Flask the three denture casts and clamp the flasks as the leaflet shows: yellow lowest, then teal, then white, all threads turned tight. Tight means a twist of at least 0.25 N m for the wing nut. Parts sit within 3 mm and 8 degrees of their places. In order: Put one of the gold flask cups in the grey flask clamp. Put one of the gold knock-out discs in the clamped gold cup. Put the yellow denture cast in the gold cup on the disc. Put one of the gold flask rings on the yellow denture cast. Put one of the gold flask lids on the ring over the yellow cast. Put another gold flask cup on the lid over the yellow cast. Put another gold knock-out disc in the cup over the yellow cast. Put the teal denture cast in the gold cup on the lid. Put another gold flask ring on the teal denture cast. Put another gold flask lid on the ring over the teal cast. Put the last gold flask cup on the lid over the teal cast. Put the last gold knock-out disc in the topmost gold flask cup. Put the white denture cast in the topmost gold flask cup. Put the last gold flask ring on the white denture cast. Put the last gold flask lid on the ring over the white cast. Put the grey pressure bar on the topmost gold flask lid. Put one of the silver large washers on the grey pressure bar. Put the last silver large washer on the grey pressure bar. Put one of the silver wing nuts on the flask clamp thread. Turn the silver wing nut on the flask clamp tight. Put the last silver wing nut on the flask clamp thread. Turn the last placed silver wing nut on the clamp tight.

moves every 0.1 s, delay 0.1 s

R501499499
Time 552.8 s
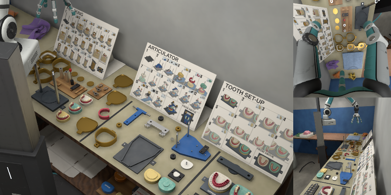C541 R388771715500600500401500517158t500410647i585472647m553573647r447573647l415472647e365644639

B499502496
B497507485
R499499498 B493514471
R498499498 B490520458
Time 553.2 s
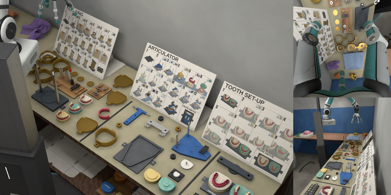C541 R391771713500600500402500521158t500410647i585472647m553573647r447573647l415472647e364644637

B488526447
B486530438
B485533432
B485535429
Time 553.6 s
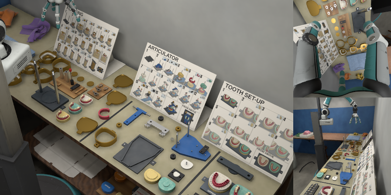C541 R398771702500600500407500536158t500410647i585472647m553573647r447573647l415472647e360644633

B485535429
B486533432
B487530438
B488525446
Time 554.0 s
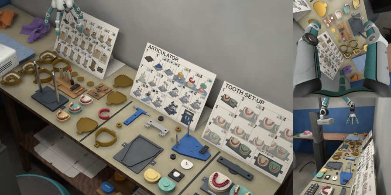C541 R404771685500600500418500557158t500410647i585472647m553573647r447573647l415472647e351645626

B490520457
B493514471
B497507485
hold
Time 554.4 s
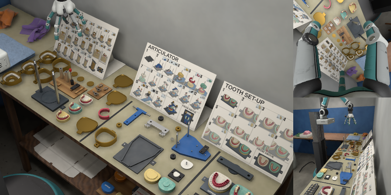C541 R406770678500600500424500565158t500410647i585472647m553573647r447573647l415472647e348645624

hold
hold
hold
R498497499
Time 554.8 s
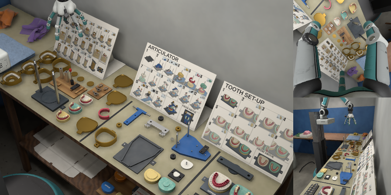C541 R407771678500600500424500565158t500410647i585472647m553573647r447573647l415472647e348645624

R498491499t500504500i496501500m498497500r502497500l504501500
R495486500t500507500i493502500m496494500r504494500l507502500
R483493503501502500500t500510500i491503500m494492500r506492500l509503500
R470506507501504500500t500510500i490503500m494492500r506492500l510503500
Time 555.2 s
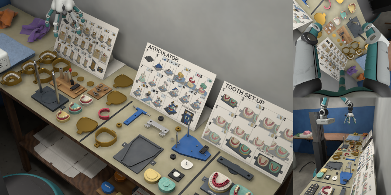C541 R403767679500600500425500566150t500417647i579474647m549567647r451567647l421474647e344643622

R459520512500505500500t500509500i490503500m494491500r506491500l510503500
R452530514500505500500t500506500i491503500m494492500r506492500l509503500
R450534514500505500500t500505500i496501500m498497500r502497500l504501500
R450534514500506500500t500505500i496502500m498497500r502497500l504501500
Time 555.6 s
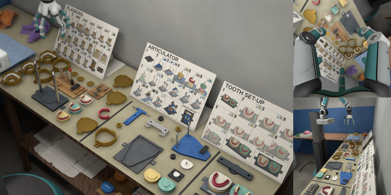C541 R383779685501600500430501572128t500427647i568477647m542558647r458558647l432478647e341644627

R450535513501506501500t500502501i490504501m494492501r506492501l510504501
R451535513501505501500t500496500i500500499m500500499r500500499l500501500
R451535513501505501500t500499499i500500499m500500499r500500499l500500499
R451535513501506500500t500501499i500500499m500500499r500500499l500500499
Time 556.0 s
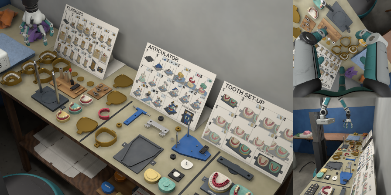C541 R361795692500600500437501577125t500427647i565479647m540556647r460556647l435479647e338648640

R453537513501506500500t500514500i483506500m489485500r511485500l517505499
R455540512501505501500t500502500i501500500m500501500r500501500l499500500
R457542512501505501500
R459544512501504501500l490497500
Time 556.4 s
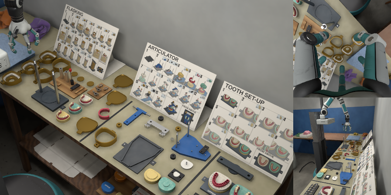C541 R341813698501600500444501583115t500432647i561480647m538552647r462552647l439480647e332658656

R461547511501504501500t500498500
R463549510500504501500i502499500
R465550510500504500500
R467550509501504500500
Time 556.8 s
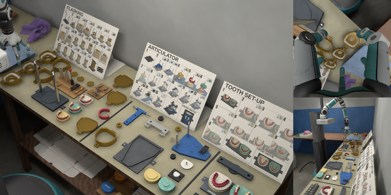C541 R326832703501600499448501585123t500430647i566479647m540556646r460556646l434479647e326670669

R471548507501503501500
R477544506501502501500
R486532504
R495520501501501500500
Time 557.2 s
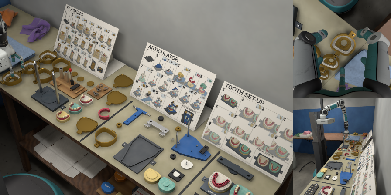C541 R314853707500600499452501588123t500430647i566479647m540556646r460556646l434479647e316689681

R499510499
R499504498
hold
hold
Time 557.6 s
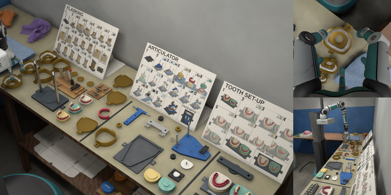C541 R313857707501600500452500588123t500430647i566479647m540556646r460556646l434479647e315695683

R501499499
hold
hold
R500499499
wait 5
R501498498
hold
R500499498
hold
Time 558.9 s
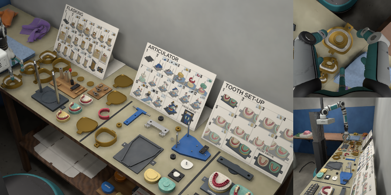C541 R313857707501600500452500588123t500430647i566479647m540556646r460556646l434479647e315695683

hold
R500490499
R501482498
R503481492
R504486487500501500500
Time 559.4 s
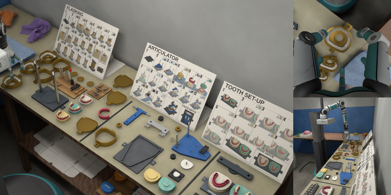C541 R314852706501600500452500588123t500430647i566479647m540556646r460556646l434479647e316690681

R505500484500502500500
R506513484500502500500
R504516489
R501512495
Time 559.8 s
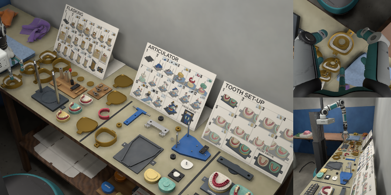C541 R316854700500600500454500589123t500430647i566479647m540556646r460556646l434479647e317692682

R500507498
R500503499
hold
hold
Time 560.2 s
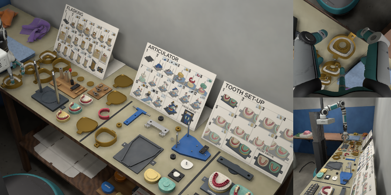C541 R316857700501600500454500589123t500430647i566479647m540556646r460556646l434479647e317694683

hold
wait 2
R501506499
R501514499
R501520499
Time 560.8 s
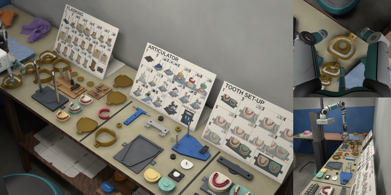C541 R316860700501600500454500589123t500430647i566479647m540556646r460556646l434479647e317697684

R501522499
R500519499
R500513499
R500506499
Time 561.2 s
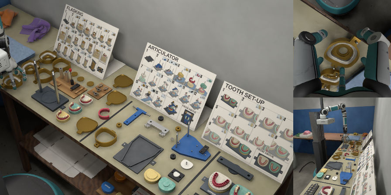C541 R316869700500600500454500589123t500430647i566479647m540556646r460556646l434479647e317705687

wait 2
Rt500503500i498500500m499498500r501498500l501500500
Rt500507500i495502500m497495500r503495500l505501500
Rt500510500i492503500m495492500r505492500l508502500
Rt500510500i490503500m494491500r506491500l510503500
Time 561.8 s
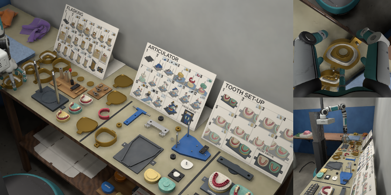C541 R316869700500600500454500589116t500435647i564479647m539554646r461554646l436479647e317706687

Rt500507500i501500500m493491500r500499500l511504500
Rt500505500i501500500m493491500r500501500l511504500
Rt500504500m500501500r500501500l499500500
Rt500505500m500501500
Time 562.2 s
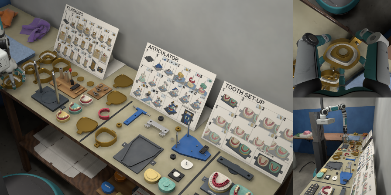C541 R316869700500600500454500589104t500444647i564479647m535548647r462552646l443481647e317706687

Rt500507500
Rt500510500
Rt500504500i499500500m499499500r501499500l501500500
Rt500504498i489503500m494491499r507491500l510503499
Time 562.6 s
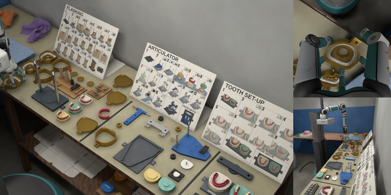C541 R316869700500600500454500589100t500452647i564479647m535549647r461553646l441481647e317706687

Rt500512496i476508498m486480496r515479497l524508496
Rt500521493i464512494m478470491r523469493l535511492
Rt500521493i463513493m478470491l535512492
R500496498
R500493498r523472493
R500483500
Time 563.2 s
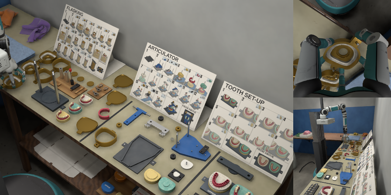C541 R316869700500600500455500589094t500454646i561480646m534547646r463549646l444481646e317705687

R501471499t500520494
R507456496
R514446491
R522443487
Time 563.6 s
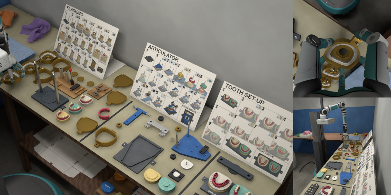C541 R317858699501600500454500589094t500454646i561479646m534547646r463549646l444482646e318694683

R527444484
R529445483
R530446482
R531448481500499500500
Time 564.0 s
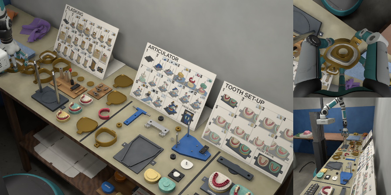C541 R330831692500600500454500589094t500454646i561479646m534546646r463549646l444482646e329666666

R533450481r523473493l534510492
R538455478
R543462475
R548474472
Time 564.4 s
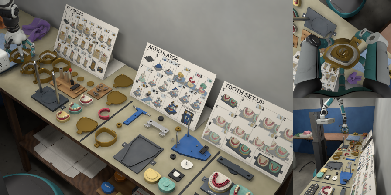C541 R346811683500600501454499589094t500454646i561479646m534546646r463549646l444481646e337651646

R552486471500499500500
R550498472
R543506476
R528509484
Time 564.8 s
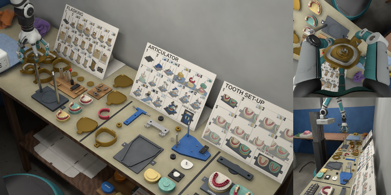C541 R367807671499600501453499588094t500454646i561479646m534546646r463549646l444481646e348650638

R514508491
R506505496r524474493
R504502498500499499500
R503500498
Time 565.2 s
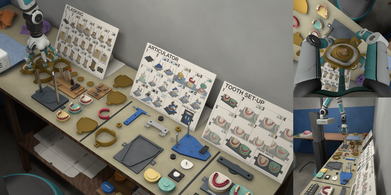C541 R373811667499600500453499588094t500454646i561479646m534546646r463549646l444481646e352653640

hold
R501498499
R500498499
hold
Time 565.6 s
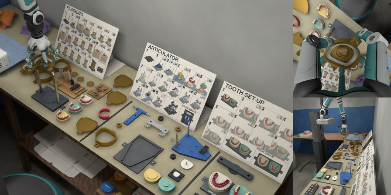C541 R374812667500600500452500588094t500454646i561479646m535546646r464549646l444481646e353653640

hold
hold
R500510499m477471491l535509492
R500525499
R500540499
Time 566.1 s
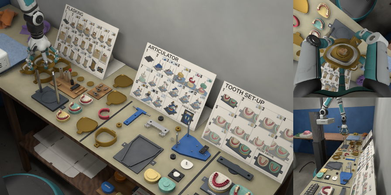C541 R373816667500600500452500588094t500454646i561479646m534546646r464549646l444481646e356657645

R500550499
R500555498
R500555498
R500553498
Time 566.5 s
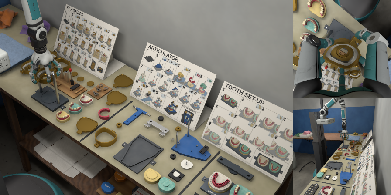C541 R374837667500600500452500588094t500454646i561479646m534546646r463549646l444481646e365673656

R499549499
R499535499
R500520498
R500508498t500519495i464514493r525474493l535509492
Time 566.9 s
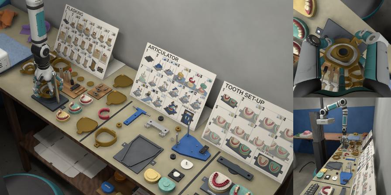C541 R373860667500600500452500588094t500454646i561479646m534547646r463549646l444481646e373696666

R500502499
R500499499
hold
hold
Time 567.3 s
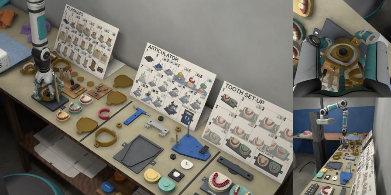C541 R373862667500600500452500588094t500454646i561479646m534546646r464549646l444481646e373698667

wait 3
R501499499
R501501500
R501502499
R500502499
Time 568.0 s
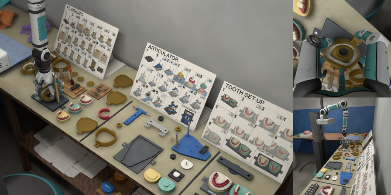C541 R374863668500600500452500588094t500454646i561479646m534546646r464549646l444481646e374699667

R500502499
R500502499
R500501498
R500500499r525475493l534508492
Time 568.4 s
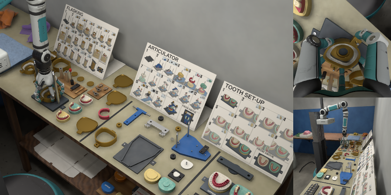C541 R374865668500600500452500588094t500454646i561479646m534546646r464549646l444481646e374701667

R500499499
hold
hold
R500500499500501500500t500510498i481507499m488485498r513487498l518504498
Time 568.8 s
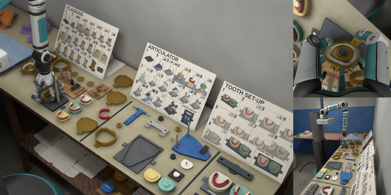C541 R374866668500600500452500588094t500454646i561479646m534546646r464549646l444481646e374701668

R500499499t500501500i500500501m500500501r500500501l500500501
Rt500499500i501500500m500501500r499500500l499500500
R500498498r500501500
R500492498t500499500i500501500m500500499r500500499
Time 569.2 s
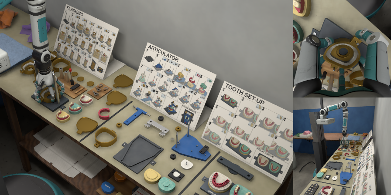C541 R374865668500600500453500588098t500452646i564478647m536548647r462550647l442481647e374701668

R500484499i501500500m500501500r500501500l500499500
R500475499t500495500i504499500m502503500r498504500l496498500
R500473498t500488500i507498500m504506500r496507500l492498500
R500483498t500483500i510497500m506508500r494508500l490497500
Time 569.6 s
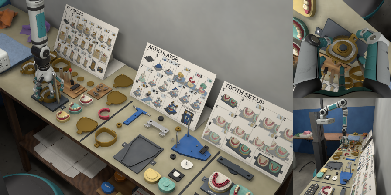C541 R374856668500600500453500588106t500447646i567478647m538551646r460554647l439479647e372692665

R500494499t500484500i509498500m505508500r495507500l491498500
Ri505499500m503505500r497504500l495499500
Ri501500500m500501500r500501500l499500500
R500497499t500505500i499500500m498498500r501499500l502501500
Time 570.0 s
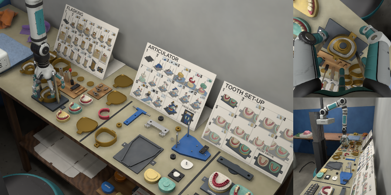C541 R374855668500600500453500588127t500431646i575476647m542558647r456560647l431478647e372690665

R500487499t500510500i495501500m496495500r504496500l505502500
R500474498t500510500i492502500m495493500r505493500l508503500
R500457498t500505500i490503500m494491500r507491500l510503500
R500443499i489504500m493491500r507491500l511503500
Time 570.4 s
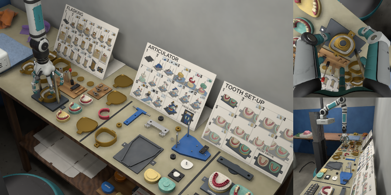C541 R374847667500600500453500588112t500441646i569477647m538552646r460555647l437480647e370685662

R500437499t500501500i489504500m493490500r507490500l511503500
R500438498t500502500i489504500m493490500r507490500l511504500
R500445499t500504500i489504500m493490500r507490500l511504500
R502455501500501501500t500506500i489504500m493490500r507490500l511504500
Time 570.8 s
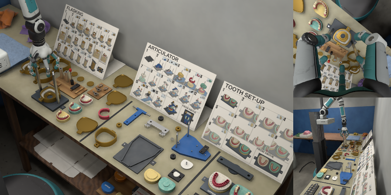C541 R374817667501600501453500588090t500443646i555482647m529540647r469543647l451484647e356657644

R509471509500506501500t500508500i489504500m493490500r507490500l512504500
R516486519499511500500t500510500i489504500m493490500r507490500l512504500
R524496529499516500500t500511500i488504500m493490500r507490500l512504500
R529503535500521500500t500512500i488504500m494492500r507490500l511504500
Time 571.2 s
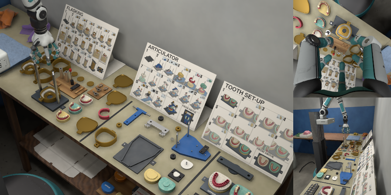C541 R380809676500600500468500595064t500454647i542487647m521529647r477531647l465489647e354654641

R531515537501522500500t500512500i488503500m497496500r503496500l505502500
R530527536501522500500t500511500i489503500m498497500r503496500l505501500
R530534537500522500500t500510500i494502500r502497500
R531536538500523500500t500505500i495502500
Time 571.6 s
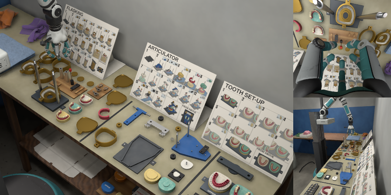C541 R392818690500600500497500600048t500466647i530490647m518524647r481526647l471491647e361663650

R531538538501523499500t500501499i498501499m499498499r501498499l502501499
R529539535501521499500t500503498i492502497m496495497r504494497l507502497
R523541528501517500500t500502500i499500500m499500500r501499500l500501500
R517543520501512499500m501501501l499500501
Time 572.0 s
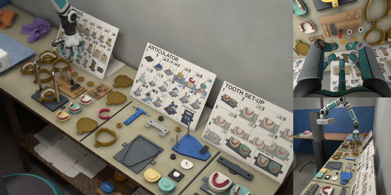C541 R407838708499600499533501594037t500471645i524492645m515521645r484521645l476492645e372690664

R509546509501506499500
R502547502
R500536498m500501500
R499522498
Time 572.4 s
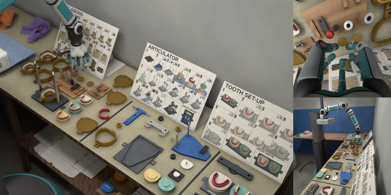C541 R409857711500600499538501593040t500472646i527491647m517523647r484523647l473492647e375708669

R500510499
R500504499501500500500
R500501499
hold
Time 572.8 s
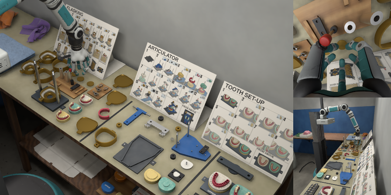C541 R409860711500600500538500593041t500472646i527491647m517523647r484523647l473492647e376711669

hold
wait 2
R500506499
R500514499
R499520498
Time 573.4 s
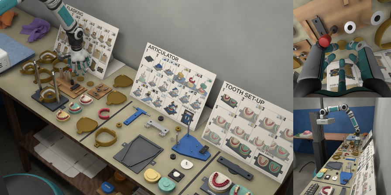C541 R409861711500600500538500593041t500472646i527491647m517523647r484523647l473492647e376712669

R499522498
R500519498
R500514499
R500507499
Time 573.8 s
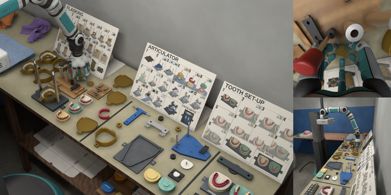C541 R409872711500600500538500593041t500472646i527491647m517523647r484523647l473492647e377722670

hold
hold
Rt500503500i496501500m498497500r502497500l504501500
Rt500504500i495502500m497496500r503496500l505501500
Rt500505500
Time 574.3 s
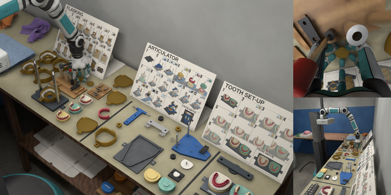C541 R409873711500600500538500593037t500473647i526492647m516522647r484521647l475492647e377722670

Rt500501500i498501500m500499500r501499500l502500500
Rt500508496i487504494m493490495r507490494l512504494
Rt500516492i477507487m487481488r514481487l523507487
Rt500521488i470510480m482476481r518475481l530510480
Rt500517490i474508484m486480486r514481486l525508485
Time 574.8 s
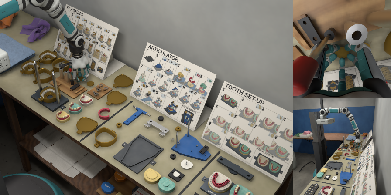C541 R409872711500600500538500593025t500479644i521493645m512517645r488516644l479493645e377722670

R499501498t500513493i478507486m488483487l522507486
R499499498t500513492i477508485m487482486r513482486l523508485
R499491498t500514492i476508485m486481486r514481486l524508485
R500479498t500515492i475508484m486480485r514480485l525508484
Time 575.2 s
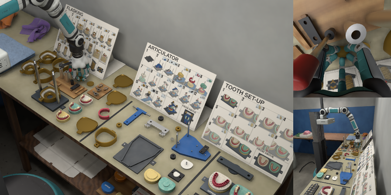C541 R409871711500600500538500593025t500479644i521493645m512517645r488516645l479493645e377720670

R501462499
R500446499
R498439496
R494441492500499500500
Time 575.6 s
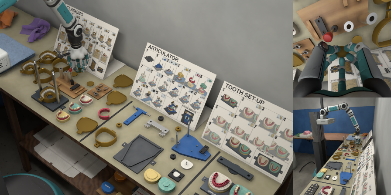C541 R409853711500600501538499593025t500479645i521493646m512517645r488516645l479493646e375707668

R487451483500496500500
R477466471499494500500
R469476462499492500500
R463479456500491501500
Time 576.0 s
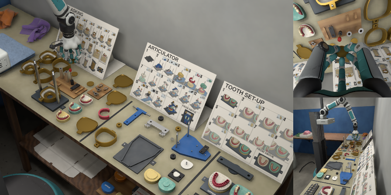C541 R399833699501600500530499595025t500479645i521493646m512517645r488516645l479493646e369681661

R460479452500490501500
R460480450499490500500
R462484453499490500500
R465489458500491501500
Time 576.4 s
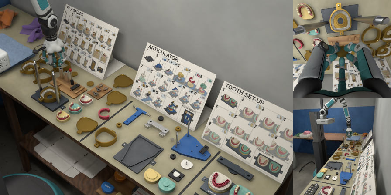C541 R381825679501600501515499599025t500479645i521493646m512517645r488516645l479493646e361666652

R474501468500493501500
R485518481499496500500
R494536491
R499552497
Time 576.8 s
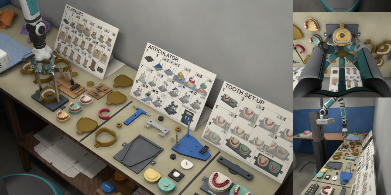C541 R373830669501600500508500600025t500479645i521493646m512517645r488516645l479493646e361666652

R500559499500500501500
R500558499
R500545498
R499527498
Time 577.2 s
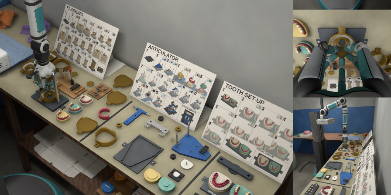C541 R373857669499600500508500600025t500479645i521493646m512517645r488516645l479493646e371693666

R500514499
R500507499
R500504498
R500502499
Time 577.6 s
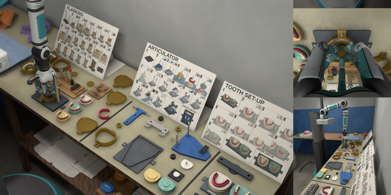C541 R373862669500600500508500600025t500479645i521493646m512517645r488516645l479493646e372697668

hold
hold
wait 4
R501502499
R502505500
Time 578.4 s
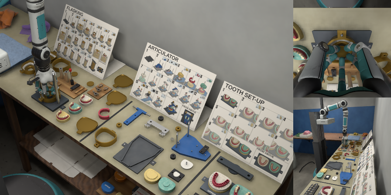C541 R373863669500600500508500600025t500479645i521493646m512517645r488516645l479492646e372698668

R501506500
R500505499
R500502499
R500500499
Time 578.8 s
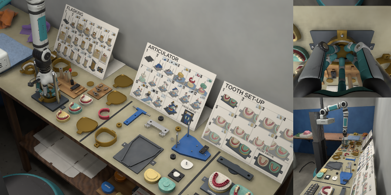C541 R373865670500600500508500600025t500479645i521493646m512517645r488516645l479493646e373701668

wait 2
R500500499m486481485
R500501499t500507495i484505490m492489491r509489491l516506490
Rt500492500i503499498m504505499r497505499l497500498
R500498499t500480502i517495501m512516502r488517502l483495501
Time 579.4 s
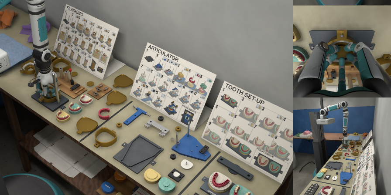C541 R373866670500600500508500600025t500478645i522493646m512517645r488516644l479492646e373701669

R500494499t500478503i520494502m514519503r486520503l479494502
R501488499t500485502i520494502r485522504l482494502
R501481500t500489501i518495502m505508501r484522503l491497501
R500476499500500500500t500492501i513496501m502503500r486519502l498499500
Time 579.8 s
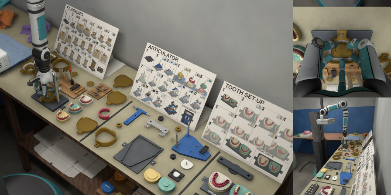C541 R373862670500600500508500600063t500460646i538487646m524533647r478530646l460487647e372696667

R500475499t500498500i502500500r494508500
R500478498t500501500i497501500r502497500
R500485498t500502500i495502500r505493500
R501492499m500499500r505493500
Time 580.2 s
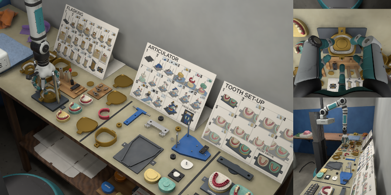C541 R373852670500600500508500600075t500456647i543486647m525535647r471540647l459486647e370687664

R500496499
Ri499500500
hold
hold
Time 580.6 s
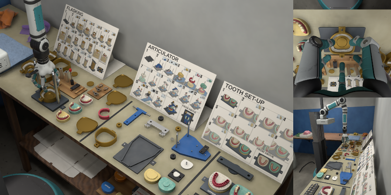C541 R373851670500600500508500600070t500457647i541487647m525534647r475535647l459486647e369686664

R500487499
R500472499r500499500
R500454499
R500441498
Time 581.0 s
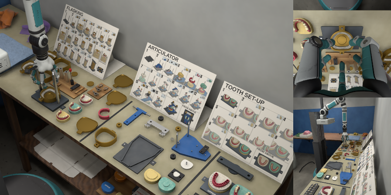C541 R373839670500600500508500600070t500457647i541487647m525534647r475535647l459486647e365675659

R501436498
R503438497500501500500
R511451493500505500500
R522466488499510501500
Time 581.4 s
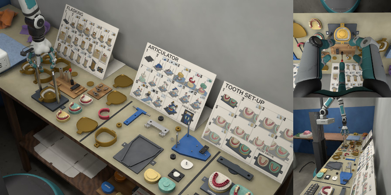C541 R375813668501600501511499599069t500457647i541487647m525534647r475534647l459486647e354654642

R536483477499515501500
R544497467500520500500
R537508458500522500500
R524518454500520500500
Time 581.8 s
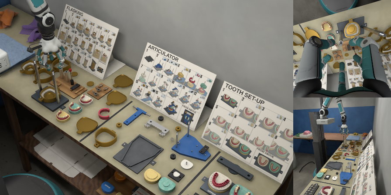C541 R391811655499600501538500592069t500457647i541487647m525534647r475534647l459486647e362653632

R512534459500516499500
R505549467499512499500
R502558473499510499500
R501561477500509499500
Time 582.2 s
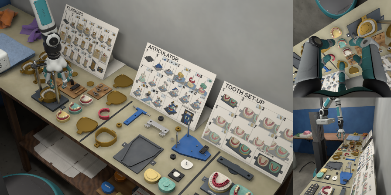C541 R395830640500600500556500583069t500457647i541487647m525534647r475534647l459486647e380667632

R500559480500507500500
R499553483500505500500
R498538489500504499500
R498523495
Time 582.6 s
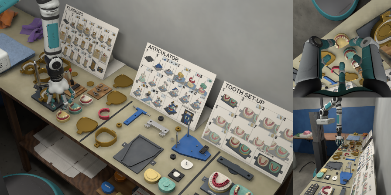C541 R395853633500600500563500577069t500457647i541487647m525534647r475534647l459486647e395689633

R499511499
R499505500
hold
hold
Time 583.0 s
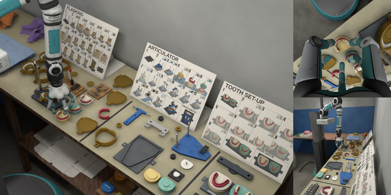C541 R395857633500600500564500577069t500457647i541487647m525534647r475534647l459486647e397692634

R500499499
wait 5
R499500500
hold
hold
R499499499
hold
R499500499
R499506500501501500500
R499514500501502500500
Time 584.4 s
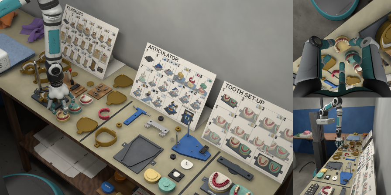C541 R395857633500600500564500577069t500457647i541487647m525534647r475534647l459486647e397692634

R499520499
R499521499500501500500
R499518499
R499513499
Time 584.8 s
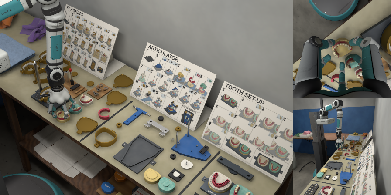C541 R395866633500600500565500576069t500457647i541487647m525534647r475534647l459486647e400703635

R499507499
hold
hold
hold
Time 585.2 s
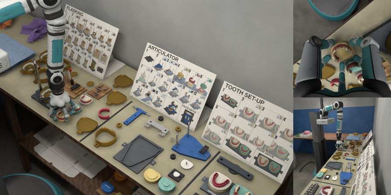C541 R395869633500600500565500576069t500457647i541487647m525534647r475534647l459486647e400705635

Rt500504500i496501500m498497500r502497500l504502500
Rt500507500i493502500m496495500r504494500l507503500
Rt500510500i490503500m494492500r506492500l510504500
Rt500511500i489504500m493491500r507491500l511504500
Rt500501499i499501499m499499499r501499499l502500499
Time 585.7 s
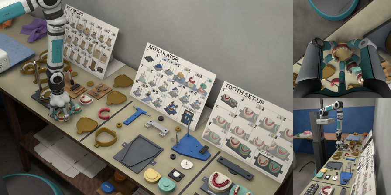C541 R395869633500600500565500576055t500465647i534489647m521529647r479529647l466489648e400704635

Rt500503498i495502497m497496497r503496497l506501497
Rt500505497i492502496m496494496r504493496l509502496
Rm495493497r505492497l510503496
R499498499t500507498i491503497m495492497
R499496499
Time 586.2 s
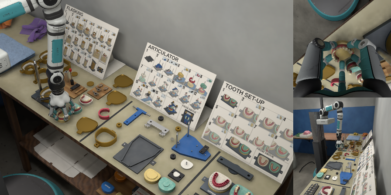C541 R395869633500600500565500576055t500465646i533489646m521529646r479529646l467489646e400704635

R500489500r505492497
R500480500
R499466501
R499451505
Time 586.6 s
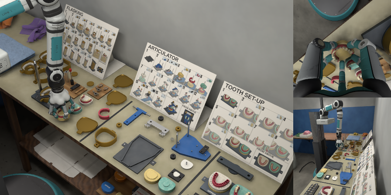C541 R395862633500600500565500576055t500465646i533489646m521529646r479529646l467489646e398695634

R499443510
R499441514
R499441516
R499441517
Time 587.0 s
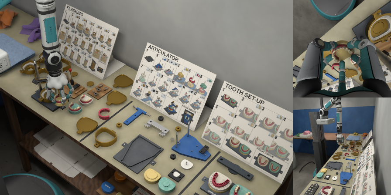C541 R395837639501600500565499576055t500465646i533489646m521529646r479529646l467489646e383670633

R498442517
R498443517
R498452517
R496466520
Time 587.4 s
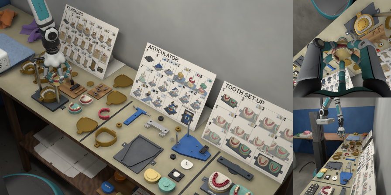C541 R394812646501600500565499576055t500465646i533490646m521529646r479529646l467489646e363652627

R489481527
R479492538
R471499539
R467502530
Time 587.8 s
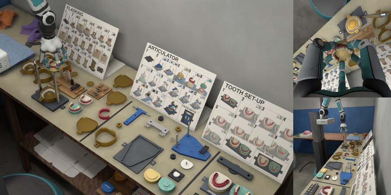C541 R387805660501600500565500576055t500465646i533490646m521529646r479529646l467489646e354650632

R468512519
R474528512
R483543507
R492554503
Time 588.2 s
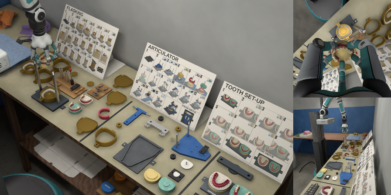C541 R375811669501600500565500576055t500465646i533490646m521529646r479529646l467489646e353653640

R498560500i491502497l508504497
R500561498
R500558498
R500553498
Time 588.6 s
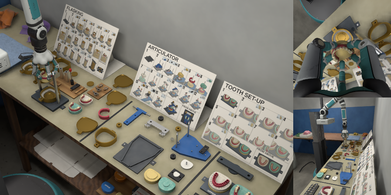C541 R373841670500600500565500576055t500465646i533489646m521529646r479529646l467490646e367680661

R500541498
R500524498
R500512498m494492497r505491496
R500506498
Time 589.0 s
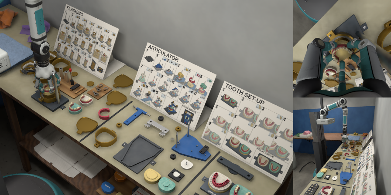C541 R373856670500600500565500576055t500465646i533489646m521529646r479529646l467490646e371693666

R500503499
R500502499
hold
hold
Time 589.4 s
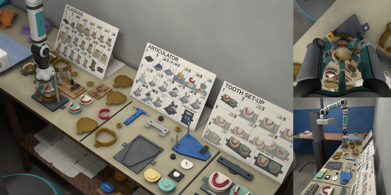C541 R373858670500600500565500576054t500465646i533489646m521529646r479529646l467490646e371694667

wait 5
Ri492503497r504490496l509503497
hold
R501499498
hold
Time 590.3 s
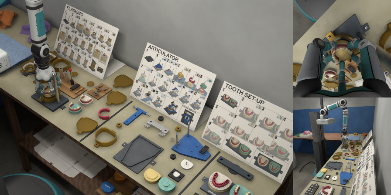C541 R373858670500600500565500576054t500465646i533490646m521529646r479529646l467489646e371694667

hold
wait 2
R501501499
R501503499
R500503499
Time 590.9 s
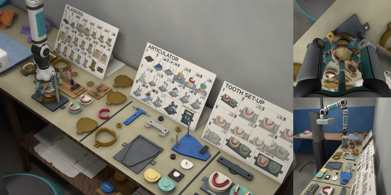C541 R374859670500600500565500576054t500465646i533490646m521529646r479529646l467489646e372694667

R500503499
R500504499
R500504499
R500504499
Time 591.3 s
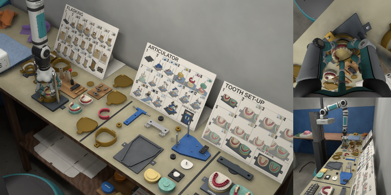C541 R374861670500600500565500576054t500465646i533490646m521529646r479529646l467489646e372696667

R500504499t500506497i492501497r505491496l508504497
R500503499
R500502499
hold
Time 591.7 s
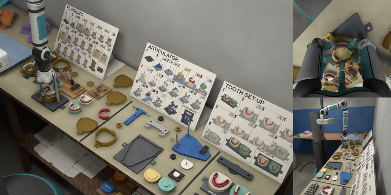C541 R374863670500600500565499576054t500465646i533489646m521528646r479528646l467489646e373698668

hold
Rt500505498i494502498m496495497r504493497l506503498
R500499498t500502499i498501499m499498499r501498499l502501499
R500495498t500499500i501500500m500501500r500501500l499500500
R500490498m501501500
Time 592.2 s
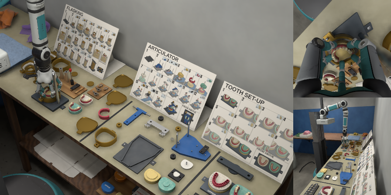C541 R374862670500600500565499576055t500464646i533489646m521529646r479529646l466489646e372698668

R500481499t500499500i501499500r499501500
R500474499t500498500i501499500m501501500r499501500l499499500
R499472498t500495500i505498500m503504500r497504500l495498500
R500469499t500492500i508498500m505507500r495507500l492497500
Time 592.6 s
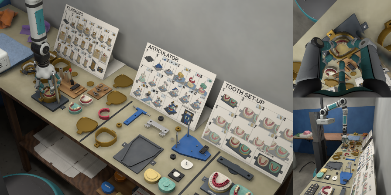C541 R374854670500600501565499576058t500463646i534488646m522530646r478530646l465489646e371691666

R501457500t500489501i511497501m506509501r494509501l489497501
R500444499t500488501i512497501m507510501r493510501l488496501
R499438498t500488500i512496500m507510500r493510500l488496500
R499438498t500488500i512496500m507510500r493510500l488496500
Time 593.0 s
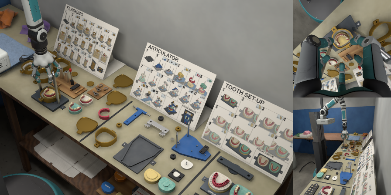C541 R374829670501600501565499576086t500448647i548485647m530541647r470541647l452484647e361667653

R499446501t500488500i512496500m507510500r493510500l489496500
R498457507t500489500i512496500m507510500r493510500l489496500
R491472523t500489500i512496500m507510500r493510500l489496500
R485485539t500492500i509497500m506508500r494508500l491497500
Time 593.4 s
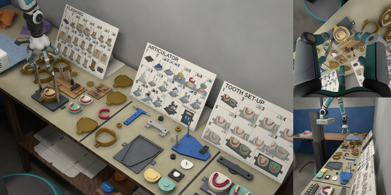C541 R372811672501600501565499576110t500436647i560480647m537551647r463551647l440480647e352654643

R482494545
R482500543
R486513533t500499500
R490526525
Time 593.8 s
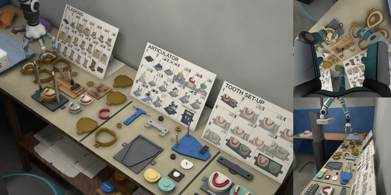C541 R365810692501600500565500576125t500430647i567478647m541557647r458557647l433478647e345655649

R491540523
R490550525
R489555526
R490555525
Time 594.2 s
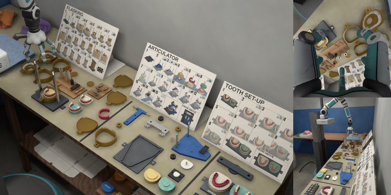C541 R360833705500600499565500576125t500429647i567478647m541557647r458557647l433478647e347675669

R491552521
R493547516
R496535509
R498521503
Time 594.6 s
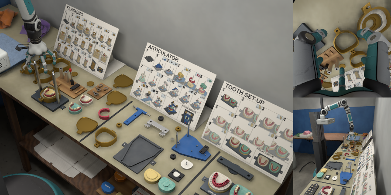C541 R357853713500600500565500576125t500429647i567478647m541557647r458557647l433478647e346695680

R499510500
R500504499
hold
hold
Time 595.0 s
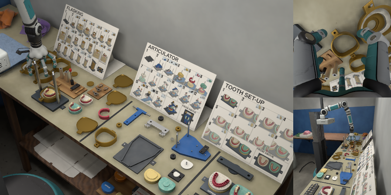C541 R356857713500600500565500576125t500429647i567478647m541557647r458557647l433478647e346697681

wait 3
R500506498
R500514498
R500520498
R501522499
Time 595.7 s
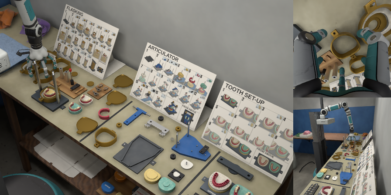C541 R356861713500600500565500576125t500429647i567478647m541557647r458557647l433478647e347703682

R500519498
R500513498500499500500
R500506499
R500501499
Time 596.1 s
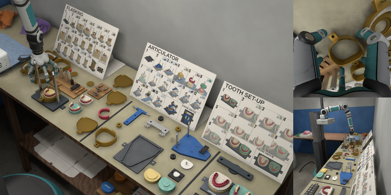C541 R356868713500600500565500576125t500429647i567478647m541557647r458557647l433478647e348708684

hold
hold
Rt500503500i499500500m500499500r501500500
Rt500506500i496501500m498497500r503497500l503501500
Rt500509500i493502500m495494500r505494500l507503500
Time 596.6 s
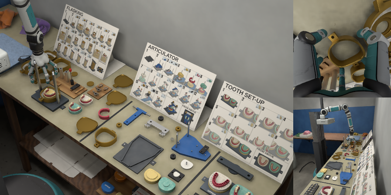C541 R356869713500600500565500576125t500430647i567478647m541557647r458557647l433478647e348709684

Rt500510500i490503500m494492500r506491500l510504500
Rt500508500i489504500m500501500r506491500l510504500
Rt500505500i489504500r506491500l510503500
Rt500503500i489504500r500501500l510503500
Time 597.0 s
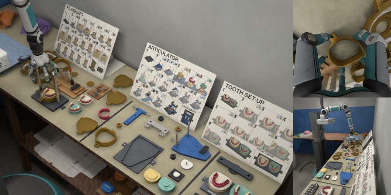C541 R357869713500600500565500576108t500441647i557481647m538554647r464549647l443482647e348709684

Rt500504500i501500500l511503500
Rt500506500l511504500
Rt500509500m501500500r500500499l505502500
Rt500510500l500500499
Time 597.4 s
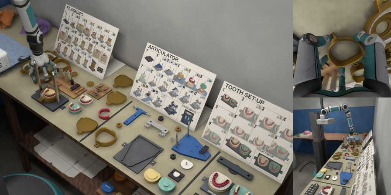C541 R356869713500600500565500576107t500447647i557482647m540555647r463551647l453485647e348709684

Rt500501500i497501500m499498500r501498500l504501499
Rt500505498i486504498m492489500r508489499l515505496
Rt500513496i474508495m484478498r515478497l526509492
Rt500520493i467511491m480472495r520472493l533511487
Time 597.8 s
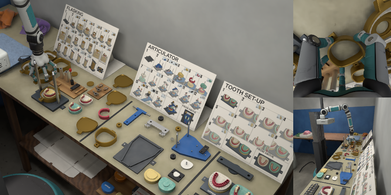C541 R356869713500600500565500576101t500451647i556482647m539553647r464550646l454485647e348709684

R500496499t500519494
R500492499i467511492m483475496
R500484499t500518495m485474495l531510488
R501473498i466511491
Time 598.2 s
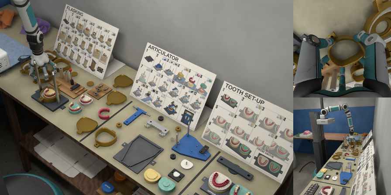C541 R356868713500600500565500576096t500453646i555482647m536551647r466548646l456486646e347708683

R502457494r517473493
R504445489i467511492r517473494
R506441483
R508441478
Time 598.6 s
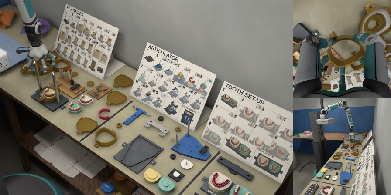C541 R358848710500600500565500576096t500453646i555482647m536551647r466548646l456486646e347686675

R509442476m486474496r516473494
R509443476
R510445473
R512448469
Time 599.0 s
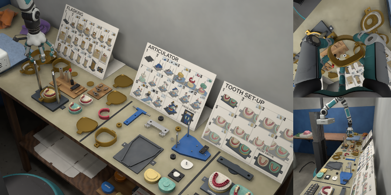C541 R361823700500600501565499576096t500453646i555482647m536551647r466548646l456486646e346664659

R515456461m487473496
R517466454
R519482450
R519496452
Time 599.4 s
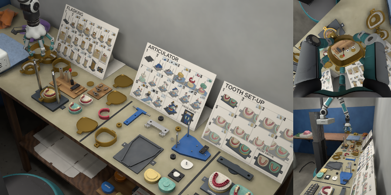C541 R368806682500600501565499576096t500453646i555481647m536551647r466548646l456486646e346651641

R515509462i468512492r515472494
R510520475
R505537487
R502550496m488473496r514472494l531509489
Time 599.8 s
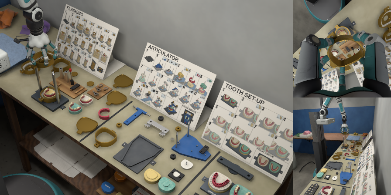C541 R374813668500600500565500576096t500453646i555481647m536550647r466548646l456485646e355656643

R500557499
R500558499
R500554498
R500546498
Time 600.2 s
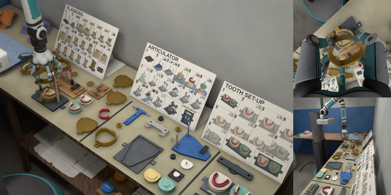C541 R374839667500600500565500576096t500453646i555481647m536550647r466547646l457485646e368677659

R499531498m489472495l531510488
R499516498
R500507499
R501504499
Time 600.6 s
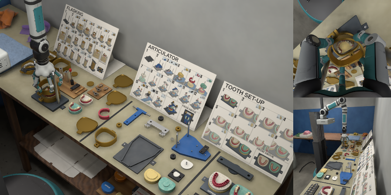C541 R374851667500600500565500576096t500453646i555481647m536550647r466547646l457485646e371687663

R501501499
R500499499
hold
Rm490472495r513472494l531509488
hold
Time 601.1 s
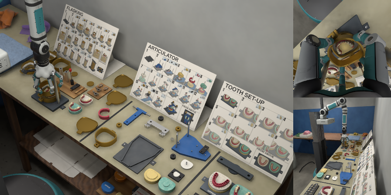C541 R374853667500600500565500576096t500453646i555481647m537550647r466547646l457485646e371688664

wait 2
R500499499500501500500
R501501499500503500500
R501502500501503500500
R501502499
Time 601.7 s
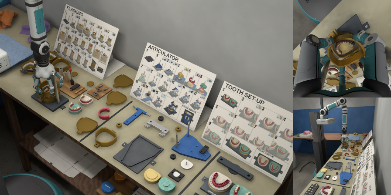C541 R374854668500600500567500574096t500453646i555481647m537550647r466547646l457485646e372689664

R500502499
R500502499i468513492m491471495r512472494
R500502499
R500503499
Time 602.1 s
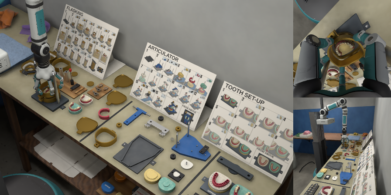C541 R374856668500600500567500574096t500453646i555481647m537550647r466547646l457485646e372691665

R500503499
R500502499
R500502498
R500502498
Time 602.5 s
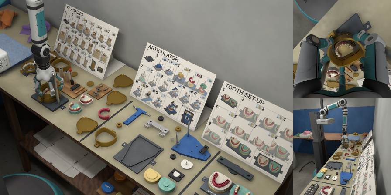C541 R374857668500600500567500574096t500453646i555481647m537550647r466547646l457485646e372693665

R500501499
hold
hold
R500501499500500500500t500510498i483507498m494486499r506486498l516505496
R500500499t500501500i499500500m500500501r500500501l501500500
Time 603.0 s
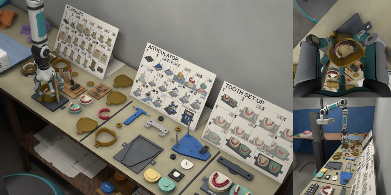C541 R374858668500600500567500574096t500452646i556481646m537550647r466547646l457485646e373694665

Rt500499500i501500500m500501500r500501500l499500500
R500498499m501500500r499500500
R500492499t500499500m501500500r499500500
R500484499i501500500m501500500r499500500l499500500
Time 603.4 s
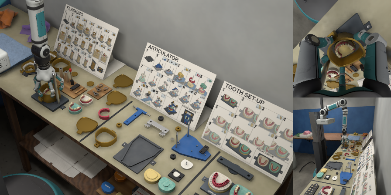C541 R374857668500600500567500574100t500450646i558480647m538552647r465548647l454484647e372692665

R500477498t500495500i504499500m503504500r498504500l496499500
R500470498t500488500i507498500m505507500r496506500l489497500
R500456498t500485500i510497500m506509499r494509500l484495500
R500443499i507498500r495506500l486496500
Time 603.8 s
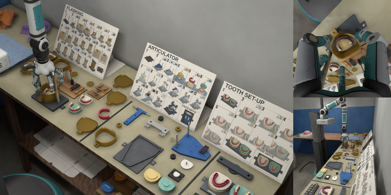C541 R374843668500600500567499574116t500440646i564478647m542557647r461554647l446482647e368678659

R500437499i504500500m502503499r498503500
R500438498i500501500r500499500
R501446498i498501500m499499500r501498500
R504457499499499500500m498498500r502498500
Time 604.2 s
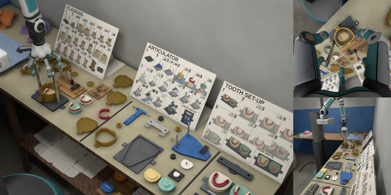C541 R374816667501600501567499574123t500434646i567478647m544560646r459556647l437479647e356656643

R516473500499497500500i497501500m498497500r502498500
R530488500500494501500i497501500m498497500
R546497501500491501500
R556501501500489500500m498498500
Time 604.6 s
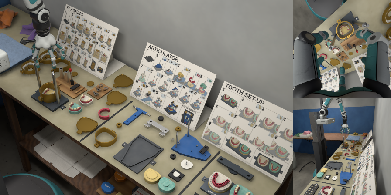C541 R387809668500600500560500580120t500434646i564479647m542557646r461554647l437479647e358654637

R554508500500490499500m498497500
R548516499500491499500
R547525500500490499500m498498500
R550533501500490499500
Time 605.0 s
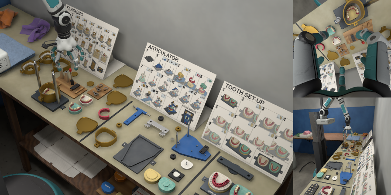C541 R410816668500600501547500588117t500434646i563479647m540555646r461554647l437479647e372664639

R552536501500490499500
R552536500500489499500
R552536500500489499500
R552537501500490499500
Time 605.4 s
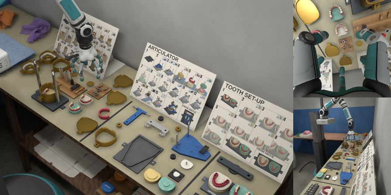C541 R430831669499600500534500594117t500434646i563479647m539554646r461554647l437479647e384678641

R551537501500490499500
R550537501500490499500
R545538501501491499500
R537537501501493499500
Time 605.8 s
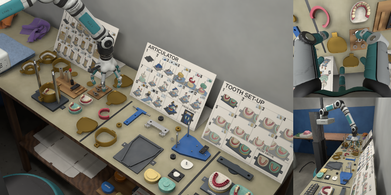C541 R455850669499600500517500599117t500434646i563479647m539554646r461554647l437479647e399707640

R522528501500496498500
R509519501500498498500
R502510501
R500504500
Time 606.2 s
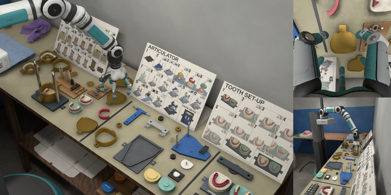C541 R462859669500600500513500599117t500434646i563479647m539554646r461554647l437479647e401720639

hold
R499500500
hold
hold
hold
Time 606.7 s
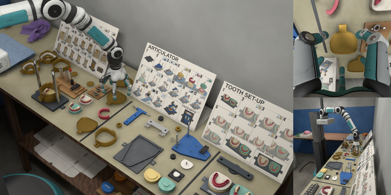C541 R462860670500600500513500599117t500434646i563479647m539554646r461554647l437479647e401720640

hold
hold
R498499500
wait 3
R499506499
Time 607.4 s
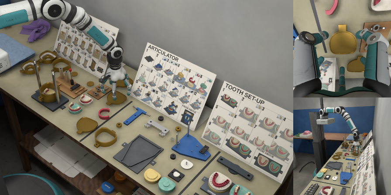C541 R462860670500600500513500599117t500434646i563479647m539554646r461554647l437479647e401720640

R499514500
R499520500
R499521500
R499518499
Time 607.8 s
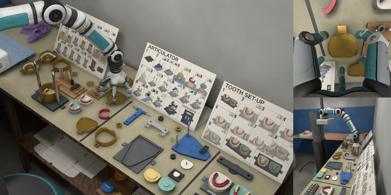C541 R462868670500600500513500599117t500434646i563479647m539554646r461554647l437479647e401729640

R499513499
R499507499
hold
hold
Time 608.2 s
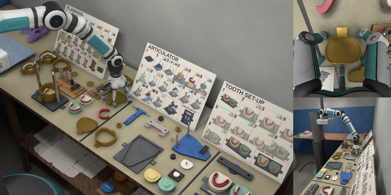C541 R462872670500600500513500599117t500434646i563479647m539554646r461554647l437479647e401733640

hold
Rt500503501i497501500m498496501r502498500l503501500
Rt500506501i493502500m496493501r504495500l506503500
Rt500509500i491503500m494491500r505492500l509504500
Rt500509500i489504500m493491500r506491500l511504500
Rt500507500i494502500m501501500r507490500l511504500
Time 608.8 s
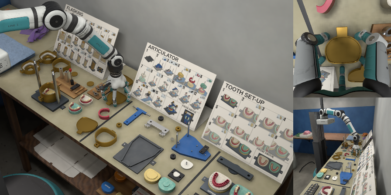C541 R461872670500600500513500599104t500441647i557481647m536549647r465549647l444482647e401733640

Rt500493500i502500500r507490500l511503500
Rr507490500l499499500
Rr507491500
Rt500506500i493502500m496495500r503496499l506502499
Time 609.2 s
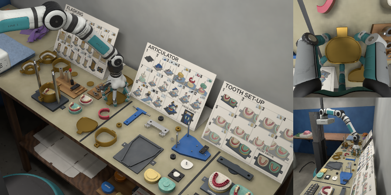C541 R462872670500600500513500599099t500437647i558482647m537550647r473537647l448483647e401733640

Rt500518498i480506497m488484498r508489495l520506496
Rt500526496i469510493m481475494r515480490l531510491
Rt500522496i467510492m480473493r517477489l533511490
hold
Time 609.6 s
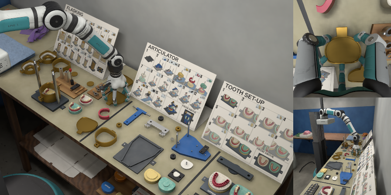C541 R462872670500600500513500599090t500444646i556483646m535548647r474535646l449483646e401733640

Rt500520496
R499497500m480474493l532512490
R499495500i467508492
R500487500
R500476500
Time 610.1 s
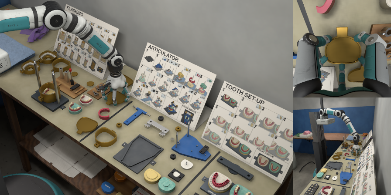C541 R461871670500600500513500599089t500445646i556484646m535547647r474535646l450483646e401732640

R493465499
R482454499
R471449500
R460451500
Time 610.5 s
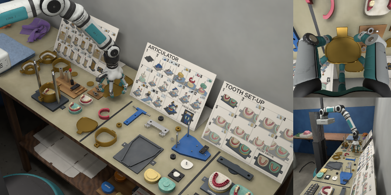C541 R455853670501600500513499599089t500445646i556483646m535547647r474535646l450483646e399709641

R453454499m479474493r518479490l532513490
R450455499
R450455499
R450456499
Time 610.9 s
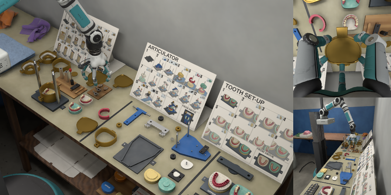C541 R433833670501600500513499599089t500445646i556483646m535547647r475535646l450484646e388683641

R450457499
R449458499
R447461499
R444466500
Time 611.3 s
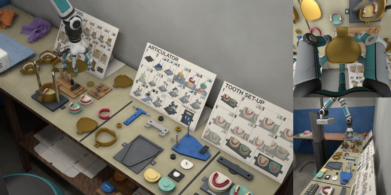C541 R414817670501600500513499599089t500445646i556483646m535547647r475535646l450484646e376668640

R441474500
R438485499
R442494498
R452501499m478475493l531513490
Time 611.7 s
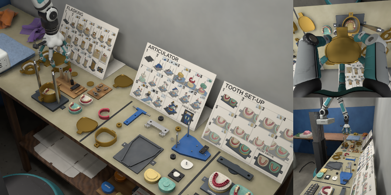C541 R384809670501600500513500599089t500445646i556483646m535547647r475535646l450484646e356653638

R467514500
R483531499
R494546499
R499556499
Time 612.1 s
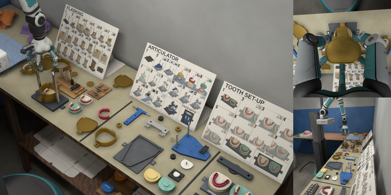C541 R375819670501600500513500599089t500445646i556483646m535548647r475535646l449484646e355657644

R500559499
R500556498
R500543498
R500525498
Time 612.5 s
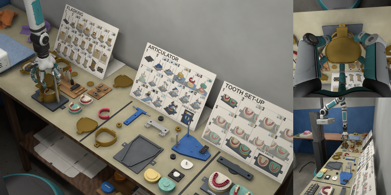C541 R375847670500600500513500599089t500445646i556483646m535548647r475535646l449484646e369683662

R500512499
R500506499
R500503499
R500500499
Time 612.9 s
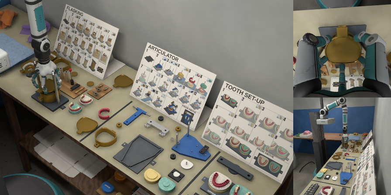C541 R375852670500600500513500599089t500445646i556483646m535548647r475535646l449484646e370687664

hold
Ri467507492m477475492l531514490
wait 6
R501498498
hold
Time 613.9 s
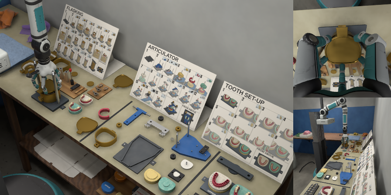C541 R375852670500600500513500599089t500445646i555483646m535548647r475535646l449484646e370687664

hold
hold
R500499499
R499500499i467508492m476476492
R499501499
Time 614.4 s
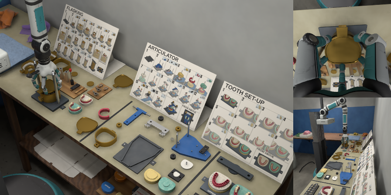C541 R375852670500600500513500599089t500445646i555483646m535548647r475535646l449484646e370688664

R499502498
R500502498
R500502499
R500502499
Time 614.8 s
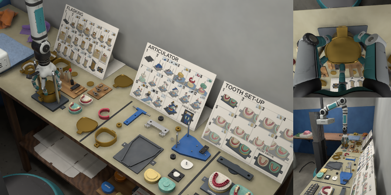C541 R375854670500600500513500599089t500445646i555483646m535548647r474535646l449484646e371689665

R500502499
R500501499
R500501498
R500501498
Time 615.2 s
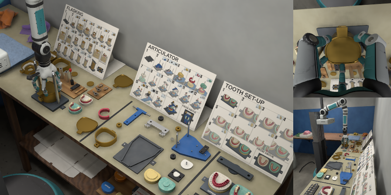C541 R375856670500600500513500599089t500445646i555483646m535548647r474535646l449484646e371691665

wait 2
R500500499t500510499i483504498m488487498r509489496l516508497
Rt500499500i499500500m500500501r500499500l500500501
R500499499i501500500m500501500r500501500l499500500
R500498499t500499500
R500492499m500500499r500501500
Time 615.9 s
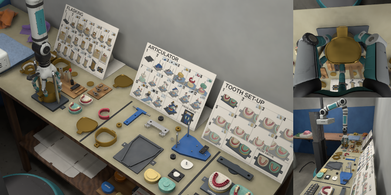C541 R375856670500600500513500599093t500443646i557483646m536550647r473537646l447483647e371691665

R500484499t500499500i500499500l499500500
R500477498t500496500i504498500m503504500r497503500l496499500
R500470498t500492500i507497500m505506500r493509500l492497500
R500456499t500490500i510496500m506509500r489515500l489496500
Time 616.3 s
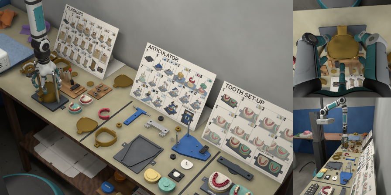C541 R375850670500600500513500599095t500442646i558483646m536550646r473538646l447483647e370685663

R500444499t500491500i509496500m506507500r488516500l490496500
R500439498i505497500m503504500
R499441499i501499500m501501500
R497451504500498501500i499500500m499499500
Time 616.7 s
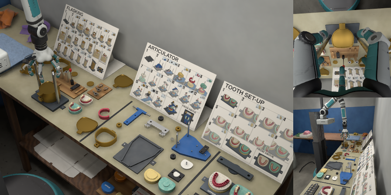C541 R375827670501600500513500599123t500431646i568478646m543559647r461554646l435479647e361665652

R492463511500496501500i498500500
R482478527499492500500m498498500
R472489543499487500500i499500500
R466495551500485500500
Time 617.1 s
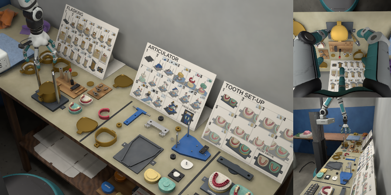C541 R369810679501600500503500600124t500430646i566478646m542557647r459556646l434479647e347654646

R466498550500485501500
R470503543500487501500
R476508536501489501500
R479523532501490501500
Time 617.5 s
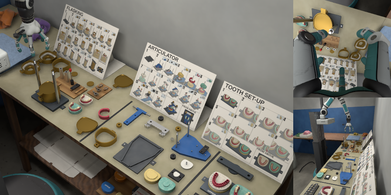C541 R356810698501600499484501599123t500430646i566478646m541557647r459556646l434479647e340657653

R479537531501491500500
R478545532501490500500
R478547533501490501500
R478548533501490501500
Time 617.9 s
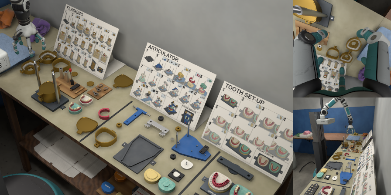C541 R345827715500600499467501594123t500430646i566478646m541557647r459556646l434479647e336676672

R479548531501490500500
R481547527501492500500
R484543522501493500500
R491532513
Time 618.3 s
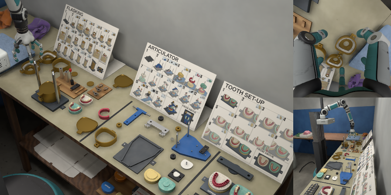C541 R336848729500600499455501589123t500430646i566478646m541557647r459556646l434479647e331697684

R497520505502498500500
R500510501
R500505499
hold
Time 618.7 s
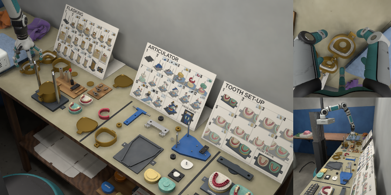C541 R335857732501600500452500588123t500430646i566478646m541557647r459556646l434479647e330703686

hold
hold
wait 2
R501506499
R501514499
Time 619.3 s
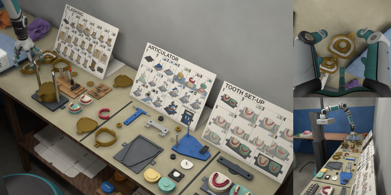C541 R335857732500600500452500588123t500430646i566478646m541557647r459556646l434479647e330703686

R500520498
R500521499
R500518498
R500513498
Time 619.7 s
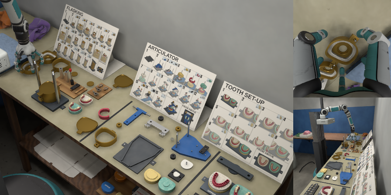C541 R335866732500600500452500588123t500430646i566478646m541557647r459556646l434479647e330711688

R500506499
R500501499
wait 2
Rt500501500i498501500m499498500r502498500l502500500
Rt500505500i495502500m497495500r504495500l505502500
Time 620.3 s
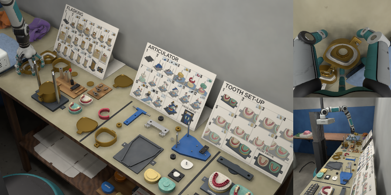C541 R335870732500600500452500588123t500431646i566478646m541557647r459556646l435479647e330714688

Rt500508500i492503500m495493500r506492500l508503500
Rt500511500i490504500m494491500r507491500l510503500
Ri499500500m493491500r500499500l511503500
Rt500506500m493490500l501500500
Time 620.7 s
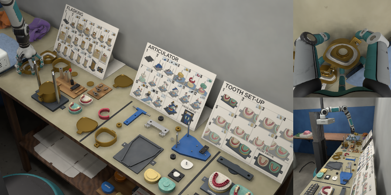C541 R335870732500600500452500588105t500441646i563480646m535548647r462551646l442481647e330714688

Rt500505500m500500501l499500500
Rt500505500m500501500l499500500
Rt500508500i499501500
Rt500509500m500500499
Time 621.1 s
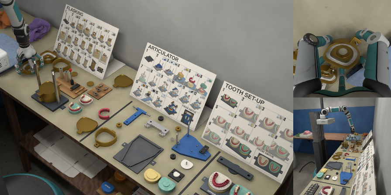C541 R335869732500600500452500588103t500446646i563479646m535549647r461552646l441481647e330714688

Rr501499500
Rt500503499i490504500m494492499r507492500l510503499
Rt500511497i475508498m486480497r516480498l523507497
Rt500520494i463512494m478470492r523469493l535511493
Rt500521493i462512493m478470491r523469492l535512492
R501496498r523471492
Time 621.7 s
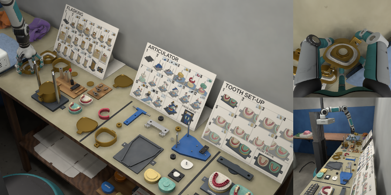C541 R335870732500600500452500588094t500453646i561480646m534546646r463548646l444481646e330714688

R501492498i463513493
R500481499
R500469499500500500500
R504454494
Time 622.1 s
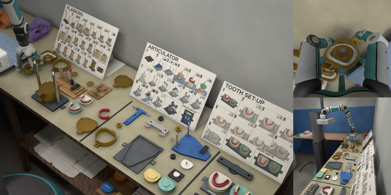C541 R335863731500600500452500588094t500453646i561480646m534546646r463548646l444481646e330708687

R508446486
R514444475r524472492
R520446466
R523447462
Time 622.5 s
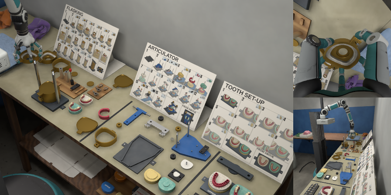C541 R341840722500600500452500588094t500453646i561480646m534546646r463548646l444482646e334685678

R523449461
R523450461
R524451460
R526455457
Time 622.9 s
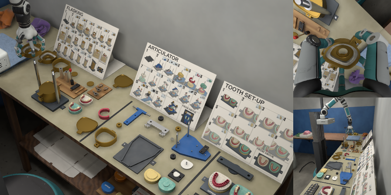C541 R351819704500600501452500588094t500453646i561480646m534546646r463548646l444482646e339664661

R528461453
R531471449t500520494r525473492l534511492
R533481446
R532492448
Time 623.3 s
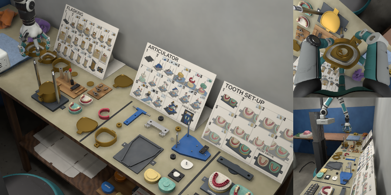C541 R364806682500600501452499588094t500453646i561480646m534546646r463549646l444482646e344651643

R528502453
R520516467
R512529481
R505544492
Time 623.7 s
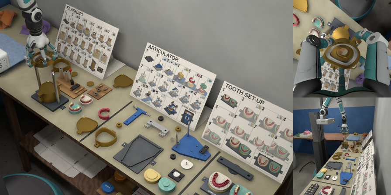C541 R373814668500600500452500588094t500453646i561479646m534546646r463549646l444482646e354654642

R502554498
R500557499500501500500l535510492
R500553498
R499537498
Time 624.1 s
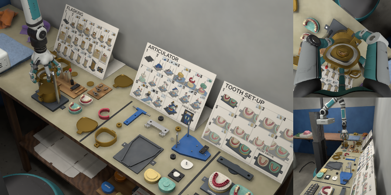C541 R374839667500600500453500588094t500453646i561479646m534546646r463549646l444482646e366675658

R500520498
R500509499
R500504499
R500501499
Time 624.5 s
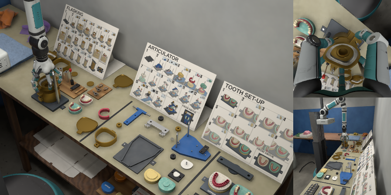C541 R373846667500600500453500588094t500453646i561479646m534546646r463549646l444482646e369681661

hold
R500498498
hold
hold
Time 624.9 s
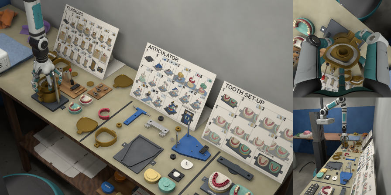C541 R373847667500600500453500588094t500453646i561479646m534546646r463549646l444482646e369682661

R500497499i463514493r525473492l535509492
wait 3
R501499500
R501501500
R500502499
R500502499
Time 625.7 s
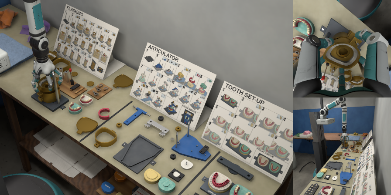C541 R374848668500600500453500588094t500453646i561480646m534546646r463549647l444482646e369683662

R500502499
R500502499
R500502498
R500501498
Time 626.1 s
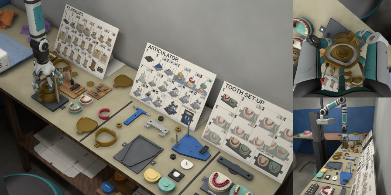C541 R374850668500600500453500588094t500453646i561480646m534546646r463549646l444482646e370685663

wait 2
R500500499t500511497i479508498m487483497r515485497l520505497
R500499499t500501500i498501500m499498500r501498500l502500500
Rt500499500i501500500m500501500r500501500l499500500
R500497499
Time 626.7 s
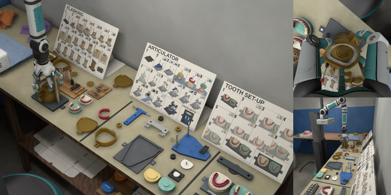C541 R374850668500600500453500588096t500452646i563479646m535547647r463549646l443481646e370686663

R500491499t500499500m500501500r500501500
R500484498i500500501l499500500
R500476498t500496500i503499500m502503500r498503500l496499500
R500473499t500489500i507498500m504506500r496506500l493498500
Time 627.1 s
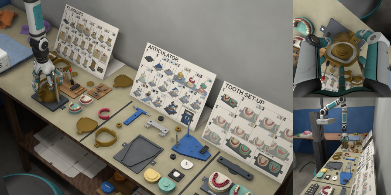C541 R374845668500600500453500588099t500451646i564479647m536548646r462551646l442481646e368680660

R500482499t500483500i509497500m506508500r494509500l490497500
Rt500484500i509498500m505507500r495508500l492497500
Ri505499500m503504500r498504500
Ri501500500m500501500r500501500l499500500
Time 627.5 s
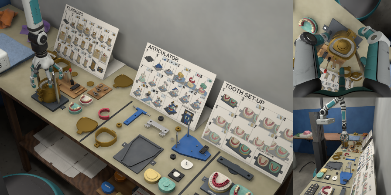C541 R374839668500600500453500588124t500434646i573476647m541556647r457559647l432478647e367676658

R500497498t500505500i498500500m499499500r501499500l502501500
R499487498t500510500i495502500m497496500r503496500l506502500
R500474498t500510500i492503500m495493500r505493500l509503500
R500458499i490503500m493491500r507491500l510503500
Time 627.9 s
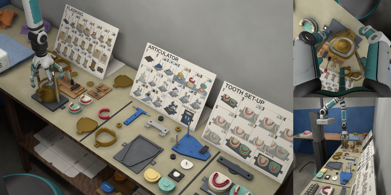C541 R374836668500600500453500588118t500438646i571477647m540555647r458558647l435479647e364670655

R500446499i489503500m493490500r507490500l511503500
R500447499i489503500m493490500r507490500l511503500
R501457501500501500500t500502500i489504500m493490500r507490500l511504500
R506473512500504500500t500504500i489504500m493490500r507491500l511504500
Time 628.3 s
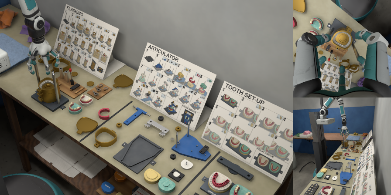C541 R374816668500600500453500588099t500442646i560480647m533545647r465548647l446482647e355656644

R512488524500507501500t500506500i489504500m493490500r507491500l511504500
R518504538499511501500t500509500i489504500m493490500r507490500l511504500
R522515548500514500500t500510500i489504500m493490500r507490500l512504500
R523523550500515500500t500511500i488504500m493491500r507490500l512504500
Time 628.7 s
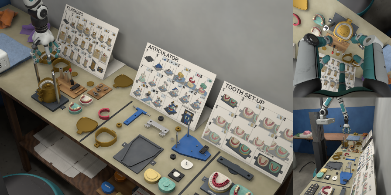C541 R378810678500600500463500593077t500448646i547485647m525534647r473537647l458487647e353655644

R523528549500515500500t500511500i488504500m497496500r507490500l510503500
R522530548501515500500t500511500i488504500m497496500r503496500l505501500
R521531547501515500500t500511501i495501500r503496500l503501500
R521533546501514499500t500504501i495501500
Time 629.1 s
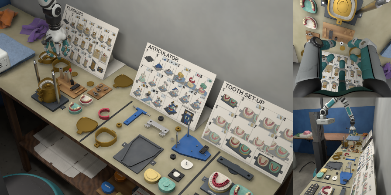C541 R390824704499600499488501599051t500463646i532490647m519526647r481526647l470490647e362676662

R520535543501513499500t500504500i497501500
R516537533501510500500t500503498i494502498m497496498r503496498l505501498
R511539521502507500500t500507497i490503496m495493496r506492496l509503496
R505544509t500502500i499500500m500501500r500500501l500499500
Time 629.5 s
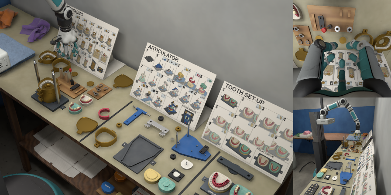C541 R398841721499600499506501600043t500469646i528491646m517523646r483523646l473491646e367697671

R501545501501501499500i502499501m502503501r498502501l497499501
R500535498r497504502
R501521498
R500510498
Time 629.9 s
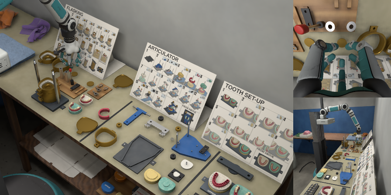C541 R398858722500600499508501600043t500470646i527491646m517524646r483524646l472491646e368711674

R500504498
R500501499
hold
hold
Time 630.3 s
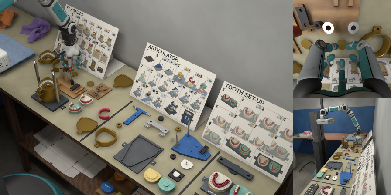C541 R399860722500600500508500600043t500470646i528491646m517524646r483524646l472491646e369712675

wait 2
R500507498
R500515498
R500520498
R500521498
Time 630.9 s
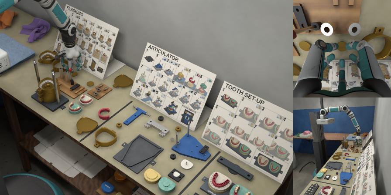C541 R399865722500600500508500600043t500470646i528491646m517524646r483524646l472491646e369718675

R500519499
R500514499
R499507498
hold
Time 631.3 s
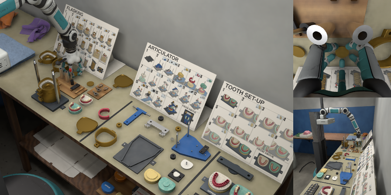C541 R399873722500600500508500600043t500470646i528491646m517524646r483524646l472491646e369724676

hold
Rt500501500i499500500m500499500r501499500
R500500499t500504500i496501500m498497500r503496500l504501500
hold
Rt500505500i496502500m498497500
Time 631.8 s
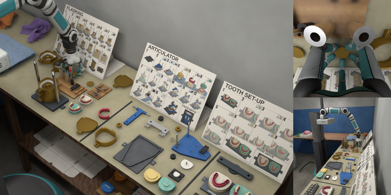C541 R399873722500600500508500600038t500473646i526491646m516522646r484522647l474491646e369724676

Rt500499500i501500500m498497500r500501500l504502500
Rt500499500i501500500m497497500l499500500
Rt500508496i490503495m494492495r507491495l510503495
Rt500517492i478507489m488484489r513481489l520507489
Rt500522488i471510482m483477482r518475482l528510482
R500498498t500519490i475508486m485479486r516478485l525509485
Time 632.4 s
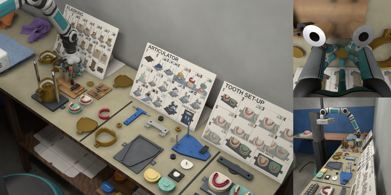C541 R399872722500600500508500600028t500478645i521493645m513518644r487518645l479493644e369724676

R500496498t500513493i478508487m488483489r513482488l521507488
R499487497t500514493i477508486m487483488r513481487l522507487
R500475498t500514492i476509485m486482486r513480485l522507486
R499461497t500515491i475509484m485481485r514480484l523507485
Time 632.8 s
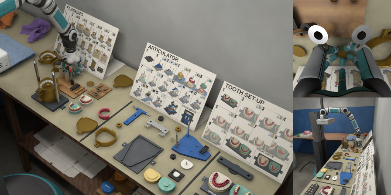C541 R398870722500600500508500600026t500480644i521492645m513517645r488517645l479494645e369721675

R497451493
R493449483
R487452471
R482458461
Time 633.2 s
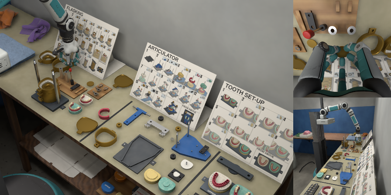C541 R396848717500600500508500600026t500480644i521492645m513517645r488517645l479493645e367695671

R480464455
R478470452
R477474450
R476477449
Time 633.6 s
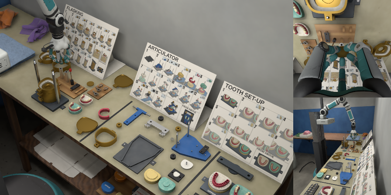C541 R386833697501600501508499600026t500480644i521492645m513517645r488517645l479493645e363675661

R477479449
R478486451
R480495456
R486510470
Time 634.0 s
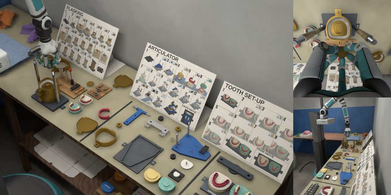C541 R376826676500600501508499600026t500480644i521492645m513517645r488517645l479493645e360665652

R493525483
R497537492
R499541497
R500531499
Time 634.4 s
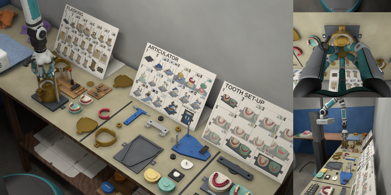C541 R373839669500600500508500600026t500480644i521492645m513517645r488517645l479493645e366677660

R500517499
R499508498
R500505498
R501502499
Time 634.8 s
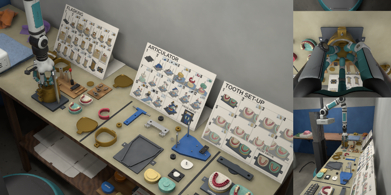C541 R373847669500600500508500600026t500480644i521492645m513517645r488517645l479493645e368683662

hold
R500500499
hold
hold
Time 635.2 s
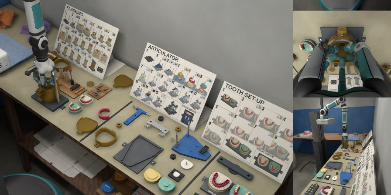C541 R373847669500600500508500600026t500480644i521492645m513517645r488517645l479493645e368683663

hold
hold
R500504499
R499509499
hold
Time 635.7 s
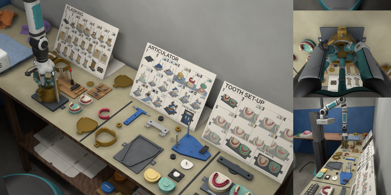C541 R373849669500600500508500600026t500480644i521492645m513517645r488517645l479493645e369684663

R500501499
hold
hold
R501500499t500515491i476509484m486481485
R501501499t500507495i485506490m491489491r508488491l514504491
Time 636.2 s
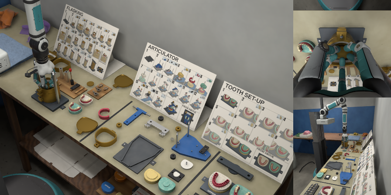C541 R373850669500600500508500600026t500480644i521492645m513517645r488517645l479493645e369686664

R500500499t500490500i504500498m503505499r496504499l495498499
R500498499t500479503i518495502m511516502r488516502l482494502
R500493498t500477503i521495502m513519503r486519502l479494502
R500488499t500485502i521494503r485521503
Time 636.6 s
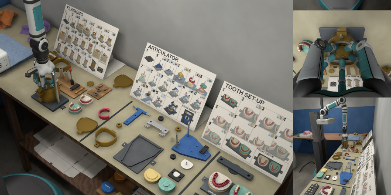C541 R373849669500600500508500600047t500466645i529490645m521528646r484522644l467489646e369685663

R500482499t500489502i518495502m505507501r485520503l492498501
R500476498t500491501i512496501r488516501
R501475499t500497500i502499500r496505500
R500478499t500501500i496501500r503496500l501500500
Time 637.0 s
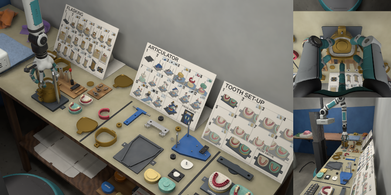C541 R373841669500600500508500600076t500455647i546485647m525535647r470541647l459487647e367678660

R500485499r505493500
R500492499t500502500
R500496499t500501500
hold
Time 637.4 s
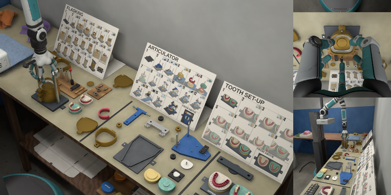C541 R373835670500600500508500600070t500457647i541487647m525535647r475535646l460487647e364672657

hold
hold
R500488499t500501500i498501500m499498500r501499500l502501500
R500475499t500505499i493502499m496494499r504494499l507502499
R500459498t500501500i499500500m499499500r501499500l502500500
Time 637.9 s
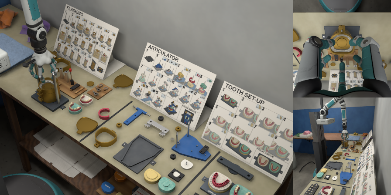C541 R373833670500600500508500600070t500457647i541487647m525535647r475535646l460487647e363670656

R502449497l499500500
R508453493
R516464488
R529479481
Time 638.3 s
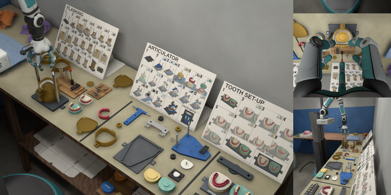C541 R375812668500600500508500600066t500459646i539487646m524533646r476533646l461488646e354653639

R538493475
R541499474500501500500
R538502476
R528513481
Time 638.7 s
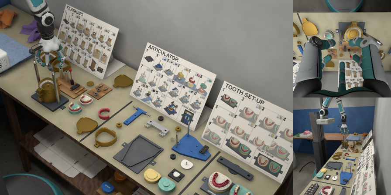C541 R391809658500600501509499600066t500459646i539487646m524533647r476534646l461488647e362653631

R518527487
R515542490
R515552489
R516556489
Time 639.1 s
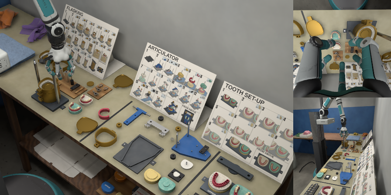C541 R399820653500600500508500600066t500459646i539487646m524533647r476534646l461488647e372661634

R515556489500501499500
R512552490
R509546492
R505533496
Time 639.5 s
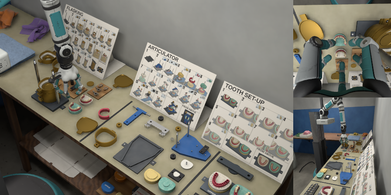C541 R406845648500600500509500600066t500459646i539487646m524533647r476534646l461488647e389683639

R502520498
R500510499
R499504499
hold
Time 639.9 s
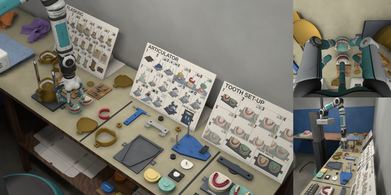C541 R408856647500600500509500600066t500459646i539487646m524533647r476534646l461488647e394693640

hold
hold
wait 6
R498507498
R497515497500499500500
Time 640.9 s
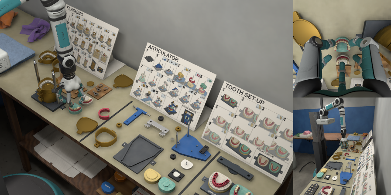C541 R408857647500600500509500600066t500459646i539487646m524533647r476534646l461488647e395694640

R498520498
R499522498500499500500
R499519498
R499514499
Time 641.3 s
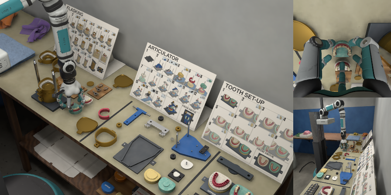C541 R407866647500600500508500600066t500459646i539487646m524533647r476534646l461488647e397703641

R500507500
hold
hold
Rr498501501
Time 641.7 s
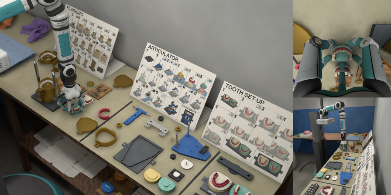C541 R407869647500600500508500600066t500459646i539487646m524533647r476533646l461488647e398705641

Rt500501500i499501500m499499500r500500501l502500500
R500499500m500499500l501500500
R500499501t500506499i492503498m495493498r505493498l508502498
R501499501
R501499501t500506499i492502498m495493498r505493498l508503498
Rl507503498
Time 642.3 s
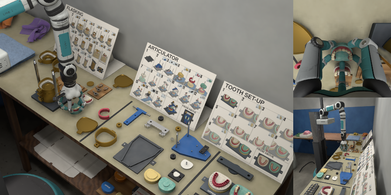C541 R407869647500600500508500600058t500463646i534489645m523530646r479529646l464487646e397705642

R500500500t500502499m495495498
Rt500497501i505499502m499502501r498503501l500502501
Ri506498503r497504502
Rt500499501i505499502m499503501r499502502l498502501
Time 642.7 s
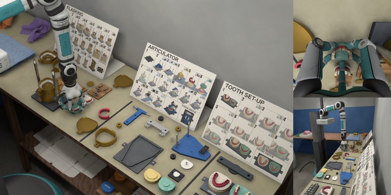C541 R407869647500600500508500600057t500464646i534489646m523530646r479529646l464487647e397705642

Rt500504501i501500501r502497501l499501500
Rt500508500m500501500l499501500
Rt500505500r501499500
Rt500501499i497501499m498498499r502497498l502502499
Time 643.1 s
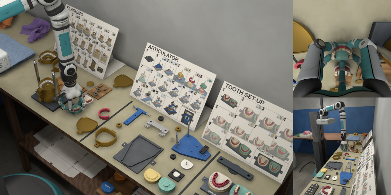C541 R408869647500600500508500600055t500467647i535489647m523531647r479529647l463488647e397705642

Rt500504498i493502498m495493498r505493497l508503498
Rt500505497i491503497m494492497r506491496l509503497
R499497499l508503498
R499494499t500506498r504494498
R500485499t500506498i494502498m494493497r505493498l509503497
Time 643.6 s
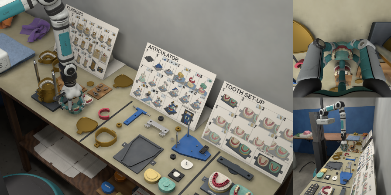C541 R407868648500600500508500600052t500467646i531490646m522530646r481526646l465488646e397705642

R499474499t500507498i493502497m493492497r505492497l510504497
R497458501
R493446503
R491440505
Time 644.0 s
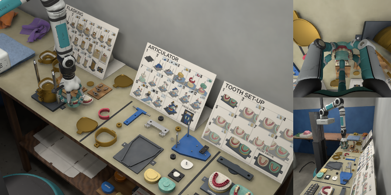C541 R406851648501600500508500600052t500468646i531490645m522530646r481526646l465488646e391687640

R489440506
R488440506
R487440506
R487443507
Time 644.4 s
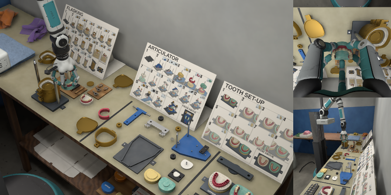C541 R401824651501600500508500600052t500468646i531490645m522530646r481526646l465488646e375664635

R487448507
R488460507
R486473508
R474487515
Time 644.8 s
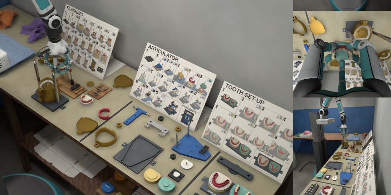C541 R395806655501600500508500600052t500468646i531490645m522530646r481526646l465488646e360651629

R463496522
R461500523
R464503521
R471516517
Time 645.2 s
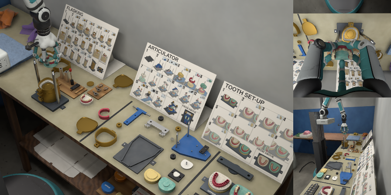C541 R379806665501600500508500600052t500468646i531490645m522530646r481526646l465488646e352650635

R478533512m493491496l511503496
R488548507
R494555503
R498555500
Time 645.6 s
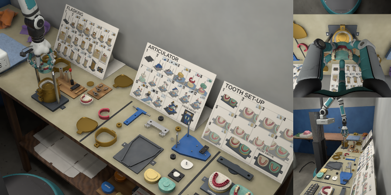C541 R373825669500600499508501600051t500468646i531490645m522530646r481526646l465488646e359663651

R500548499
R500533498
R500518498
R500509498
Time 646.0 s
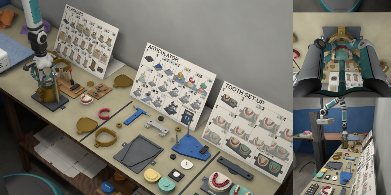C541 R372841669500600500508500600051t500468646i531490645m522530646r481526646l465488646e366677660

R500504499
R500502499
hold
R500500498
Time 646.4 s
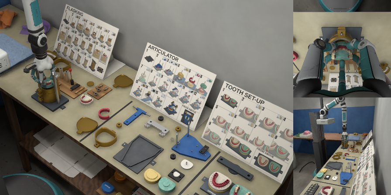C541 R373843669500600500508500600051t500468646i531490645m522530646r481526646l465488646e367679661

hold
hold
hold
Ri493501498
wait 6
R501500499
R502501499
R501502498
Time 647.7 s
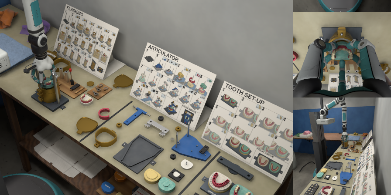C541 R373844669500600500508500600051t500468646i531490645m522530646r481526646l465488646e367680661

R500503498
R500503499
R500503499
R500503499
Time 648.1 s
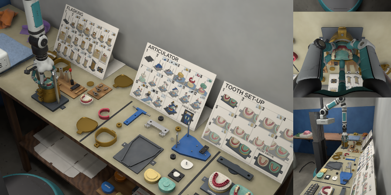C541 R373845669500600500508500600051t500468646i531490645m522530646r481526646l465488646e368681662

R501504499
R501504499
R500503499
R499502499
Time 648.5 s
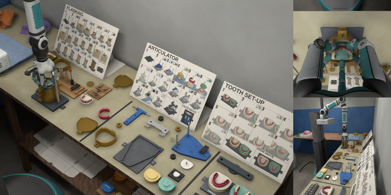C541 R373847669500600500508500600051t500468646i531490646m522529646r481526646l465488646e368683663

hold
R500501498
hold
hold
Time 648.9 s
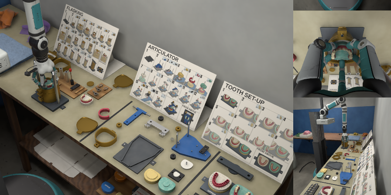C541 R373847669501600500508499600051t500467646i531490646m522529646r481526646l465487646e368683663

Rt500504499i496500499m496496499r502497499l505502499
R499499498t500501500i499500500m499500500r500500501l501500500
R499495498t500499500i501500500m500501500r500501500l499500500
R500490499m501501500r499501500
R500481499t500499500i502500500l499500500
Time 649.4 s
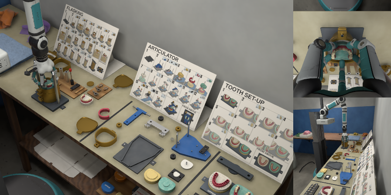C541 R373846669500600500508500600054t500466647i532489646m522531647r481527646l464487647e368681662

R500474499t500498500i502499500m501501500r499501500l499499500
R500472498t500493500i505498500m503504500r496506500l495499500
R500471499t500490500i509497500m505507500r494508500l492498500
R500460499t500488500i511496501m506509500r493511500l489498500
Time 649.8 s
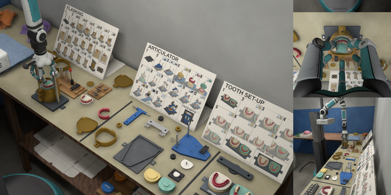C541 R373834669500600500508500600064t500460647i536488646m525534647r477531646l460486647e363670656

R500449499t500489500i513496501m507510500r493511500l488497500
R500449500t500489500i512496501m507510500r493510500l488497500
R500457505500502500500t500489500i512496500m507510500r492510500l488496500
R502472520500506501500t500488500i512496500m507510500r492510500l488496500
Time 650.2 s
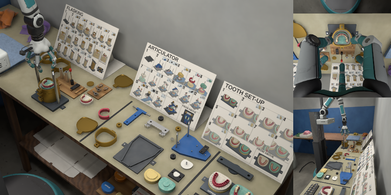C541 R373813670501600500509500600092t500446647i550483647m533545647r469543647l447483647e352654642

R503486534500509501500t500488500i512496500m507510500r492510500l488496500
R503498540500510500500t500489500i512496500m507510500r493510500l489496500
R503507541500511500500t500490500i510497500m506509500r494509500l490497500
R503520542500511500500m504505500l495498500
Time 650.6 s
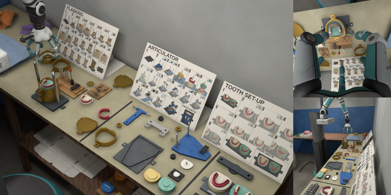C541 R374811687500600500524500597120t500432647i564479647m541557647r460554647l433478647e351657648

R503530543500511500500m501502500l498500500
R503535544501512500500m500499500l501501500
R503536545501513500500m499499500
R503536545501512500500
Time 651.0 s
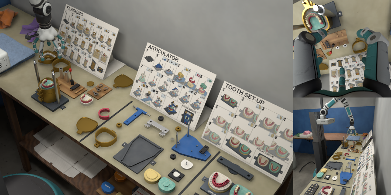C541 R376826708500600499542501591126t500429647i567478647m542558647r459557647l432478647e354673664

R503536545501512500500
R503537545502512500500
R503538543502512500500
R503537538501510500500
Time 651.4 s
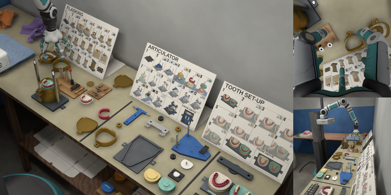C541 R377843728500600499558501581126t500429647i567478647m542558647r459557647l432478647e355695677

R503535530501508500500
R502527517501505500500
R500517506
R500508501
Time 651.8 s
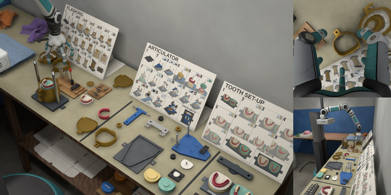C541 R378855737500600499564501576126t500429647i567478647m542558647r459557647l432478647e355710681

R500503499
R501500500
hold
hold
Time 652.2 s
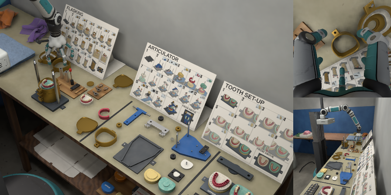C541 R378856738500600500564500577126t500429647i567478647m542558647r459557647l432478647e355711682

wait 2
R500506498501501500500
R500515498
R500520498
R500521499
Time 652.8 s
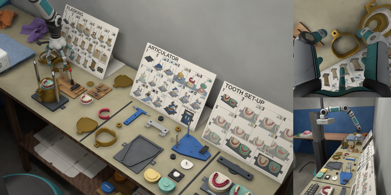C541 R378861738500600500565500576126t500429647i567478647m542558647r459557647l432478647e355717682

R500519499
R500514499
R500507498
hold
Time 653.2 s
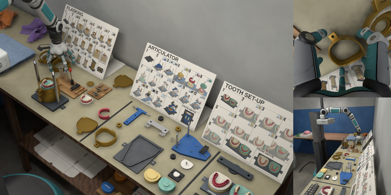C541 R378869738500600500565500576126t500429647i567478647m542558647r459557647l432478647e355723683

hold
hold
Rt500501500m500499500r501499500
Rt500505500i496501500m498496500r503496500l504501500
Rt500508500i493502500m495494500r505493500l507502500
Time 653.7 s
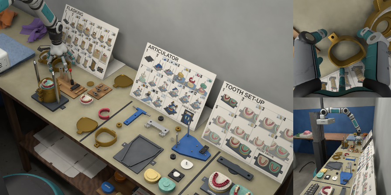C541 R378869738500600500565500576124t500430647i567478647m542557647r459556647l432478647e355723683

Rt500511500i490503500m494492500r506491500l510503500
Ri490504500m493491500r507491500l511503500
Rt500506500i490504500m501501500r507491500l511503500
Rt500504500i489504500r500501500l511503500
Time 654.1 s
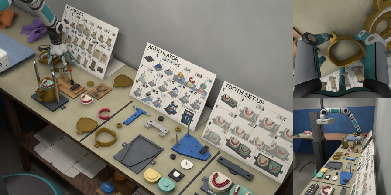C541 R378869738500600500565500576105t500441647i557481647m537551647r465548647l444482647e355723683

Rt500504500i501500500r499502500l511504500
Rt500506500l511504500
Rt500508500l505502500
Rt500510500l500500499
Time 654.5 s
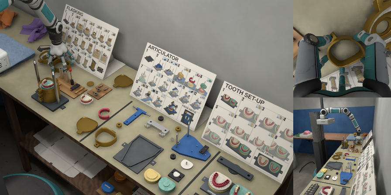C541 R378869737500600500565500576105t500448647i557481647m539555647r464550647l454485647e356723682

Rl502501500
Rt500504498i490503499m494491500r506491499l511504497
Rt500511496i478507496m486480498r514480496l524508493
Rt500520493i467511492m479471495r521471492l533510487
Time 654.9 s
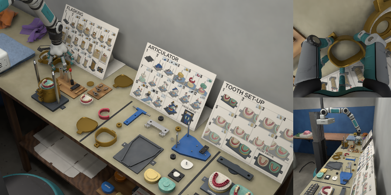C541 R378869738500600500565500576098t500452646i556482647m537552647r465548646l456486646e355723683

R500498499m481474495
Rm483475495r519473493
R500496499i467511492m485475495r518473493l530510488
R500491499
R500481499
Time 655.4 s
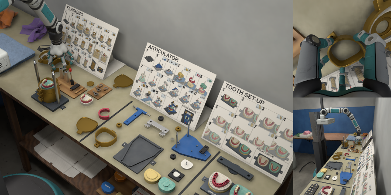C541 R378868738500600500565500576095t500453646i556481647m535551647r466547646l457486646e355722683

R500470497
R500457488
R499449477
R498446466m486474495r517473493
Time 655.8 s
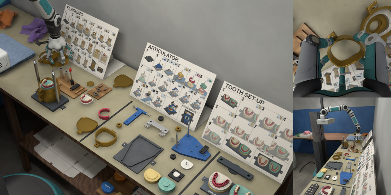C541 R377851733500600501565499576095t500453646i556481647m535550647r466547646l457486646e355704680

R498448458499500500500
R498450455
R498451454r516472493
R498451453
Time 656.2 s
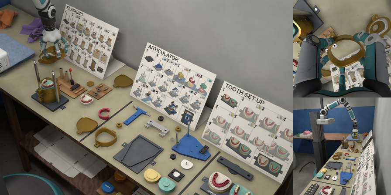C541 R376832717500600501565499576095t500453646i556481647m535550647r466547646l457486646e355684671

R498452452
R497454450
R498459447m487474495l530509489
R498470442
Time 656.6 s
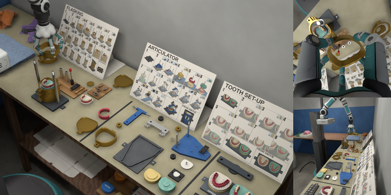C541 R375810692500600501565499576095t500453646i556481647m535550647r466547646l457485646e350658649

R497482440
R497495447
R498509459m488473495r515472493
R499529476
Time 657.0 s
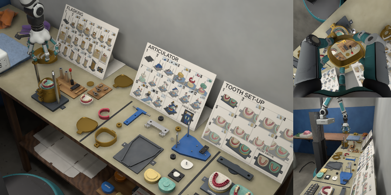C541 R374808670500600501565500576095t500453646i556481647m535550647r466547646l457485646e350651639

R500545490
R501553497
R501551498
R499535498
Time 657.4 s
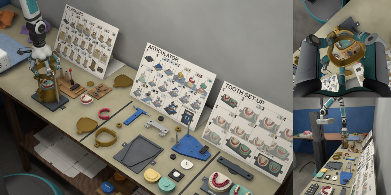C541 R374831668500600499565501576095t500453646i556481647m536550647r466547646l457485646e363668653

R499518498
R500508498t500519495i468511492m489473495r514471493l530509489
R500505498
hold
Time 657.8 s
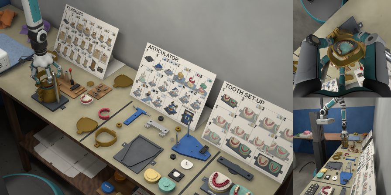C541 R374837667500600500565500576095t500453646i556481647m536550647r466547646l457485646e365673657

R500500499
R500499499
hold
hold
hold
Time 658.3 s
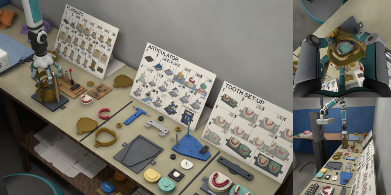C541 R374838668500600500565500576095t500452646i556480647m536550647r466546646l457485646e366674657

hold
R501499499501501500500t500520494m490473495r513472493
R502500499501502500500
R502502499500502500500
R501503499
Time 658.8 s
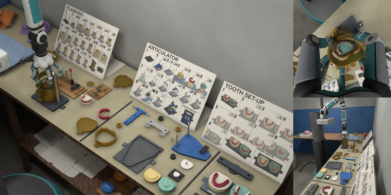C541 R374838668500600500566500575095t500452646i556480647m536549647r466546646l457485646e366674657

R500503499
R500503499
R500503499
R500503499
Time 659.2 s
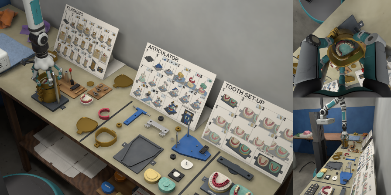C541 R374841668500600500567500574095t500452646i556480647m536549647r466546646l457485646e367677659

R500504499m491473495r512472493l530509489
R500504499
R500502499
hold
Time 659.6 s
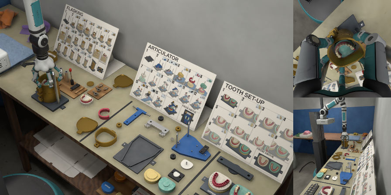C541 R374843668500600500567500574095t500452646i556480646m536549646r466546646l457485646e368679660

hold
Rt500511498i483506498m495487499r506486498l516505496
Rt500500501i500500501m500500501r500500501l501500500
Rt500499500i501500500m501500500r500501500l499500500
R499497498m501500500
R499491498t500500499m501500500r499500500
R500484498t500499500i501500500m501500500r499500500l499500500
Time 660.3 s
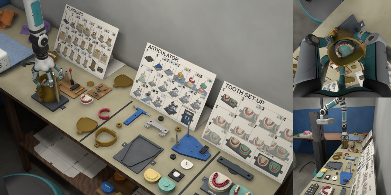C541 R374841668500600500567500574099t500450646i558480647m537551647r465548647l455484647e367677659

R500477499t500495500i504499500m503503500r497503500l496498500
R500471499t500488500i508498500m504506500r496506500l489497500
R500457499t500487500i508498500m505507500r495507500l485496500
R501446498i505499500m503504500r497504500
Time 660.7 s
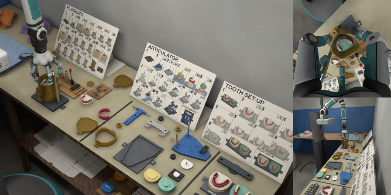C541 R374831668500600500567500574110t500442646i563478647m540555647r462552647l449482647e364670655

R503450495500501500500i501500500m501501500r499501500
R509462489500503500500i499501500m499499500r501499500
R524476477500506501500i498501500m498498500
R538487465500508501500i498502500r502498500l499500500
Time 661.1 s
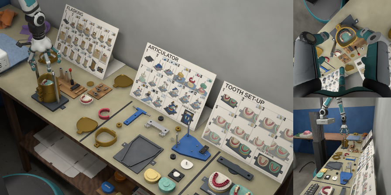C541 R379810663500600501570499571118t500436646i565478647m542557647r461554647l440480646e355652636

R545494458499510500500i497501500m498498500
R545498457499510499500i497501500m498498500
R538504463500509500500i497501500m498497500
R531512470500507500500m498497500
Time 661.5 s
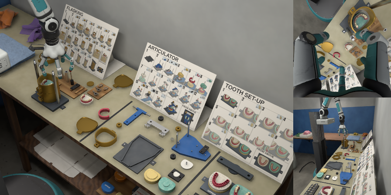C541 R398810645499600501580500560115t500436646i562480647m539554647r462552647l439480647e365653625

R528527473499506499500
R528541473499507499500
R529548472499507499500
R529550472500507499500
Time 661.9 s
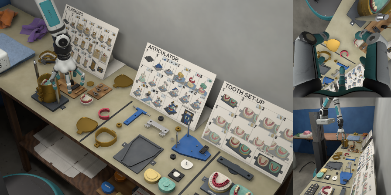C541 R411826634499600500586500552113t500436646i561480647m538552647r462552647l439480647e383666623

R528550472500507499500
R527550473500506499500
R524549476500505499500
R519545480499505499500
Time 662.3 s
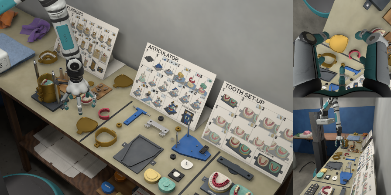C541 R423848622499600501590500544113t500436646i561480647m538552647r462552647l439480647e399687617

R511533488
R504521495500501499500
R500511499
R500505500
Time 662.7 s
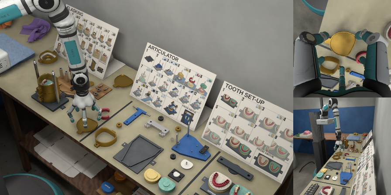C541 R426859619500600500591500541113t500436646i561480647m538552647r462552647l439480647e404697615

hold
hold
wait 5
R498499500
hold
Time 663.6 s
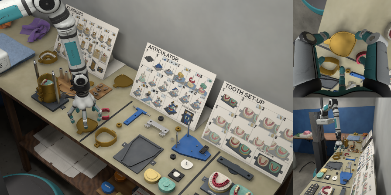C541 R426860619500600500591500541113t500436646i561480647m538552647r462552647l439480647e404698615

R498499500
hold
hold
R499506500
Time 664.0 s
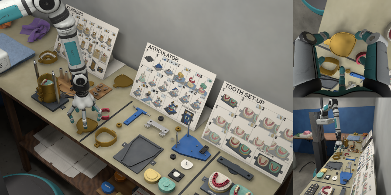C541 R426860619500600500591500541113t500436646i561480647m538552647r462552647l439480647e404697615

R499514500500501500500
R498520500
R499521500
R499519499
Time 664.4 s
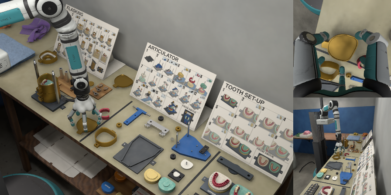C541 R426867619500600500592500540113t500436646i561480647m538552647r462552647l439480647e406703615

R499514499
R499507499
hold
hold
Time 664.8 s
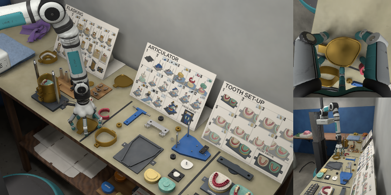C541 R426872619500600500592500540113t500436646i561480647m538552647r462552647l439480647e407709616

Rt500501500i499501500m499499500r501499500l502501500
R499499500t500504500i495502500m497496500r503496500l505502500
Rt500507500i492503500m495494500r505493500l508503500
Rt500510500i490503500m494492500r506491500l510503500
Rt500510500i489503500m493491500r507490500l511504500
Rt500511500i501500500m493490500r500501500l511504500
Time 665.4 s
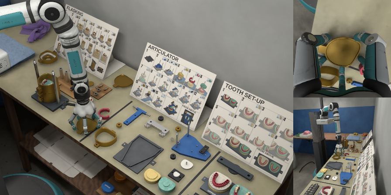C541 R426872619500600500592500540098t500444646i555482647m533546647r465547647l447483647e407709616

Rt500500501i498501500m500499500r501499500l501500500
Rt500508499i486505498m494492498r509488498l513503498
Rt500516496i472508494m487482494r517476494l525507494
Rt500523494i465511491m482475491r521470491l533510490
Rm483477491
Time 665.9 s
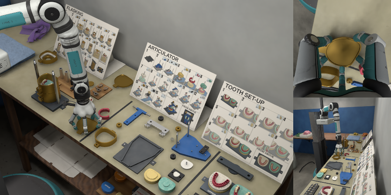C541 R426872619500600500592500540090t500448646i554482646m529540646r466546646l449485647e407709616

R499496500i467512491l532509490
R499492500r522472491l532508490
R499482500i468512491
R498471501
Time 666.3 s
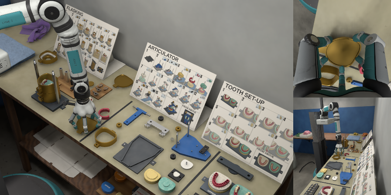C541 R426870619500600500592500540090t500448646i554482646m529540646r466546646l449485647e407708616

R493456506
R485445513500501500500
R479443519500502500500
R474444523500503500500
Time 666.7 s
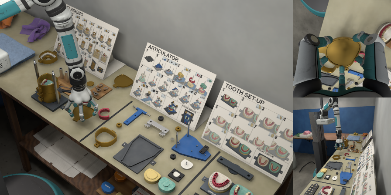C541 R422850623500600500592500539090t500448646i554482646m529540646r466546646l450485646e401691617

R472445525500503500500
R472446526500503501500i468513491l532507490
R472446526500503501500
R472447526
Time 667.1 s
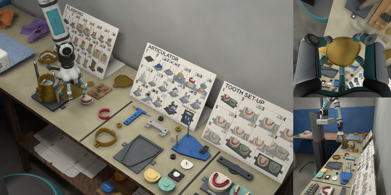C541 R408824636501600500594499534090t500448646i554482646m529540646r466546646l450485646e380664625

R473454524500502501500
R474464523501503501500
R469479529501503500500
R462491537500504500500
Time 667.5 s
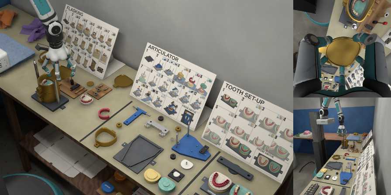C541 R395809648501600500595499531090t500448646i554482646m529540646r466546646l450485646e362652627

R456497542500504501500
R456499542501504501500i468514491m484477492l532506490
R463500535501504501500
R472505525501503501500
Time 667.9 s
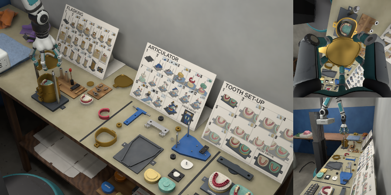C541 R379808664501600500597499525090t500448646i554482646m529540646r466546646l450484646e355651635

R485520514
R495536505
R500547500
R501549499
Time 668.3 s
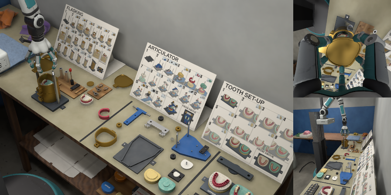C541 R373824670500600500597500524090t500448646i554483646m529540646r466546646l450484646e359662650

R500536499
R499519498
R499508498
R500504498i468513491r523473491
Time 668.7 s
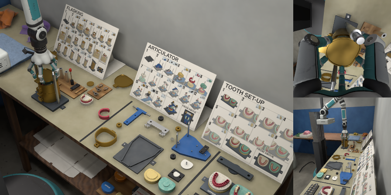C541 R373835670500600500597500523090t500448646i554483646m529540646r466546646l450484646e364672657

R501501499
R501499500
hold
R500498498
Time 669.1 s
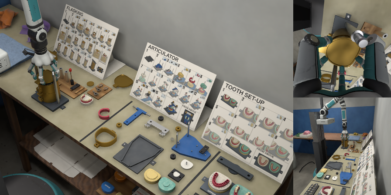C541 R373836670500600500597500524090t500448646i554483646m529540646r466546646l450484646e364673657

R500498498
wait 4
R501498498
hold
hold
hold
R500498498
R500500498500501500500
R499501498
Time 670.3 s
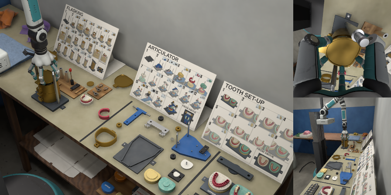C541 R373836670500600500597500524090t500448646i554483646m529540646r466546646l450484646e365673657

R499502498
R500503498
R500504498
R500503499
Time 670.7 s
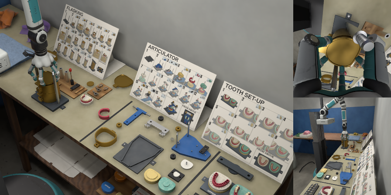C541 R373838669500600500597500523090t500448646i554483646m529540646r466546646l450484646e365675658

R500503499
R500502498
hold
hold
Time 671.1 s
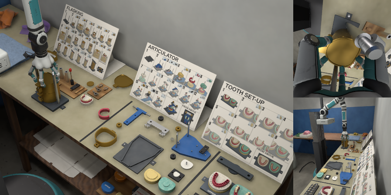C541 R373840669500600500597500523090t500448646i554483646m529541646r466546646l450484646e366676659

R500500498t500516496i476510495m488482495r518480495l525505494
R500499498t500506499i491503499m496494499r506493499l509501499
Rt500499500i500500501m500500501r499500500l500500501
R500497499i501500500m500501500r499500500l499500500
R500491499t500499500r499500500
R500484498m500500499r500501500l500500499
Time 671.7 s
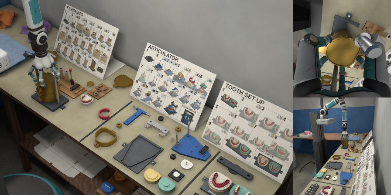C541 R373840669500600500597500523094t500446646i556482647m530542647r465548646l448484647e366676659

R500477498t500497500i502499500m501502500r499502500l498499500
R500470499t500493500i506498500m506508500r497505500l493497500
R500457499t500490500i509497500m508510500r495507500l490496500
R500447500t500489500i511496500m509511500r494509500l489496500
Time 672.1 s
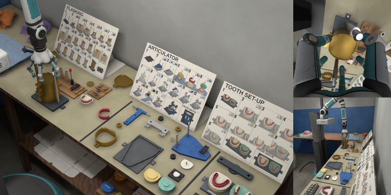C541 R373828669500600500597500523102t500442646i559481647m533546647r463550647l445483647e359663650

R498452505500498500500t500491500m507509500r495508500l491497500
R496465515499496500500t500494500r497504500l494498500
R494481533499494500500i501500500r499501500
R491495549500491500500i499501500m501501500r501499500
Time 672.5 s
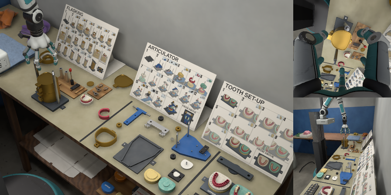C541 R372809675501600500596499527124t500431647i568478647m540556647r458558647l435479647e349653643

R489510555500489501500i498501500r501498500
R489521555500489501500
R489528553501490500500
R489530552501490500500
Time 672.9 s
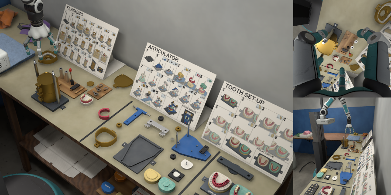C541 R367816699500600499591500542124t500430647i567479647m541556647r459557647l434479647e347664659

R489531552501489500500
R489532553501489500500
R489533553501490500500
R489533552501490501500
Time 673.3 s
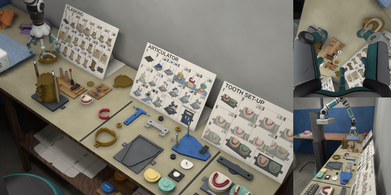C541 R362830723501600499583500556123t500430647i566479647m541556647r459556647l434479647e345683675

R489533552501490501500
R490533551501490500500
R490534546502491500500
R492533538502492500500
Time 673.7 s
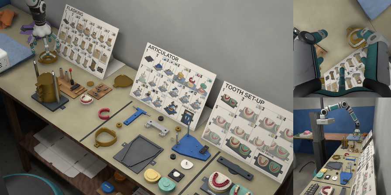C541 R358845747500600499573501568123t500430647i566479647m541556647r459556647l434479647e342707685

R496527523501495500500
R499519509501498500500
R500510502
R500503500
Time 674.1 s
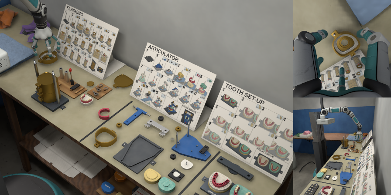C541 R356856756500600499569501573123t500430647i566479647m541556647r459556647l434479647e341720687

hold
R500500499
hold
hold
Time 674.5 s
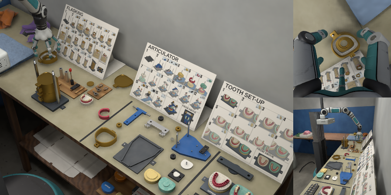C541 R356857757500600500569500572123t500430647i566479647m541556647r459556647l434479647e341721687

hold
R501506498
R501514498
R500520498
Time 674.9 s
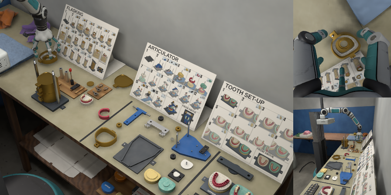C541 R356860756500600500569500572123t500430647i566479647m541556647r459556647l434479647e341724687

R500522499
R500519499
R500513499
R500506499
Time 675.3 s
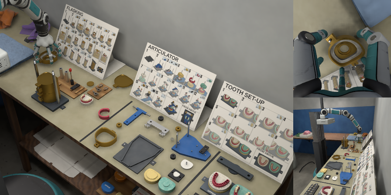C541 R356869756500600499569500572123t500430647i566479647m541556647r459556647l434479647e341733687

R500501498
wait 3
R500499499
Rt500503500i497501500m498498500r502498500l503501500
Rt500507500i494502500m496495500r504495500l507502500
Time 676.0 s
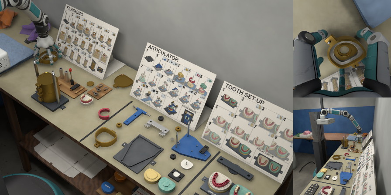C541 R356870756500600500569500572123t500431647i566479647m541556647r459556647l434479647e341733687

Rt500510500i491503500m494492500r506492500l510503500
Rt500510500i489503500m494491500r507491500l511503500
Rt500496500i489503500m501500500r507490500l511503500
Ri489503500r500501500l511503500
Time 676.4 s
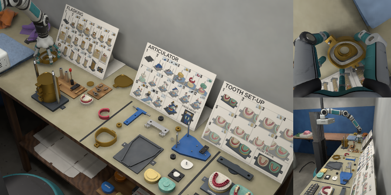C541 R356870756500600500569500572111t500435647i557482647m537552647r464550647l444482647e341733687

Ri501500500m501501500l511504500
Rt500502500i500501500m500499500r501500500
Rt500513500i487505498m491488499r509487499l510503498
Rt500523498i472509494m483476496r518475495l521507493
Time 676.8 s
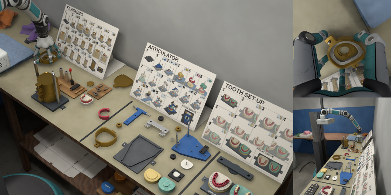C541 R356870756500600500569500572114t500433647i557481647m538553647r464550647l454485647e341733687

Rt500529496i463512489m477468492r523468490l530510488
Ri464512490
R500497499t500527496r522469491
R500494499m480469493
R500487499
R500478499
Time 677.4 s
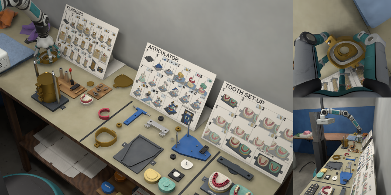C541 R356869756500600499569500572108t500436646i555482646m536551646r465548646l456486646e341732687

R500464499
R500448499
R500438500
R500436499
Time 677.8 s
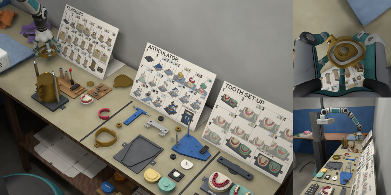C541 R356852756500600500569500572108t500436646i555482646m535551646r465548646l456486646e340713686

R500440498
R500445499
R500455499
R500468499m481469493l529509489
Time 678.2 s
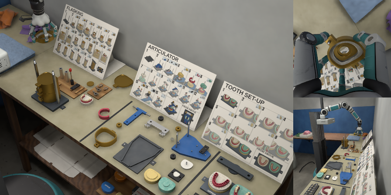C541 R356831756500600500569500572107t500436646i555482646m535551646r465548646l456486646e340698683

R500481498
R501490499
hold
hold
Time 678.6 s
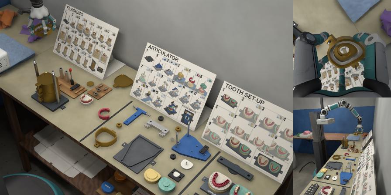C541 R356822756500600500569500572107t500436646i555482646m536551646r465548646l456486646e339692681

hold
B502496500
R500496498501500500500m482468493 B506486499
B513472499
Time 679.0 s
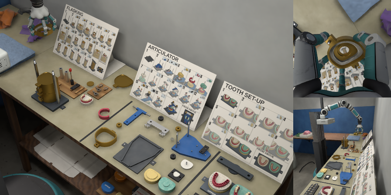C541 R357822756500600500569500572107t500436646i555482646m536550646r465548646l456486646e342692680

R504497497 B518460499
B521453499
B521452499
B519458499
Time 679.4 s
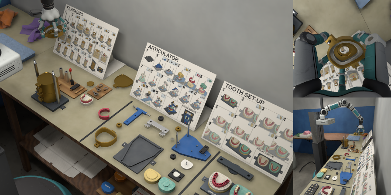C541 R378823750500600500569500572107t500436646i555482646m536550646r465548646l456486646e363692674

B514469500
Rr521469491l528508490 B508483500
hold
hold
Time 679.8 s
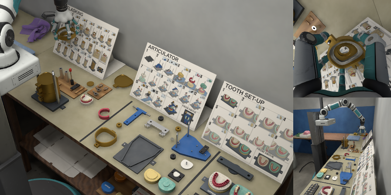C541 R390822746500600500569500572107t500436646i555482646m536550646r465548646l456486646e372692671

hold
hold
hold
hold
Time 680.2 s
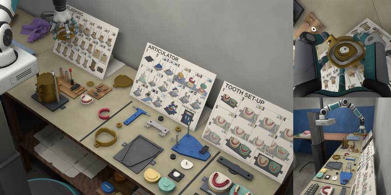C541 R389823747500600500569500572107t500436646i555482646m536550646r465548646l456486646e372692671

hold
hold
R498494488
R496491475
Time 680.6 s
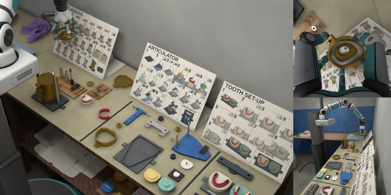C541 R389822746500600500569500572107t500436646i555482646m536550646r465548646l456486646e372691670

R493487460m483468493
R491484449
R490483444
R489483442
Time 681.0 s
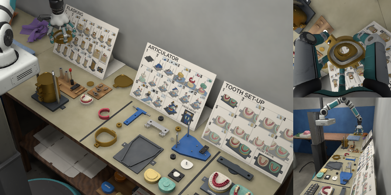C541 R385818728500600501569499572107t500436646i555482646m536550646r465548646l456486646e370675661

R489483442
R490483442
R490484442
R489484442
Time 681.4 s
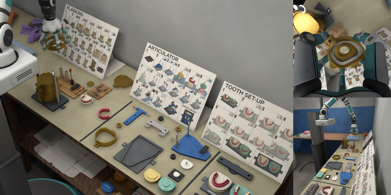C541 R381812706500600501569499572107t500436646i555482646m536550646r465548646l456486646e368663652

R489484442
R489486443
R490493448
R492502457
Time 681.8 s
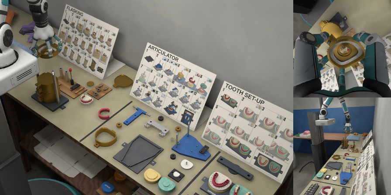C541 R376807680500600501569499572107t500436646i555482646m536550646r465548646l456486646e366652638

R495518473
R498533486
R500542494
R501541498
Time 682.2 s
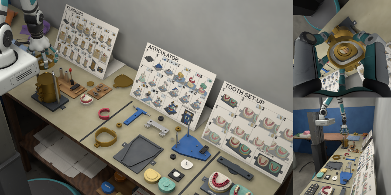C541 R373815668500600500569500572107t500436646i555482646m536550646r465548646l456486646e367654642

R500528498
R500514497
R500506498
R500502498
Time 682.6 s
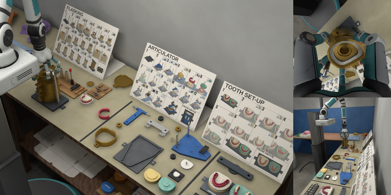C541 R373830667500600500569500572107t500436646i555482646m536550646r465548646l456486646e370666654

R500500499
Rm484467492r520468490l528507490
hold
hold
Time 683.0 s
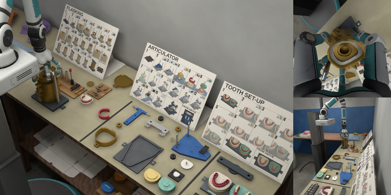C541 R373831667500600500569500572107t500436646i555481646m536550646r465548646l456485646e371667656

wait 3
R501498499
R502499499
R502501499
R501501499
R500501499
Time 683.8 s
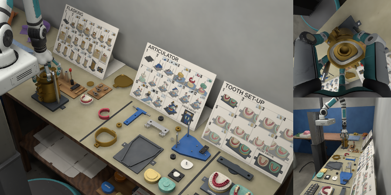C541 R374833667500600500569500572107t500436646i555481646m536550646r465548646l456485646e371669657

R500501498
R500502498
R500501498
R500501499
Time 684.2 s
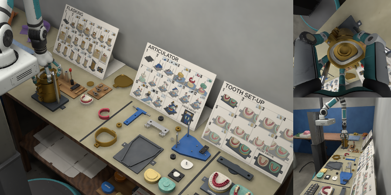C541 R374835667500600500569500572107t500436646i555481646m536550646r465548646l456485646e372671658

R500501499
R500500498
R500499498
hold
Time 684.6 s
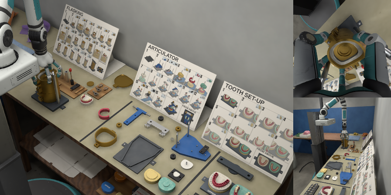C541 R374836667500600500569500572107t500436646i555481646m536550646r465548646l456485646e372671659

hold
R500500498t500514499i481507497m492483498r510484497l515504496
R500499498t500499500i500500501m500500501r500500501l501500500
Ri501500500m500501500r500501500l499500500
R500498498500501500500
R500492498t500499500m500500499r499500500
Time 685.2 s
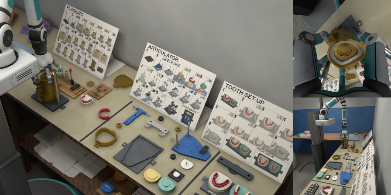C541 R374835667500600500569500572112t500434646i557481647m537552647r464550647l455485646e372671658

R500484499500500500500i500500499m501500500r499500500l499499500
R500475499t500495500i504499500m503503500r497503500l495498500
R500473499t500494500i509497500m505505500r495506500l488496500
R500482498t500496500m503504500r496506500l486496500
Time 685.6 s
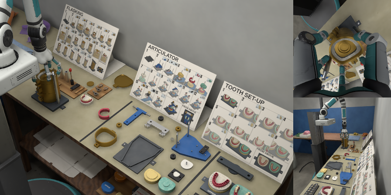C541 R374827667500600500570500572116t500431646i559480646m539553646r463551647l452484646e370663651

Rt500500501i505499500m501502500l486496500
Rt500502500l489497500
Rt500503500
R500497499t500507500i498501500m499498500r501499500l503501500
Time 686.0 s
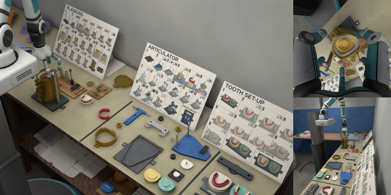C541 R374825667500600500570500572123t500430647i565479646m541556646r460556647l437480646e370662650

R500487498t500509500i494502500m497495500r503496500l509503500
R501475498t500511500i491503500m495493500r505493500l512504500
R501466499t500509500i490503500m493491500r506491500l512504500
R504465501500499500500t500506500i489504500m493491500r507490500l511503500
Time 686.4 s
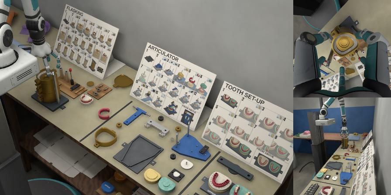C541 R374817667500600500570500572109t500440647i559481646m537551646r463551647l445482646e367654641

R514477508500495500500t500504500i489504500m493490500r507490500l511503500
R526493517500491500500t500504500i489504500m493490500r507490500l511504500
R536510524500488500500t500507500i489504500m493490500r507491500l511504500
R542522528500486500500t500509500i489503500m493491500r507490500l511504500
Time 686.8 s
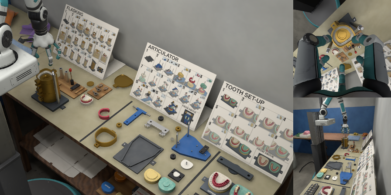C541 R382810673500600500562500578086t500446647i547485646m529540646r471540647l457486647e372654639

R545529529500485500500t500511500i489503500m493491500r507490500l511503500
R546531529500484500500t500511500i489503500m493491500r507490500l511503500
R546531530500484499500t500511500i489504500m493491500r507490500l505501500
R545531530501484499500t500511500i496502500m496495500r503496500l505502500
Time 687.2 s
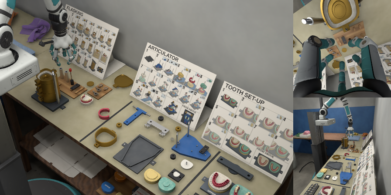C541 R402823686499600499542501591060t500459647i534489647m521530647r479529647l470490647e386669651

R544530528501485499500t500511500i495502500m497496500r503496500
R540529525501486499500t500505500i497501500m498497500l502501500
R529530518501490499500t500501500i499500500m500499500
R517533510501495499500t500504499i493502498m496494498r505494498l506502498
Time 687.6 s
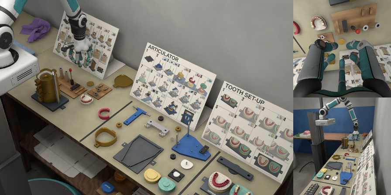C541 R421837699499600500521500598044t500469647i528491647m518525647r482524647l473491647e396686658

R506541504t500502500i499500500m499499500r501499500l501500500
R501546501500499499500t500503499i496501499m498497499r503497499l503501499
R500537499t500500501i502499501m501501501r498502501l497499501
R500522498501500500500
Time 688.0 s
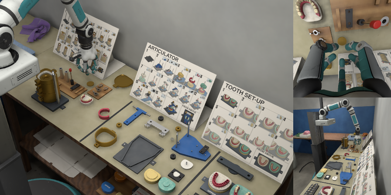C541 R423856701500600499518501598038t500472646i525492646m516522646r485521646l475492646e400703663

R500510498
R500504499
R499501499
hold
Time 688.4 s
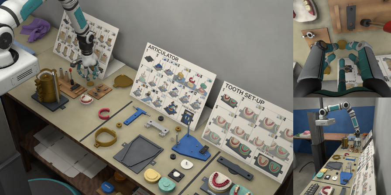C541 R423860701500600500518500598041t500471647i527491647m517523647r483523647l473491647e400705664

hold
hold
hold
R500506498
R500514498
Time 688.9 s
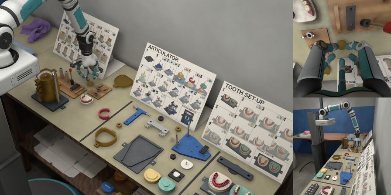C541 R423862701500600500518500598041t500471647i527491647m517523647r483523647l473491647e400706664

R500520498
R501522499
R500519498
R500513498
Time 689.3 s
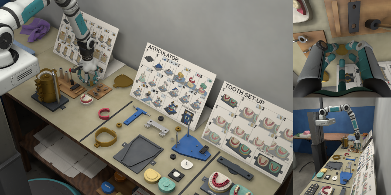C541 R423871700500600500518500598041t500471647i527491647m517523647r483523647l473491647e401715665

R500507499
hold
hold
Rt500504500i497501500m498497500r503497500l503501500
Rt500506500i495502500m497496500r503496500l505502500
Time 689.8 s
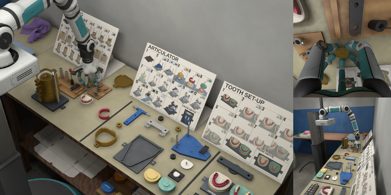C541 R423873700500600500518500598040t500472647i527491647m517523647r483523647l473491647e401717665

Rr504496500
Rt500501500i499500500m500500499r501499500l503501500
Rt500509495i489504494m493490494r508490494l511503494
Rt500517490i478507487m486481487r514481487l522507487
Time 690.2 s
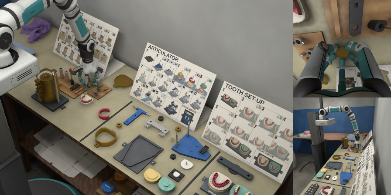C541 R423873700500600500518500598036t500474647i525492647m515521646r485521647l476492647e401717665

Rt500523487i471510481m482475482r518475481l529509481
Rt500520489i475508485m484479485r516478484l524508485
R499501498t500514492i478507487m487482487r513482487l521507487
R500499498t500515492m487481487r514482486l522508486
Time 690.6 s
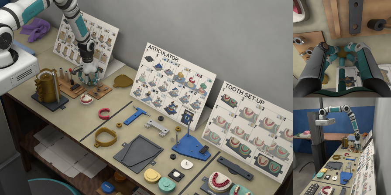C541 R423872701500600500518500598025t500480644i521493645m512517644r487517645l479493645e401716665

R500492498i477508485m486480486r515481485l523508485
R500481498t500516491i476508484m486479485r516480484l524509484
R497466497
R492451494
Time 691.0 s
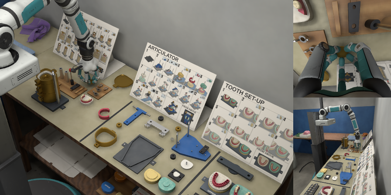C541 R423864700500600500518500598025t500480644i521493645m511517645r487516645l479492645e401708664

R483445488500499500500
R473449482500498500500
R466453478499498500500
R463455476499498500500
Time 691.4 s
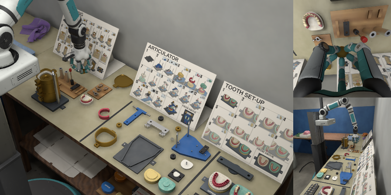C541 R412841693501600500516499599026t500480644i521493645m512518645r487517645l479493645e393684659

R462457474500497501500
R462459474500497501500
R462465475
R463474475499498501500
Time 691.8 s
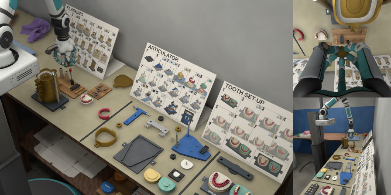C541 R395824683501600501512499599026t500480644i521493645m512518645r487517645l479493645e380665650

R462485475499497501500
R458496473500497500500
R462507474500498500500
R473519481
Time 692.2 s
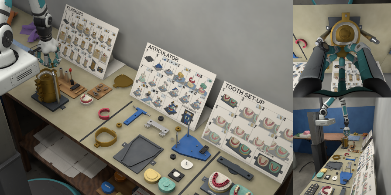C541 R379821673501600501509499600026t500480644i521493645m512518645r487517645l479493645e372660647

R486524489499499501500
R495519495
R499512499
R500507499
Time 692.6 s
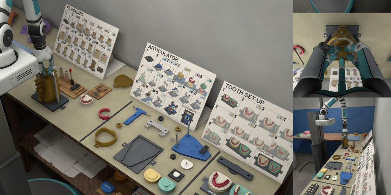C541 R373830669500600499508501600026t500480644i521493645m512518645r487517645l479493645e370666654

R500503498
R500501498
hold
R500500499
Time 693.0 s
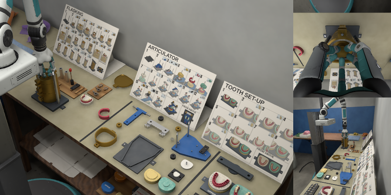C541 R373832669500600500508500600026t500480644i521493645m512518645r487517645l479493645e370668656

hold
hold
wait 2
R500501499
R500504499
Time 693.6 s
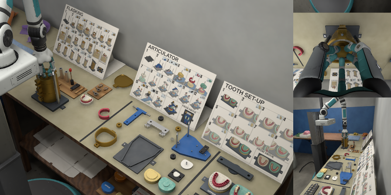C541 R373832669500600500508500600026t500480644i521493645m512518645r487517645l479493645e370668657

R500506499
R500505498
R500503498
R500500499501500500500
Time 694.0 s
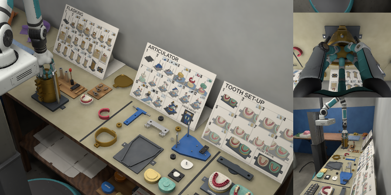C541 R373835669500600499508501600026t500480644i521493645m512518645r487517645l479493645e371671658

hold
hold
R500500499m486479484
R500501499t500508495i485505491m492487491r510488491l515506491
Rt500491501i504498499m504504499r498504499l496499499
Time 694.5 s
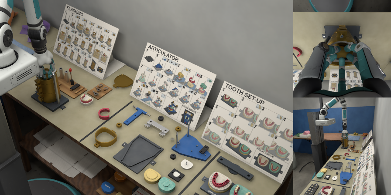C541 R373835669500600500508500600026t500480644i521493645m512518645r487517645l479493645e371671658

R501498498t500479502i518494501m512515501r489516501l482495501
R501493498t500477503i520493502m514518502r487519502l479494502
R500488499i520494503r486520503
R500481500t500488502i517495502m505507501r486520503l492497501
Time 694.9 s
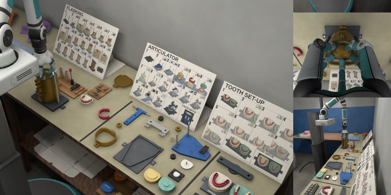C541 R373833669500600500508500600052t500465645i533489645m522530646r483523644l464488646e370668656

R500476498t500491501i513496501r489516502l498499500
R500475498t500498500i502499500r497505500
R500478498t500501500i496501500r502497500
R500485498t500503500r504494500
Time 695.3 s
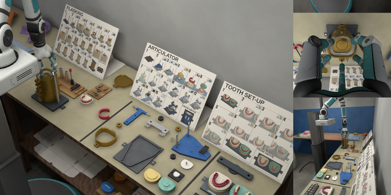C541 R373823669500600500508500600076t500455647i546485647m525534646r471540647l460487647e368660648

R500492499
Rr502497500
hold
hold
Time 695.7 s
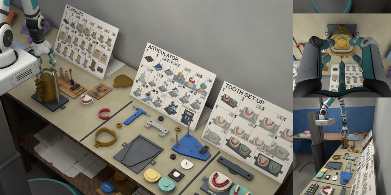C541 R373820669500600500508500600069t500457647i541487647m525534646r475535647l460487647e368658647

R501487499
R505476499
R518474500
R532478502
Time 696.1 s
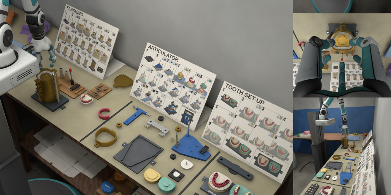C541 R377812670500600500508500600069t500458647i541487647m525534646r475534647l460487647e368653639

R541487504
R543499502
R539517500
R534533498
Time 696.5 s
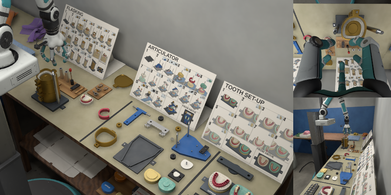C541 R395812671499600500508500600069t500458647i541487647m525534646r475534647l460487647e378655638

R533544495
R535549491
R535551488
R533551486
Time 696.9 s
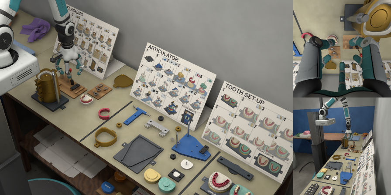C541 R410834668499600500508500600069t500458647i541487647m525534646r475534647l460487647e396672648

R528550485
R523546487
R514534492
R505521496
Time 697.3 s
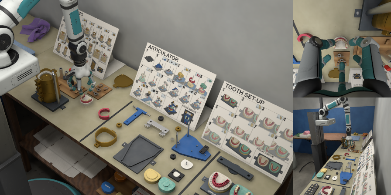C541 R420853663499600500508500600069t500458647i541487647m525534646r475534647l460487647e409690651

R501510498
R500504498
hold
hold
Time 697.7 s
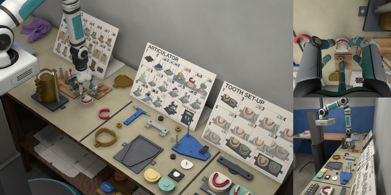C541 R420856663500600500508500600069t500458647i541487647m525534646r475534647l460487647e410693651

hold
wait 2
R500507499
R500515500
R500520500500499500500
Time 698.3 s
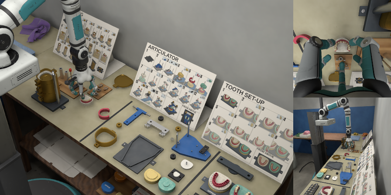C541 R420858663500600500508500600069t500458647i541487647m525534646r475534647l460487647e410694652

R500522500
R500519500
R500514499
R500507498
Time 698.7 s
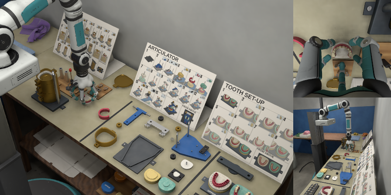C541 R421868664500600500507500600069t500458647i541487647m525534646r475534647l460487647e412705654

hold
hold
Rt500503500i498501500m499499500r501499500l502501500
Rt500506500i495502500m497496500r503496500l505502500
Rt500509500i492503500m495493500r505493500l508503500
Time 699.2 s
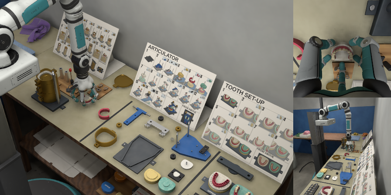C541 R421869663500600500507500600068t500459647i540487647m525534646r475534647l460487647e413705654

Rt500510500i490503500m494491500r507491500l510503500
Rt500506500i489504500m499499500r507490500l500500499
Rt500501500i495502500m501501500r501498500
Rt500503499i498501499m497496499r502498499l505502499
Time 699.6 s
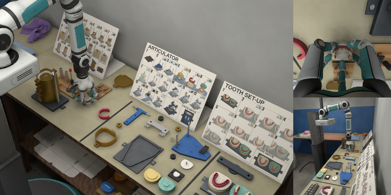C541 R421869663500600500507500600054t500467647i532490647m523530648r480527647l464488648e413705654

Rt500507497i494502497m493491497r505494496l510504498
R500500499t500508497i492502497r506492496l511504498
R500498499i492502497l510504497
R499494499t500508497i491503496m493491496r506492497l511504496
R499484499t500508497i490503496m492490496r506491496l512504496
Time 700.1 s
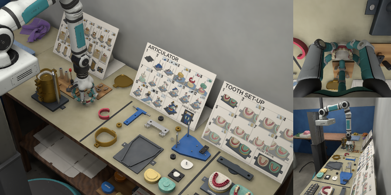C541 R421868663500600500507500600052t500468647i531490647m522530647r481527646l465488647e412704654

R499472499m491489496l513504496
R492458502
R483448506
R475445510
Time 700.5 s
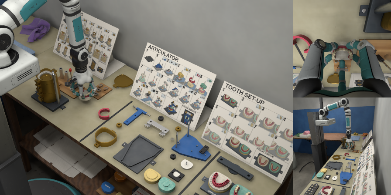C541 R418854664500600500507500600051t500469647i530490646m522530647r481526647l465488647e406687652

R470445511
R467446510
R465447508
R465448505
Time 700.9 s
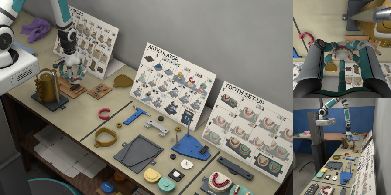C541 R404830669501600500507500600051t500469647i530490646m522530647r481526647l465488647e388666646

R466451502
R467462500
R467476498m492489495l514505495
R463496496
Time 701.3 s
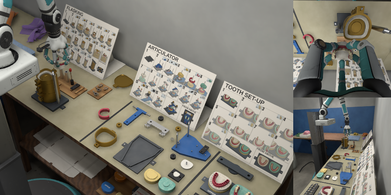C541 R389811671501600500507500600051t500469647i530490646m522530647r481526647l465488647e373652637

R459515495500501501500
R468530495
R481536496
R492530497
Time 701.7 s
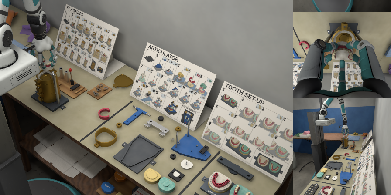C541 R374819669500600500508500600051t500469647i530490646m522530647r481526647l465488647e368659648

R498518498
R500509498
R500505498
R500503499
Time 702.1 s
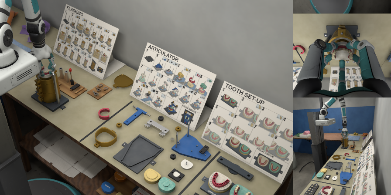C541 R373827669500600500508500600051t500469647i530490646m522530647r481526647l465488647e369664653

R500501499
hold
hold
hold
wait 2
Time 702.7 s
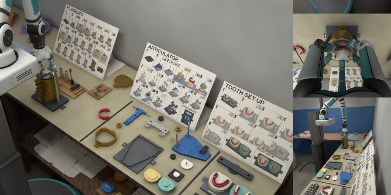C541 R373828669500600500508500600051t500469647i530490646m522530647r481526647l465488647e369665653

R501500499
R502501498
R502502498
R501503498
R500504498
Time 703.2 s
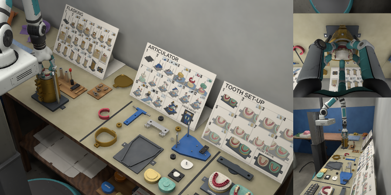C541 R373829669500600500508500600051t500469647i530490646m522530647r481526647l465488647e370666654

R500504499
R500503499
R500503499
R500504498
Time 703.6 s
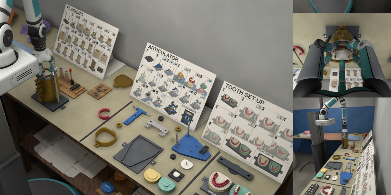C541 R373831669500600500508500600051t500469647i530490646m522530647r481526647l465488647e370668656

R500504498
R500502498
hold
hold
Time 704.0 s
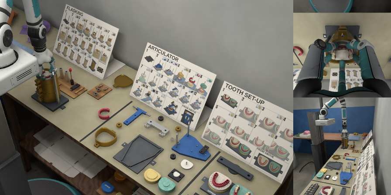C541 R373832669500600501508499600051t500468647i530490646m522529647r481526646l465488647e370668656

R500501499t500504499i495501499m496495498r503495499l507503498
R500500499t500499500i499500500m500499500r500499500l500500501
R500496499i501500500m500501500r500501500l499500500
R500490499m500501500r499501500
R500481498t500499500i501500500m501501500r499502500l499500500
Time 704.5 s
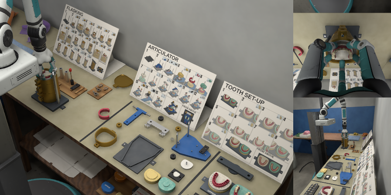C541 R373831669500600500508500600053t500467647i531490647m523531647r481527646l464488647e370668656

R500474498i502499500l499500500
R500471498t500494500i506498500m503503500r497504500l496499500
R501470499t500491500i509497500m504506499r495507500l493498499
R506468498500501500500t500488499i511497499m505508499r493509500l490497499
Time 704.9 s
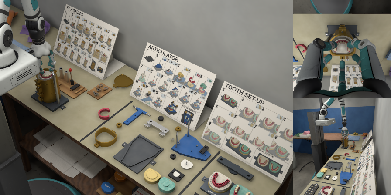C541 R373818669500600500508500600062t500462647i536488647m525533647r478531646l461487647e368657645

R514468496500504500500t500488500i511496500m506509500r492510501l489497500
R531479494500510500500t500488500i511496500m506510500r492510500l489496500
R548493491500515500500t500489500i512496500m507510500r493510500l489496500
R556504490500517500500t500489500i512496500m507510500r493510500l488496500
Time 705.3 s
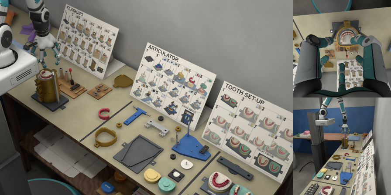C541 R383809667500600501518499598087t500449647i547484647m531542647r470541647l450484647e370651635

R556511488499517500500t500489500i512496500m507510500r493510500l488496500
R556518485499518499500m504506500r495507500l493498500
R557523482500518499500l497499500
R556525477500518499500m500499500l501500500
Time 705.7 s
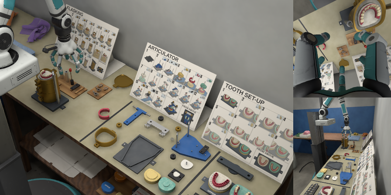C541 R411816661499600500547500588111t500437647i560480647m538552647r463551647l438480647e390658634

R554525472500519499500
R550525467500519499500m499499500
R545525461500518499500
R539525455500518499500
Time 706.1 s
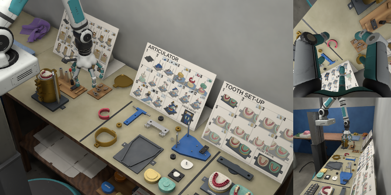C541 R431826649499600500567500574111t500437647i561480647m538552647r463552647l439480647e405665631

R533525450500518499500
R527525446499518499500
R521525444499519499500
R516526443500519499500
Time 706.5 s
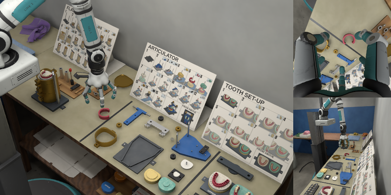C541 R446839624499600500587500549111t500437647i561480647m537552647r463552647l439480647e424677615

R512527442500518499500
R509528447499516499500
R506529455499513500500
R503525472500509500500
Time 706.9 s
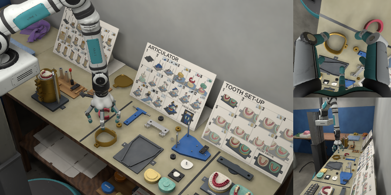C541 R451851601499600500596501527111t500437647i561480647m537552647r463552647l439480647e434688599

R501518488500504499500
R500510496
R498504498
R498501499
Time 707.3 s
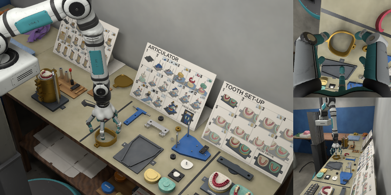C541 R451856597500600500597500523111t500437647i561480647m537552647r463552647l439480647e436693596

hold
hold
hold
hold
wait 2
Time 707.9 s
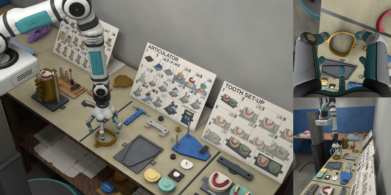C541 R451857597500600500597500523111t500437647i561480647m537552647r463552647l439480647e436693596

R498499501
hold
hold
hold
R498507500
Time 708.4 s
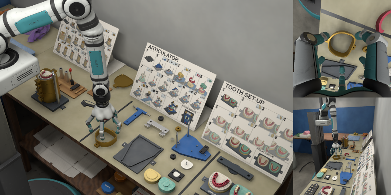C541 R451857598500600500597500523111t500437647i561480647m537552647r463552647l439480647e436693596

R498514500
R498519500
R499521500
R499519500
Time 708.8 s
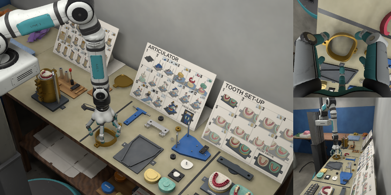C541 R450864598500600500597500523111t500437647i561480647m537552647r463552647l439480647e438699597

R499514500
R499507500
hold
hold
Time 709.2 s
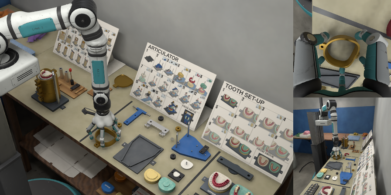C541 R450869598500600500597500523111t500437647i561480647m537552647r463552647l439480647e440705597

Rt500501500i498501500m499499500r501499500l501501500
Rt500504500i495502500m497496500r503496500l504502500
Rt500508500i492503500m495493500r505493500l507503500
Rt500510500i490503500m494491500r506491500l510503500
Rt500511500i489504500m493491500r500501500l511504500
Rt500499500i501500500m493490500r499501500l499500500
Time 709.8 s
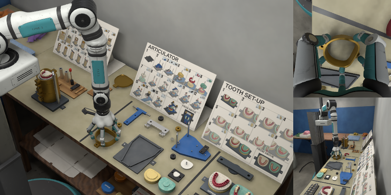C541 R450869598500600500597500523097t500444647i554483647m532544647r465548647l445482647e440705597

Ri501500500m493490500
Rt500504499i493501499m497496499r504494499l507501499
Rt500516498i480506497m491488496r512483498l520506497
Rt500524495i469510492m485479491r519474494l532510492
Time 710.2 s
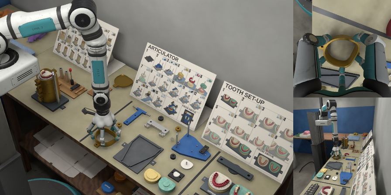C541 R450869598500600500597500523090t500446647i552483647m527537647r465548647l445483647e440705597

Rt500525494i467511491m483476489r520472492l534510491
R499496500r520472492
R500492500
R500483500
R498473501
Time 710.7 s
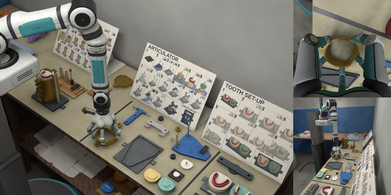C541 R451867598500600500597500523089t500447646i552484647m527537646r466548646l446484647e439702597

R497463511
R495459523
R493461538
R491464549
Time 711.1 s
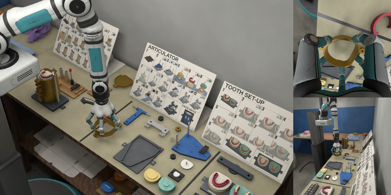C541 R449852605500600500597500523089t500447646i552484647m527537646r466548646l446484647e432687605

R488466554
R485467554
R481467553i469512490m482477489r521472492
R477468551
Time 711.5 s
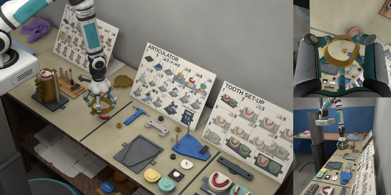C541 R444837629500600500597500523089t500447646i552484647m527537646r466548646l446484647e419674621

R472468548
R467468545
R460468539
R455468534
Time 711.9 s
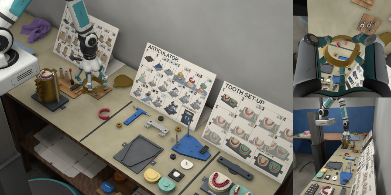C541 R431823650501600500597499523089t500447646i552484646m526537646r465548646l446484647e402663631

R452468529
R448470524
R445474519
R442478516
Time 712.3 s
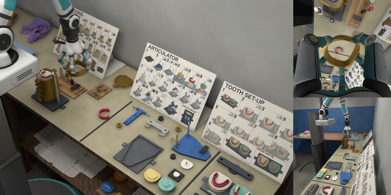C541 R409811663501600500597499523089t500447646i552484646m526537646r465548646l446484647e383653632

R440484514
R441492511i469512491m483477490r522473492l534508491
R449501508
R460509505
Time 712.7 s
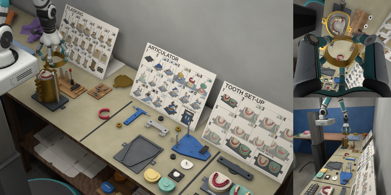C541 R383806669501600500597499523089t500447646i552484646m526537646r465548646l446484647e368649633

R476523503
R490534501
R498530500
R500518499
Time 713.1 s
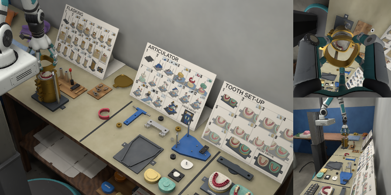C541 R374817671501600500597500523089t500447646i552484646m527537646r465548646l446484647e368657645

R500509498
R500504497
R500501498
R500500499
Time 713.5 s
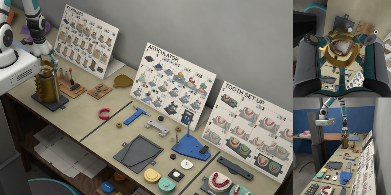C541 R374822670500600500597500523089t500447646i552484646m527537646r465548646l446484647e368660648

hold
hold
hold
hold
Ri469513491r523474492
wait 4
R502498498
hold
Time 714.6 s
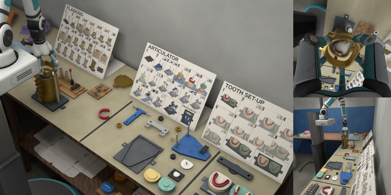C541 R374822671500600500597500523089t500447646i552484646m527537646r466548646l446484647e369660649

hold
R500498498
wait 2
R499499498
R498501498
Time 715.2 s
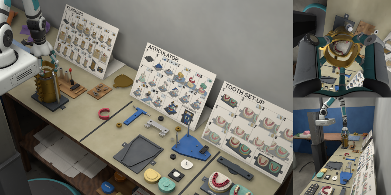C541 R374823670500600500597500523089t500447646i552484646m527537646r466548646l446484647e369660649

R498502499
R499502499
R500502499
R501503498
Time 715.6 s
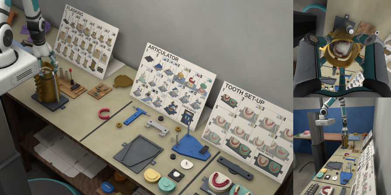C541 R373824670500600500597500523089t500447646i552484646m527537646r466548646l446484647e369662650

R500503498
R500502499
R500502499i470514490m482477490r523474492l533509491
R500502498
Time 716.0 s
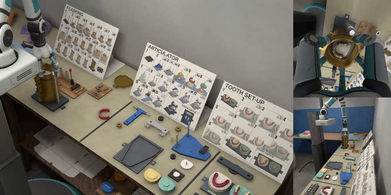C541 R374826670500600500597500523089t500447646i552484646m527537646r466548646l446484647e369663652

R500502498
R500502499
R500501499
hold
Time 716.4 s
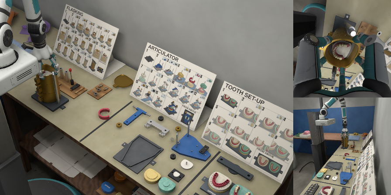C541 R373828670500600500597500523089t500447646i552485646m527538646r466548646l446485646e369665653

hold
Rt500511498i484507497m490488496r512486498l518504497
R501499499t500499500i500500501m500499500r500500501l501500500
Ri501500500m501500500r500501500l499500500
R500498499m500501500
R500492499t500500499m500501500r500501500
R500484499t500499500i501500500l499500500
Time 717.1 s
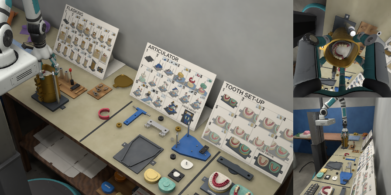C541 R373827670500600500597500523094t500445646i554484647m528539647r464550647l443484646e369664653

R501476498t500495500i504499500m503504500r498503500l496498500
R504472499t500492501i507497500m507509500r495506500l493496500
R517469505t500493500i506497500m509512500r496505500l495496500
R533469511500501500500m507509500r498502500l498498500
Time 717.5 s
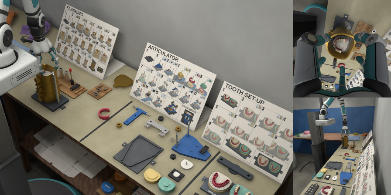C541 R377815672500600500597500523108t500438647i559482647m533547647r461555647l438481647e369655642

R547481515500502500500t500498500r500499500l501499500
R555496518499502500500i501499500
R558508520r501498500
R559514521500501500500r502497500
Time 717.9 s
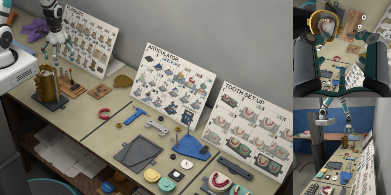C541 R400811680499600500598501521113t500436647i560481647m537551647r461554647l439480647e380657640

R559516520500502499500
R558516519500502499500
R557516520
R558516520501501499500
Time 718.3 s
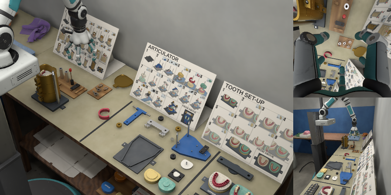C541 R426819689499600499598501519111t500436647i560481647m537551647r462552647l439480647e395669646

R558516520501502499500
R557517520
R556521519500501499500
R553527518500501499500
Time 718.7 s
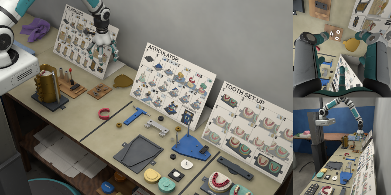C541 R452827698499600499599501517111t500436647i560481647m537551647r463552647l439480647e408687650

R543538515501501499500
R532547511501501499500
R521552507501501499500
R512550504
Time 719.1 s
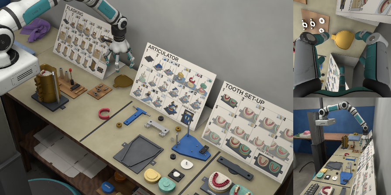C541 R467844703499600499599501515111t500436647i560481647m537551647r463552647l439480647e415706652

R505537502
R501523500
R499511499
R499505499
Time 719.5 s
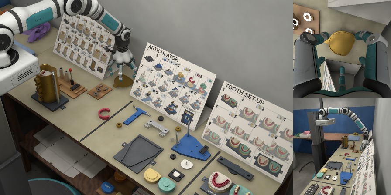C541 R469859704500600500599500515111t500436647i560481647m537551647r463552647l439480647e417725653

hold
hold
hold
R499499499
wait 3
R500506499500501500500
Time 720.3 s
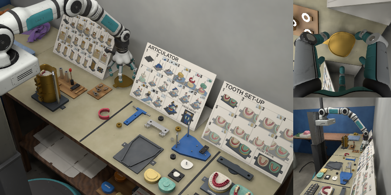C541 R469860705500600500599500515111t500436647i560481647m537551647r463552647l439480647e417725653

R499514499
R499520498500501500500
R500521499
R499519499
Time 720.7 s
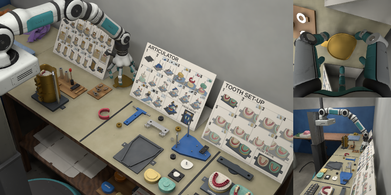C541 R469867705500600500599500514111t500436647i560481647m537551647r463552647l439480647e417734653

R499514499
R499507499
hold
hold
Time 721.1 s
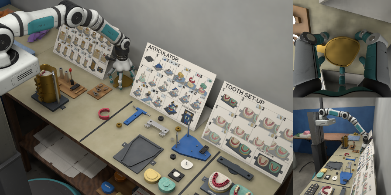C541 R468872704500600500599500514111t500436647i560481647m537551647r463552647l439480647e417738653

hold
Rt500501500i498500500m499498500r501499500l502501500
Rt500505500i495501500m497496500r503496500l505502500
Rt500508500i492503500m495493500r505493500l508503500
Rt500510500i490504500m494491500r506491500l510503500
Rt500511500i489504500m493490500r507491500l511503500
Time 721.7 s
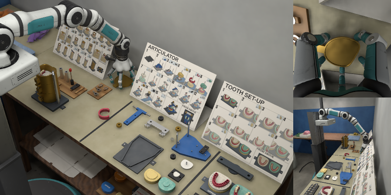C541 R469872705500600500599500514101t500442647i555482647m534547647r465548647l444482647e417738653

Rt500499500i501500500m493490500r499501500l499500500
Ri501500500m493490500l499499500
Rt500508498i488504498m495493498r507490498l512503498
Rt500519497i475508495m490486495r516479495l526508495
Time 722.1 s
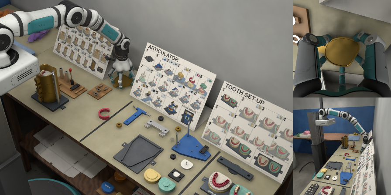C541 R469872705500600500599500514093t500443647i555482647m527538647r465548647l445482647e417738653

Rt500526494i466511491m483476489r521471491l535511490
R500498499l533510491
R501496499m482476489
R501492499i468511491r521472492l533508491
R500482499
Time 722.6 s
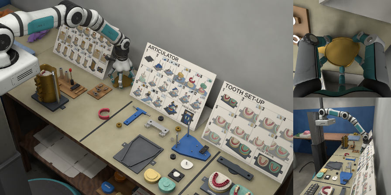C541 R469872705500600500599500513089t500446646i553483646m527537646r466546646l447484646e417737653

R499470499
R497453498
R493440496
R487436494i469512491m482477489
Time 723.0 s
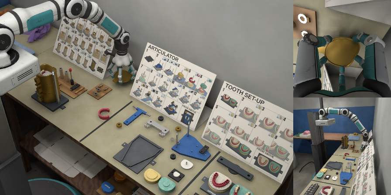C541 R468857704500600500599500514089t500446646i553483646m527537646r466546646l447484646e417717653

R479440491
R466448487499499501500
R455457484
R448467480499498501500i469512491r522473492l534507491
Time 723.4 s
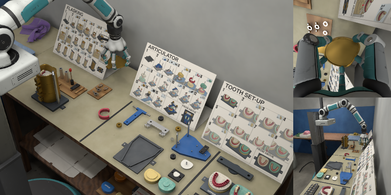C541 R456833700500600500599500514089t500446646i553483646m527537646r466546646l447484646e409689650

R445474479
R443478478500498500500
R442479478500498500500
R442480477499498501500
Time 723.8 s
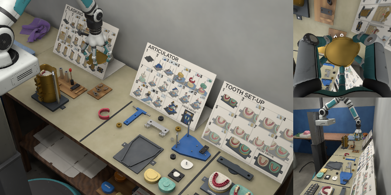C541 R435823692501600501599499517089t500446646i553483646m527537646r466546646l447484646e399675648

R443480477
R444480478500498501500
R444480478500498501500i469513491m481477490r523473492
R443480477500498501500
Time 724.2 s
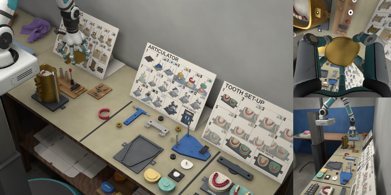C541 R406814682501600501598499520089t500446646i553483646m527537646r466546646l447484646e381658641

R443482477
R446490479499498501500
R452500481499498501500
R467514487
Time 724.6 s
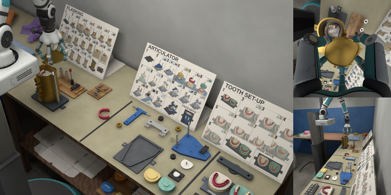C541 R381809673501600500597499523089t500446646i553484646m527538646r466547646l447484646e368651637

R482524492
R493523496
R499516499
R500509499
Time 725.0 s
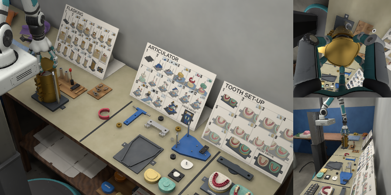C541 R374818670500600500597500523089t500446646i553484646m527538646r466547646l447484646e368658646

R500504498i469513491r524474491
R500501499
hold
hold
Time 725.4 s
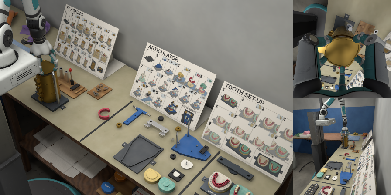C541 R374821670500600500597500523089t500446646i553484646m527538646r466547646l447484646e368659648

R500498498
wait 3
R500499498500499500500
R499500498
R499501498
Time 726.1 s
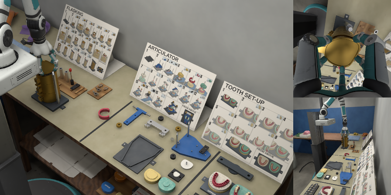C541 R374821670500600500597500524089t500446646i553484646m527538646r466547646l447484646e368659648

R500502498
R500503498i469514491r524474491
R500503499
R500503499
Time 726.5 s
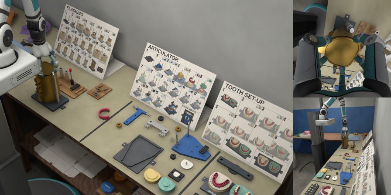C541 R374823670500600500597500524089t500446646i553484646m527538646r466547646l447484646e369661649

R500503498
R500502498
hold
hold
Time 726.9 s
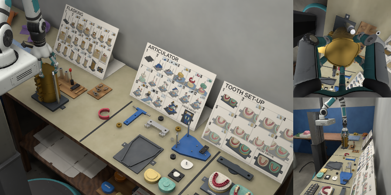C541 R374825670500600500597500524090t500446646i554484646m527538646r466547646l447484646e369662651

Rt500511498i484507497m490488496r513487498l517504497
Rt500500501i499500500m500499500r500500501l500500501
R500499499t500499500i501500500m500501500r500501500l499500500
R500497499
R500492498t500500499m500501500r500500499
R500484498t500499500i501500500l500499500
R500476498t500495500i504499500m503503500r498503500l496498500
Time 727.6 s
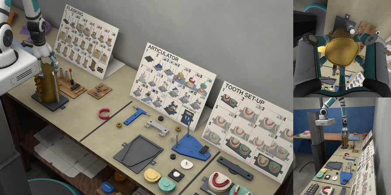C541 R374823670500600500597500524093t500445646i555484646m528540647r465549646l445484646e368660648

R500473498t500493500i506497500m507508500r496505500l494497500
R500482499i504497500m508510500r497504500l496498500
Rt500497500i502498500r499501500
Rr500499500
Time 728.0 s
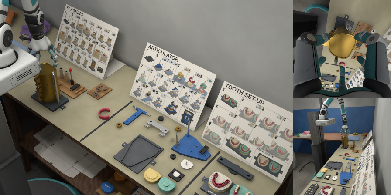C541 R373814670500600500597500524107t500438646i559481646m534548647r462553646l441481647e367654641

R501500499m502502500r501498500
R501499498t500503500i498500500m499498500l502500500
R500494498t500506500i495502500m497495500r503496500l505501500
R500489498t500509500i491503500m494492500r505493500l508502500
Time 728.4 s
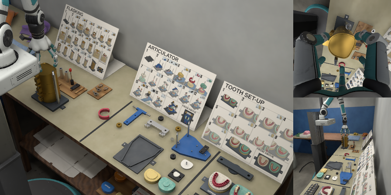C541 R374814670500600500597500524107t500439646i559481646m536549647r463551646l441481647e366653641

R500488499t500511500i489503500m493491500r506491500l510503500
R500490499t500511500i489503500m493491500r507490500l511504500
Rt500504500i495501500m497496500r506491500l505502500
Rt500504500i495502500m497496500r503496500l505502500
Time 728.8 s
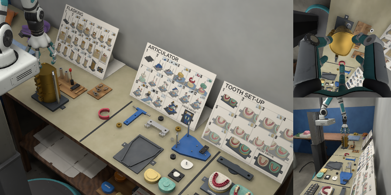C541 R373810670500600500597500524086t500450646i549484647m529541647r469543646l451484647e366651637

Rt500503500i496501500r503497500l504501500
Rt500505500i492503499m495493499r504495499l508502499
Rt500501500i499501500m499499500r501499500l501500500
Rt500504499i495502499m497495499r503496499l505502499 B499497500
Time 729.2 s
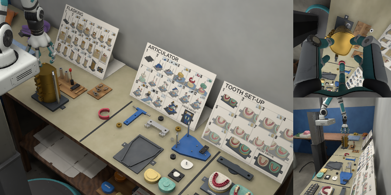C541 R373810670500600500597500524073t500455646i542486646m525535646r474536646l458486646e366651637

Rt500499500i502499500m502502500r499501500l499500500 B499490500
R501498497l499500500 B498483500
Rr499502501 B497477500
Rr499501501 B495470500
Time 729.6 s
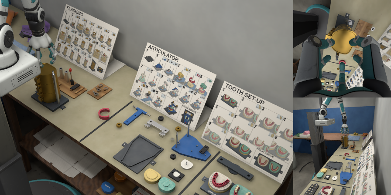C541 R377810666500600500597500524073t500455646i542486646m526536646r474536646l458486646e370651631

B494464501
B494459501
B494453501
B493448501
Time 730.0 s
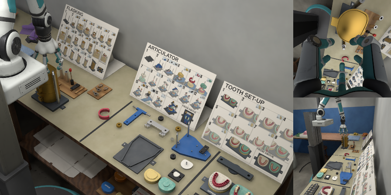C541 R388810653500600500597500524075t500455646i543486646m527536646r473537647l457486646e382651618

B492445501
B491442500
B491438500
B491436501
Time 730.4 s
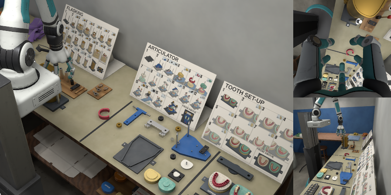C541 R402810637500600500597500524075t500455646i543486646m527536646r473537647l457486646e394651603

B490435501
B490434501
B490433501
B491434501
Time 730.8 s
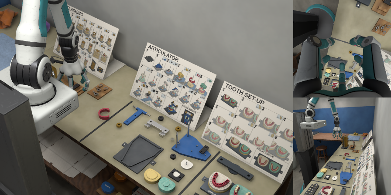C541 R421810614500600500597500524075t500455646i543486646m527536646r473537647l457486646e413651581

B491436501
B491438501
B491440501
B492443501
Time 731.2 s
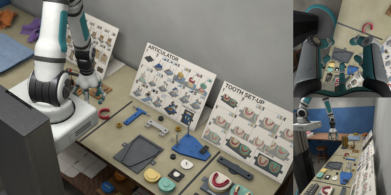C541 R443810590500600500597500525075t500455646i543486646m527536646r473537647l457486646e437651555

B492448501
B493453500
B494457500
B495463501
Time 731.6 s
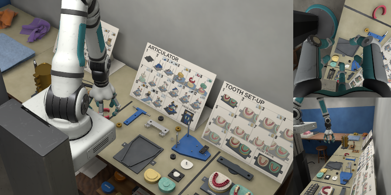C541 R458810573500600500597500525075t500455646i543486646m527536646r473537647l457486646e451651538

B495469501
B496475500
B497482500
B498489500
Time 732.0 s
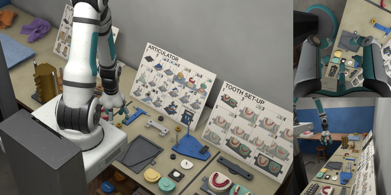C541 R466810563500600500597500525075t500455646i543486646m527536646r473537647l457486646e459651530

B499495500
hold
hold
hold
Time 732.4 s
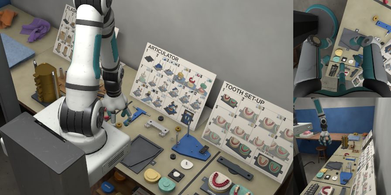C541 R467810562500600500597500525075t500455646i543486646m527536646r473537647l457486646e460651529

hold
hold
R502490498
R506483498501499500500
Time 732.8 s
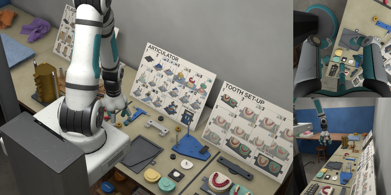C541 R467809562500600500597500525075t500455646i543486646m527536646r473537647l457486646e459650527

R522489496501497500500
R539501494500495500500
R552512494499493500500
R559519494500492500500
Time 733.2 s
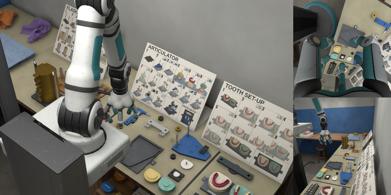C541 R479807560500600500595500531075t500455646i543486646m527536646r473537647l457486646e468651525

R560523493500492499500
R560523492500492499500
R560523492500492499500
R560524492500492499500
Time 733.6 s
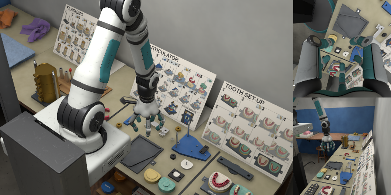C541 R506817558499600500591501542075t500455646i543486646m527536646r473537647l457486646e487660529

R559524492500492499500
R559524493500492499500
R560524493500492499500
R560523493500492499500
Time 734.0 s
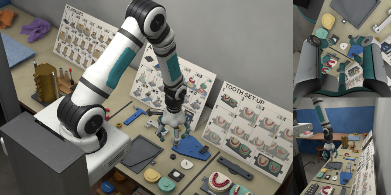C541 R532828555499600500585501553075t500455646i543486646m527536646r473537647l457486646e504673528

R560523493500492499500
R559524493500492499500
R559524493501492499500
R559523493501492498500
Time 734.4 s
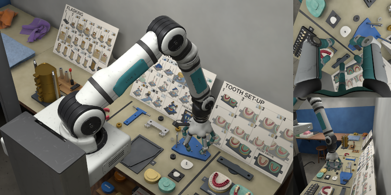C541 R556837552499600500578501562075t500455646i543486646m527536646r473537647l457486646e515685525

R558524493500492498500
R557525494500493499500
R552526495500493499500
R544527495500494499500
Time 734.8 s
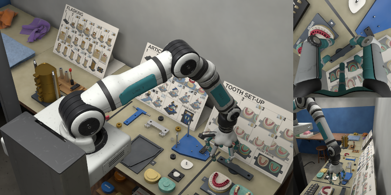C541 R582849549499600500570500571075t500455646i543486646m527536646r473537647l457486646e526705521

R527523497500496499500
R511517499
R502510500
R500504500
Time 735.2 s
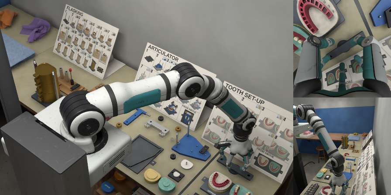C541 R596860547499600500566501575075t500455646i543486646m527536646r473537647l457486646e530725518

hold
hold
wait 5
R498499500
R498499501
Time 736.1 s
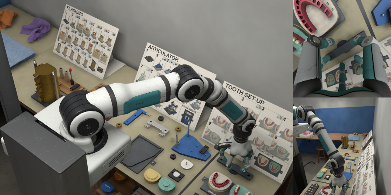C541 R596860548500600500566500575075t500455646i543486646m527536646r473537647l457486646e530725518

hold
hold
hold
R499507499
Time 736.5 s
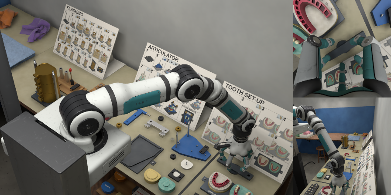C541 R596860548500600500566500575075t500455646i543486646m527536646r473537647l457486646e530725519

R499515499
R499520499
R499521500
R498519500
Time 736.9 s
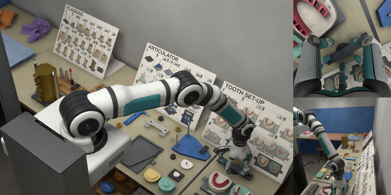C541 R595869548499600500566500575075t500455646i543486646m527536646r473537647l457486646e530734518

R499514500
hold
R499501499
hold
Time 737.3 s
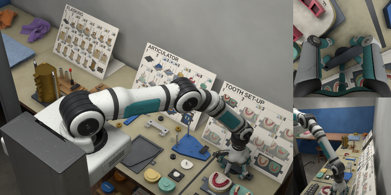C541 R596873548500600500566500575075t500455646i543486646m527536646r473537647l457486646e529738518

hold
Rt500501500i499501500m499499500r501499500l501500500
Rt500504500i496502500m497497500r503496500l504501500
Rt500508500i493503500m495494500r505493500l508502500
Rt500510500i490503500m494492500r507491500l510503500
Rt500511500i490503500r505493500l511504500
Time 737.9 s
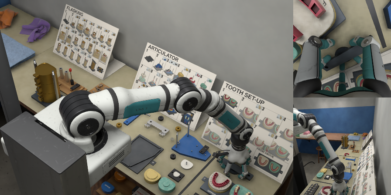C541 R596873548500600500566500575068t500458646i540487646m525534646r475535647l460487646e529738518

Rt500511500i489504500m501501500r499501500l511504500
Rt500511500i489505500l511505500
Rt500504500i490505500l506504499
Rt500504500i495503499l506504499
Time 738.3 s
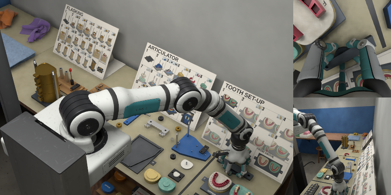C541 R596872548500600500566500575059t500472646i530488647m524534647r475534647l470488647e529738518

Rt500501500m499497499r502497499l503502499
Rt500505498i493504496m495492497r506491497l508504496
Rt500509495i485507492m490485494r511485494l515507492
Rt500514493i478509488m485479491r515478491l522510488
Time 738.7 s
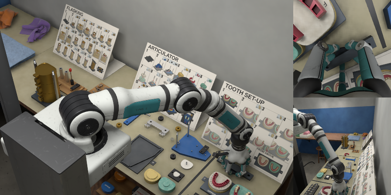C541 R596873548500600500566500575055t500477645i525489646m524534646r475534646l475489646e529738518

Ri481509490m486480492
Rt500504498i486509492m489484494r512484493l515509492
Rt500505497i485510491m489483493r512483493l516510491
Ri484510490r512482492l517510490
Rt500507497i483511490m488482492r513481492l518511490
Rt500507496i482511489m487481491r513481491l519511489
Rm488481492
R499498500
R499494499
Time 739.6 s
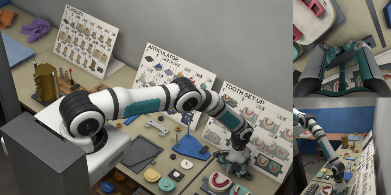C541 R596873548500600500566500575048t500483643i522488645m522532646r477532646l477489645e529738518

R499485499
R500473500m487481491r512482492
R500457500t500502499i483512489m488483492l517512489
R499443500
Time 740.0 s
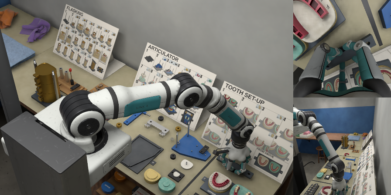C541 R595865548500600500566500575041t500488640i521487645m521530646r479530645l479487645e530726519

R500437500
R499438499
R499443499
R500450500
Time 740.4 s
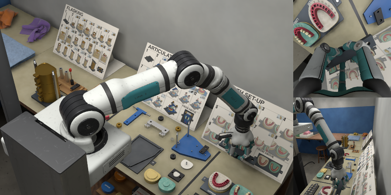C541 R595839548500600500566500575041t500488640i521487645m521530646r479530645l479487645e527703517

R500463500
R499475500
R499487499
hold
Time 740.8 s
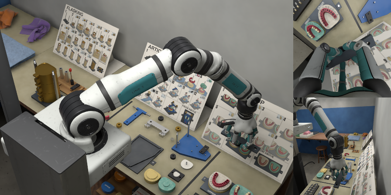C541 R595826548500600500566500575042t500487640i521487645m521531645r480531645l479486645e525696517

hold
hold
hold
B501505500
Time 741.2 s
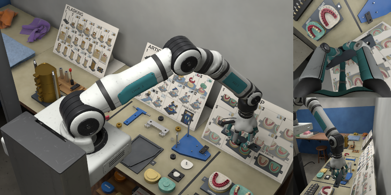C541 R596825548500600500566500575042t500487640i521487645m521531645r480531645l479486645e525696516

B502513500
B504521499
B506530499
B508538499
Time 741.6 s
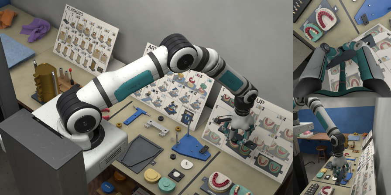C541 R590825554499600500566500575042t500487640i521487645m521531645r480531645l479486645e519695523

B509545499
B510551499
B510557499
B511561499
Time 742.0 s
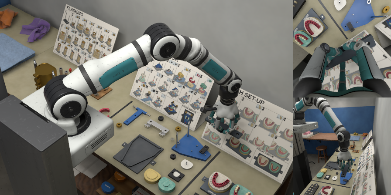C541 R576826572499600500566500575042t500487640i521487645m521531645r480531645l479486645e505696541

B512564499
B513566499
B513566499
B513566499
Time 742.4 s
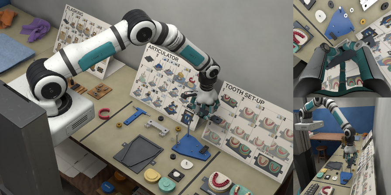C541 R558825594500600500566500575042t500487640i521487645m521531645r480531645l479486645e487696563

B513565499
B512562498
B511558498
B510553499
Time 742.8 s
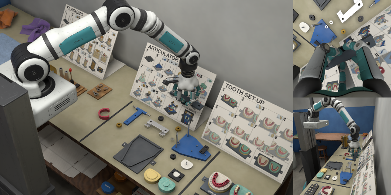C541 R540825616500600500567500574042t500487640i521487645m521531645r480531645l479486645e469696585

B509547500
B508540499
B506532499
B504524500
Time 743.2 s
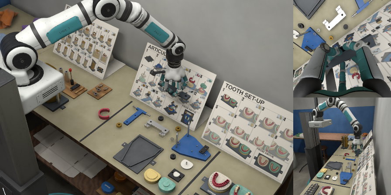C541 R529825630500600500567500574042t500487640i521487645m521531645r480531645l479486645e458695600

B503516500
B502507500
hold
hold
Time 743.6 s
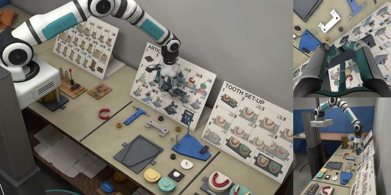C541 R526825634500600500567500574042t500487640i521487645m521531645r480531645l479486645e455696603

hold
hold
hold
R487496502
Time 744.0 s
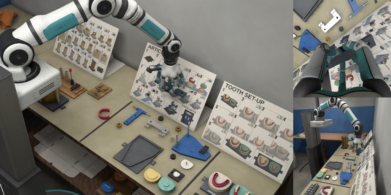C541 R526825633500600500567500574042t500487640i521487645m521531645r480531645l479486645e456696603

R474494505
R457492508
R445491511
R439490513
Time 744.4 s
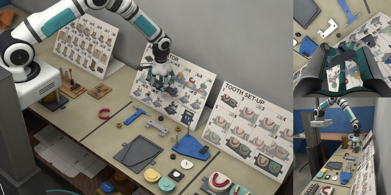C541 R509823637500600500567500574042t500487640i521487645m521531645r480531645l479486645e449684606

R438489513500499500500
R438490512
R439490512
R439490512
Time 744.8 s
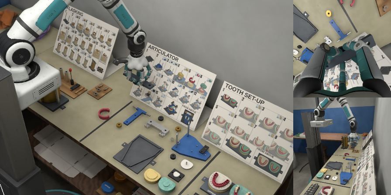C541 R482820643501600500566500575041t500487640i521487645m521531645r480531645l479486645e436672611

R439491512
R439491512
R439490513
R439490512
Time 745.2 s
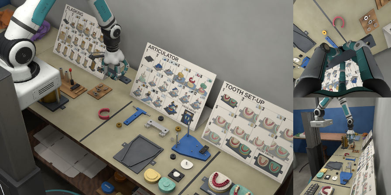C541 R458817648501600500566500575041t500487640i521487645m521531645r480531645l479486645e426665614

R439491512
R439491512500499501500
R439490512
R440490512
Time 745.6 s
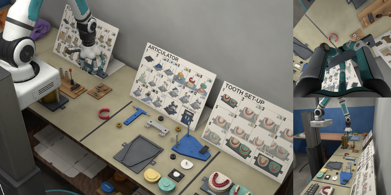C541 R427813655501600499566500575041t500487640i521486645m521531645r480531645l479486645e407657619

R440491512
R440491512
R439491512
R439492512
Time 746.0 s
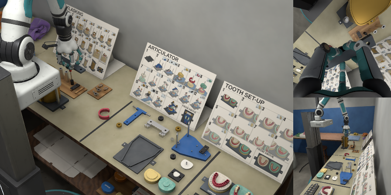C541 R400810661501600499566500575041t500487640i521486645m520531645r480531645l479486645e391654621

R440495512501499501500
R445500512
R452505511
R468507507
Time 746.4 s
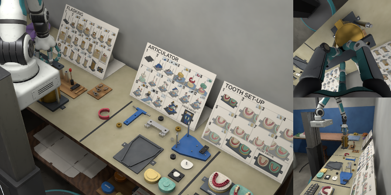C541 R376811666501600500565500576041t500487640i521486645m520531645r480531645l479486645e377655624

R485507503
R495506501
R497503500
R498500500500500500500
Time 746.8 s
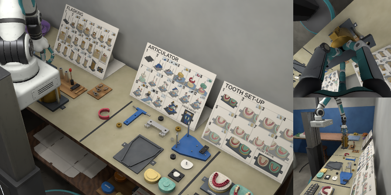C541 R372814667500600500565500576041t500487640i521486645m520531645r480531645l479486645e375657626

R499499499
R499499499
hold
hold
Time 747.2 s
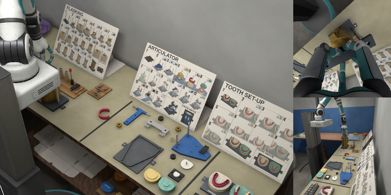C541 R371815668500600500565500576041t500487640i521486645m520531645r480531645l479486645e374658627

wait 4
R502497497
hold
hold
hold
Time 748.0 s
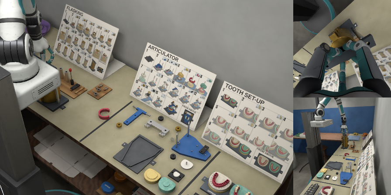C541 R371814667500600500565500576041t500487640i521486645m520531645r480531645l479486645e375658627

R500499498
R501500498
R501501497
R501502498
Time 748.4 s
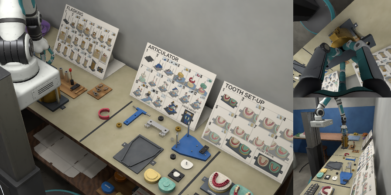C541 R372815667500600500565500576041t500487640i521486645m520531645r480531645l479486645e375658628

R500503498
R500503499
R500503499
R500503498
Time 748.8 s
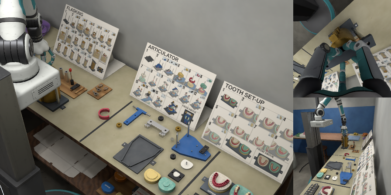C541 R372818667500600500565500576041t500487640i521486645m520531645r480531645l479486645e375660630

R500503498
R500503498
R500503498
R500503498
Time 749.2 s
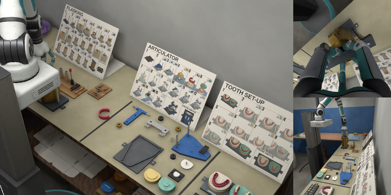C541 R372820667500600500565500576041t500487640i521486645m520531645r480531645l479486645e374661631

R500503498
R501503499
R501501499
R500499498
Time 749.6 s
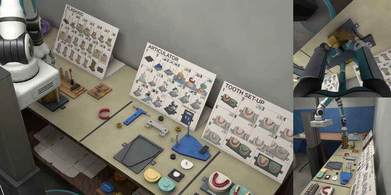C541 R372822667500600500565500576041t500487640i521486645m520530645r480531645l479486645e374663633

R500499498
hold
hold
R500498499
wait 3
R500499498t500500499i484509490m490484493r510483493l516510490
Rt500489504i495505496m495491497r505491497l504505496
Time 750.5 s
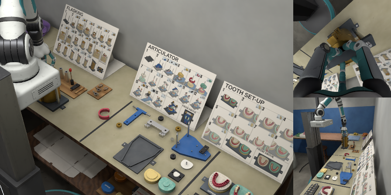C541 R372822667500600500565500576042t500487640i521486645m520530645r480531645l479486645e374663633

Rt500477506i512499500m503501500r497501500l487499500
Rt500472506i521497501m506507501r493507501l479497501
Rt500477503i524497502m508508501r492508501l476497502
Ri520500501m507508501r493507501l481500501
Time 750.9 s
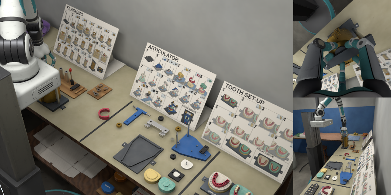C541 R372822667500600500565500576063t500463646i533485646m524533646r476533646l466484645e374663633

Rt500494500i508502501m503503501r497503501l492502501
Ri501502500r500500501l499502500
Rm499499500r501499500
R501496499
R501491499l501500500
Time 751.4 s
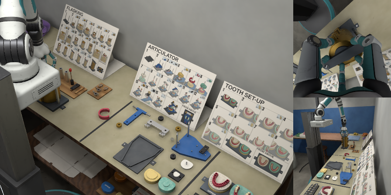C541 R372822667500600500565500576077t500454646i545485646m528538647r473537647l455485646e374663632

R500486498
R500486498i499501500
R500492498
R500497499
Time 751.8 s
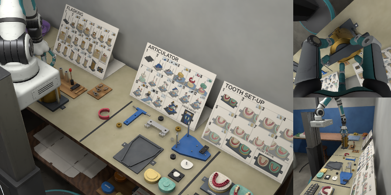C541 R372817667500600500565500576076t500454646i544486646m527538647r473537646l456485646e375659629

hold
hold
Rt500499501i502499501m500501501r499501501l498500501
Rt500490503i516494503m505508503r494508503l484495503
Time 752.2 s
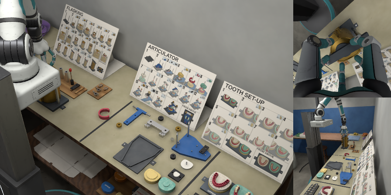C541 R372817667500600500565500576077t500454647i544486646m527538647r473537647l456485646e375659629

Rt500476504i534489501m515520504r485521504l459487499
Rt500464501i559481487m521528501r481526501l445482490
Rt500467498i553483481m520527497r482525498l449484482
Rt500480497i532490485m513518496r487519496l471491486
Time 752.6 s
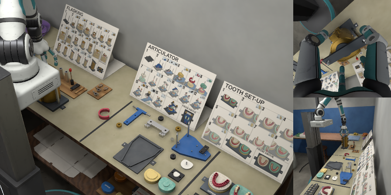C541 R372817667500600500565500576132t500425650i587472645m543560651r457558650l412471645e375659629

Rt500489497i513496491r492511497l487496491
Ri506498495l492497493
Rt500498499i505498495m501501499
R501496499t500504500m499498500r501498500
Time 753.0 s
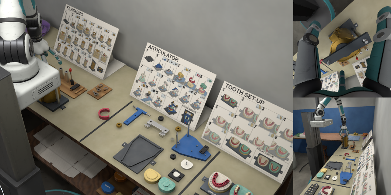C541 R372817667500600500565500576158t500409647i610465632m553572647r447572647l390464632e375659629

R502487499500501500500t500508500m496495500r504495500
R506481500500503500500t500510500m495493500r505493500
R515483502500509500500t500511499i501500500m494492499r506492499
R524490504500514500500t500509499m494492499r506492499
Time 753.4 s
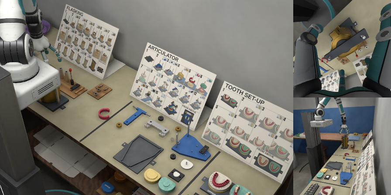C541 R374811667500600500568500573148t500418647i612463629m548566647r452566647l387463629e375656625

R528496506500516500500t500507500m494492500r506491500
R528500507500516500500t500505500m494492500r506491500
R528502506500516500500t500505500m494491500r507491500
R528503505500516499500t500506500m493491500r507491500
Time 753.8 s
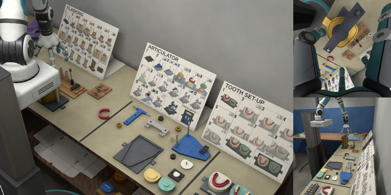C541 R387810671499600500586501552122t500428647i613463629m540555647r460554647l387463629e384656625

R528503506500516499500t500507500m493491500r507491500
R527504505500516500500t500508500m493491500r507491500
R526507505501515500500t500508500m493490500r507490500
R526511505501514499500t500508500m493490500r507490500
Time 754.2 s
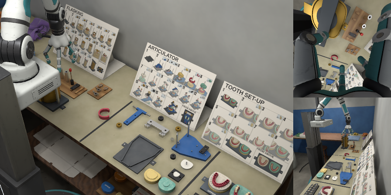C541 R398812673499600499595501532102t500436647i613463629m533546647r467545647l387463629e389659627

R525513505500514499500t500508500m493490499r507490498
R524514504500514500500t500508500m493490495r507490494
R523514504500514500500t500509500m493490490r507491490
R523515504500514499500t500510500m494491488r506491488
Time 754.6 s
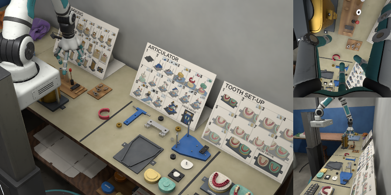C541 R410820676499600499600501508071t500447647i613463629m523532642r477531641l387463629e398666633

R523515504501513499500t500511497m494492490r506492491
R523515504501513500500t500512493m494492495r506492496
R524514505500514500500t500511490m494491498r506491499
R524514505500514499500t500510489m494491500r507491500
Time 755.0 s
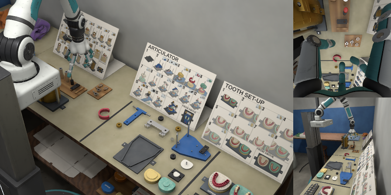C541 R419826679500600500599500489049t500460642i613463629m517523633r483523633l387463629e403671636

R523515504501513499500t500510492m497496499r504495499
R523515504501513500500t500510496m497496500r503496499
R523515504500513500500t500508499
R523516504500513500500t500506500m498498500
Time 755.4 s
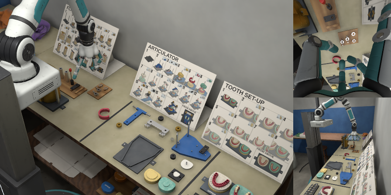C541 R431834681500600499594500466028t500474633i613463629m512516633r489516633l387463629e411681639

R522517504501513499500t500505500
R521518504501512499500t500501499
R519519504500511500500t500503498i498500501m498497498r502497499l502501502
R517522503500510500500t500502500i499500500m500500499r500500501l499500500
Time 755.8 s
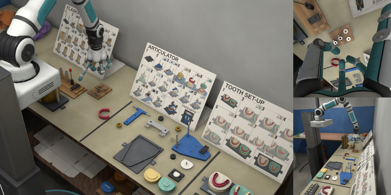C541 R440841684500600500587500451024t500478632i613463629m511515633r489515632l387463629e416687641

R512524502501507499500t500502499m499499499r501499499l500500501
R508526500501504499500t500504498i497501503m498498498r502498498l504501504
R505526500500503500500t500502501i501500500m501501501r499501500l501500500
R502525499i501500499l499500499
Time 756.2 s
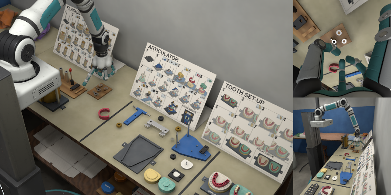C541 R445854685500600499582500442018t500482631i611464631m510514631r491513631l389464631e421701644

R501521499t500499502
R500515499
R500508499l496499496
Ri502499498
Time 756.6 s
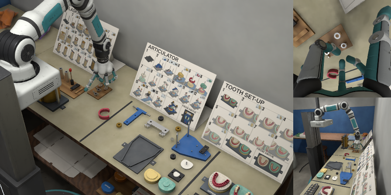C541 R445862685500600499581500442022t500481633i609465633m511515632r489515632l390464632e422707645

Ri502499498
R500499498
hold
Ri504499496
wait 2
R502509503t500501500i502499498
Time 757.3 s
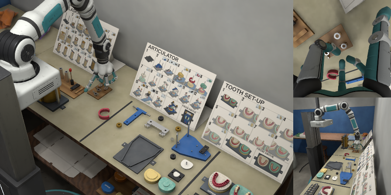C541 R445862685500600499582500442022t500481633i608465633m511515632r489515632l389464631e422708646

R503520506
R501523504
R500519501
R500512499i504499496
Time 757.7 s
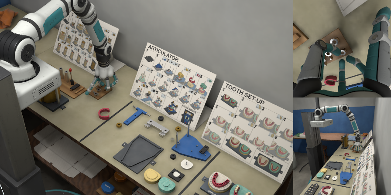C541 R446870687500600499582500442021t500482633i608465634m511515632r489515632l389464631e423716647

R500505498
hold
hold
R501499499
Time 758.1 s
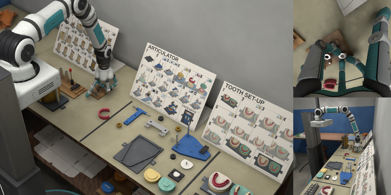C541 R446873687500600499582500442021t500482633i608465634m511515632r489515632l389464631e423719647

hold
hold
hold
Rt500502500i505498495m499499500r501499500l498499498
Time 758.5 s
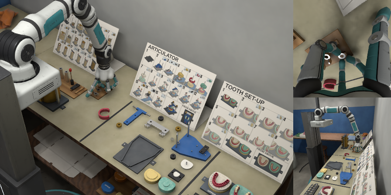C541 R446873687500600499582500442021t500482633i608465634m511515632r489515632l389464631e423719647

Rt500505500m497496500r503496500
Rt500505500
Rt500505500m497496500r503496500
Rt500501499m499499499r500500499
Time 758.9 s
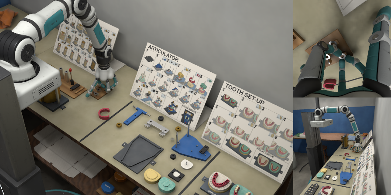C541 R446873687500600499582500442015t500486633i609464633m509513633r491513633l389464631e423719647

Rt500502498i502500498m499498498r501498498l501500500
Rt500502497i500501500l503501502
R499498499i498501501l503501503
R499494499i499500501l502501501
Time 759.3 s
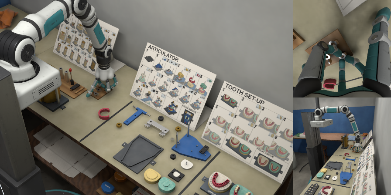C541 R446873687500600499582500442014t500486632i607466635m509513633r491513632l393465635e423719647

R500491499
R501489499
R500493498i501500499l498499499
hold
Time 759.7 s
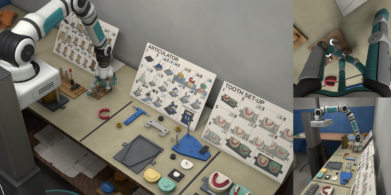C541 R446869687500600500582500442014t500486632i606465635m509513632r491513632l398467638e423716647

R500499499
Rt500501500i498501501
Ri497501502l501500501
Ri496501503
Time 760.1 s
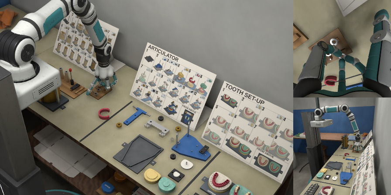C541 R446869687500600499582500442014t500486632i604466636m509512632r491512632l395466636e423716647

R500493498t500502499i496501503m498499499r502499499
R500483498l500500499
R498469498
R495455497500499500500
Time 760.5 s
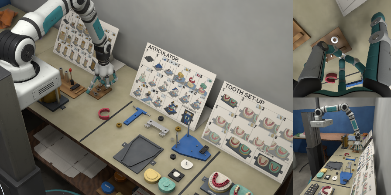C541 R445862687500600500582500442014t500486633i600467639m509513633r491513632l398466638e422708646

R488448493500497500500
R480449488500496500500
R471455483500494500500
R463461479500491500500
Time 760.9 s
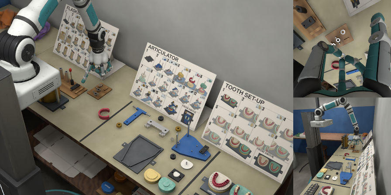C541 R437840682501600500585500448014t500486633i600467639m509513633r491513632l399467639e415686641

R458466477499490501500
R455469476499490501500
R454471475500490500500
R454472474500490500500
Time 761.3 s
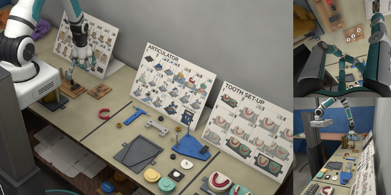C541 R417826672501600501592499462014t500486633i600467639m509513633r491513632l399467639e403669634

R454472474499490501500
R454473474499490501500
R456478476499490501500
R460486478500491501500
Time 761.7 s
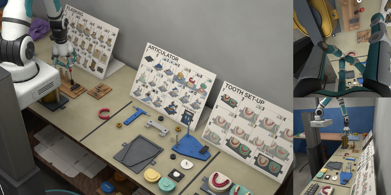C541 R399816663501600500597499475014t500486633i600467639m509513633r491513632l399467639e392659627

R470495483500493501500
R482503489499496501500
R491506494499498501500
R496504497500499500500
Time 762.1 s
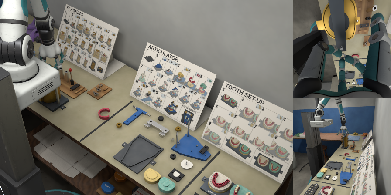C541 R387815656500600500599500483014t500486633i600467639m509513633r491513632l399467639e384655624

R498502498
R499501498
R499500498500499501500
hold
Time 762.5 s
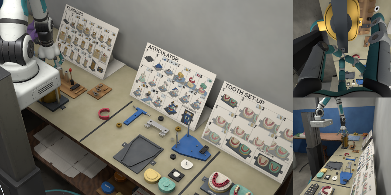C541 R386816656500600500599500485014t500486633i600467639m509513633r491513632l399467639e384656625

R501499499500500500500
hold
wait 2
R500500499
R500502501
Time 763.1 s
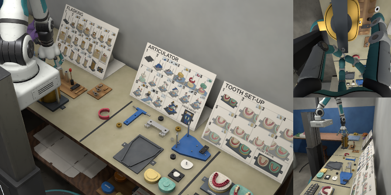C541 R386816656500600500599500485014t500486633i600467639m509513633r491513632l399467639e384656625

R500503503
R500503503
R500503501
R500503499
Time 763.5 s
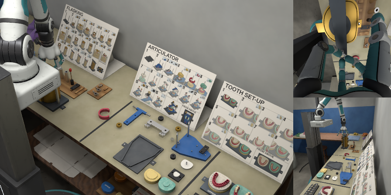C541 R386817658500600500599500485014t500486633i600467639m509513633r491513632l399467639e384658627

R500504499
R500504499
R500503499
R500503498
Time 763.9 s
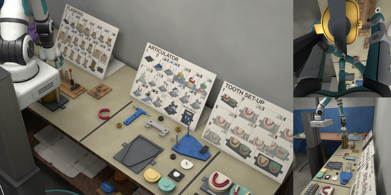C541 R386819658500600500599500485014t500486633i600467639m509513633r491513632l399467639e384659629

R500504498r502498498
R500504498
R500504499
R500503499
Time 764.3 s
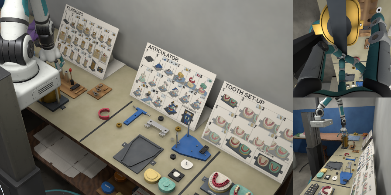C541 R386822658500600500599500485014t500486633i600467639m509512632r491512632l399467639e384661631

R500502498
hold
hold
Rt500501499m499499499r501499499l497499498
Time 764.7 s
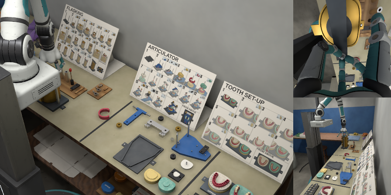C541 R386823658500600500599500485014t500486632i600467639m509512632r491512632l399467639e384662631

Rt500501500m499500500r501500500l499500500
Rt500499500m500501500r500501500
Rm501501500r499501500
Rt500498500m501502500l501500501
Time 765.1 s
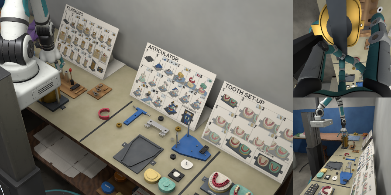C541 R386823658500600500599500485014t500486632i600467639m509513632r491513632l399467639e384662631

Rt500498500r498502500
Rt500496500m502503500r498503500
Rt500496500m503503500l501500500
Rl499500499
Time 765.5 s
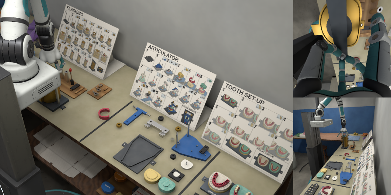C541 R386823658500600500599500485019t500483632i600467639m510515632r489515632l401467640e384662631

Rt500498501m501501501
R501498499m499499500
R501497499
R500495498i503499498m499499500r500499500l493498495
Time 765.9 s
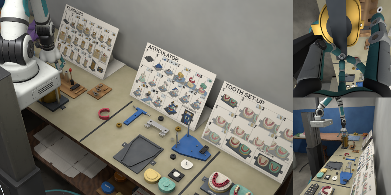C541 R386822658500600500599500485023t500481633i600467639m512516632r488516632l403468642e384661631

R500491498i508498494l491497494
R500485499i510497492l487496490
R501478499500499500500i509497493l491497492
R506479503500492500500i506498495l494498495
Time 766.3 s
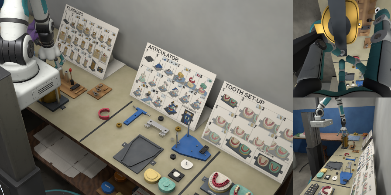C541 R386816658500600500599500485022t500481633i609465633m511515632r488515632l393465634e384657626

R514486509500481500500l495498495
R522495515500470500500i502499498
R528502519500462500500l498499498
R531507520500459500500l496499496
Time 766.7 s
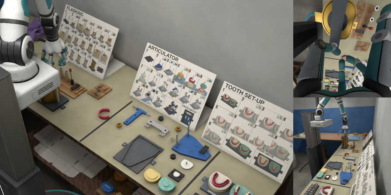C541 R395813664500600500596500528022t500481633i612464630m511515632r488515632l391464632e388657625

R532509521500458500500l496499496
R532509521500457500500
R532512521501456499500
R532515521501456499500l497499497
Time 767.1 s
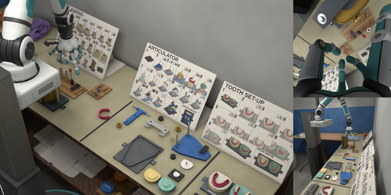C541 R408817673500600499566501575022t500481633i612464630m511515632r488515632l389464631e395662630

R532521521500456500500
R531527521500456500500
R530533520501458499500
R529537519501461499500
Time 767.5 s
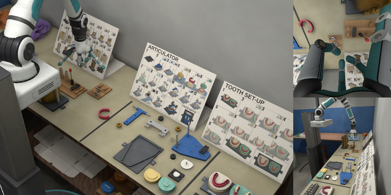C541 R424830684500600500496500600022t500481633i612464630m511515632r488515632l389464631e406678640

R527541517501463500500
R526543516501464500500
R523543515501467499500
R520542513501472499500
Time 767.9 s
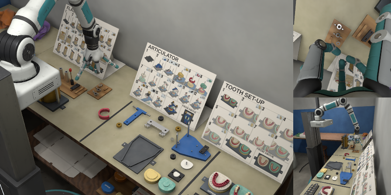C541 R435850692499600499445500583022t500481633i612464630m511515632r488515632l389464631e414698647

R513534509501481499500
R506524503501491499500
R502513500
R500505499500499500500
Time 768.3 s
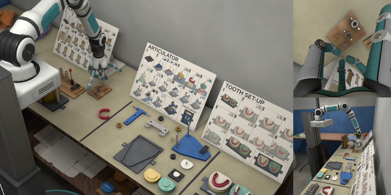C541 R439862695500600500430500572022t500481633i612464630m511515632r488515632l389464631e417710649

R500501499
hold
hold
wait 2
R498509496t500501499r500501500l499500499
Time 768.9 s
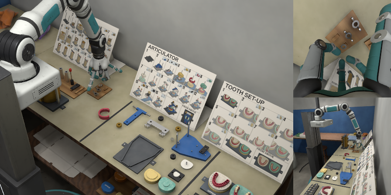C541 R439862695500600499430500571022t500481633i612464630m511515632r488515632l389464631e417711649

R496519494t500501500r501500501l498499498
R497522495
R499519498
R500513498l499500499
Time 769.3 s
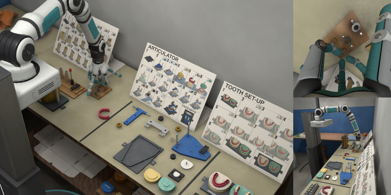C541 R438871694500600499430500571021t500482633i612464630m511515632r489515633l387463629e417718650

R500505499
R500500499
hold
Rl498499498
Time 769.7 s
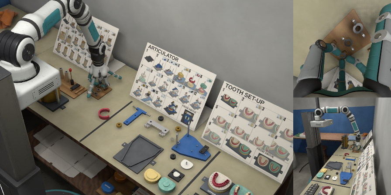C541 R438873694500600499430500571021t500482633i612464630m511515632r489515633l389464631e417720650

hold
Rt500502500m499499500r501498500
Rt500505500m497496500r503496500l499500499
Rt500505500r503496500
Rt500505500m497496500r503495500
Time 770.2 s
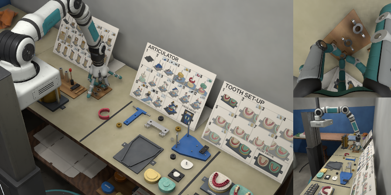C541 R438873694500600499430500571016t500485633i612464630m510513633r491513633l387463629e417720650

Rt500501500m500499500r501499499
Rt500503498i499500500m499498498r502497497l500500499
Ri497501502l502501502
R500498499i496501503l503501503
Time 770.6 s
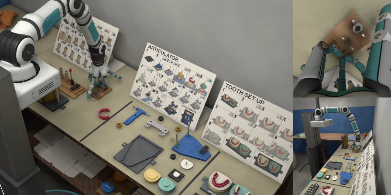C541 R438873694500600499430500571014t500486633i610464632m509512633r491513633l390464632e417720650

R500495498t500502498i498501502m498498498l503501502
R500491498r501497498l502501502
R501489499
R501492500i500500499l504501503
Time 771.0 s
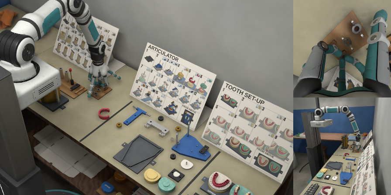C541 R438871693500600499430500571014t500486633i605466636m509512633r492512633l393466635e417718650

R500497499l502500501
hold
Ri495502503r501498499l501500501
R500497499i496501503l503501502
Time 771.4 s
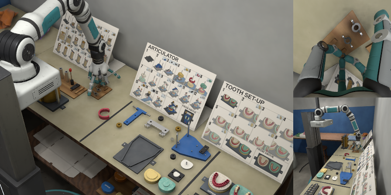C541 R438869694500600499430500571014t500486633i605466636m509512633r491512633l396466637e417717650

R498486498
R494473498501499500500i498501502l500501500
R483459497501496500500l501501501
R471450494500494500500
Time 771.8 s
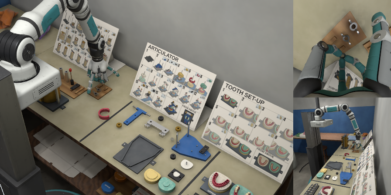C541 R437863693500600500430500571014t500486633i601467639m509512633r491512633l399467638e416710649

R464446493499493500500
R461447493499492500500
R460448493500492500500l500499499
R460449492500492501500
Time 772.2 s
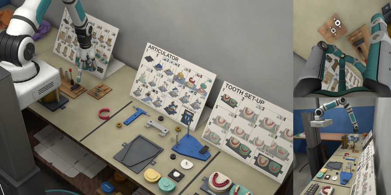C541 R422841691501600500422500563014t500486633i600468639m509512633r491512633l399468639e406688646

R460449492499492501500
R458451493499491501500l501500501
R453460492499490501500
R447471490499489500500
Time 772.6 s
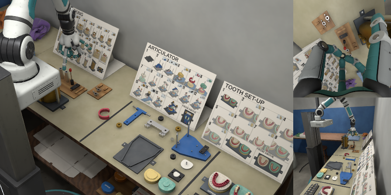C541 R401816688500600501414500551014t500486633i600468639m509512633r491512633l399467639e389665634

R441486490500488500500
R438498490500487501500
R441505490500488501500
R447507490500490501500
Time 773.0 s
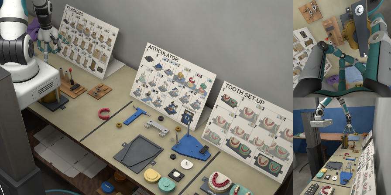C541 R378811685501600500407501536014t500486633i600468639m509512633r491512633l401467640e378662631

R464508492499493501500
R481507496500496501500
R492505498500498501500
R496503498
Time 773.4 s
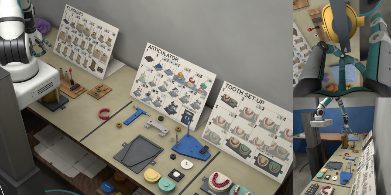C541 R361815682500600500403500525014t500486633i600468639m509512633r491512633l401467640e369664633

R497501499500499500500
R498500499
hold
hold
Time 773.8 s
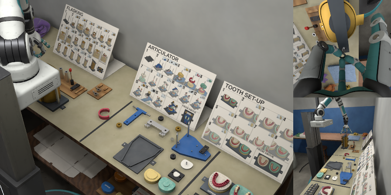C541 R360816682500600500403501524014t500486633i600468639m509512633r491512633l401467640e368664633

hold
R500499498
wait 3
R501500498
R501501496m499497497r501499499l499500499
R501502494
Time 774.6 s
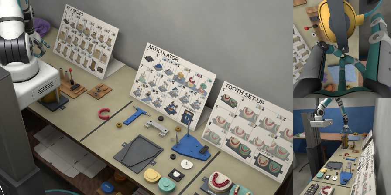C541 R360817681500600500403500524014t500486633i600468639m509512633r491512633l401467640e368664633

R501502494
R500503496
R500503498
R500503499
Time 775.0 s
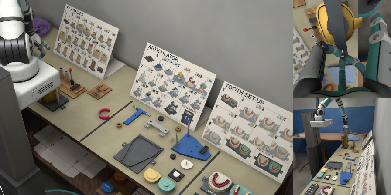C541 R360818680500600500403501524013t500486633i600468639m509512632r492512633l400467639e368665634

R500504499
R500504499
R501504499
R501503499
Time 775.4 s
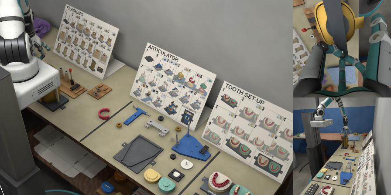C541 R360820680500600500403500524013t500486633i600468639m509512632r492512632l400467639e368666635

R500504498
R500504498
R501503498
hold
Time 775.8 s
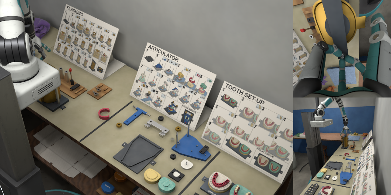C541 R360822680500600500403500524014t500486633i600468639m509512632r492512633l400467639e368668636

R500500498
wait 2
Rm499499499r500499500
Rt500501500m500499500r500499500
Rt500499500m500501500r500501500
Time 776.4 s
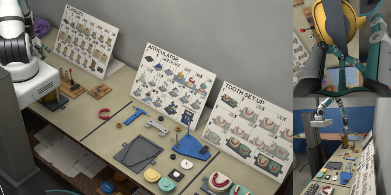C541 R360822680500600500403500524014t500486633i600468639m509512632r492512633l400467639e367668636

Rm501501500r499501500
Rt500498500
Rt500498500m501502500r499501500
Rt500496500m503503500r498504500
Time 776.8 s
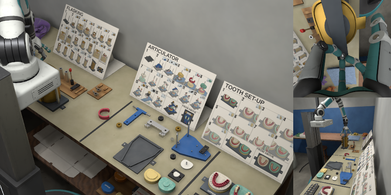C541 R360822680500600500403501524017t500484633i600468639m510513632r491513633l400467639e367668636

Rt500494500i505498496m503505500r497505500l495498496
Ri509497493m502503501r497504500l491497494
Ri510496492m501502501l490497493
Ri508497493l492498494
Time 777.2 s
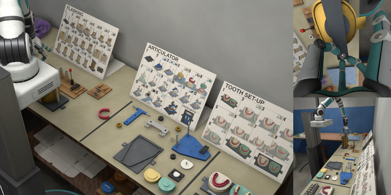C541 R360822680500600500403501524027t500478633i607465634m512517633r488518633l392465633e367668636

Ri505498496l496499496
Ri503499497
R500497498l498499498
R500495498l496499496
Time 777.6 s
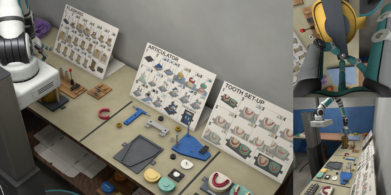C541 R360822680500600500403500524027t500478633i611464631m513517633r487518633l391464633e367668636

R501491499l496499496
R501486499i502499498
R500480498i502499498l497499497
R500479498
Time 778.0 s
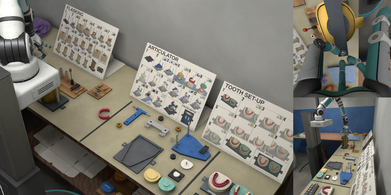C541 R360818680500600500403500524027t500478633i608465633m513517633r487518633l390464632e368665634

R500487499
Ri504499496
hold
Ri503499498
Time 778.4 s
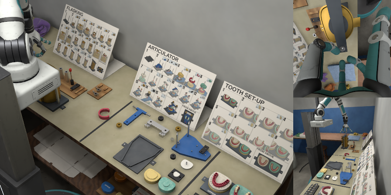C541 R360813680500600500403501524027t500478633i608465633m513517633r487518633l389464630e368662631

Rt500499501i504499496m501501501r499501501
Rt500489508m507510508r493509508
Rt500468515m520528516r480527516
Rt500447515m530541515r470541515
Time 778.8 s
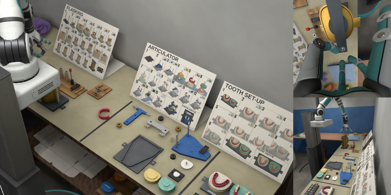C541 R360813680500600500403501524050t500467641i611464630m519526641r481527641l388464630e368662631

Rt500446506i501500499m533546506r466546506
Rt500465499
Rt500481496m513517496
hold
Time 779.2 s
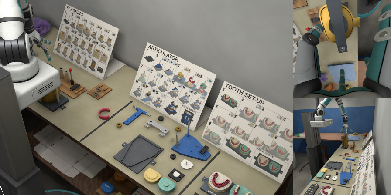C541 R360813680500600500403501524158t500414647i612464629m551571648r448571648l388464630e368662631

Rm502502499r499502499
hold
hold
R502489498t500506500m498498500r501498500l499500499
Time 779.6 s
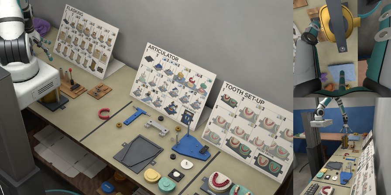C541 R360813680500600500403501524158t500410646i612464629m553573647r447573647l388464630e368662631

R505481498500501500500t500510500m496495500r503495500
R515485497500503500500t500512500m495493500r505493500
R526494497500504500500t500510500m494492500r506492500l498499498
R531500498500505500500t500508500m494492499r506492499
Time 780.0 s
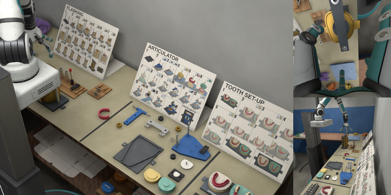C541 R365808680500600500404500527147t500421647i612464629m548566647r451567647l389464631e371658627

R531504498500505500500t500506500m494491500r506492500
R530507497500505500500t500504500m494491500r506492500
R530508497500505500500t500504500m493491500r506491500
R530508497501505500500t500506500m493491500r507491500
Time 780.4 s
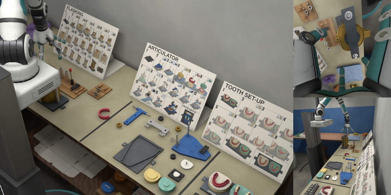C541 R378810679500600499406500535125t500429647i612464629m541556647r459557647l388464630e378659628

R530509497501505499500t500507500m493491500r506491500
R530509496500505499500t500508500m493491500r506491500
R529510497500505500500t500508500m493491500r507491500
R527514497500505500500t500508500m493490500r507491500
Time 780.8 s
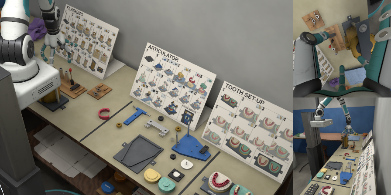C541 R393816678500600500410500543099t500438647i612464629m532544647r467545647l388464630e387662632

R525517497500504499500t500508500m493490500r507491500
R524519497500504499500t500508500m493490500r507490500
R523520497501504500500t500509500m493490500r507490500
R523520497501504500500t500510500m493490500r507490500
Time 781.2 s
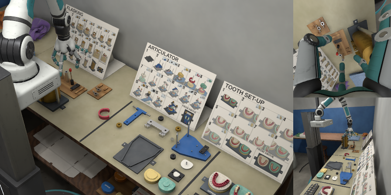C541 R404824678500600500412500548074t500448647i612464629m524533647r475534647l388464630e395669636

R523520497500504499500t500511500m493490500r507490500
R523520497500504499500t500511500m493490500r507490500
R523520498500504500500t500511500m497495500r504495500
R523520497500504500500t500511500m497496500r504495500
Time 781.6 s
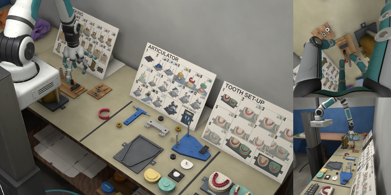C541 R414834677500600499416500554048t500462647i612464629m516522647r483524647l388464630e402677640

R523521497501504500500t500511500
R522521498501504499500t500501499m498498499r502498499
R522521497500504499500t500503498i498501502m497496498r503496498l502501501
R522521497500503500500t500503500i501500500m499500500r501499500l500500499
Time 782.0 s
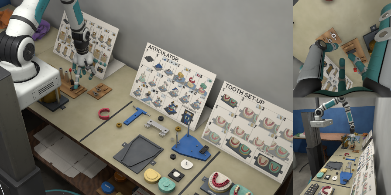C541 R423843676500600500419500558039t500469646i612464629m515520647r485521647l388464630e408683642

R521522498501503500500t500503500
R520523498501504499500t500503501m501501501
R517523497500503499500t500501500r500499500
R511520498500502500500t500503499i497501503m499497498r502497498l498499498
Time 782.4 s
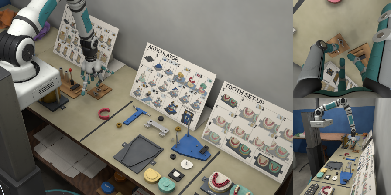C541 R432853676500600500422500562035t500472646i613464629m514520647r485520647l391465633e416693644

R506516499t500502501i499500500m500501500r500500499l496499496
R503510498t500502500r499501500l498499498
R501504498m501502501
Ri504499496
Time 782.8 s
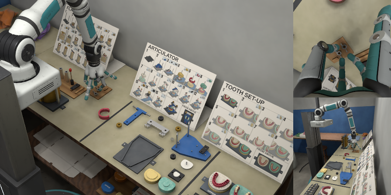C541 R435860676500600500423500563034t500475646i609465633m514520647r485520646l392465634e419701645

Ri504499496
hold
Ri504498496
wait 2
R499506496500497500500l496499496
R498513494500494500500i502500498
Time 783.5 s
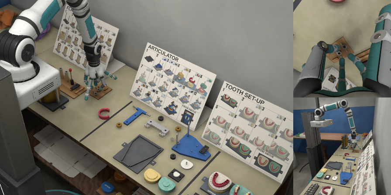C541 R435860676500600500422500563034t500475646i612463630m515521647r485520647l392465634e419702646

R498517496
R500517498501498500500
R500516498i502499498
R500512498
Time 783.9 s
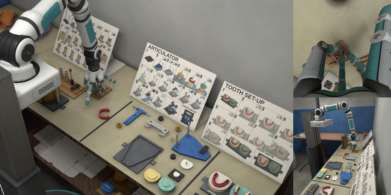C541 R434868674500600500419500558034t500475646i611464631m515521647r485520647l392465634e420709647

R500506499
Ri501500499
hold
hold
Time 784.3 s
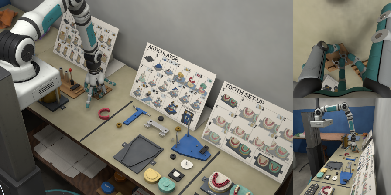C541 R434871674500600500419500558034t500475646i613463629m515521647r485520647l392465634e420710647

hold
Rt500501500m499498500r501499500l495498495
Rt500504500m497496500r503496500
hold
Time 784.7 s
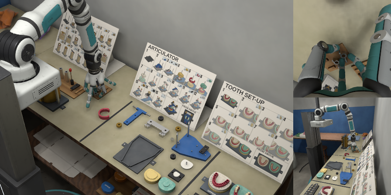C541 R434871674500600500419500558032t500476646i611464631m514519647r486519647l392465633e420710647

Rt500504501m497495500r503496500
Rt500504501m497495500r503496500
Rt500501499m499498499r501499499
Rt500504497i500499500m497496497r503497498l498500498
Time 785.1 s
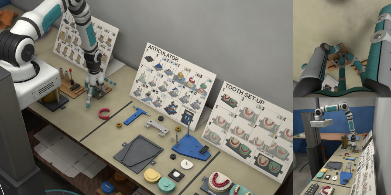C541 R434870674500600500419500558026t500479648i611464631m512517648r488516647l391464633e420710647

Rt500506495i496501503m496495496r504495496l502501501
Ri493502506l505502504
R500497499t500506497l505502504
R500494499t500506498i494502505l503501502
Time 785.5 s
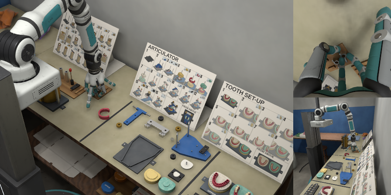C541 R434871674500600500419500558024t500480645i607465634m512516647r488516646l397467638e420710647

R500490499i494502504l501500501
R499486498m495496497
R498480498500499500500
R496473498500496500500i495502503l499500499
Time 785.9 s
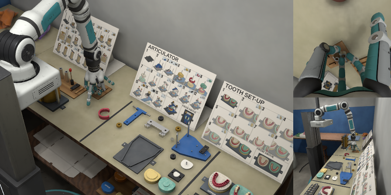C541 R434866674500600500419500558024t500480646i600467639m512516647r488516646l401468641e420707647

R487462494500487500500i493502504
R477453491499477500500
R470451489499471500500i495502503r505496498
R466453488500469500500i496502502
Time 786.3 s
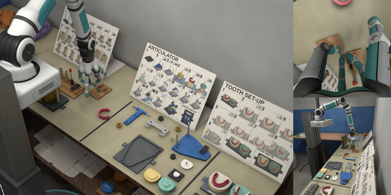C541 R425845671501600500405501530024t500480646i593469643m511516646r487516646l404469643e411686642

R466453488500468500500
R466453488499467501500
R466454488499467501500i498500501r505495497
R466455488500467501500
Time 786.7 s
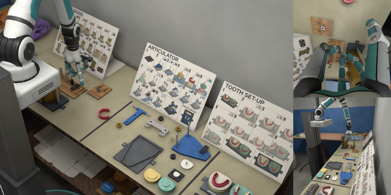C541 R409825667501600500402501480024t500480646i590471645m512516647r488516647l405469643e399666633

R467457488500468501500
R467463488499469500500
R466478488499468500500
R467493488500468501500
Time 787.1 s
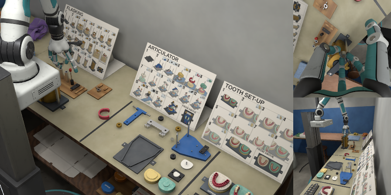C541 R396810662501600500420501440024t500480646i589471645m512516647r488516647l405469643e390655623

R477503491500477501500
R488507495500488501500
R495507498500495501500
R498505498500498500500
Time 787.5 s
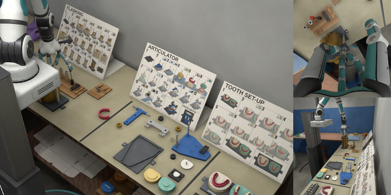C541 R387812660500600500441500419024t500480646i589471645m512516647r488516647l405469643e384654623

R499502498500499500500
R499500498500499500500
hold
hold
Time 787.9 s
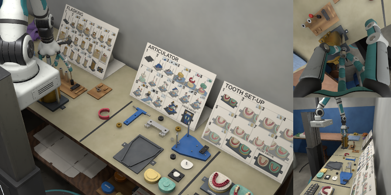C541 R386813659500600500443500418024t500480646i589471645m512516647r488516647l405469643e383655623

R500499499
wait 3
R502501498m496496498r506495497
R503503498
R504503498
R502503498
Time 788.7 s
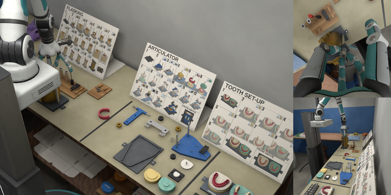C541 R387814659500600500443500418024t500480646i589471645m512517647r488516647l405469643e384656624

R501503498t500504498
R500503499t500503499i503499498m496497498r504496497l494498496
R500503499i505499497l493497495
R500503499i506499497
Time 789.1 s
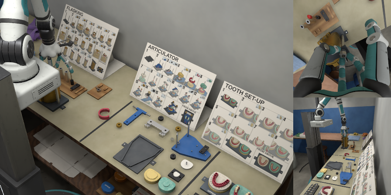C541 R388816659500600500443500418025t500480646i590471645m512517647r488516647l404469643e384657626

R500503498i505499498l495498496
Rt500505498i502499499m495497498
Rt500506497i499500500l497499498
Ri498501501m495496498l498500499
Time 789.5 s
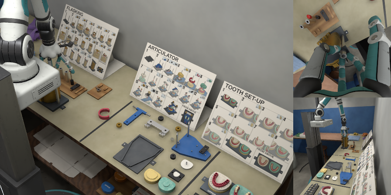C541 R387817659500600500443500418024t500479647i595469642m512516647r489515646l401467640e384657626

Ri496501502l499500499
R501501498500505500500t500506497i496501502
R501501497500523500500i496501502l501500500
R502502496500540500500r504496498l503501502
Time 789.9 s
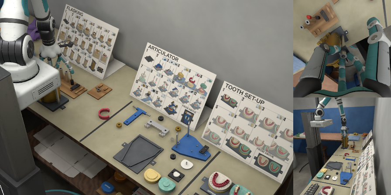C541 R388817659500600500436500423024t500480646i591470644m512516647r489516646l400468640e384657626

R502502496501547500500m494497497l505502503
R501501496501549500500
R501500496500549500500
R501499496500549500500t500503499i499500500m494496497r507496497l503501502
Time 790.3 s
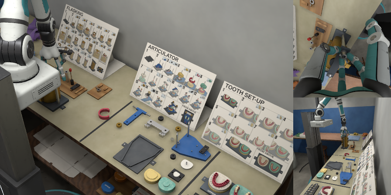C541 R388817658500600500403500474023t500481645i590471645m512516647r487516646l404469642e385658627

R500499496500549500500l503501502
R499499496500548500500m493496497
R499500496500548500500l501500500
R498500496500549500500
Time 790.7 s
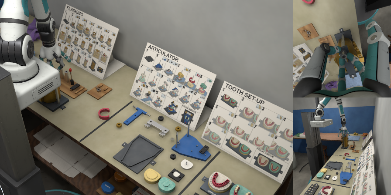C541 R388817657500600500412500547023t500481646i589471645m512516647r488516647l407470644e385657626

R498499497500549500500t500504498
R498499497500548500500l502501501
R497499498500548500500m492497497l503501501
R498499499500544500500
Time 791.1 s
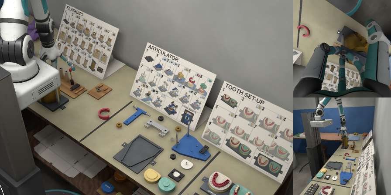C541 R387817656500600500476500597024t500480646i589471645m513516647r488516646l408470644e384657626

R499499499500526500500
hold
hold
Rm493497497
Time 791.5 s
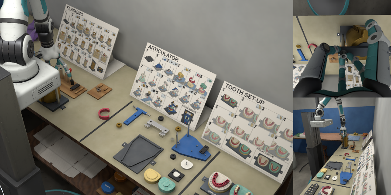C541 R386817656500600499509500600024t500480646i589471645m513516647r488516646l410471645e384657626

Rt500502499m496499499r503498499
Rt500499500m500501500r500501500
hold
Rm500501500r500501500
Rt500499500m500501500r500501500
Rt500498500i502500499m501502500r499502500l499500499
Rt500494500i504499498m503506500r496505500l496499498
Rt500492500i512496494m504508500r495507500l487496492
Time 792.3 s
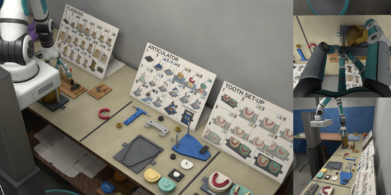C541 R386817656500600500508500600029t500477647i590471644m514517647r487518647l410471644e384657626

R500499498t500494500i513496492l484495490
Ri515495490
Ri512496491m501501500l488496492
Ri510497492l492497494
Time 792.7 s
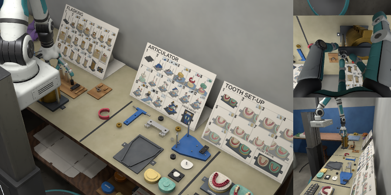C541 R386817656500600499508501600044t500470647i606465634m518524647r482524647l393466634e384657626

R498498500l494498495
R495496502i503499497
R493495506l497499497
R491495510
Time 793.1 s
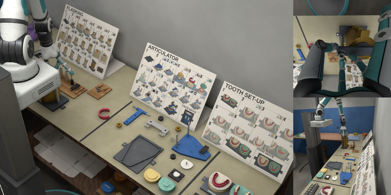C541 R385816657500600499508501600044t500470647i612464630m518524647r482524647l390464632e383657626

R492497514
R495499517
R501499518
R507499519
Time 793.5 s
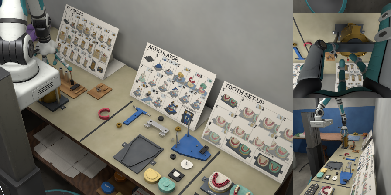C541 R382816664500600499508501600044t500470647i612463629m518524647r482524647l388464630e381658627

R511499514
R512499507
R512500501
R515500497501500500500
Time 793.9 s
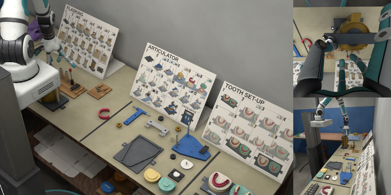C541 R386816670500600499508501600045t500469647i612463629m518524647r482524647l388464630e383659629

R516499491
R514500484
R505500479
R495500477t500496501
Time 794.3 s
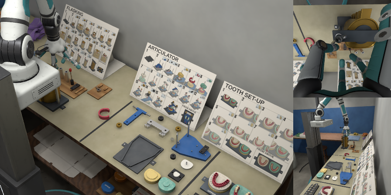C541 R392816665500600500509500600042t500473645i612463629m518524647r482524647l388464630e387658627

R486500482
R480500489t500495502
R480500500t500496502
R483500510
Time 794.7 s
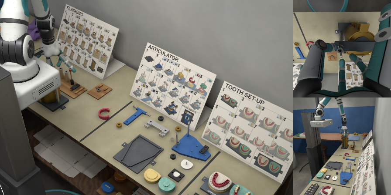C541 R386816661500600500508500600044t500470647i612463629m518524647r482524647l388464630e384657626

R491499517
R501499520
R511499517t500503499
R518499511t500505498
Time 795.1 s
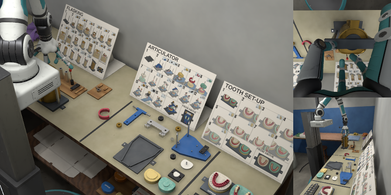C541 R383816668500600499508501600048t500464649i612463629m518524647r482524647l388464630e381659628

R522500500t500506498
R523500490t500504498
R515499482
R505500477
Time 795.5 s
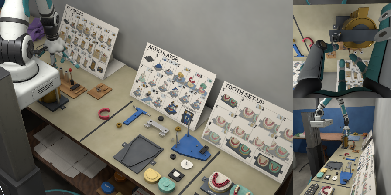C541 R392816667499600500509500600042t500474645i612463629m518524647r482524647l388464630e387659628

R494500478t500497501
R485500483t500496502
R480500492t500495502
R479500501t500495502
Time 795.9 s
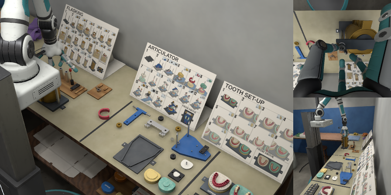C541 R388816661500600500508500600042t500473645i612463629m518524647r482524647l388464630e385658626

R484500510
R492499518
R502499519
R512499517t500503500
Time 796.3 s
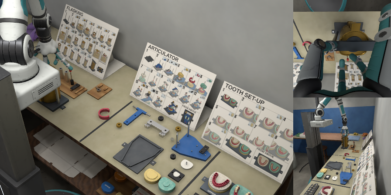C541 R382816666500600500508500600047t500465648i612463629m518524647r482524647l388464630e381659628

R519499509t500505499
R523500499t500506499
R522500489t500504499
R514499481t500502499
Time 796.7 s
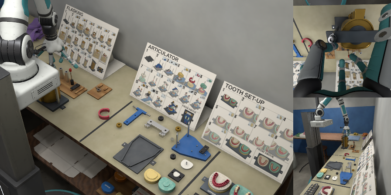C541 R391816669500600500509500600042t500473646i612463629m518524647r482524647l388464630e386660629

R502500477
R492500478t500497501
R484500484t500495501
R480500493t500494502
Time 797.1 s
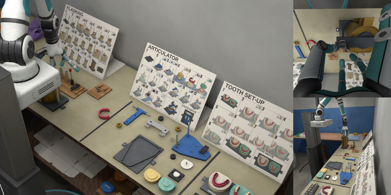C541 R389816661500600500508500600042t500473646i612463629m518524647r482524647l388464630e385658627

R480500503t500494502
R484500512t500496501
R493500518
R504499519t500502499
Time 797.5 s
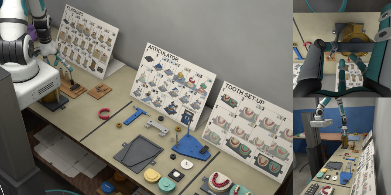C541 R382817666500600500508500600048t500465648i612463629m518524647r482524647l388464630e381659629

R513499515t500504499
R519499508t500506498
R523500498t500507498
R522500487
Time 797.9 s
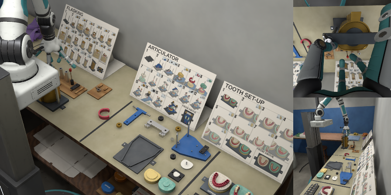C541 R387817670500600500509500600045t500468647i612463629m518524647r482524647l388464630e384660630

R513499481
R502500479t500498501
R495500481t500496502
R491500487t500495502
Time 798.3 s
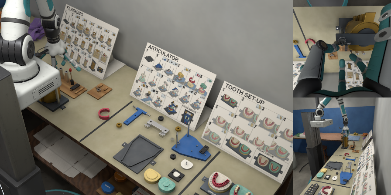C541 R391817663500600500509500600041t500474645i612463629m518524647r482524647l388464630e387658627

R492500492t500495502
R494500494t500495502
R496499497t500495502
Rt500496501
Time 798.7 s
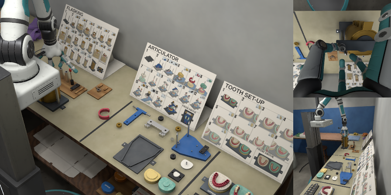C541 R389817661500600500508500600044t500471647i612463629m518524647r482524647l388464630e385658627

R499499498
hold
hold
R500499498500504500500
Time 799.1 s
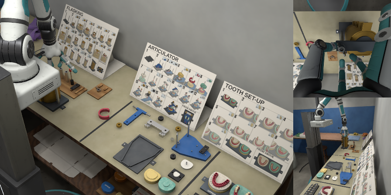C541 R388817661500600500508500600045t500469647i612463629m518524647r482524647l388464630e385658627

R502499497500523500500t500499500
R504499496500542500500
R504499495500551500500t500500499
R502499494500552500500t500501500
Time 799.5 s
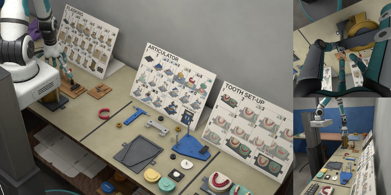C541 R390817659500600500558500581045t500468647i612463629m518524647r482524647l388464630e386658627

R501499493501552500500
R500499493501551500500
R500499496500544500500t500501500
R499499498500535500500
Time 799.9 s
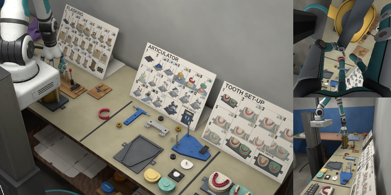C541 R390817657500600500598500520045t500469647i612463629m518524647r482524647l388464630e386657626

R499499500500526500500t500502500
R500499501500519500500t500502499
R500499500500510500500
R500499500500503500500
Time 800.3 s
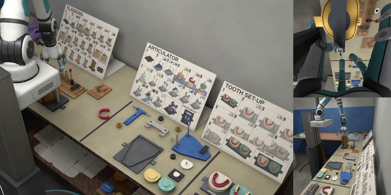C541 R389817657500600500600500490044t500470647i612463629m518524647r482524647l388464630e386657626

hold
hold
hold
R501499500501509500500
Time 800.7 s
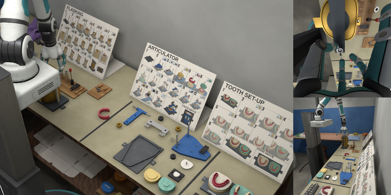C541 R389817657500600499599500489044t500470647i612463629m518524647r482524647l388464630e386657626

R502499501501518500500
R502499501500520500500
R503499501500521500500
R503499500501521500500
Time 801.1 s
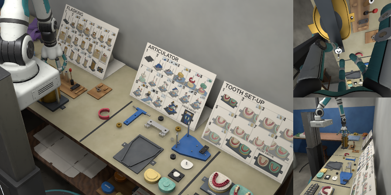C541 R390817657500600499592500461044t500470647i612463629m518524647r482524647l388464630e386657626

R504499500501521500500t500502500
R505499500500521500500t500502499
R505499500500520500500
R504499500501513500500t500503499
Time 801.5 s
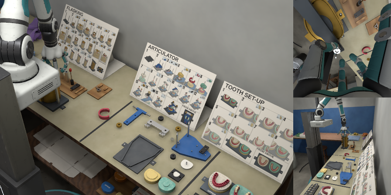C541 R390817657500600499576499435045t500468647i612463629m518524647r482524647l388464630e387657626

R504499501t500504499
hold
Rt500506498
R504499502500502500500
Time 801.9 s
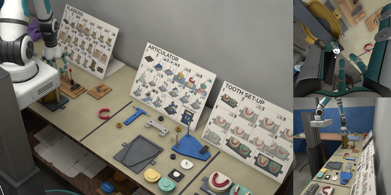C541 R390817656500600500573500432046t500467647i612463629m518524647r482524647l388464630e387657626

R505499501500508500500t500507498
R506500499501514500500
R506500498501517499500
R506499498500518499500t500509497
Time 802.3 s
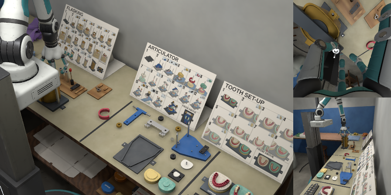C541 R391817656500600500561500420047t500466648i612463629m518524647r482524647l388464630e387657626

R506500497500518500500
R507500496501517500500t500511496
R508500498501511500500t500512496
R508500499500505500500t500514495
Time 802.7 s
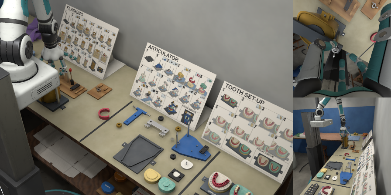C541 R390817654500600500543501410048t500464648i612463629m518524647r482524647l388464630e387657625

Rt500516494
Rt500517494
Rt500518493
Rt500519493
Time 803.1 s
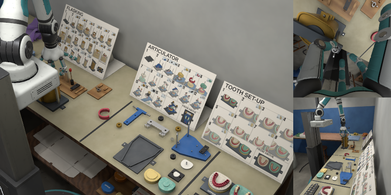C541 R391817654499600500543500410048t500464648i612463629m518524647r482524647l388464630e388657625

R507500500500501499500t500520492
R507500503500493499500
R506500505500483499500t500521492
R505500505500479500500t500520492
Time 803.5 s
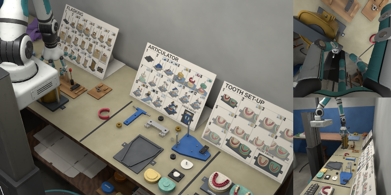C541 R391817656500600500556500417045t500469647i612463629m518524647r482524647l388464630e387657625

R503499505500478500500t500518492
R501496503500481500500
R500492502500484500500
R500485500500490500500
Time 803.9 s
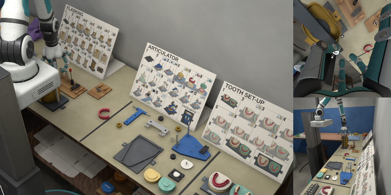C541 R391816658500600500577500437040t500476645i612463629m518524647r482524647l388464630e387657625

R501480499500495500500t500510495
R502478499t500499501
R505479502500500500500t500488506
R518486510500502500500t500486506
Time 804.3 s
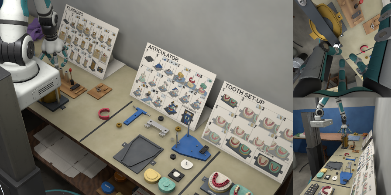C541 R392807659500600500580500440037t500481643i612463629m518524647r482524647l388464630e386651617

R533495518500503500500
R544506525500504500500t500495502
R549516528500505499500
R547528527500505499500
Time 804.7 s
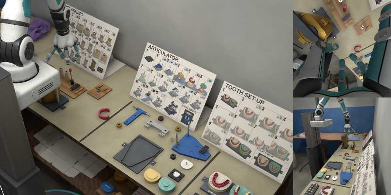C541 R410809669500600500576500435044t500471647i612463629m518524647r482524647l388464630e395657623

R542537524500504500500
R535545519501503500500
R529551515501503499500
R524555513
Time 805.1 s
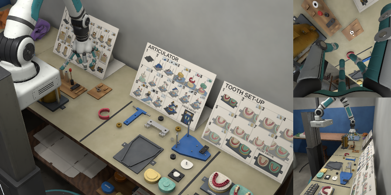C541 R426829679499600499572500431044t500470647i612463629m518524647r482524647l388464630e408675637

R520557511501502499500
R516555508
R512549505501501499500
R506536502
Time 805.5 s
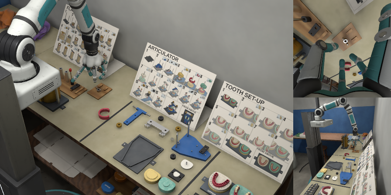C541 R434853683500600499570500429044t500470647i612463629m518524647r482524647l388464630e416697646

R501522500
R499510499
R500504499
R500501499
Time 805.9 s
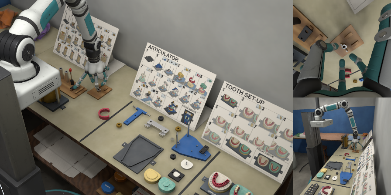C541 R434860683500600500570500429044t500470647i612463629m518524647r482524647l388464630e416703647

hold
hold
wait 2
R501505500500501500500t500504500m497496500r502497500l499500499
R502512502500502500500t500503499m498497499r502498499l500500499
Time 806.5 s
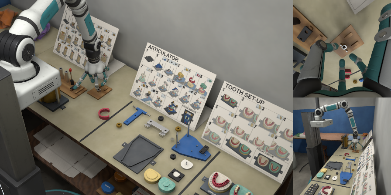C541 R434860683500600500570500429044t500470647i612463629m518524647r482524647l388464630e417704648

R502517502t500507497i498501503m496495497r504495498l501500501
R501517501t500502500i501500500m498498500r502498500l498499498
R500515499t500502499i500500501m498498499r501498499l498499498
R500512498t500504499i497501503m497496499r502497499l501500500
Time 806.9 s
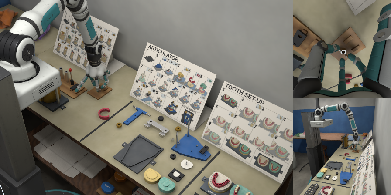C541 R435868685500600499569499428033t500476646i613464629m515520646r485520646l389464631e417712649

R500506498t500499500i500500499m500501500r500500501l499500498
Rt500498501l497499497
Rt500497502l496499496
Ri504499496m501501501
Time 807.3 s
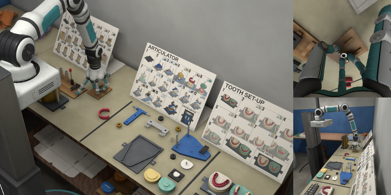C541 R435870684500600500569499428033t500475646i610464632m514520646r485520647l391465633e417713649

Ri504499496
Rl498499498
Rt500504500i503499497m499498500r503496500l496498496
Rt500506500m497496500r504495500
Rm497496500
Rt500506500m497496500r504495500
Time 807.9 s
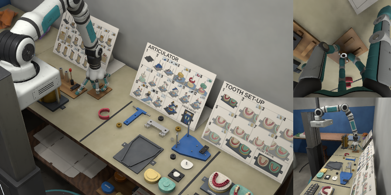C541 R435870684500600500569500428028t500479647i610465632m513519647r488517647l391464632e417713649

Rt500502499m499499499r501498499
Rt500505497i502499498m498497498r503496497l498500498
Rt500507495i498500501m496495496r504494495l501501501
Ri495501504r504494496l504502504
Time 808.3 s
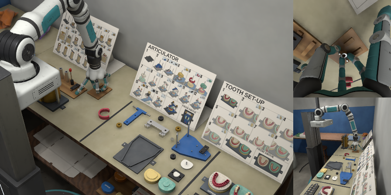C541 R435870684500600500569499428025t500480647i610465632m513518647r488516647l391464633e417713649

R500498499t500507497i494502505m496495497r504495497l506502504
R500496499i496502503l505502504
R500492499i497501502l505501503
R500489499l506502504
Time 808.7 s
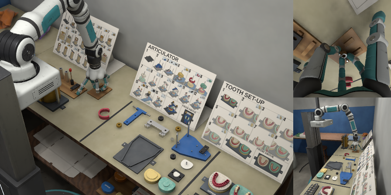C541 R435870684500600500569500428024t500481646i602467639m513517646r488515646l397467638e417713649

R500483498
R500476499i502499499l506502504
R499468499500498500500
R497461499500494500500
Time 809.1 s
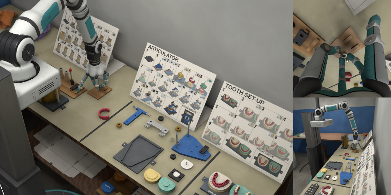C541 R435861685500600500569500428024t500481646i598468641m513517646r488515646l404469642e416703647

R491459498500483500500
R485464498500470501500
R480469498499461501500
R478472498499457500500
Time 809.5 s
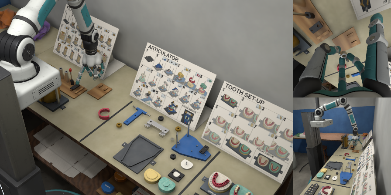C541 R431846684500600500586500449024t500481646i600467640m513517646r488515646l406469643e413691645

R478474498500456500500r505496498
R478475498500456500500
R478474498500455500500
R477474498499455501500
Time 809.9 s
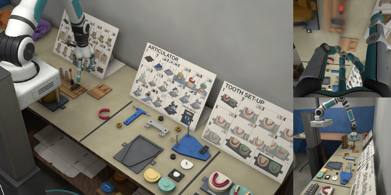C541 R419833684501600500598499522024t500481646i600467640m513517646r489516647l406469643e403677641

R477475498499455501500
R478475498500455500500
R478475497500455500500
R477476497500455500500
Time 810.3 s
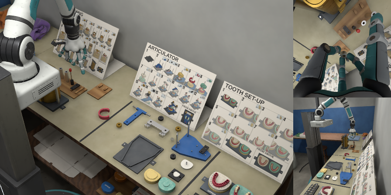C541 R409822684501600500560500580024t500481646i600467640m513518646r489516647l406469643e396668636

R477478498500454500500
R477482498499453500500
R476486498499453501500
R476488498500452501500
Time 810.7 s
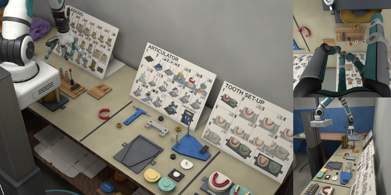C541 R400814683501600500502500600024t500481646i600467640m513517646r489516647l406469643e390663632

R476490497500452500500t500506497m495495497r505495496
R476491497500452500500
R476492498500452500500
R476493498500452500500
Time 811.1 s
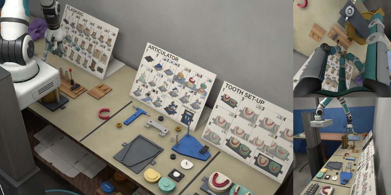C541 R388809683500600500427500569024t500481646i600467640m513517646r489516647l406469643e383660629

R476495498500451501500
R476496498500451501500
R476497497500452500500
R476498497500451500500
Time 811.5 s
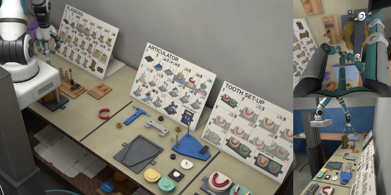C541 R378808683500600500400500510024t500481646i600467640m513517646r489516646l406469643e379659628

R476500497500451500500
R476501498500452500500
R476502498500453501500
R478505498500457501500
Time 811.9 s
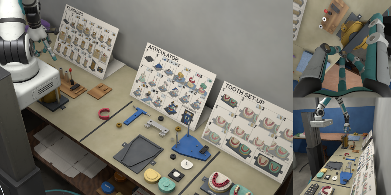C541 R368808682501600500421500439024t500481646i600467640m513517646r489516646l406469643e373659628

R484507498500467500500
R491508498500480500500
R496506498501490501500
R498504498501496501500m494496497r505495497
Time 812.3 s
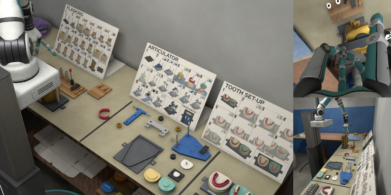C541 R360812682500600500462500407024t500481646i600467640m513517646r489516646l406469643e369661630

R499502498500498500500
R500501499
R500500499500499500500
hold
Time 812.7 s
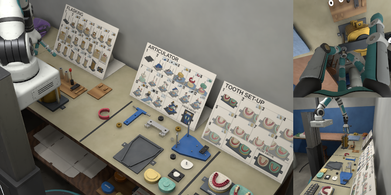C541 R359813682500600500465500406024t500481646i600467640m512518646r489516647l406469643e368662631

hold
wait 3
R501500499
R502502499
R503503500
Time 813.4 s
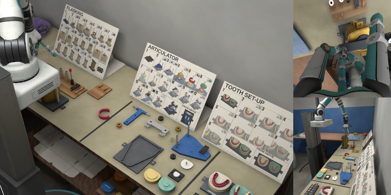C541 R360813682500600500466500406024t500481646i600467640m512518646r489516647l406469643e369663632

R502503500
R501504499
R500504498
R500503498
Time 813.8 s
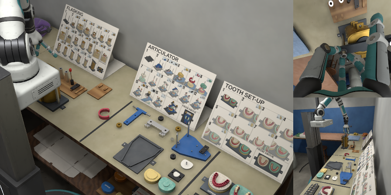C541 R360815683500600500466500406024t500481646i600467640m512518646r489516647l406469643e369664633

R500502499
R500502499m495494497
R500502499
hold
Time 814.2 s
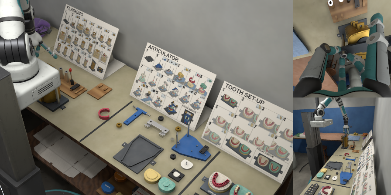C541 R360817682500600500466500406024t500481646i600467640m512518646r489516647l406469643e368665634

hold
R502500498500521500500
R503500498500541500500
R504500497501548500500
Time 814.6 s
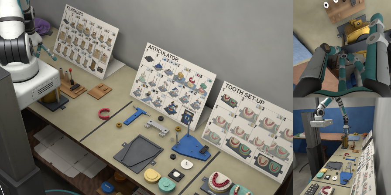C541 R360817682500600499446499416024t500481646i600467640m513518646r489516647l406469643e369665634

R503500496501549499500
R503500496500549500500
R502500496500548500500
R501500495500548500500
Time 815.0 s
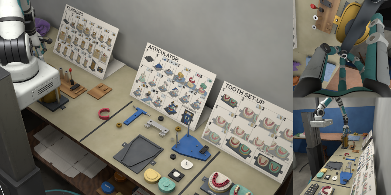C541 R361817681500600500401500484023t500482646i600467640m513516646r490517647l406469643e369664633

R501500496500549500500t501504498m493496497
R501499496500549500500t500502499m496498498r503493497
R501499496500548500500
R500500496500548500500
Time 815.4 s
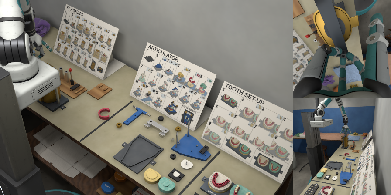C541 R361817680500600500417500555019t500487644i600467640m514514646r490517647l406469643e369664633

R500500496500549500500
R499499496500549500500
R499499496500545500500
R500500497500527500500
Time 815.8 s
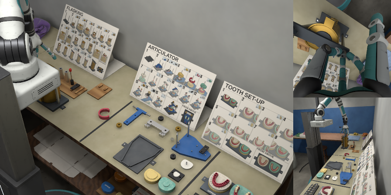C541 R360817679500600500475500597019t500487644i600467640m515513645r491517647l406469643e368664633

R500499497500509500500
R501499497
hold
R500499499500500500500
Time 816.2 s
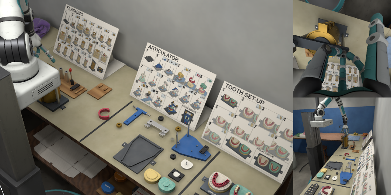C541 R360817679500600501483499599019t500487644i600467640m515513645r491517647l406469643e368663632

hold
hold
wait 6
Rt500499500i501500499m496501499r501496497l498499498
R501499497t500492502i506498495m500505500r497501499l491497494
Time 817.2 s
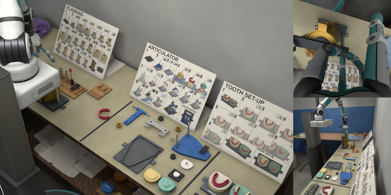C541 R360817679500600501483500599018t500486644i600467640m514513645r490516646l406469643e368664633

R501499497499500500500t500486503i510497492m503510501r493506500l488496492
Rt500485503i512496490m504510502r493507501l485495488
R501499499m503510502r494507501l490497492
Rm502509501r497504500l496499496
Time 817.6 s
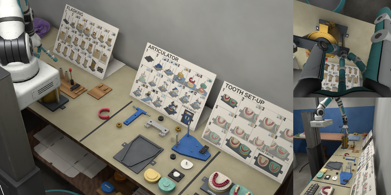C541 R360817678500600499483501599040t500471647i610464631m518521646r483523647l392465634e368664633

Rt500499500m500508501l496499496
Ri501500499
R498498500l498499498
R494496501
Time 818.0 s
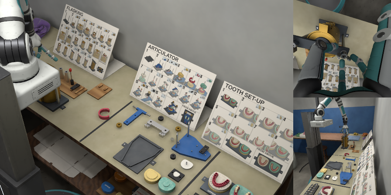C541 R360817679500600500483501599046t500470647i612463629m518528647r482524646l393465634e368664633

R490495504m499498500
R487495508m499496500
R488497511m500496499
R490499514
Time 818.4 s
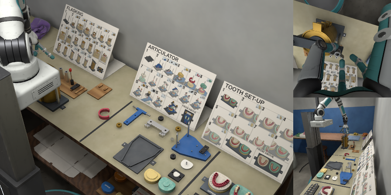C541 R355816682500600500483501599045t500470647i612463629m518526647r482524646l393465634e366664632

R495499517
R500499518
R505499515
R508499509
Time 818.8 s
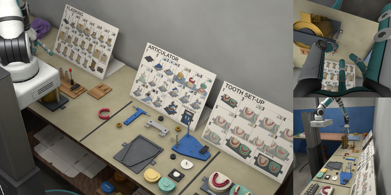C541 R354816690500600499483501599045t500469647i613463629m518524646r482524646l393465634e365667636

R511499506
R515499504t500501499
R518499499
R519499491t500501499
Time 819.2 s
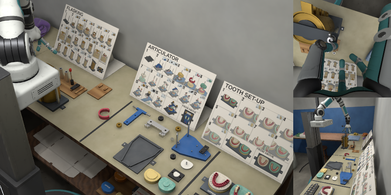C541 R360815692500600500483500599043t500471646i613463629m518524646r482524646l393465634e369668637

R513500483
R505500477
R495500478
R485500482t500495502
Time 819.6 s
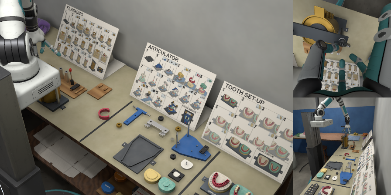C541 R362816685500600500483500599042t500473645i612463629m518524646r482524646l393465635e370665634

R480500491
R479500501t500495502
R484500511
R491500517
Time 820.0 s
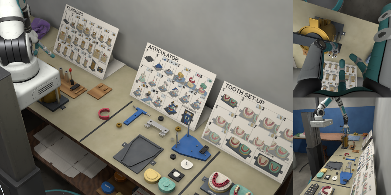C541 R354816686501600499483501599047t500466648i613463629m518524646r482524646l393465635e365666634

R502499519t500502500
R512499517t500504499
R518499509t500506498
R524499500501499500500t500506498
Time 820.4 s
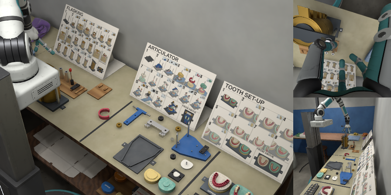C541 R357816692500600499484501599046t500468647i613463629m518524646r482524646l393465635e367668637

R521499490t500503499
R514500482
R503500477
R493500477t500496502
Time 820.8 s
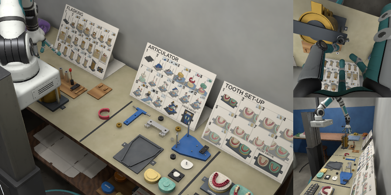C541 R363816687500600500483500599041t500474645i613463629m518524646r482524646l393465635e370665635

R485500484t500495502
R480500493t500494502
R480500503
R484500512
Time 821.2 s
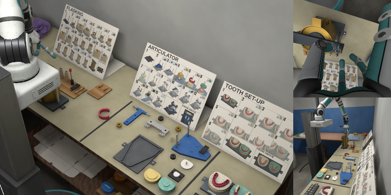C541 R356816684500600500483500599046t500467647i613463629m518524646r482524646l393465635e366665634

R493500517
R503499519
R512499515t500505499
R519499509
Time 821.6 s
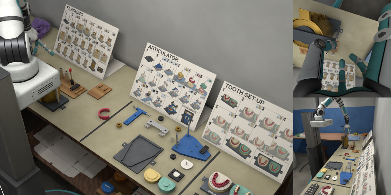C541 R355816692500600500483500599047t500466648i613463629m518524646r482524646l393465635e366668637

R524499499t500505498
R521499489t500503499
R513500481
R502500476t500497501
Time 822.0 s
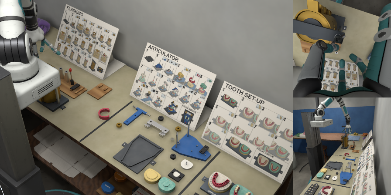C541 R363816689500600500483500599041t500475645i613463629m518524646r482524646l393465635e370666636

R491500479
R483500484t500494502
R480500494t500494502
R480500504t500495502
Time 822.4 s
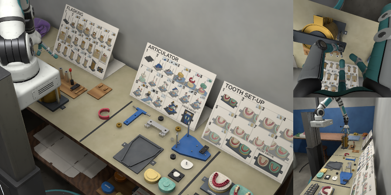C541 R358816684500600500483500598045t500469647i613463629m518524646r482524646l393465635e367665634

R486500513
R494500518t500501500
R504499518t500503499l496499496
R514499515t500505498
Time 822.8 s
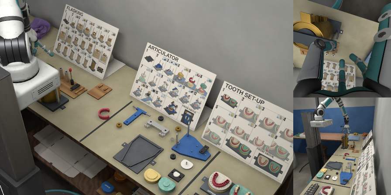C541 R354817690500600500483500599048t500465648i613463629m518524646r482524646l393465635e365668636

R520499507t500506498l497499497
R525499497t500505498
R519499488t500503499
R511500480
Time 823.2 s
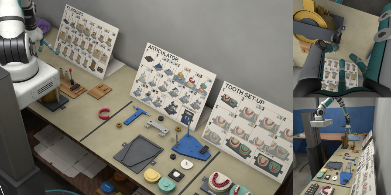C541 R362817691500600500483500599042t500474645i613463629m518524646r482524646l394465635e370667636

R503500479t500497501
R496500484t500495502
R493500489
R494500492t500494503
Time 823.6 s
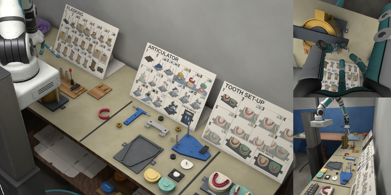C541 R362817685500600500483500599042t500473645i613463629m518524646r482524646l394465635e370666635

R496500494
Rt500495502
hold
hold
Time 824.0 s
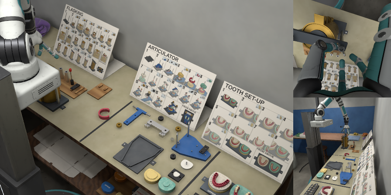C541 R361817684500600500483500598045t500469647i613463629m518524646r482524646l394465635e369665634

R502499497500522500500
R504499496500545500500
R504499495500552500500
R504499494500552500500t500499500
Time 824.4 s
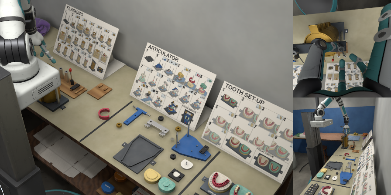C541 R362817683500600500526500597045t500469647i613464629m518524646r482524646l394465635e369665634

R503499494501551500500
R501499495501548500500
R499499497500539500500t500499500
R498499501500529500500t500499500
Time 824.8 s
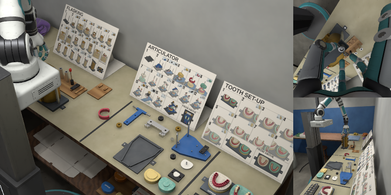C541 R363817681500600499584500554045t500469647i613464629m518524646r482524646l394465635e370664634

R497498503501518500500t500499500
R498498503501510500500
Rt500499500
hold
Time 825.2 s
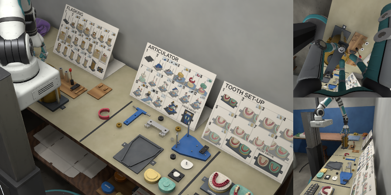C541 R363817680501600499594500533044t500470646i613464629m518524646r482524646l394465635e370664634

hold
R499498506502510500500t500499501
R499498506502520500500
R500498507502523501500t500499501
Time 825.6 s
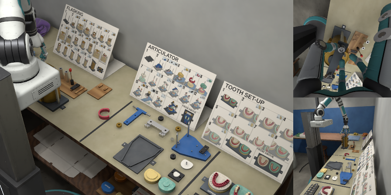C541 R363817680501600499598500520044t500470646i613464629m518524646r482524646l394465635e369665634

R501498509502521500500
R501498510502514500500
hold
hold
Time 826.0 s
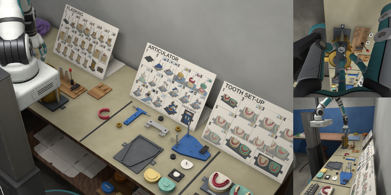C541 R363817679500600498600500501045t500470647i613464629m518524646r482524646l394465635e370665634

R500498511502492500500t500497500m501502500r499502500
R499498510502482500500t500493500m503505500r497504500
R499498507501478500500t500488500m505507500r495507500
R499498505501478501500t500483500m506509500r494509500
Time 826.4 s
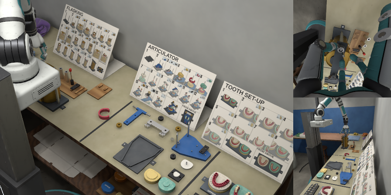C541 R363817681501600499597500525053t500466646i613464629m520528646r480528646l394465635e369665634

R499495501501481501500t500480500m507509501r493510501
R501492497501485500500m507510500r493510500
R501486497501490500500m507510500r493510500
R500481497500495500500t500495500m507510500r493510500
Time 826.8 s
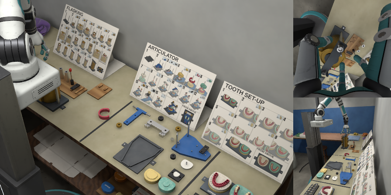C541 R362814681500600500588500547084t500446646i613464629m528539647r472539647l394465635e370662631

R497480493t500493500m507510500r493510500
R492480489t500491500m507510500r493510500
R487473483t500489500m507510500r493510500
R483466479t500489500m507510500r493510500
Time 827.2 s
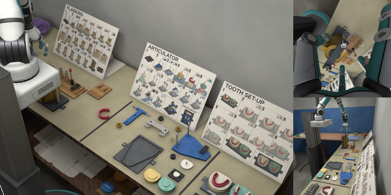C541 R359804677500600500588500548109t500437646i613464629m536550647r464550647l394465635e369655623

R482464477t500489500m507510500r493510500
R484467479t500489500m507510500r493509500
R488475485t500489500m507509500r493509500
R493484490t500490501m507509500r493509500
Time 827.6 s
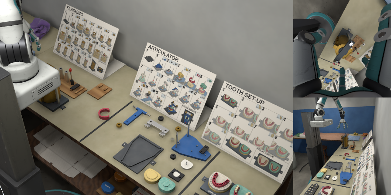C541 R352790669500600501588499548137t500423647i613464629m545562647r455562647l394465635e368647608

R497493495t500488500m507509499r493510499
Rt500489500m506508500r494508500
Rt500494500m504505500r496505500
R501499499t500498500
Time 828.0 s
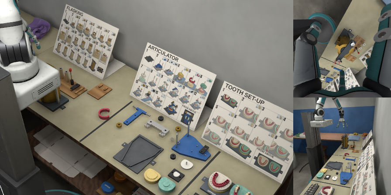C541 R351789668500600500588500548158t500410647i613464629m553573647r447573647l394465635e368646607

Rl492498493
Ri497501503l495499496
Ri488504510l505502504
Ri479507515l518506512
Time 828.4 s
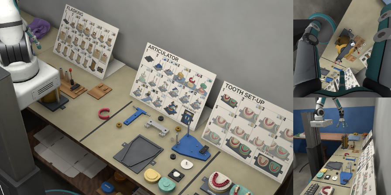C541 R351788668500600500588500548158t500410647i611464630m553573647r447573647l390464632e368646607

Ri476508514l523507514
Rl518506509
Ri491503504l510503504
hold
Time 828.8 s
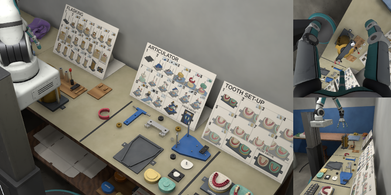C541 R351788668500600500588500548158t500410647i587472646m553573647r447573647l413472646e368646607

hold
hold
hold
hold
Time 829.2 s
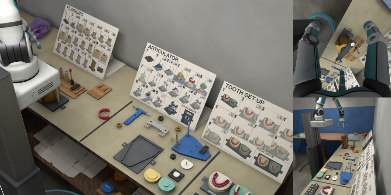C541 R351788668500600500588500548158t500410647i586472646m553573647r447573647l414472646e368646607

hold
hold
hold
hold
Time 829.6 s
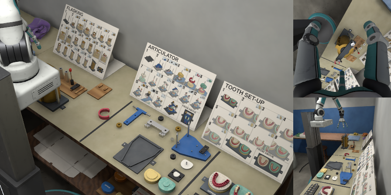C541 R351788668500600500588500548158t500410647i586472646m553573647r447573647l414472646e368646607

done
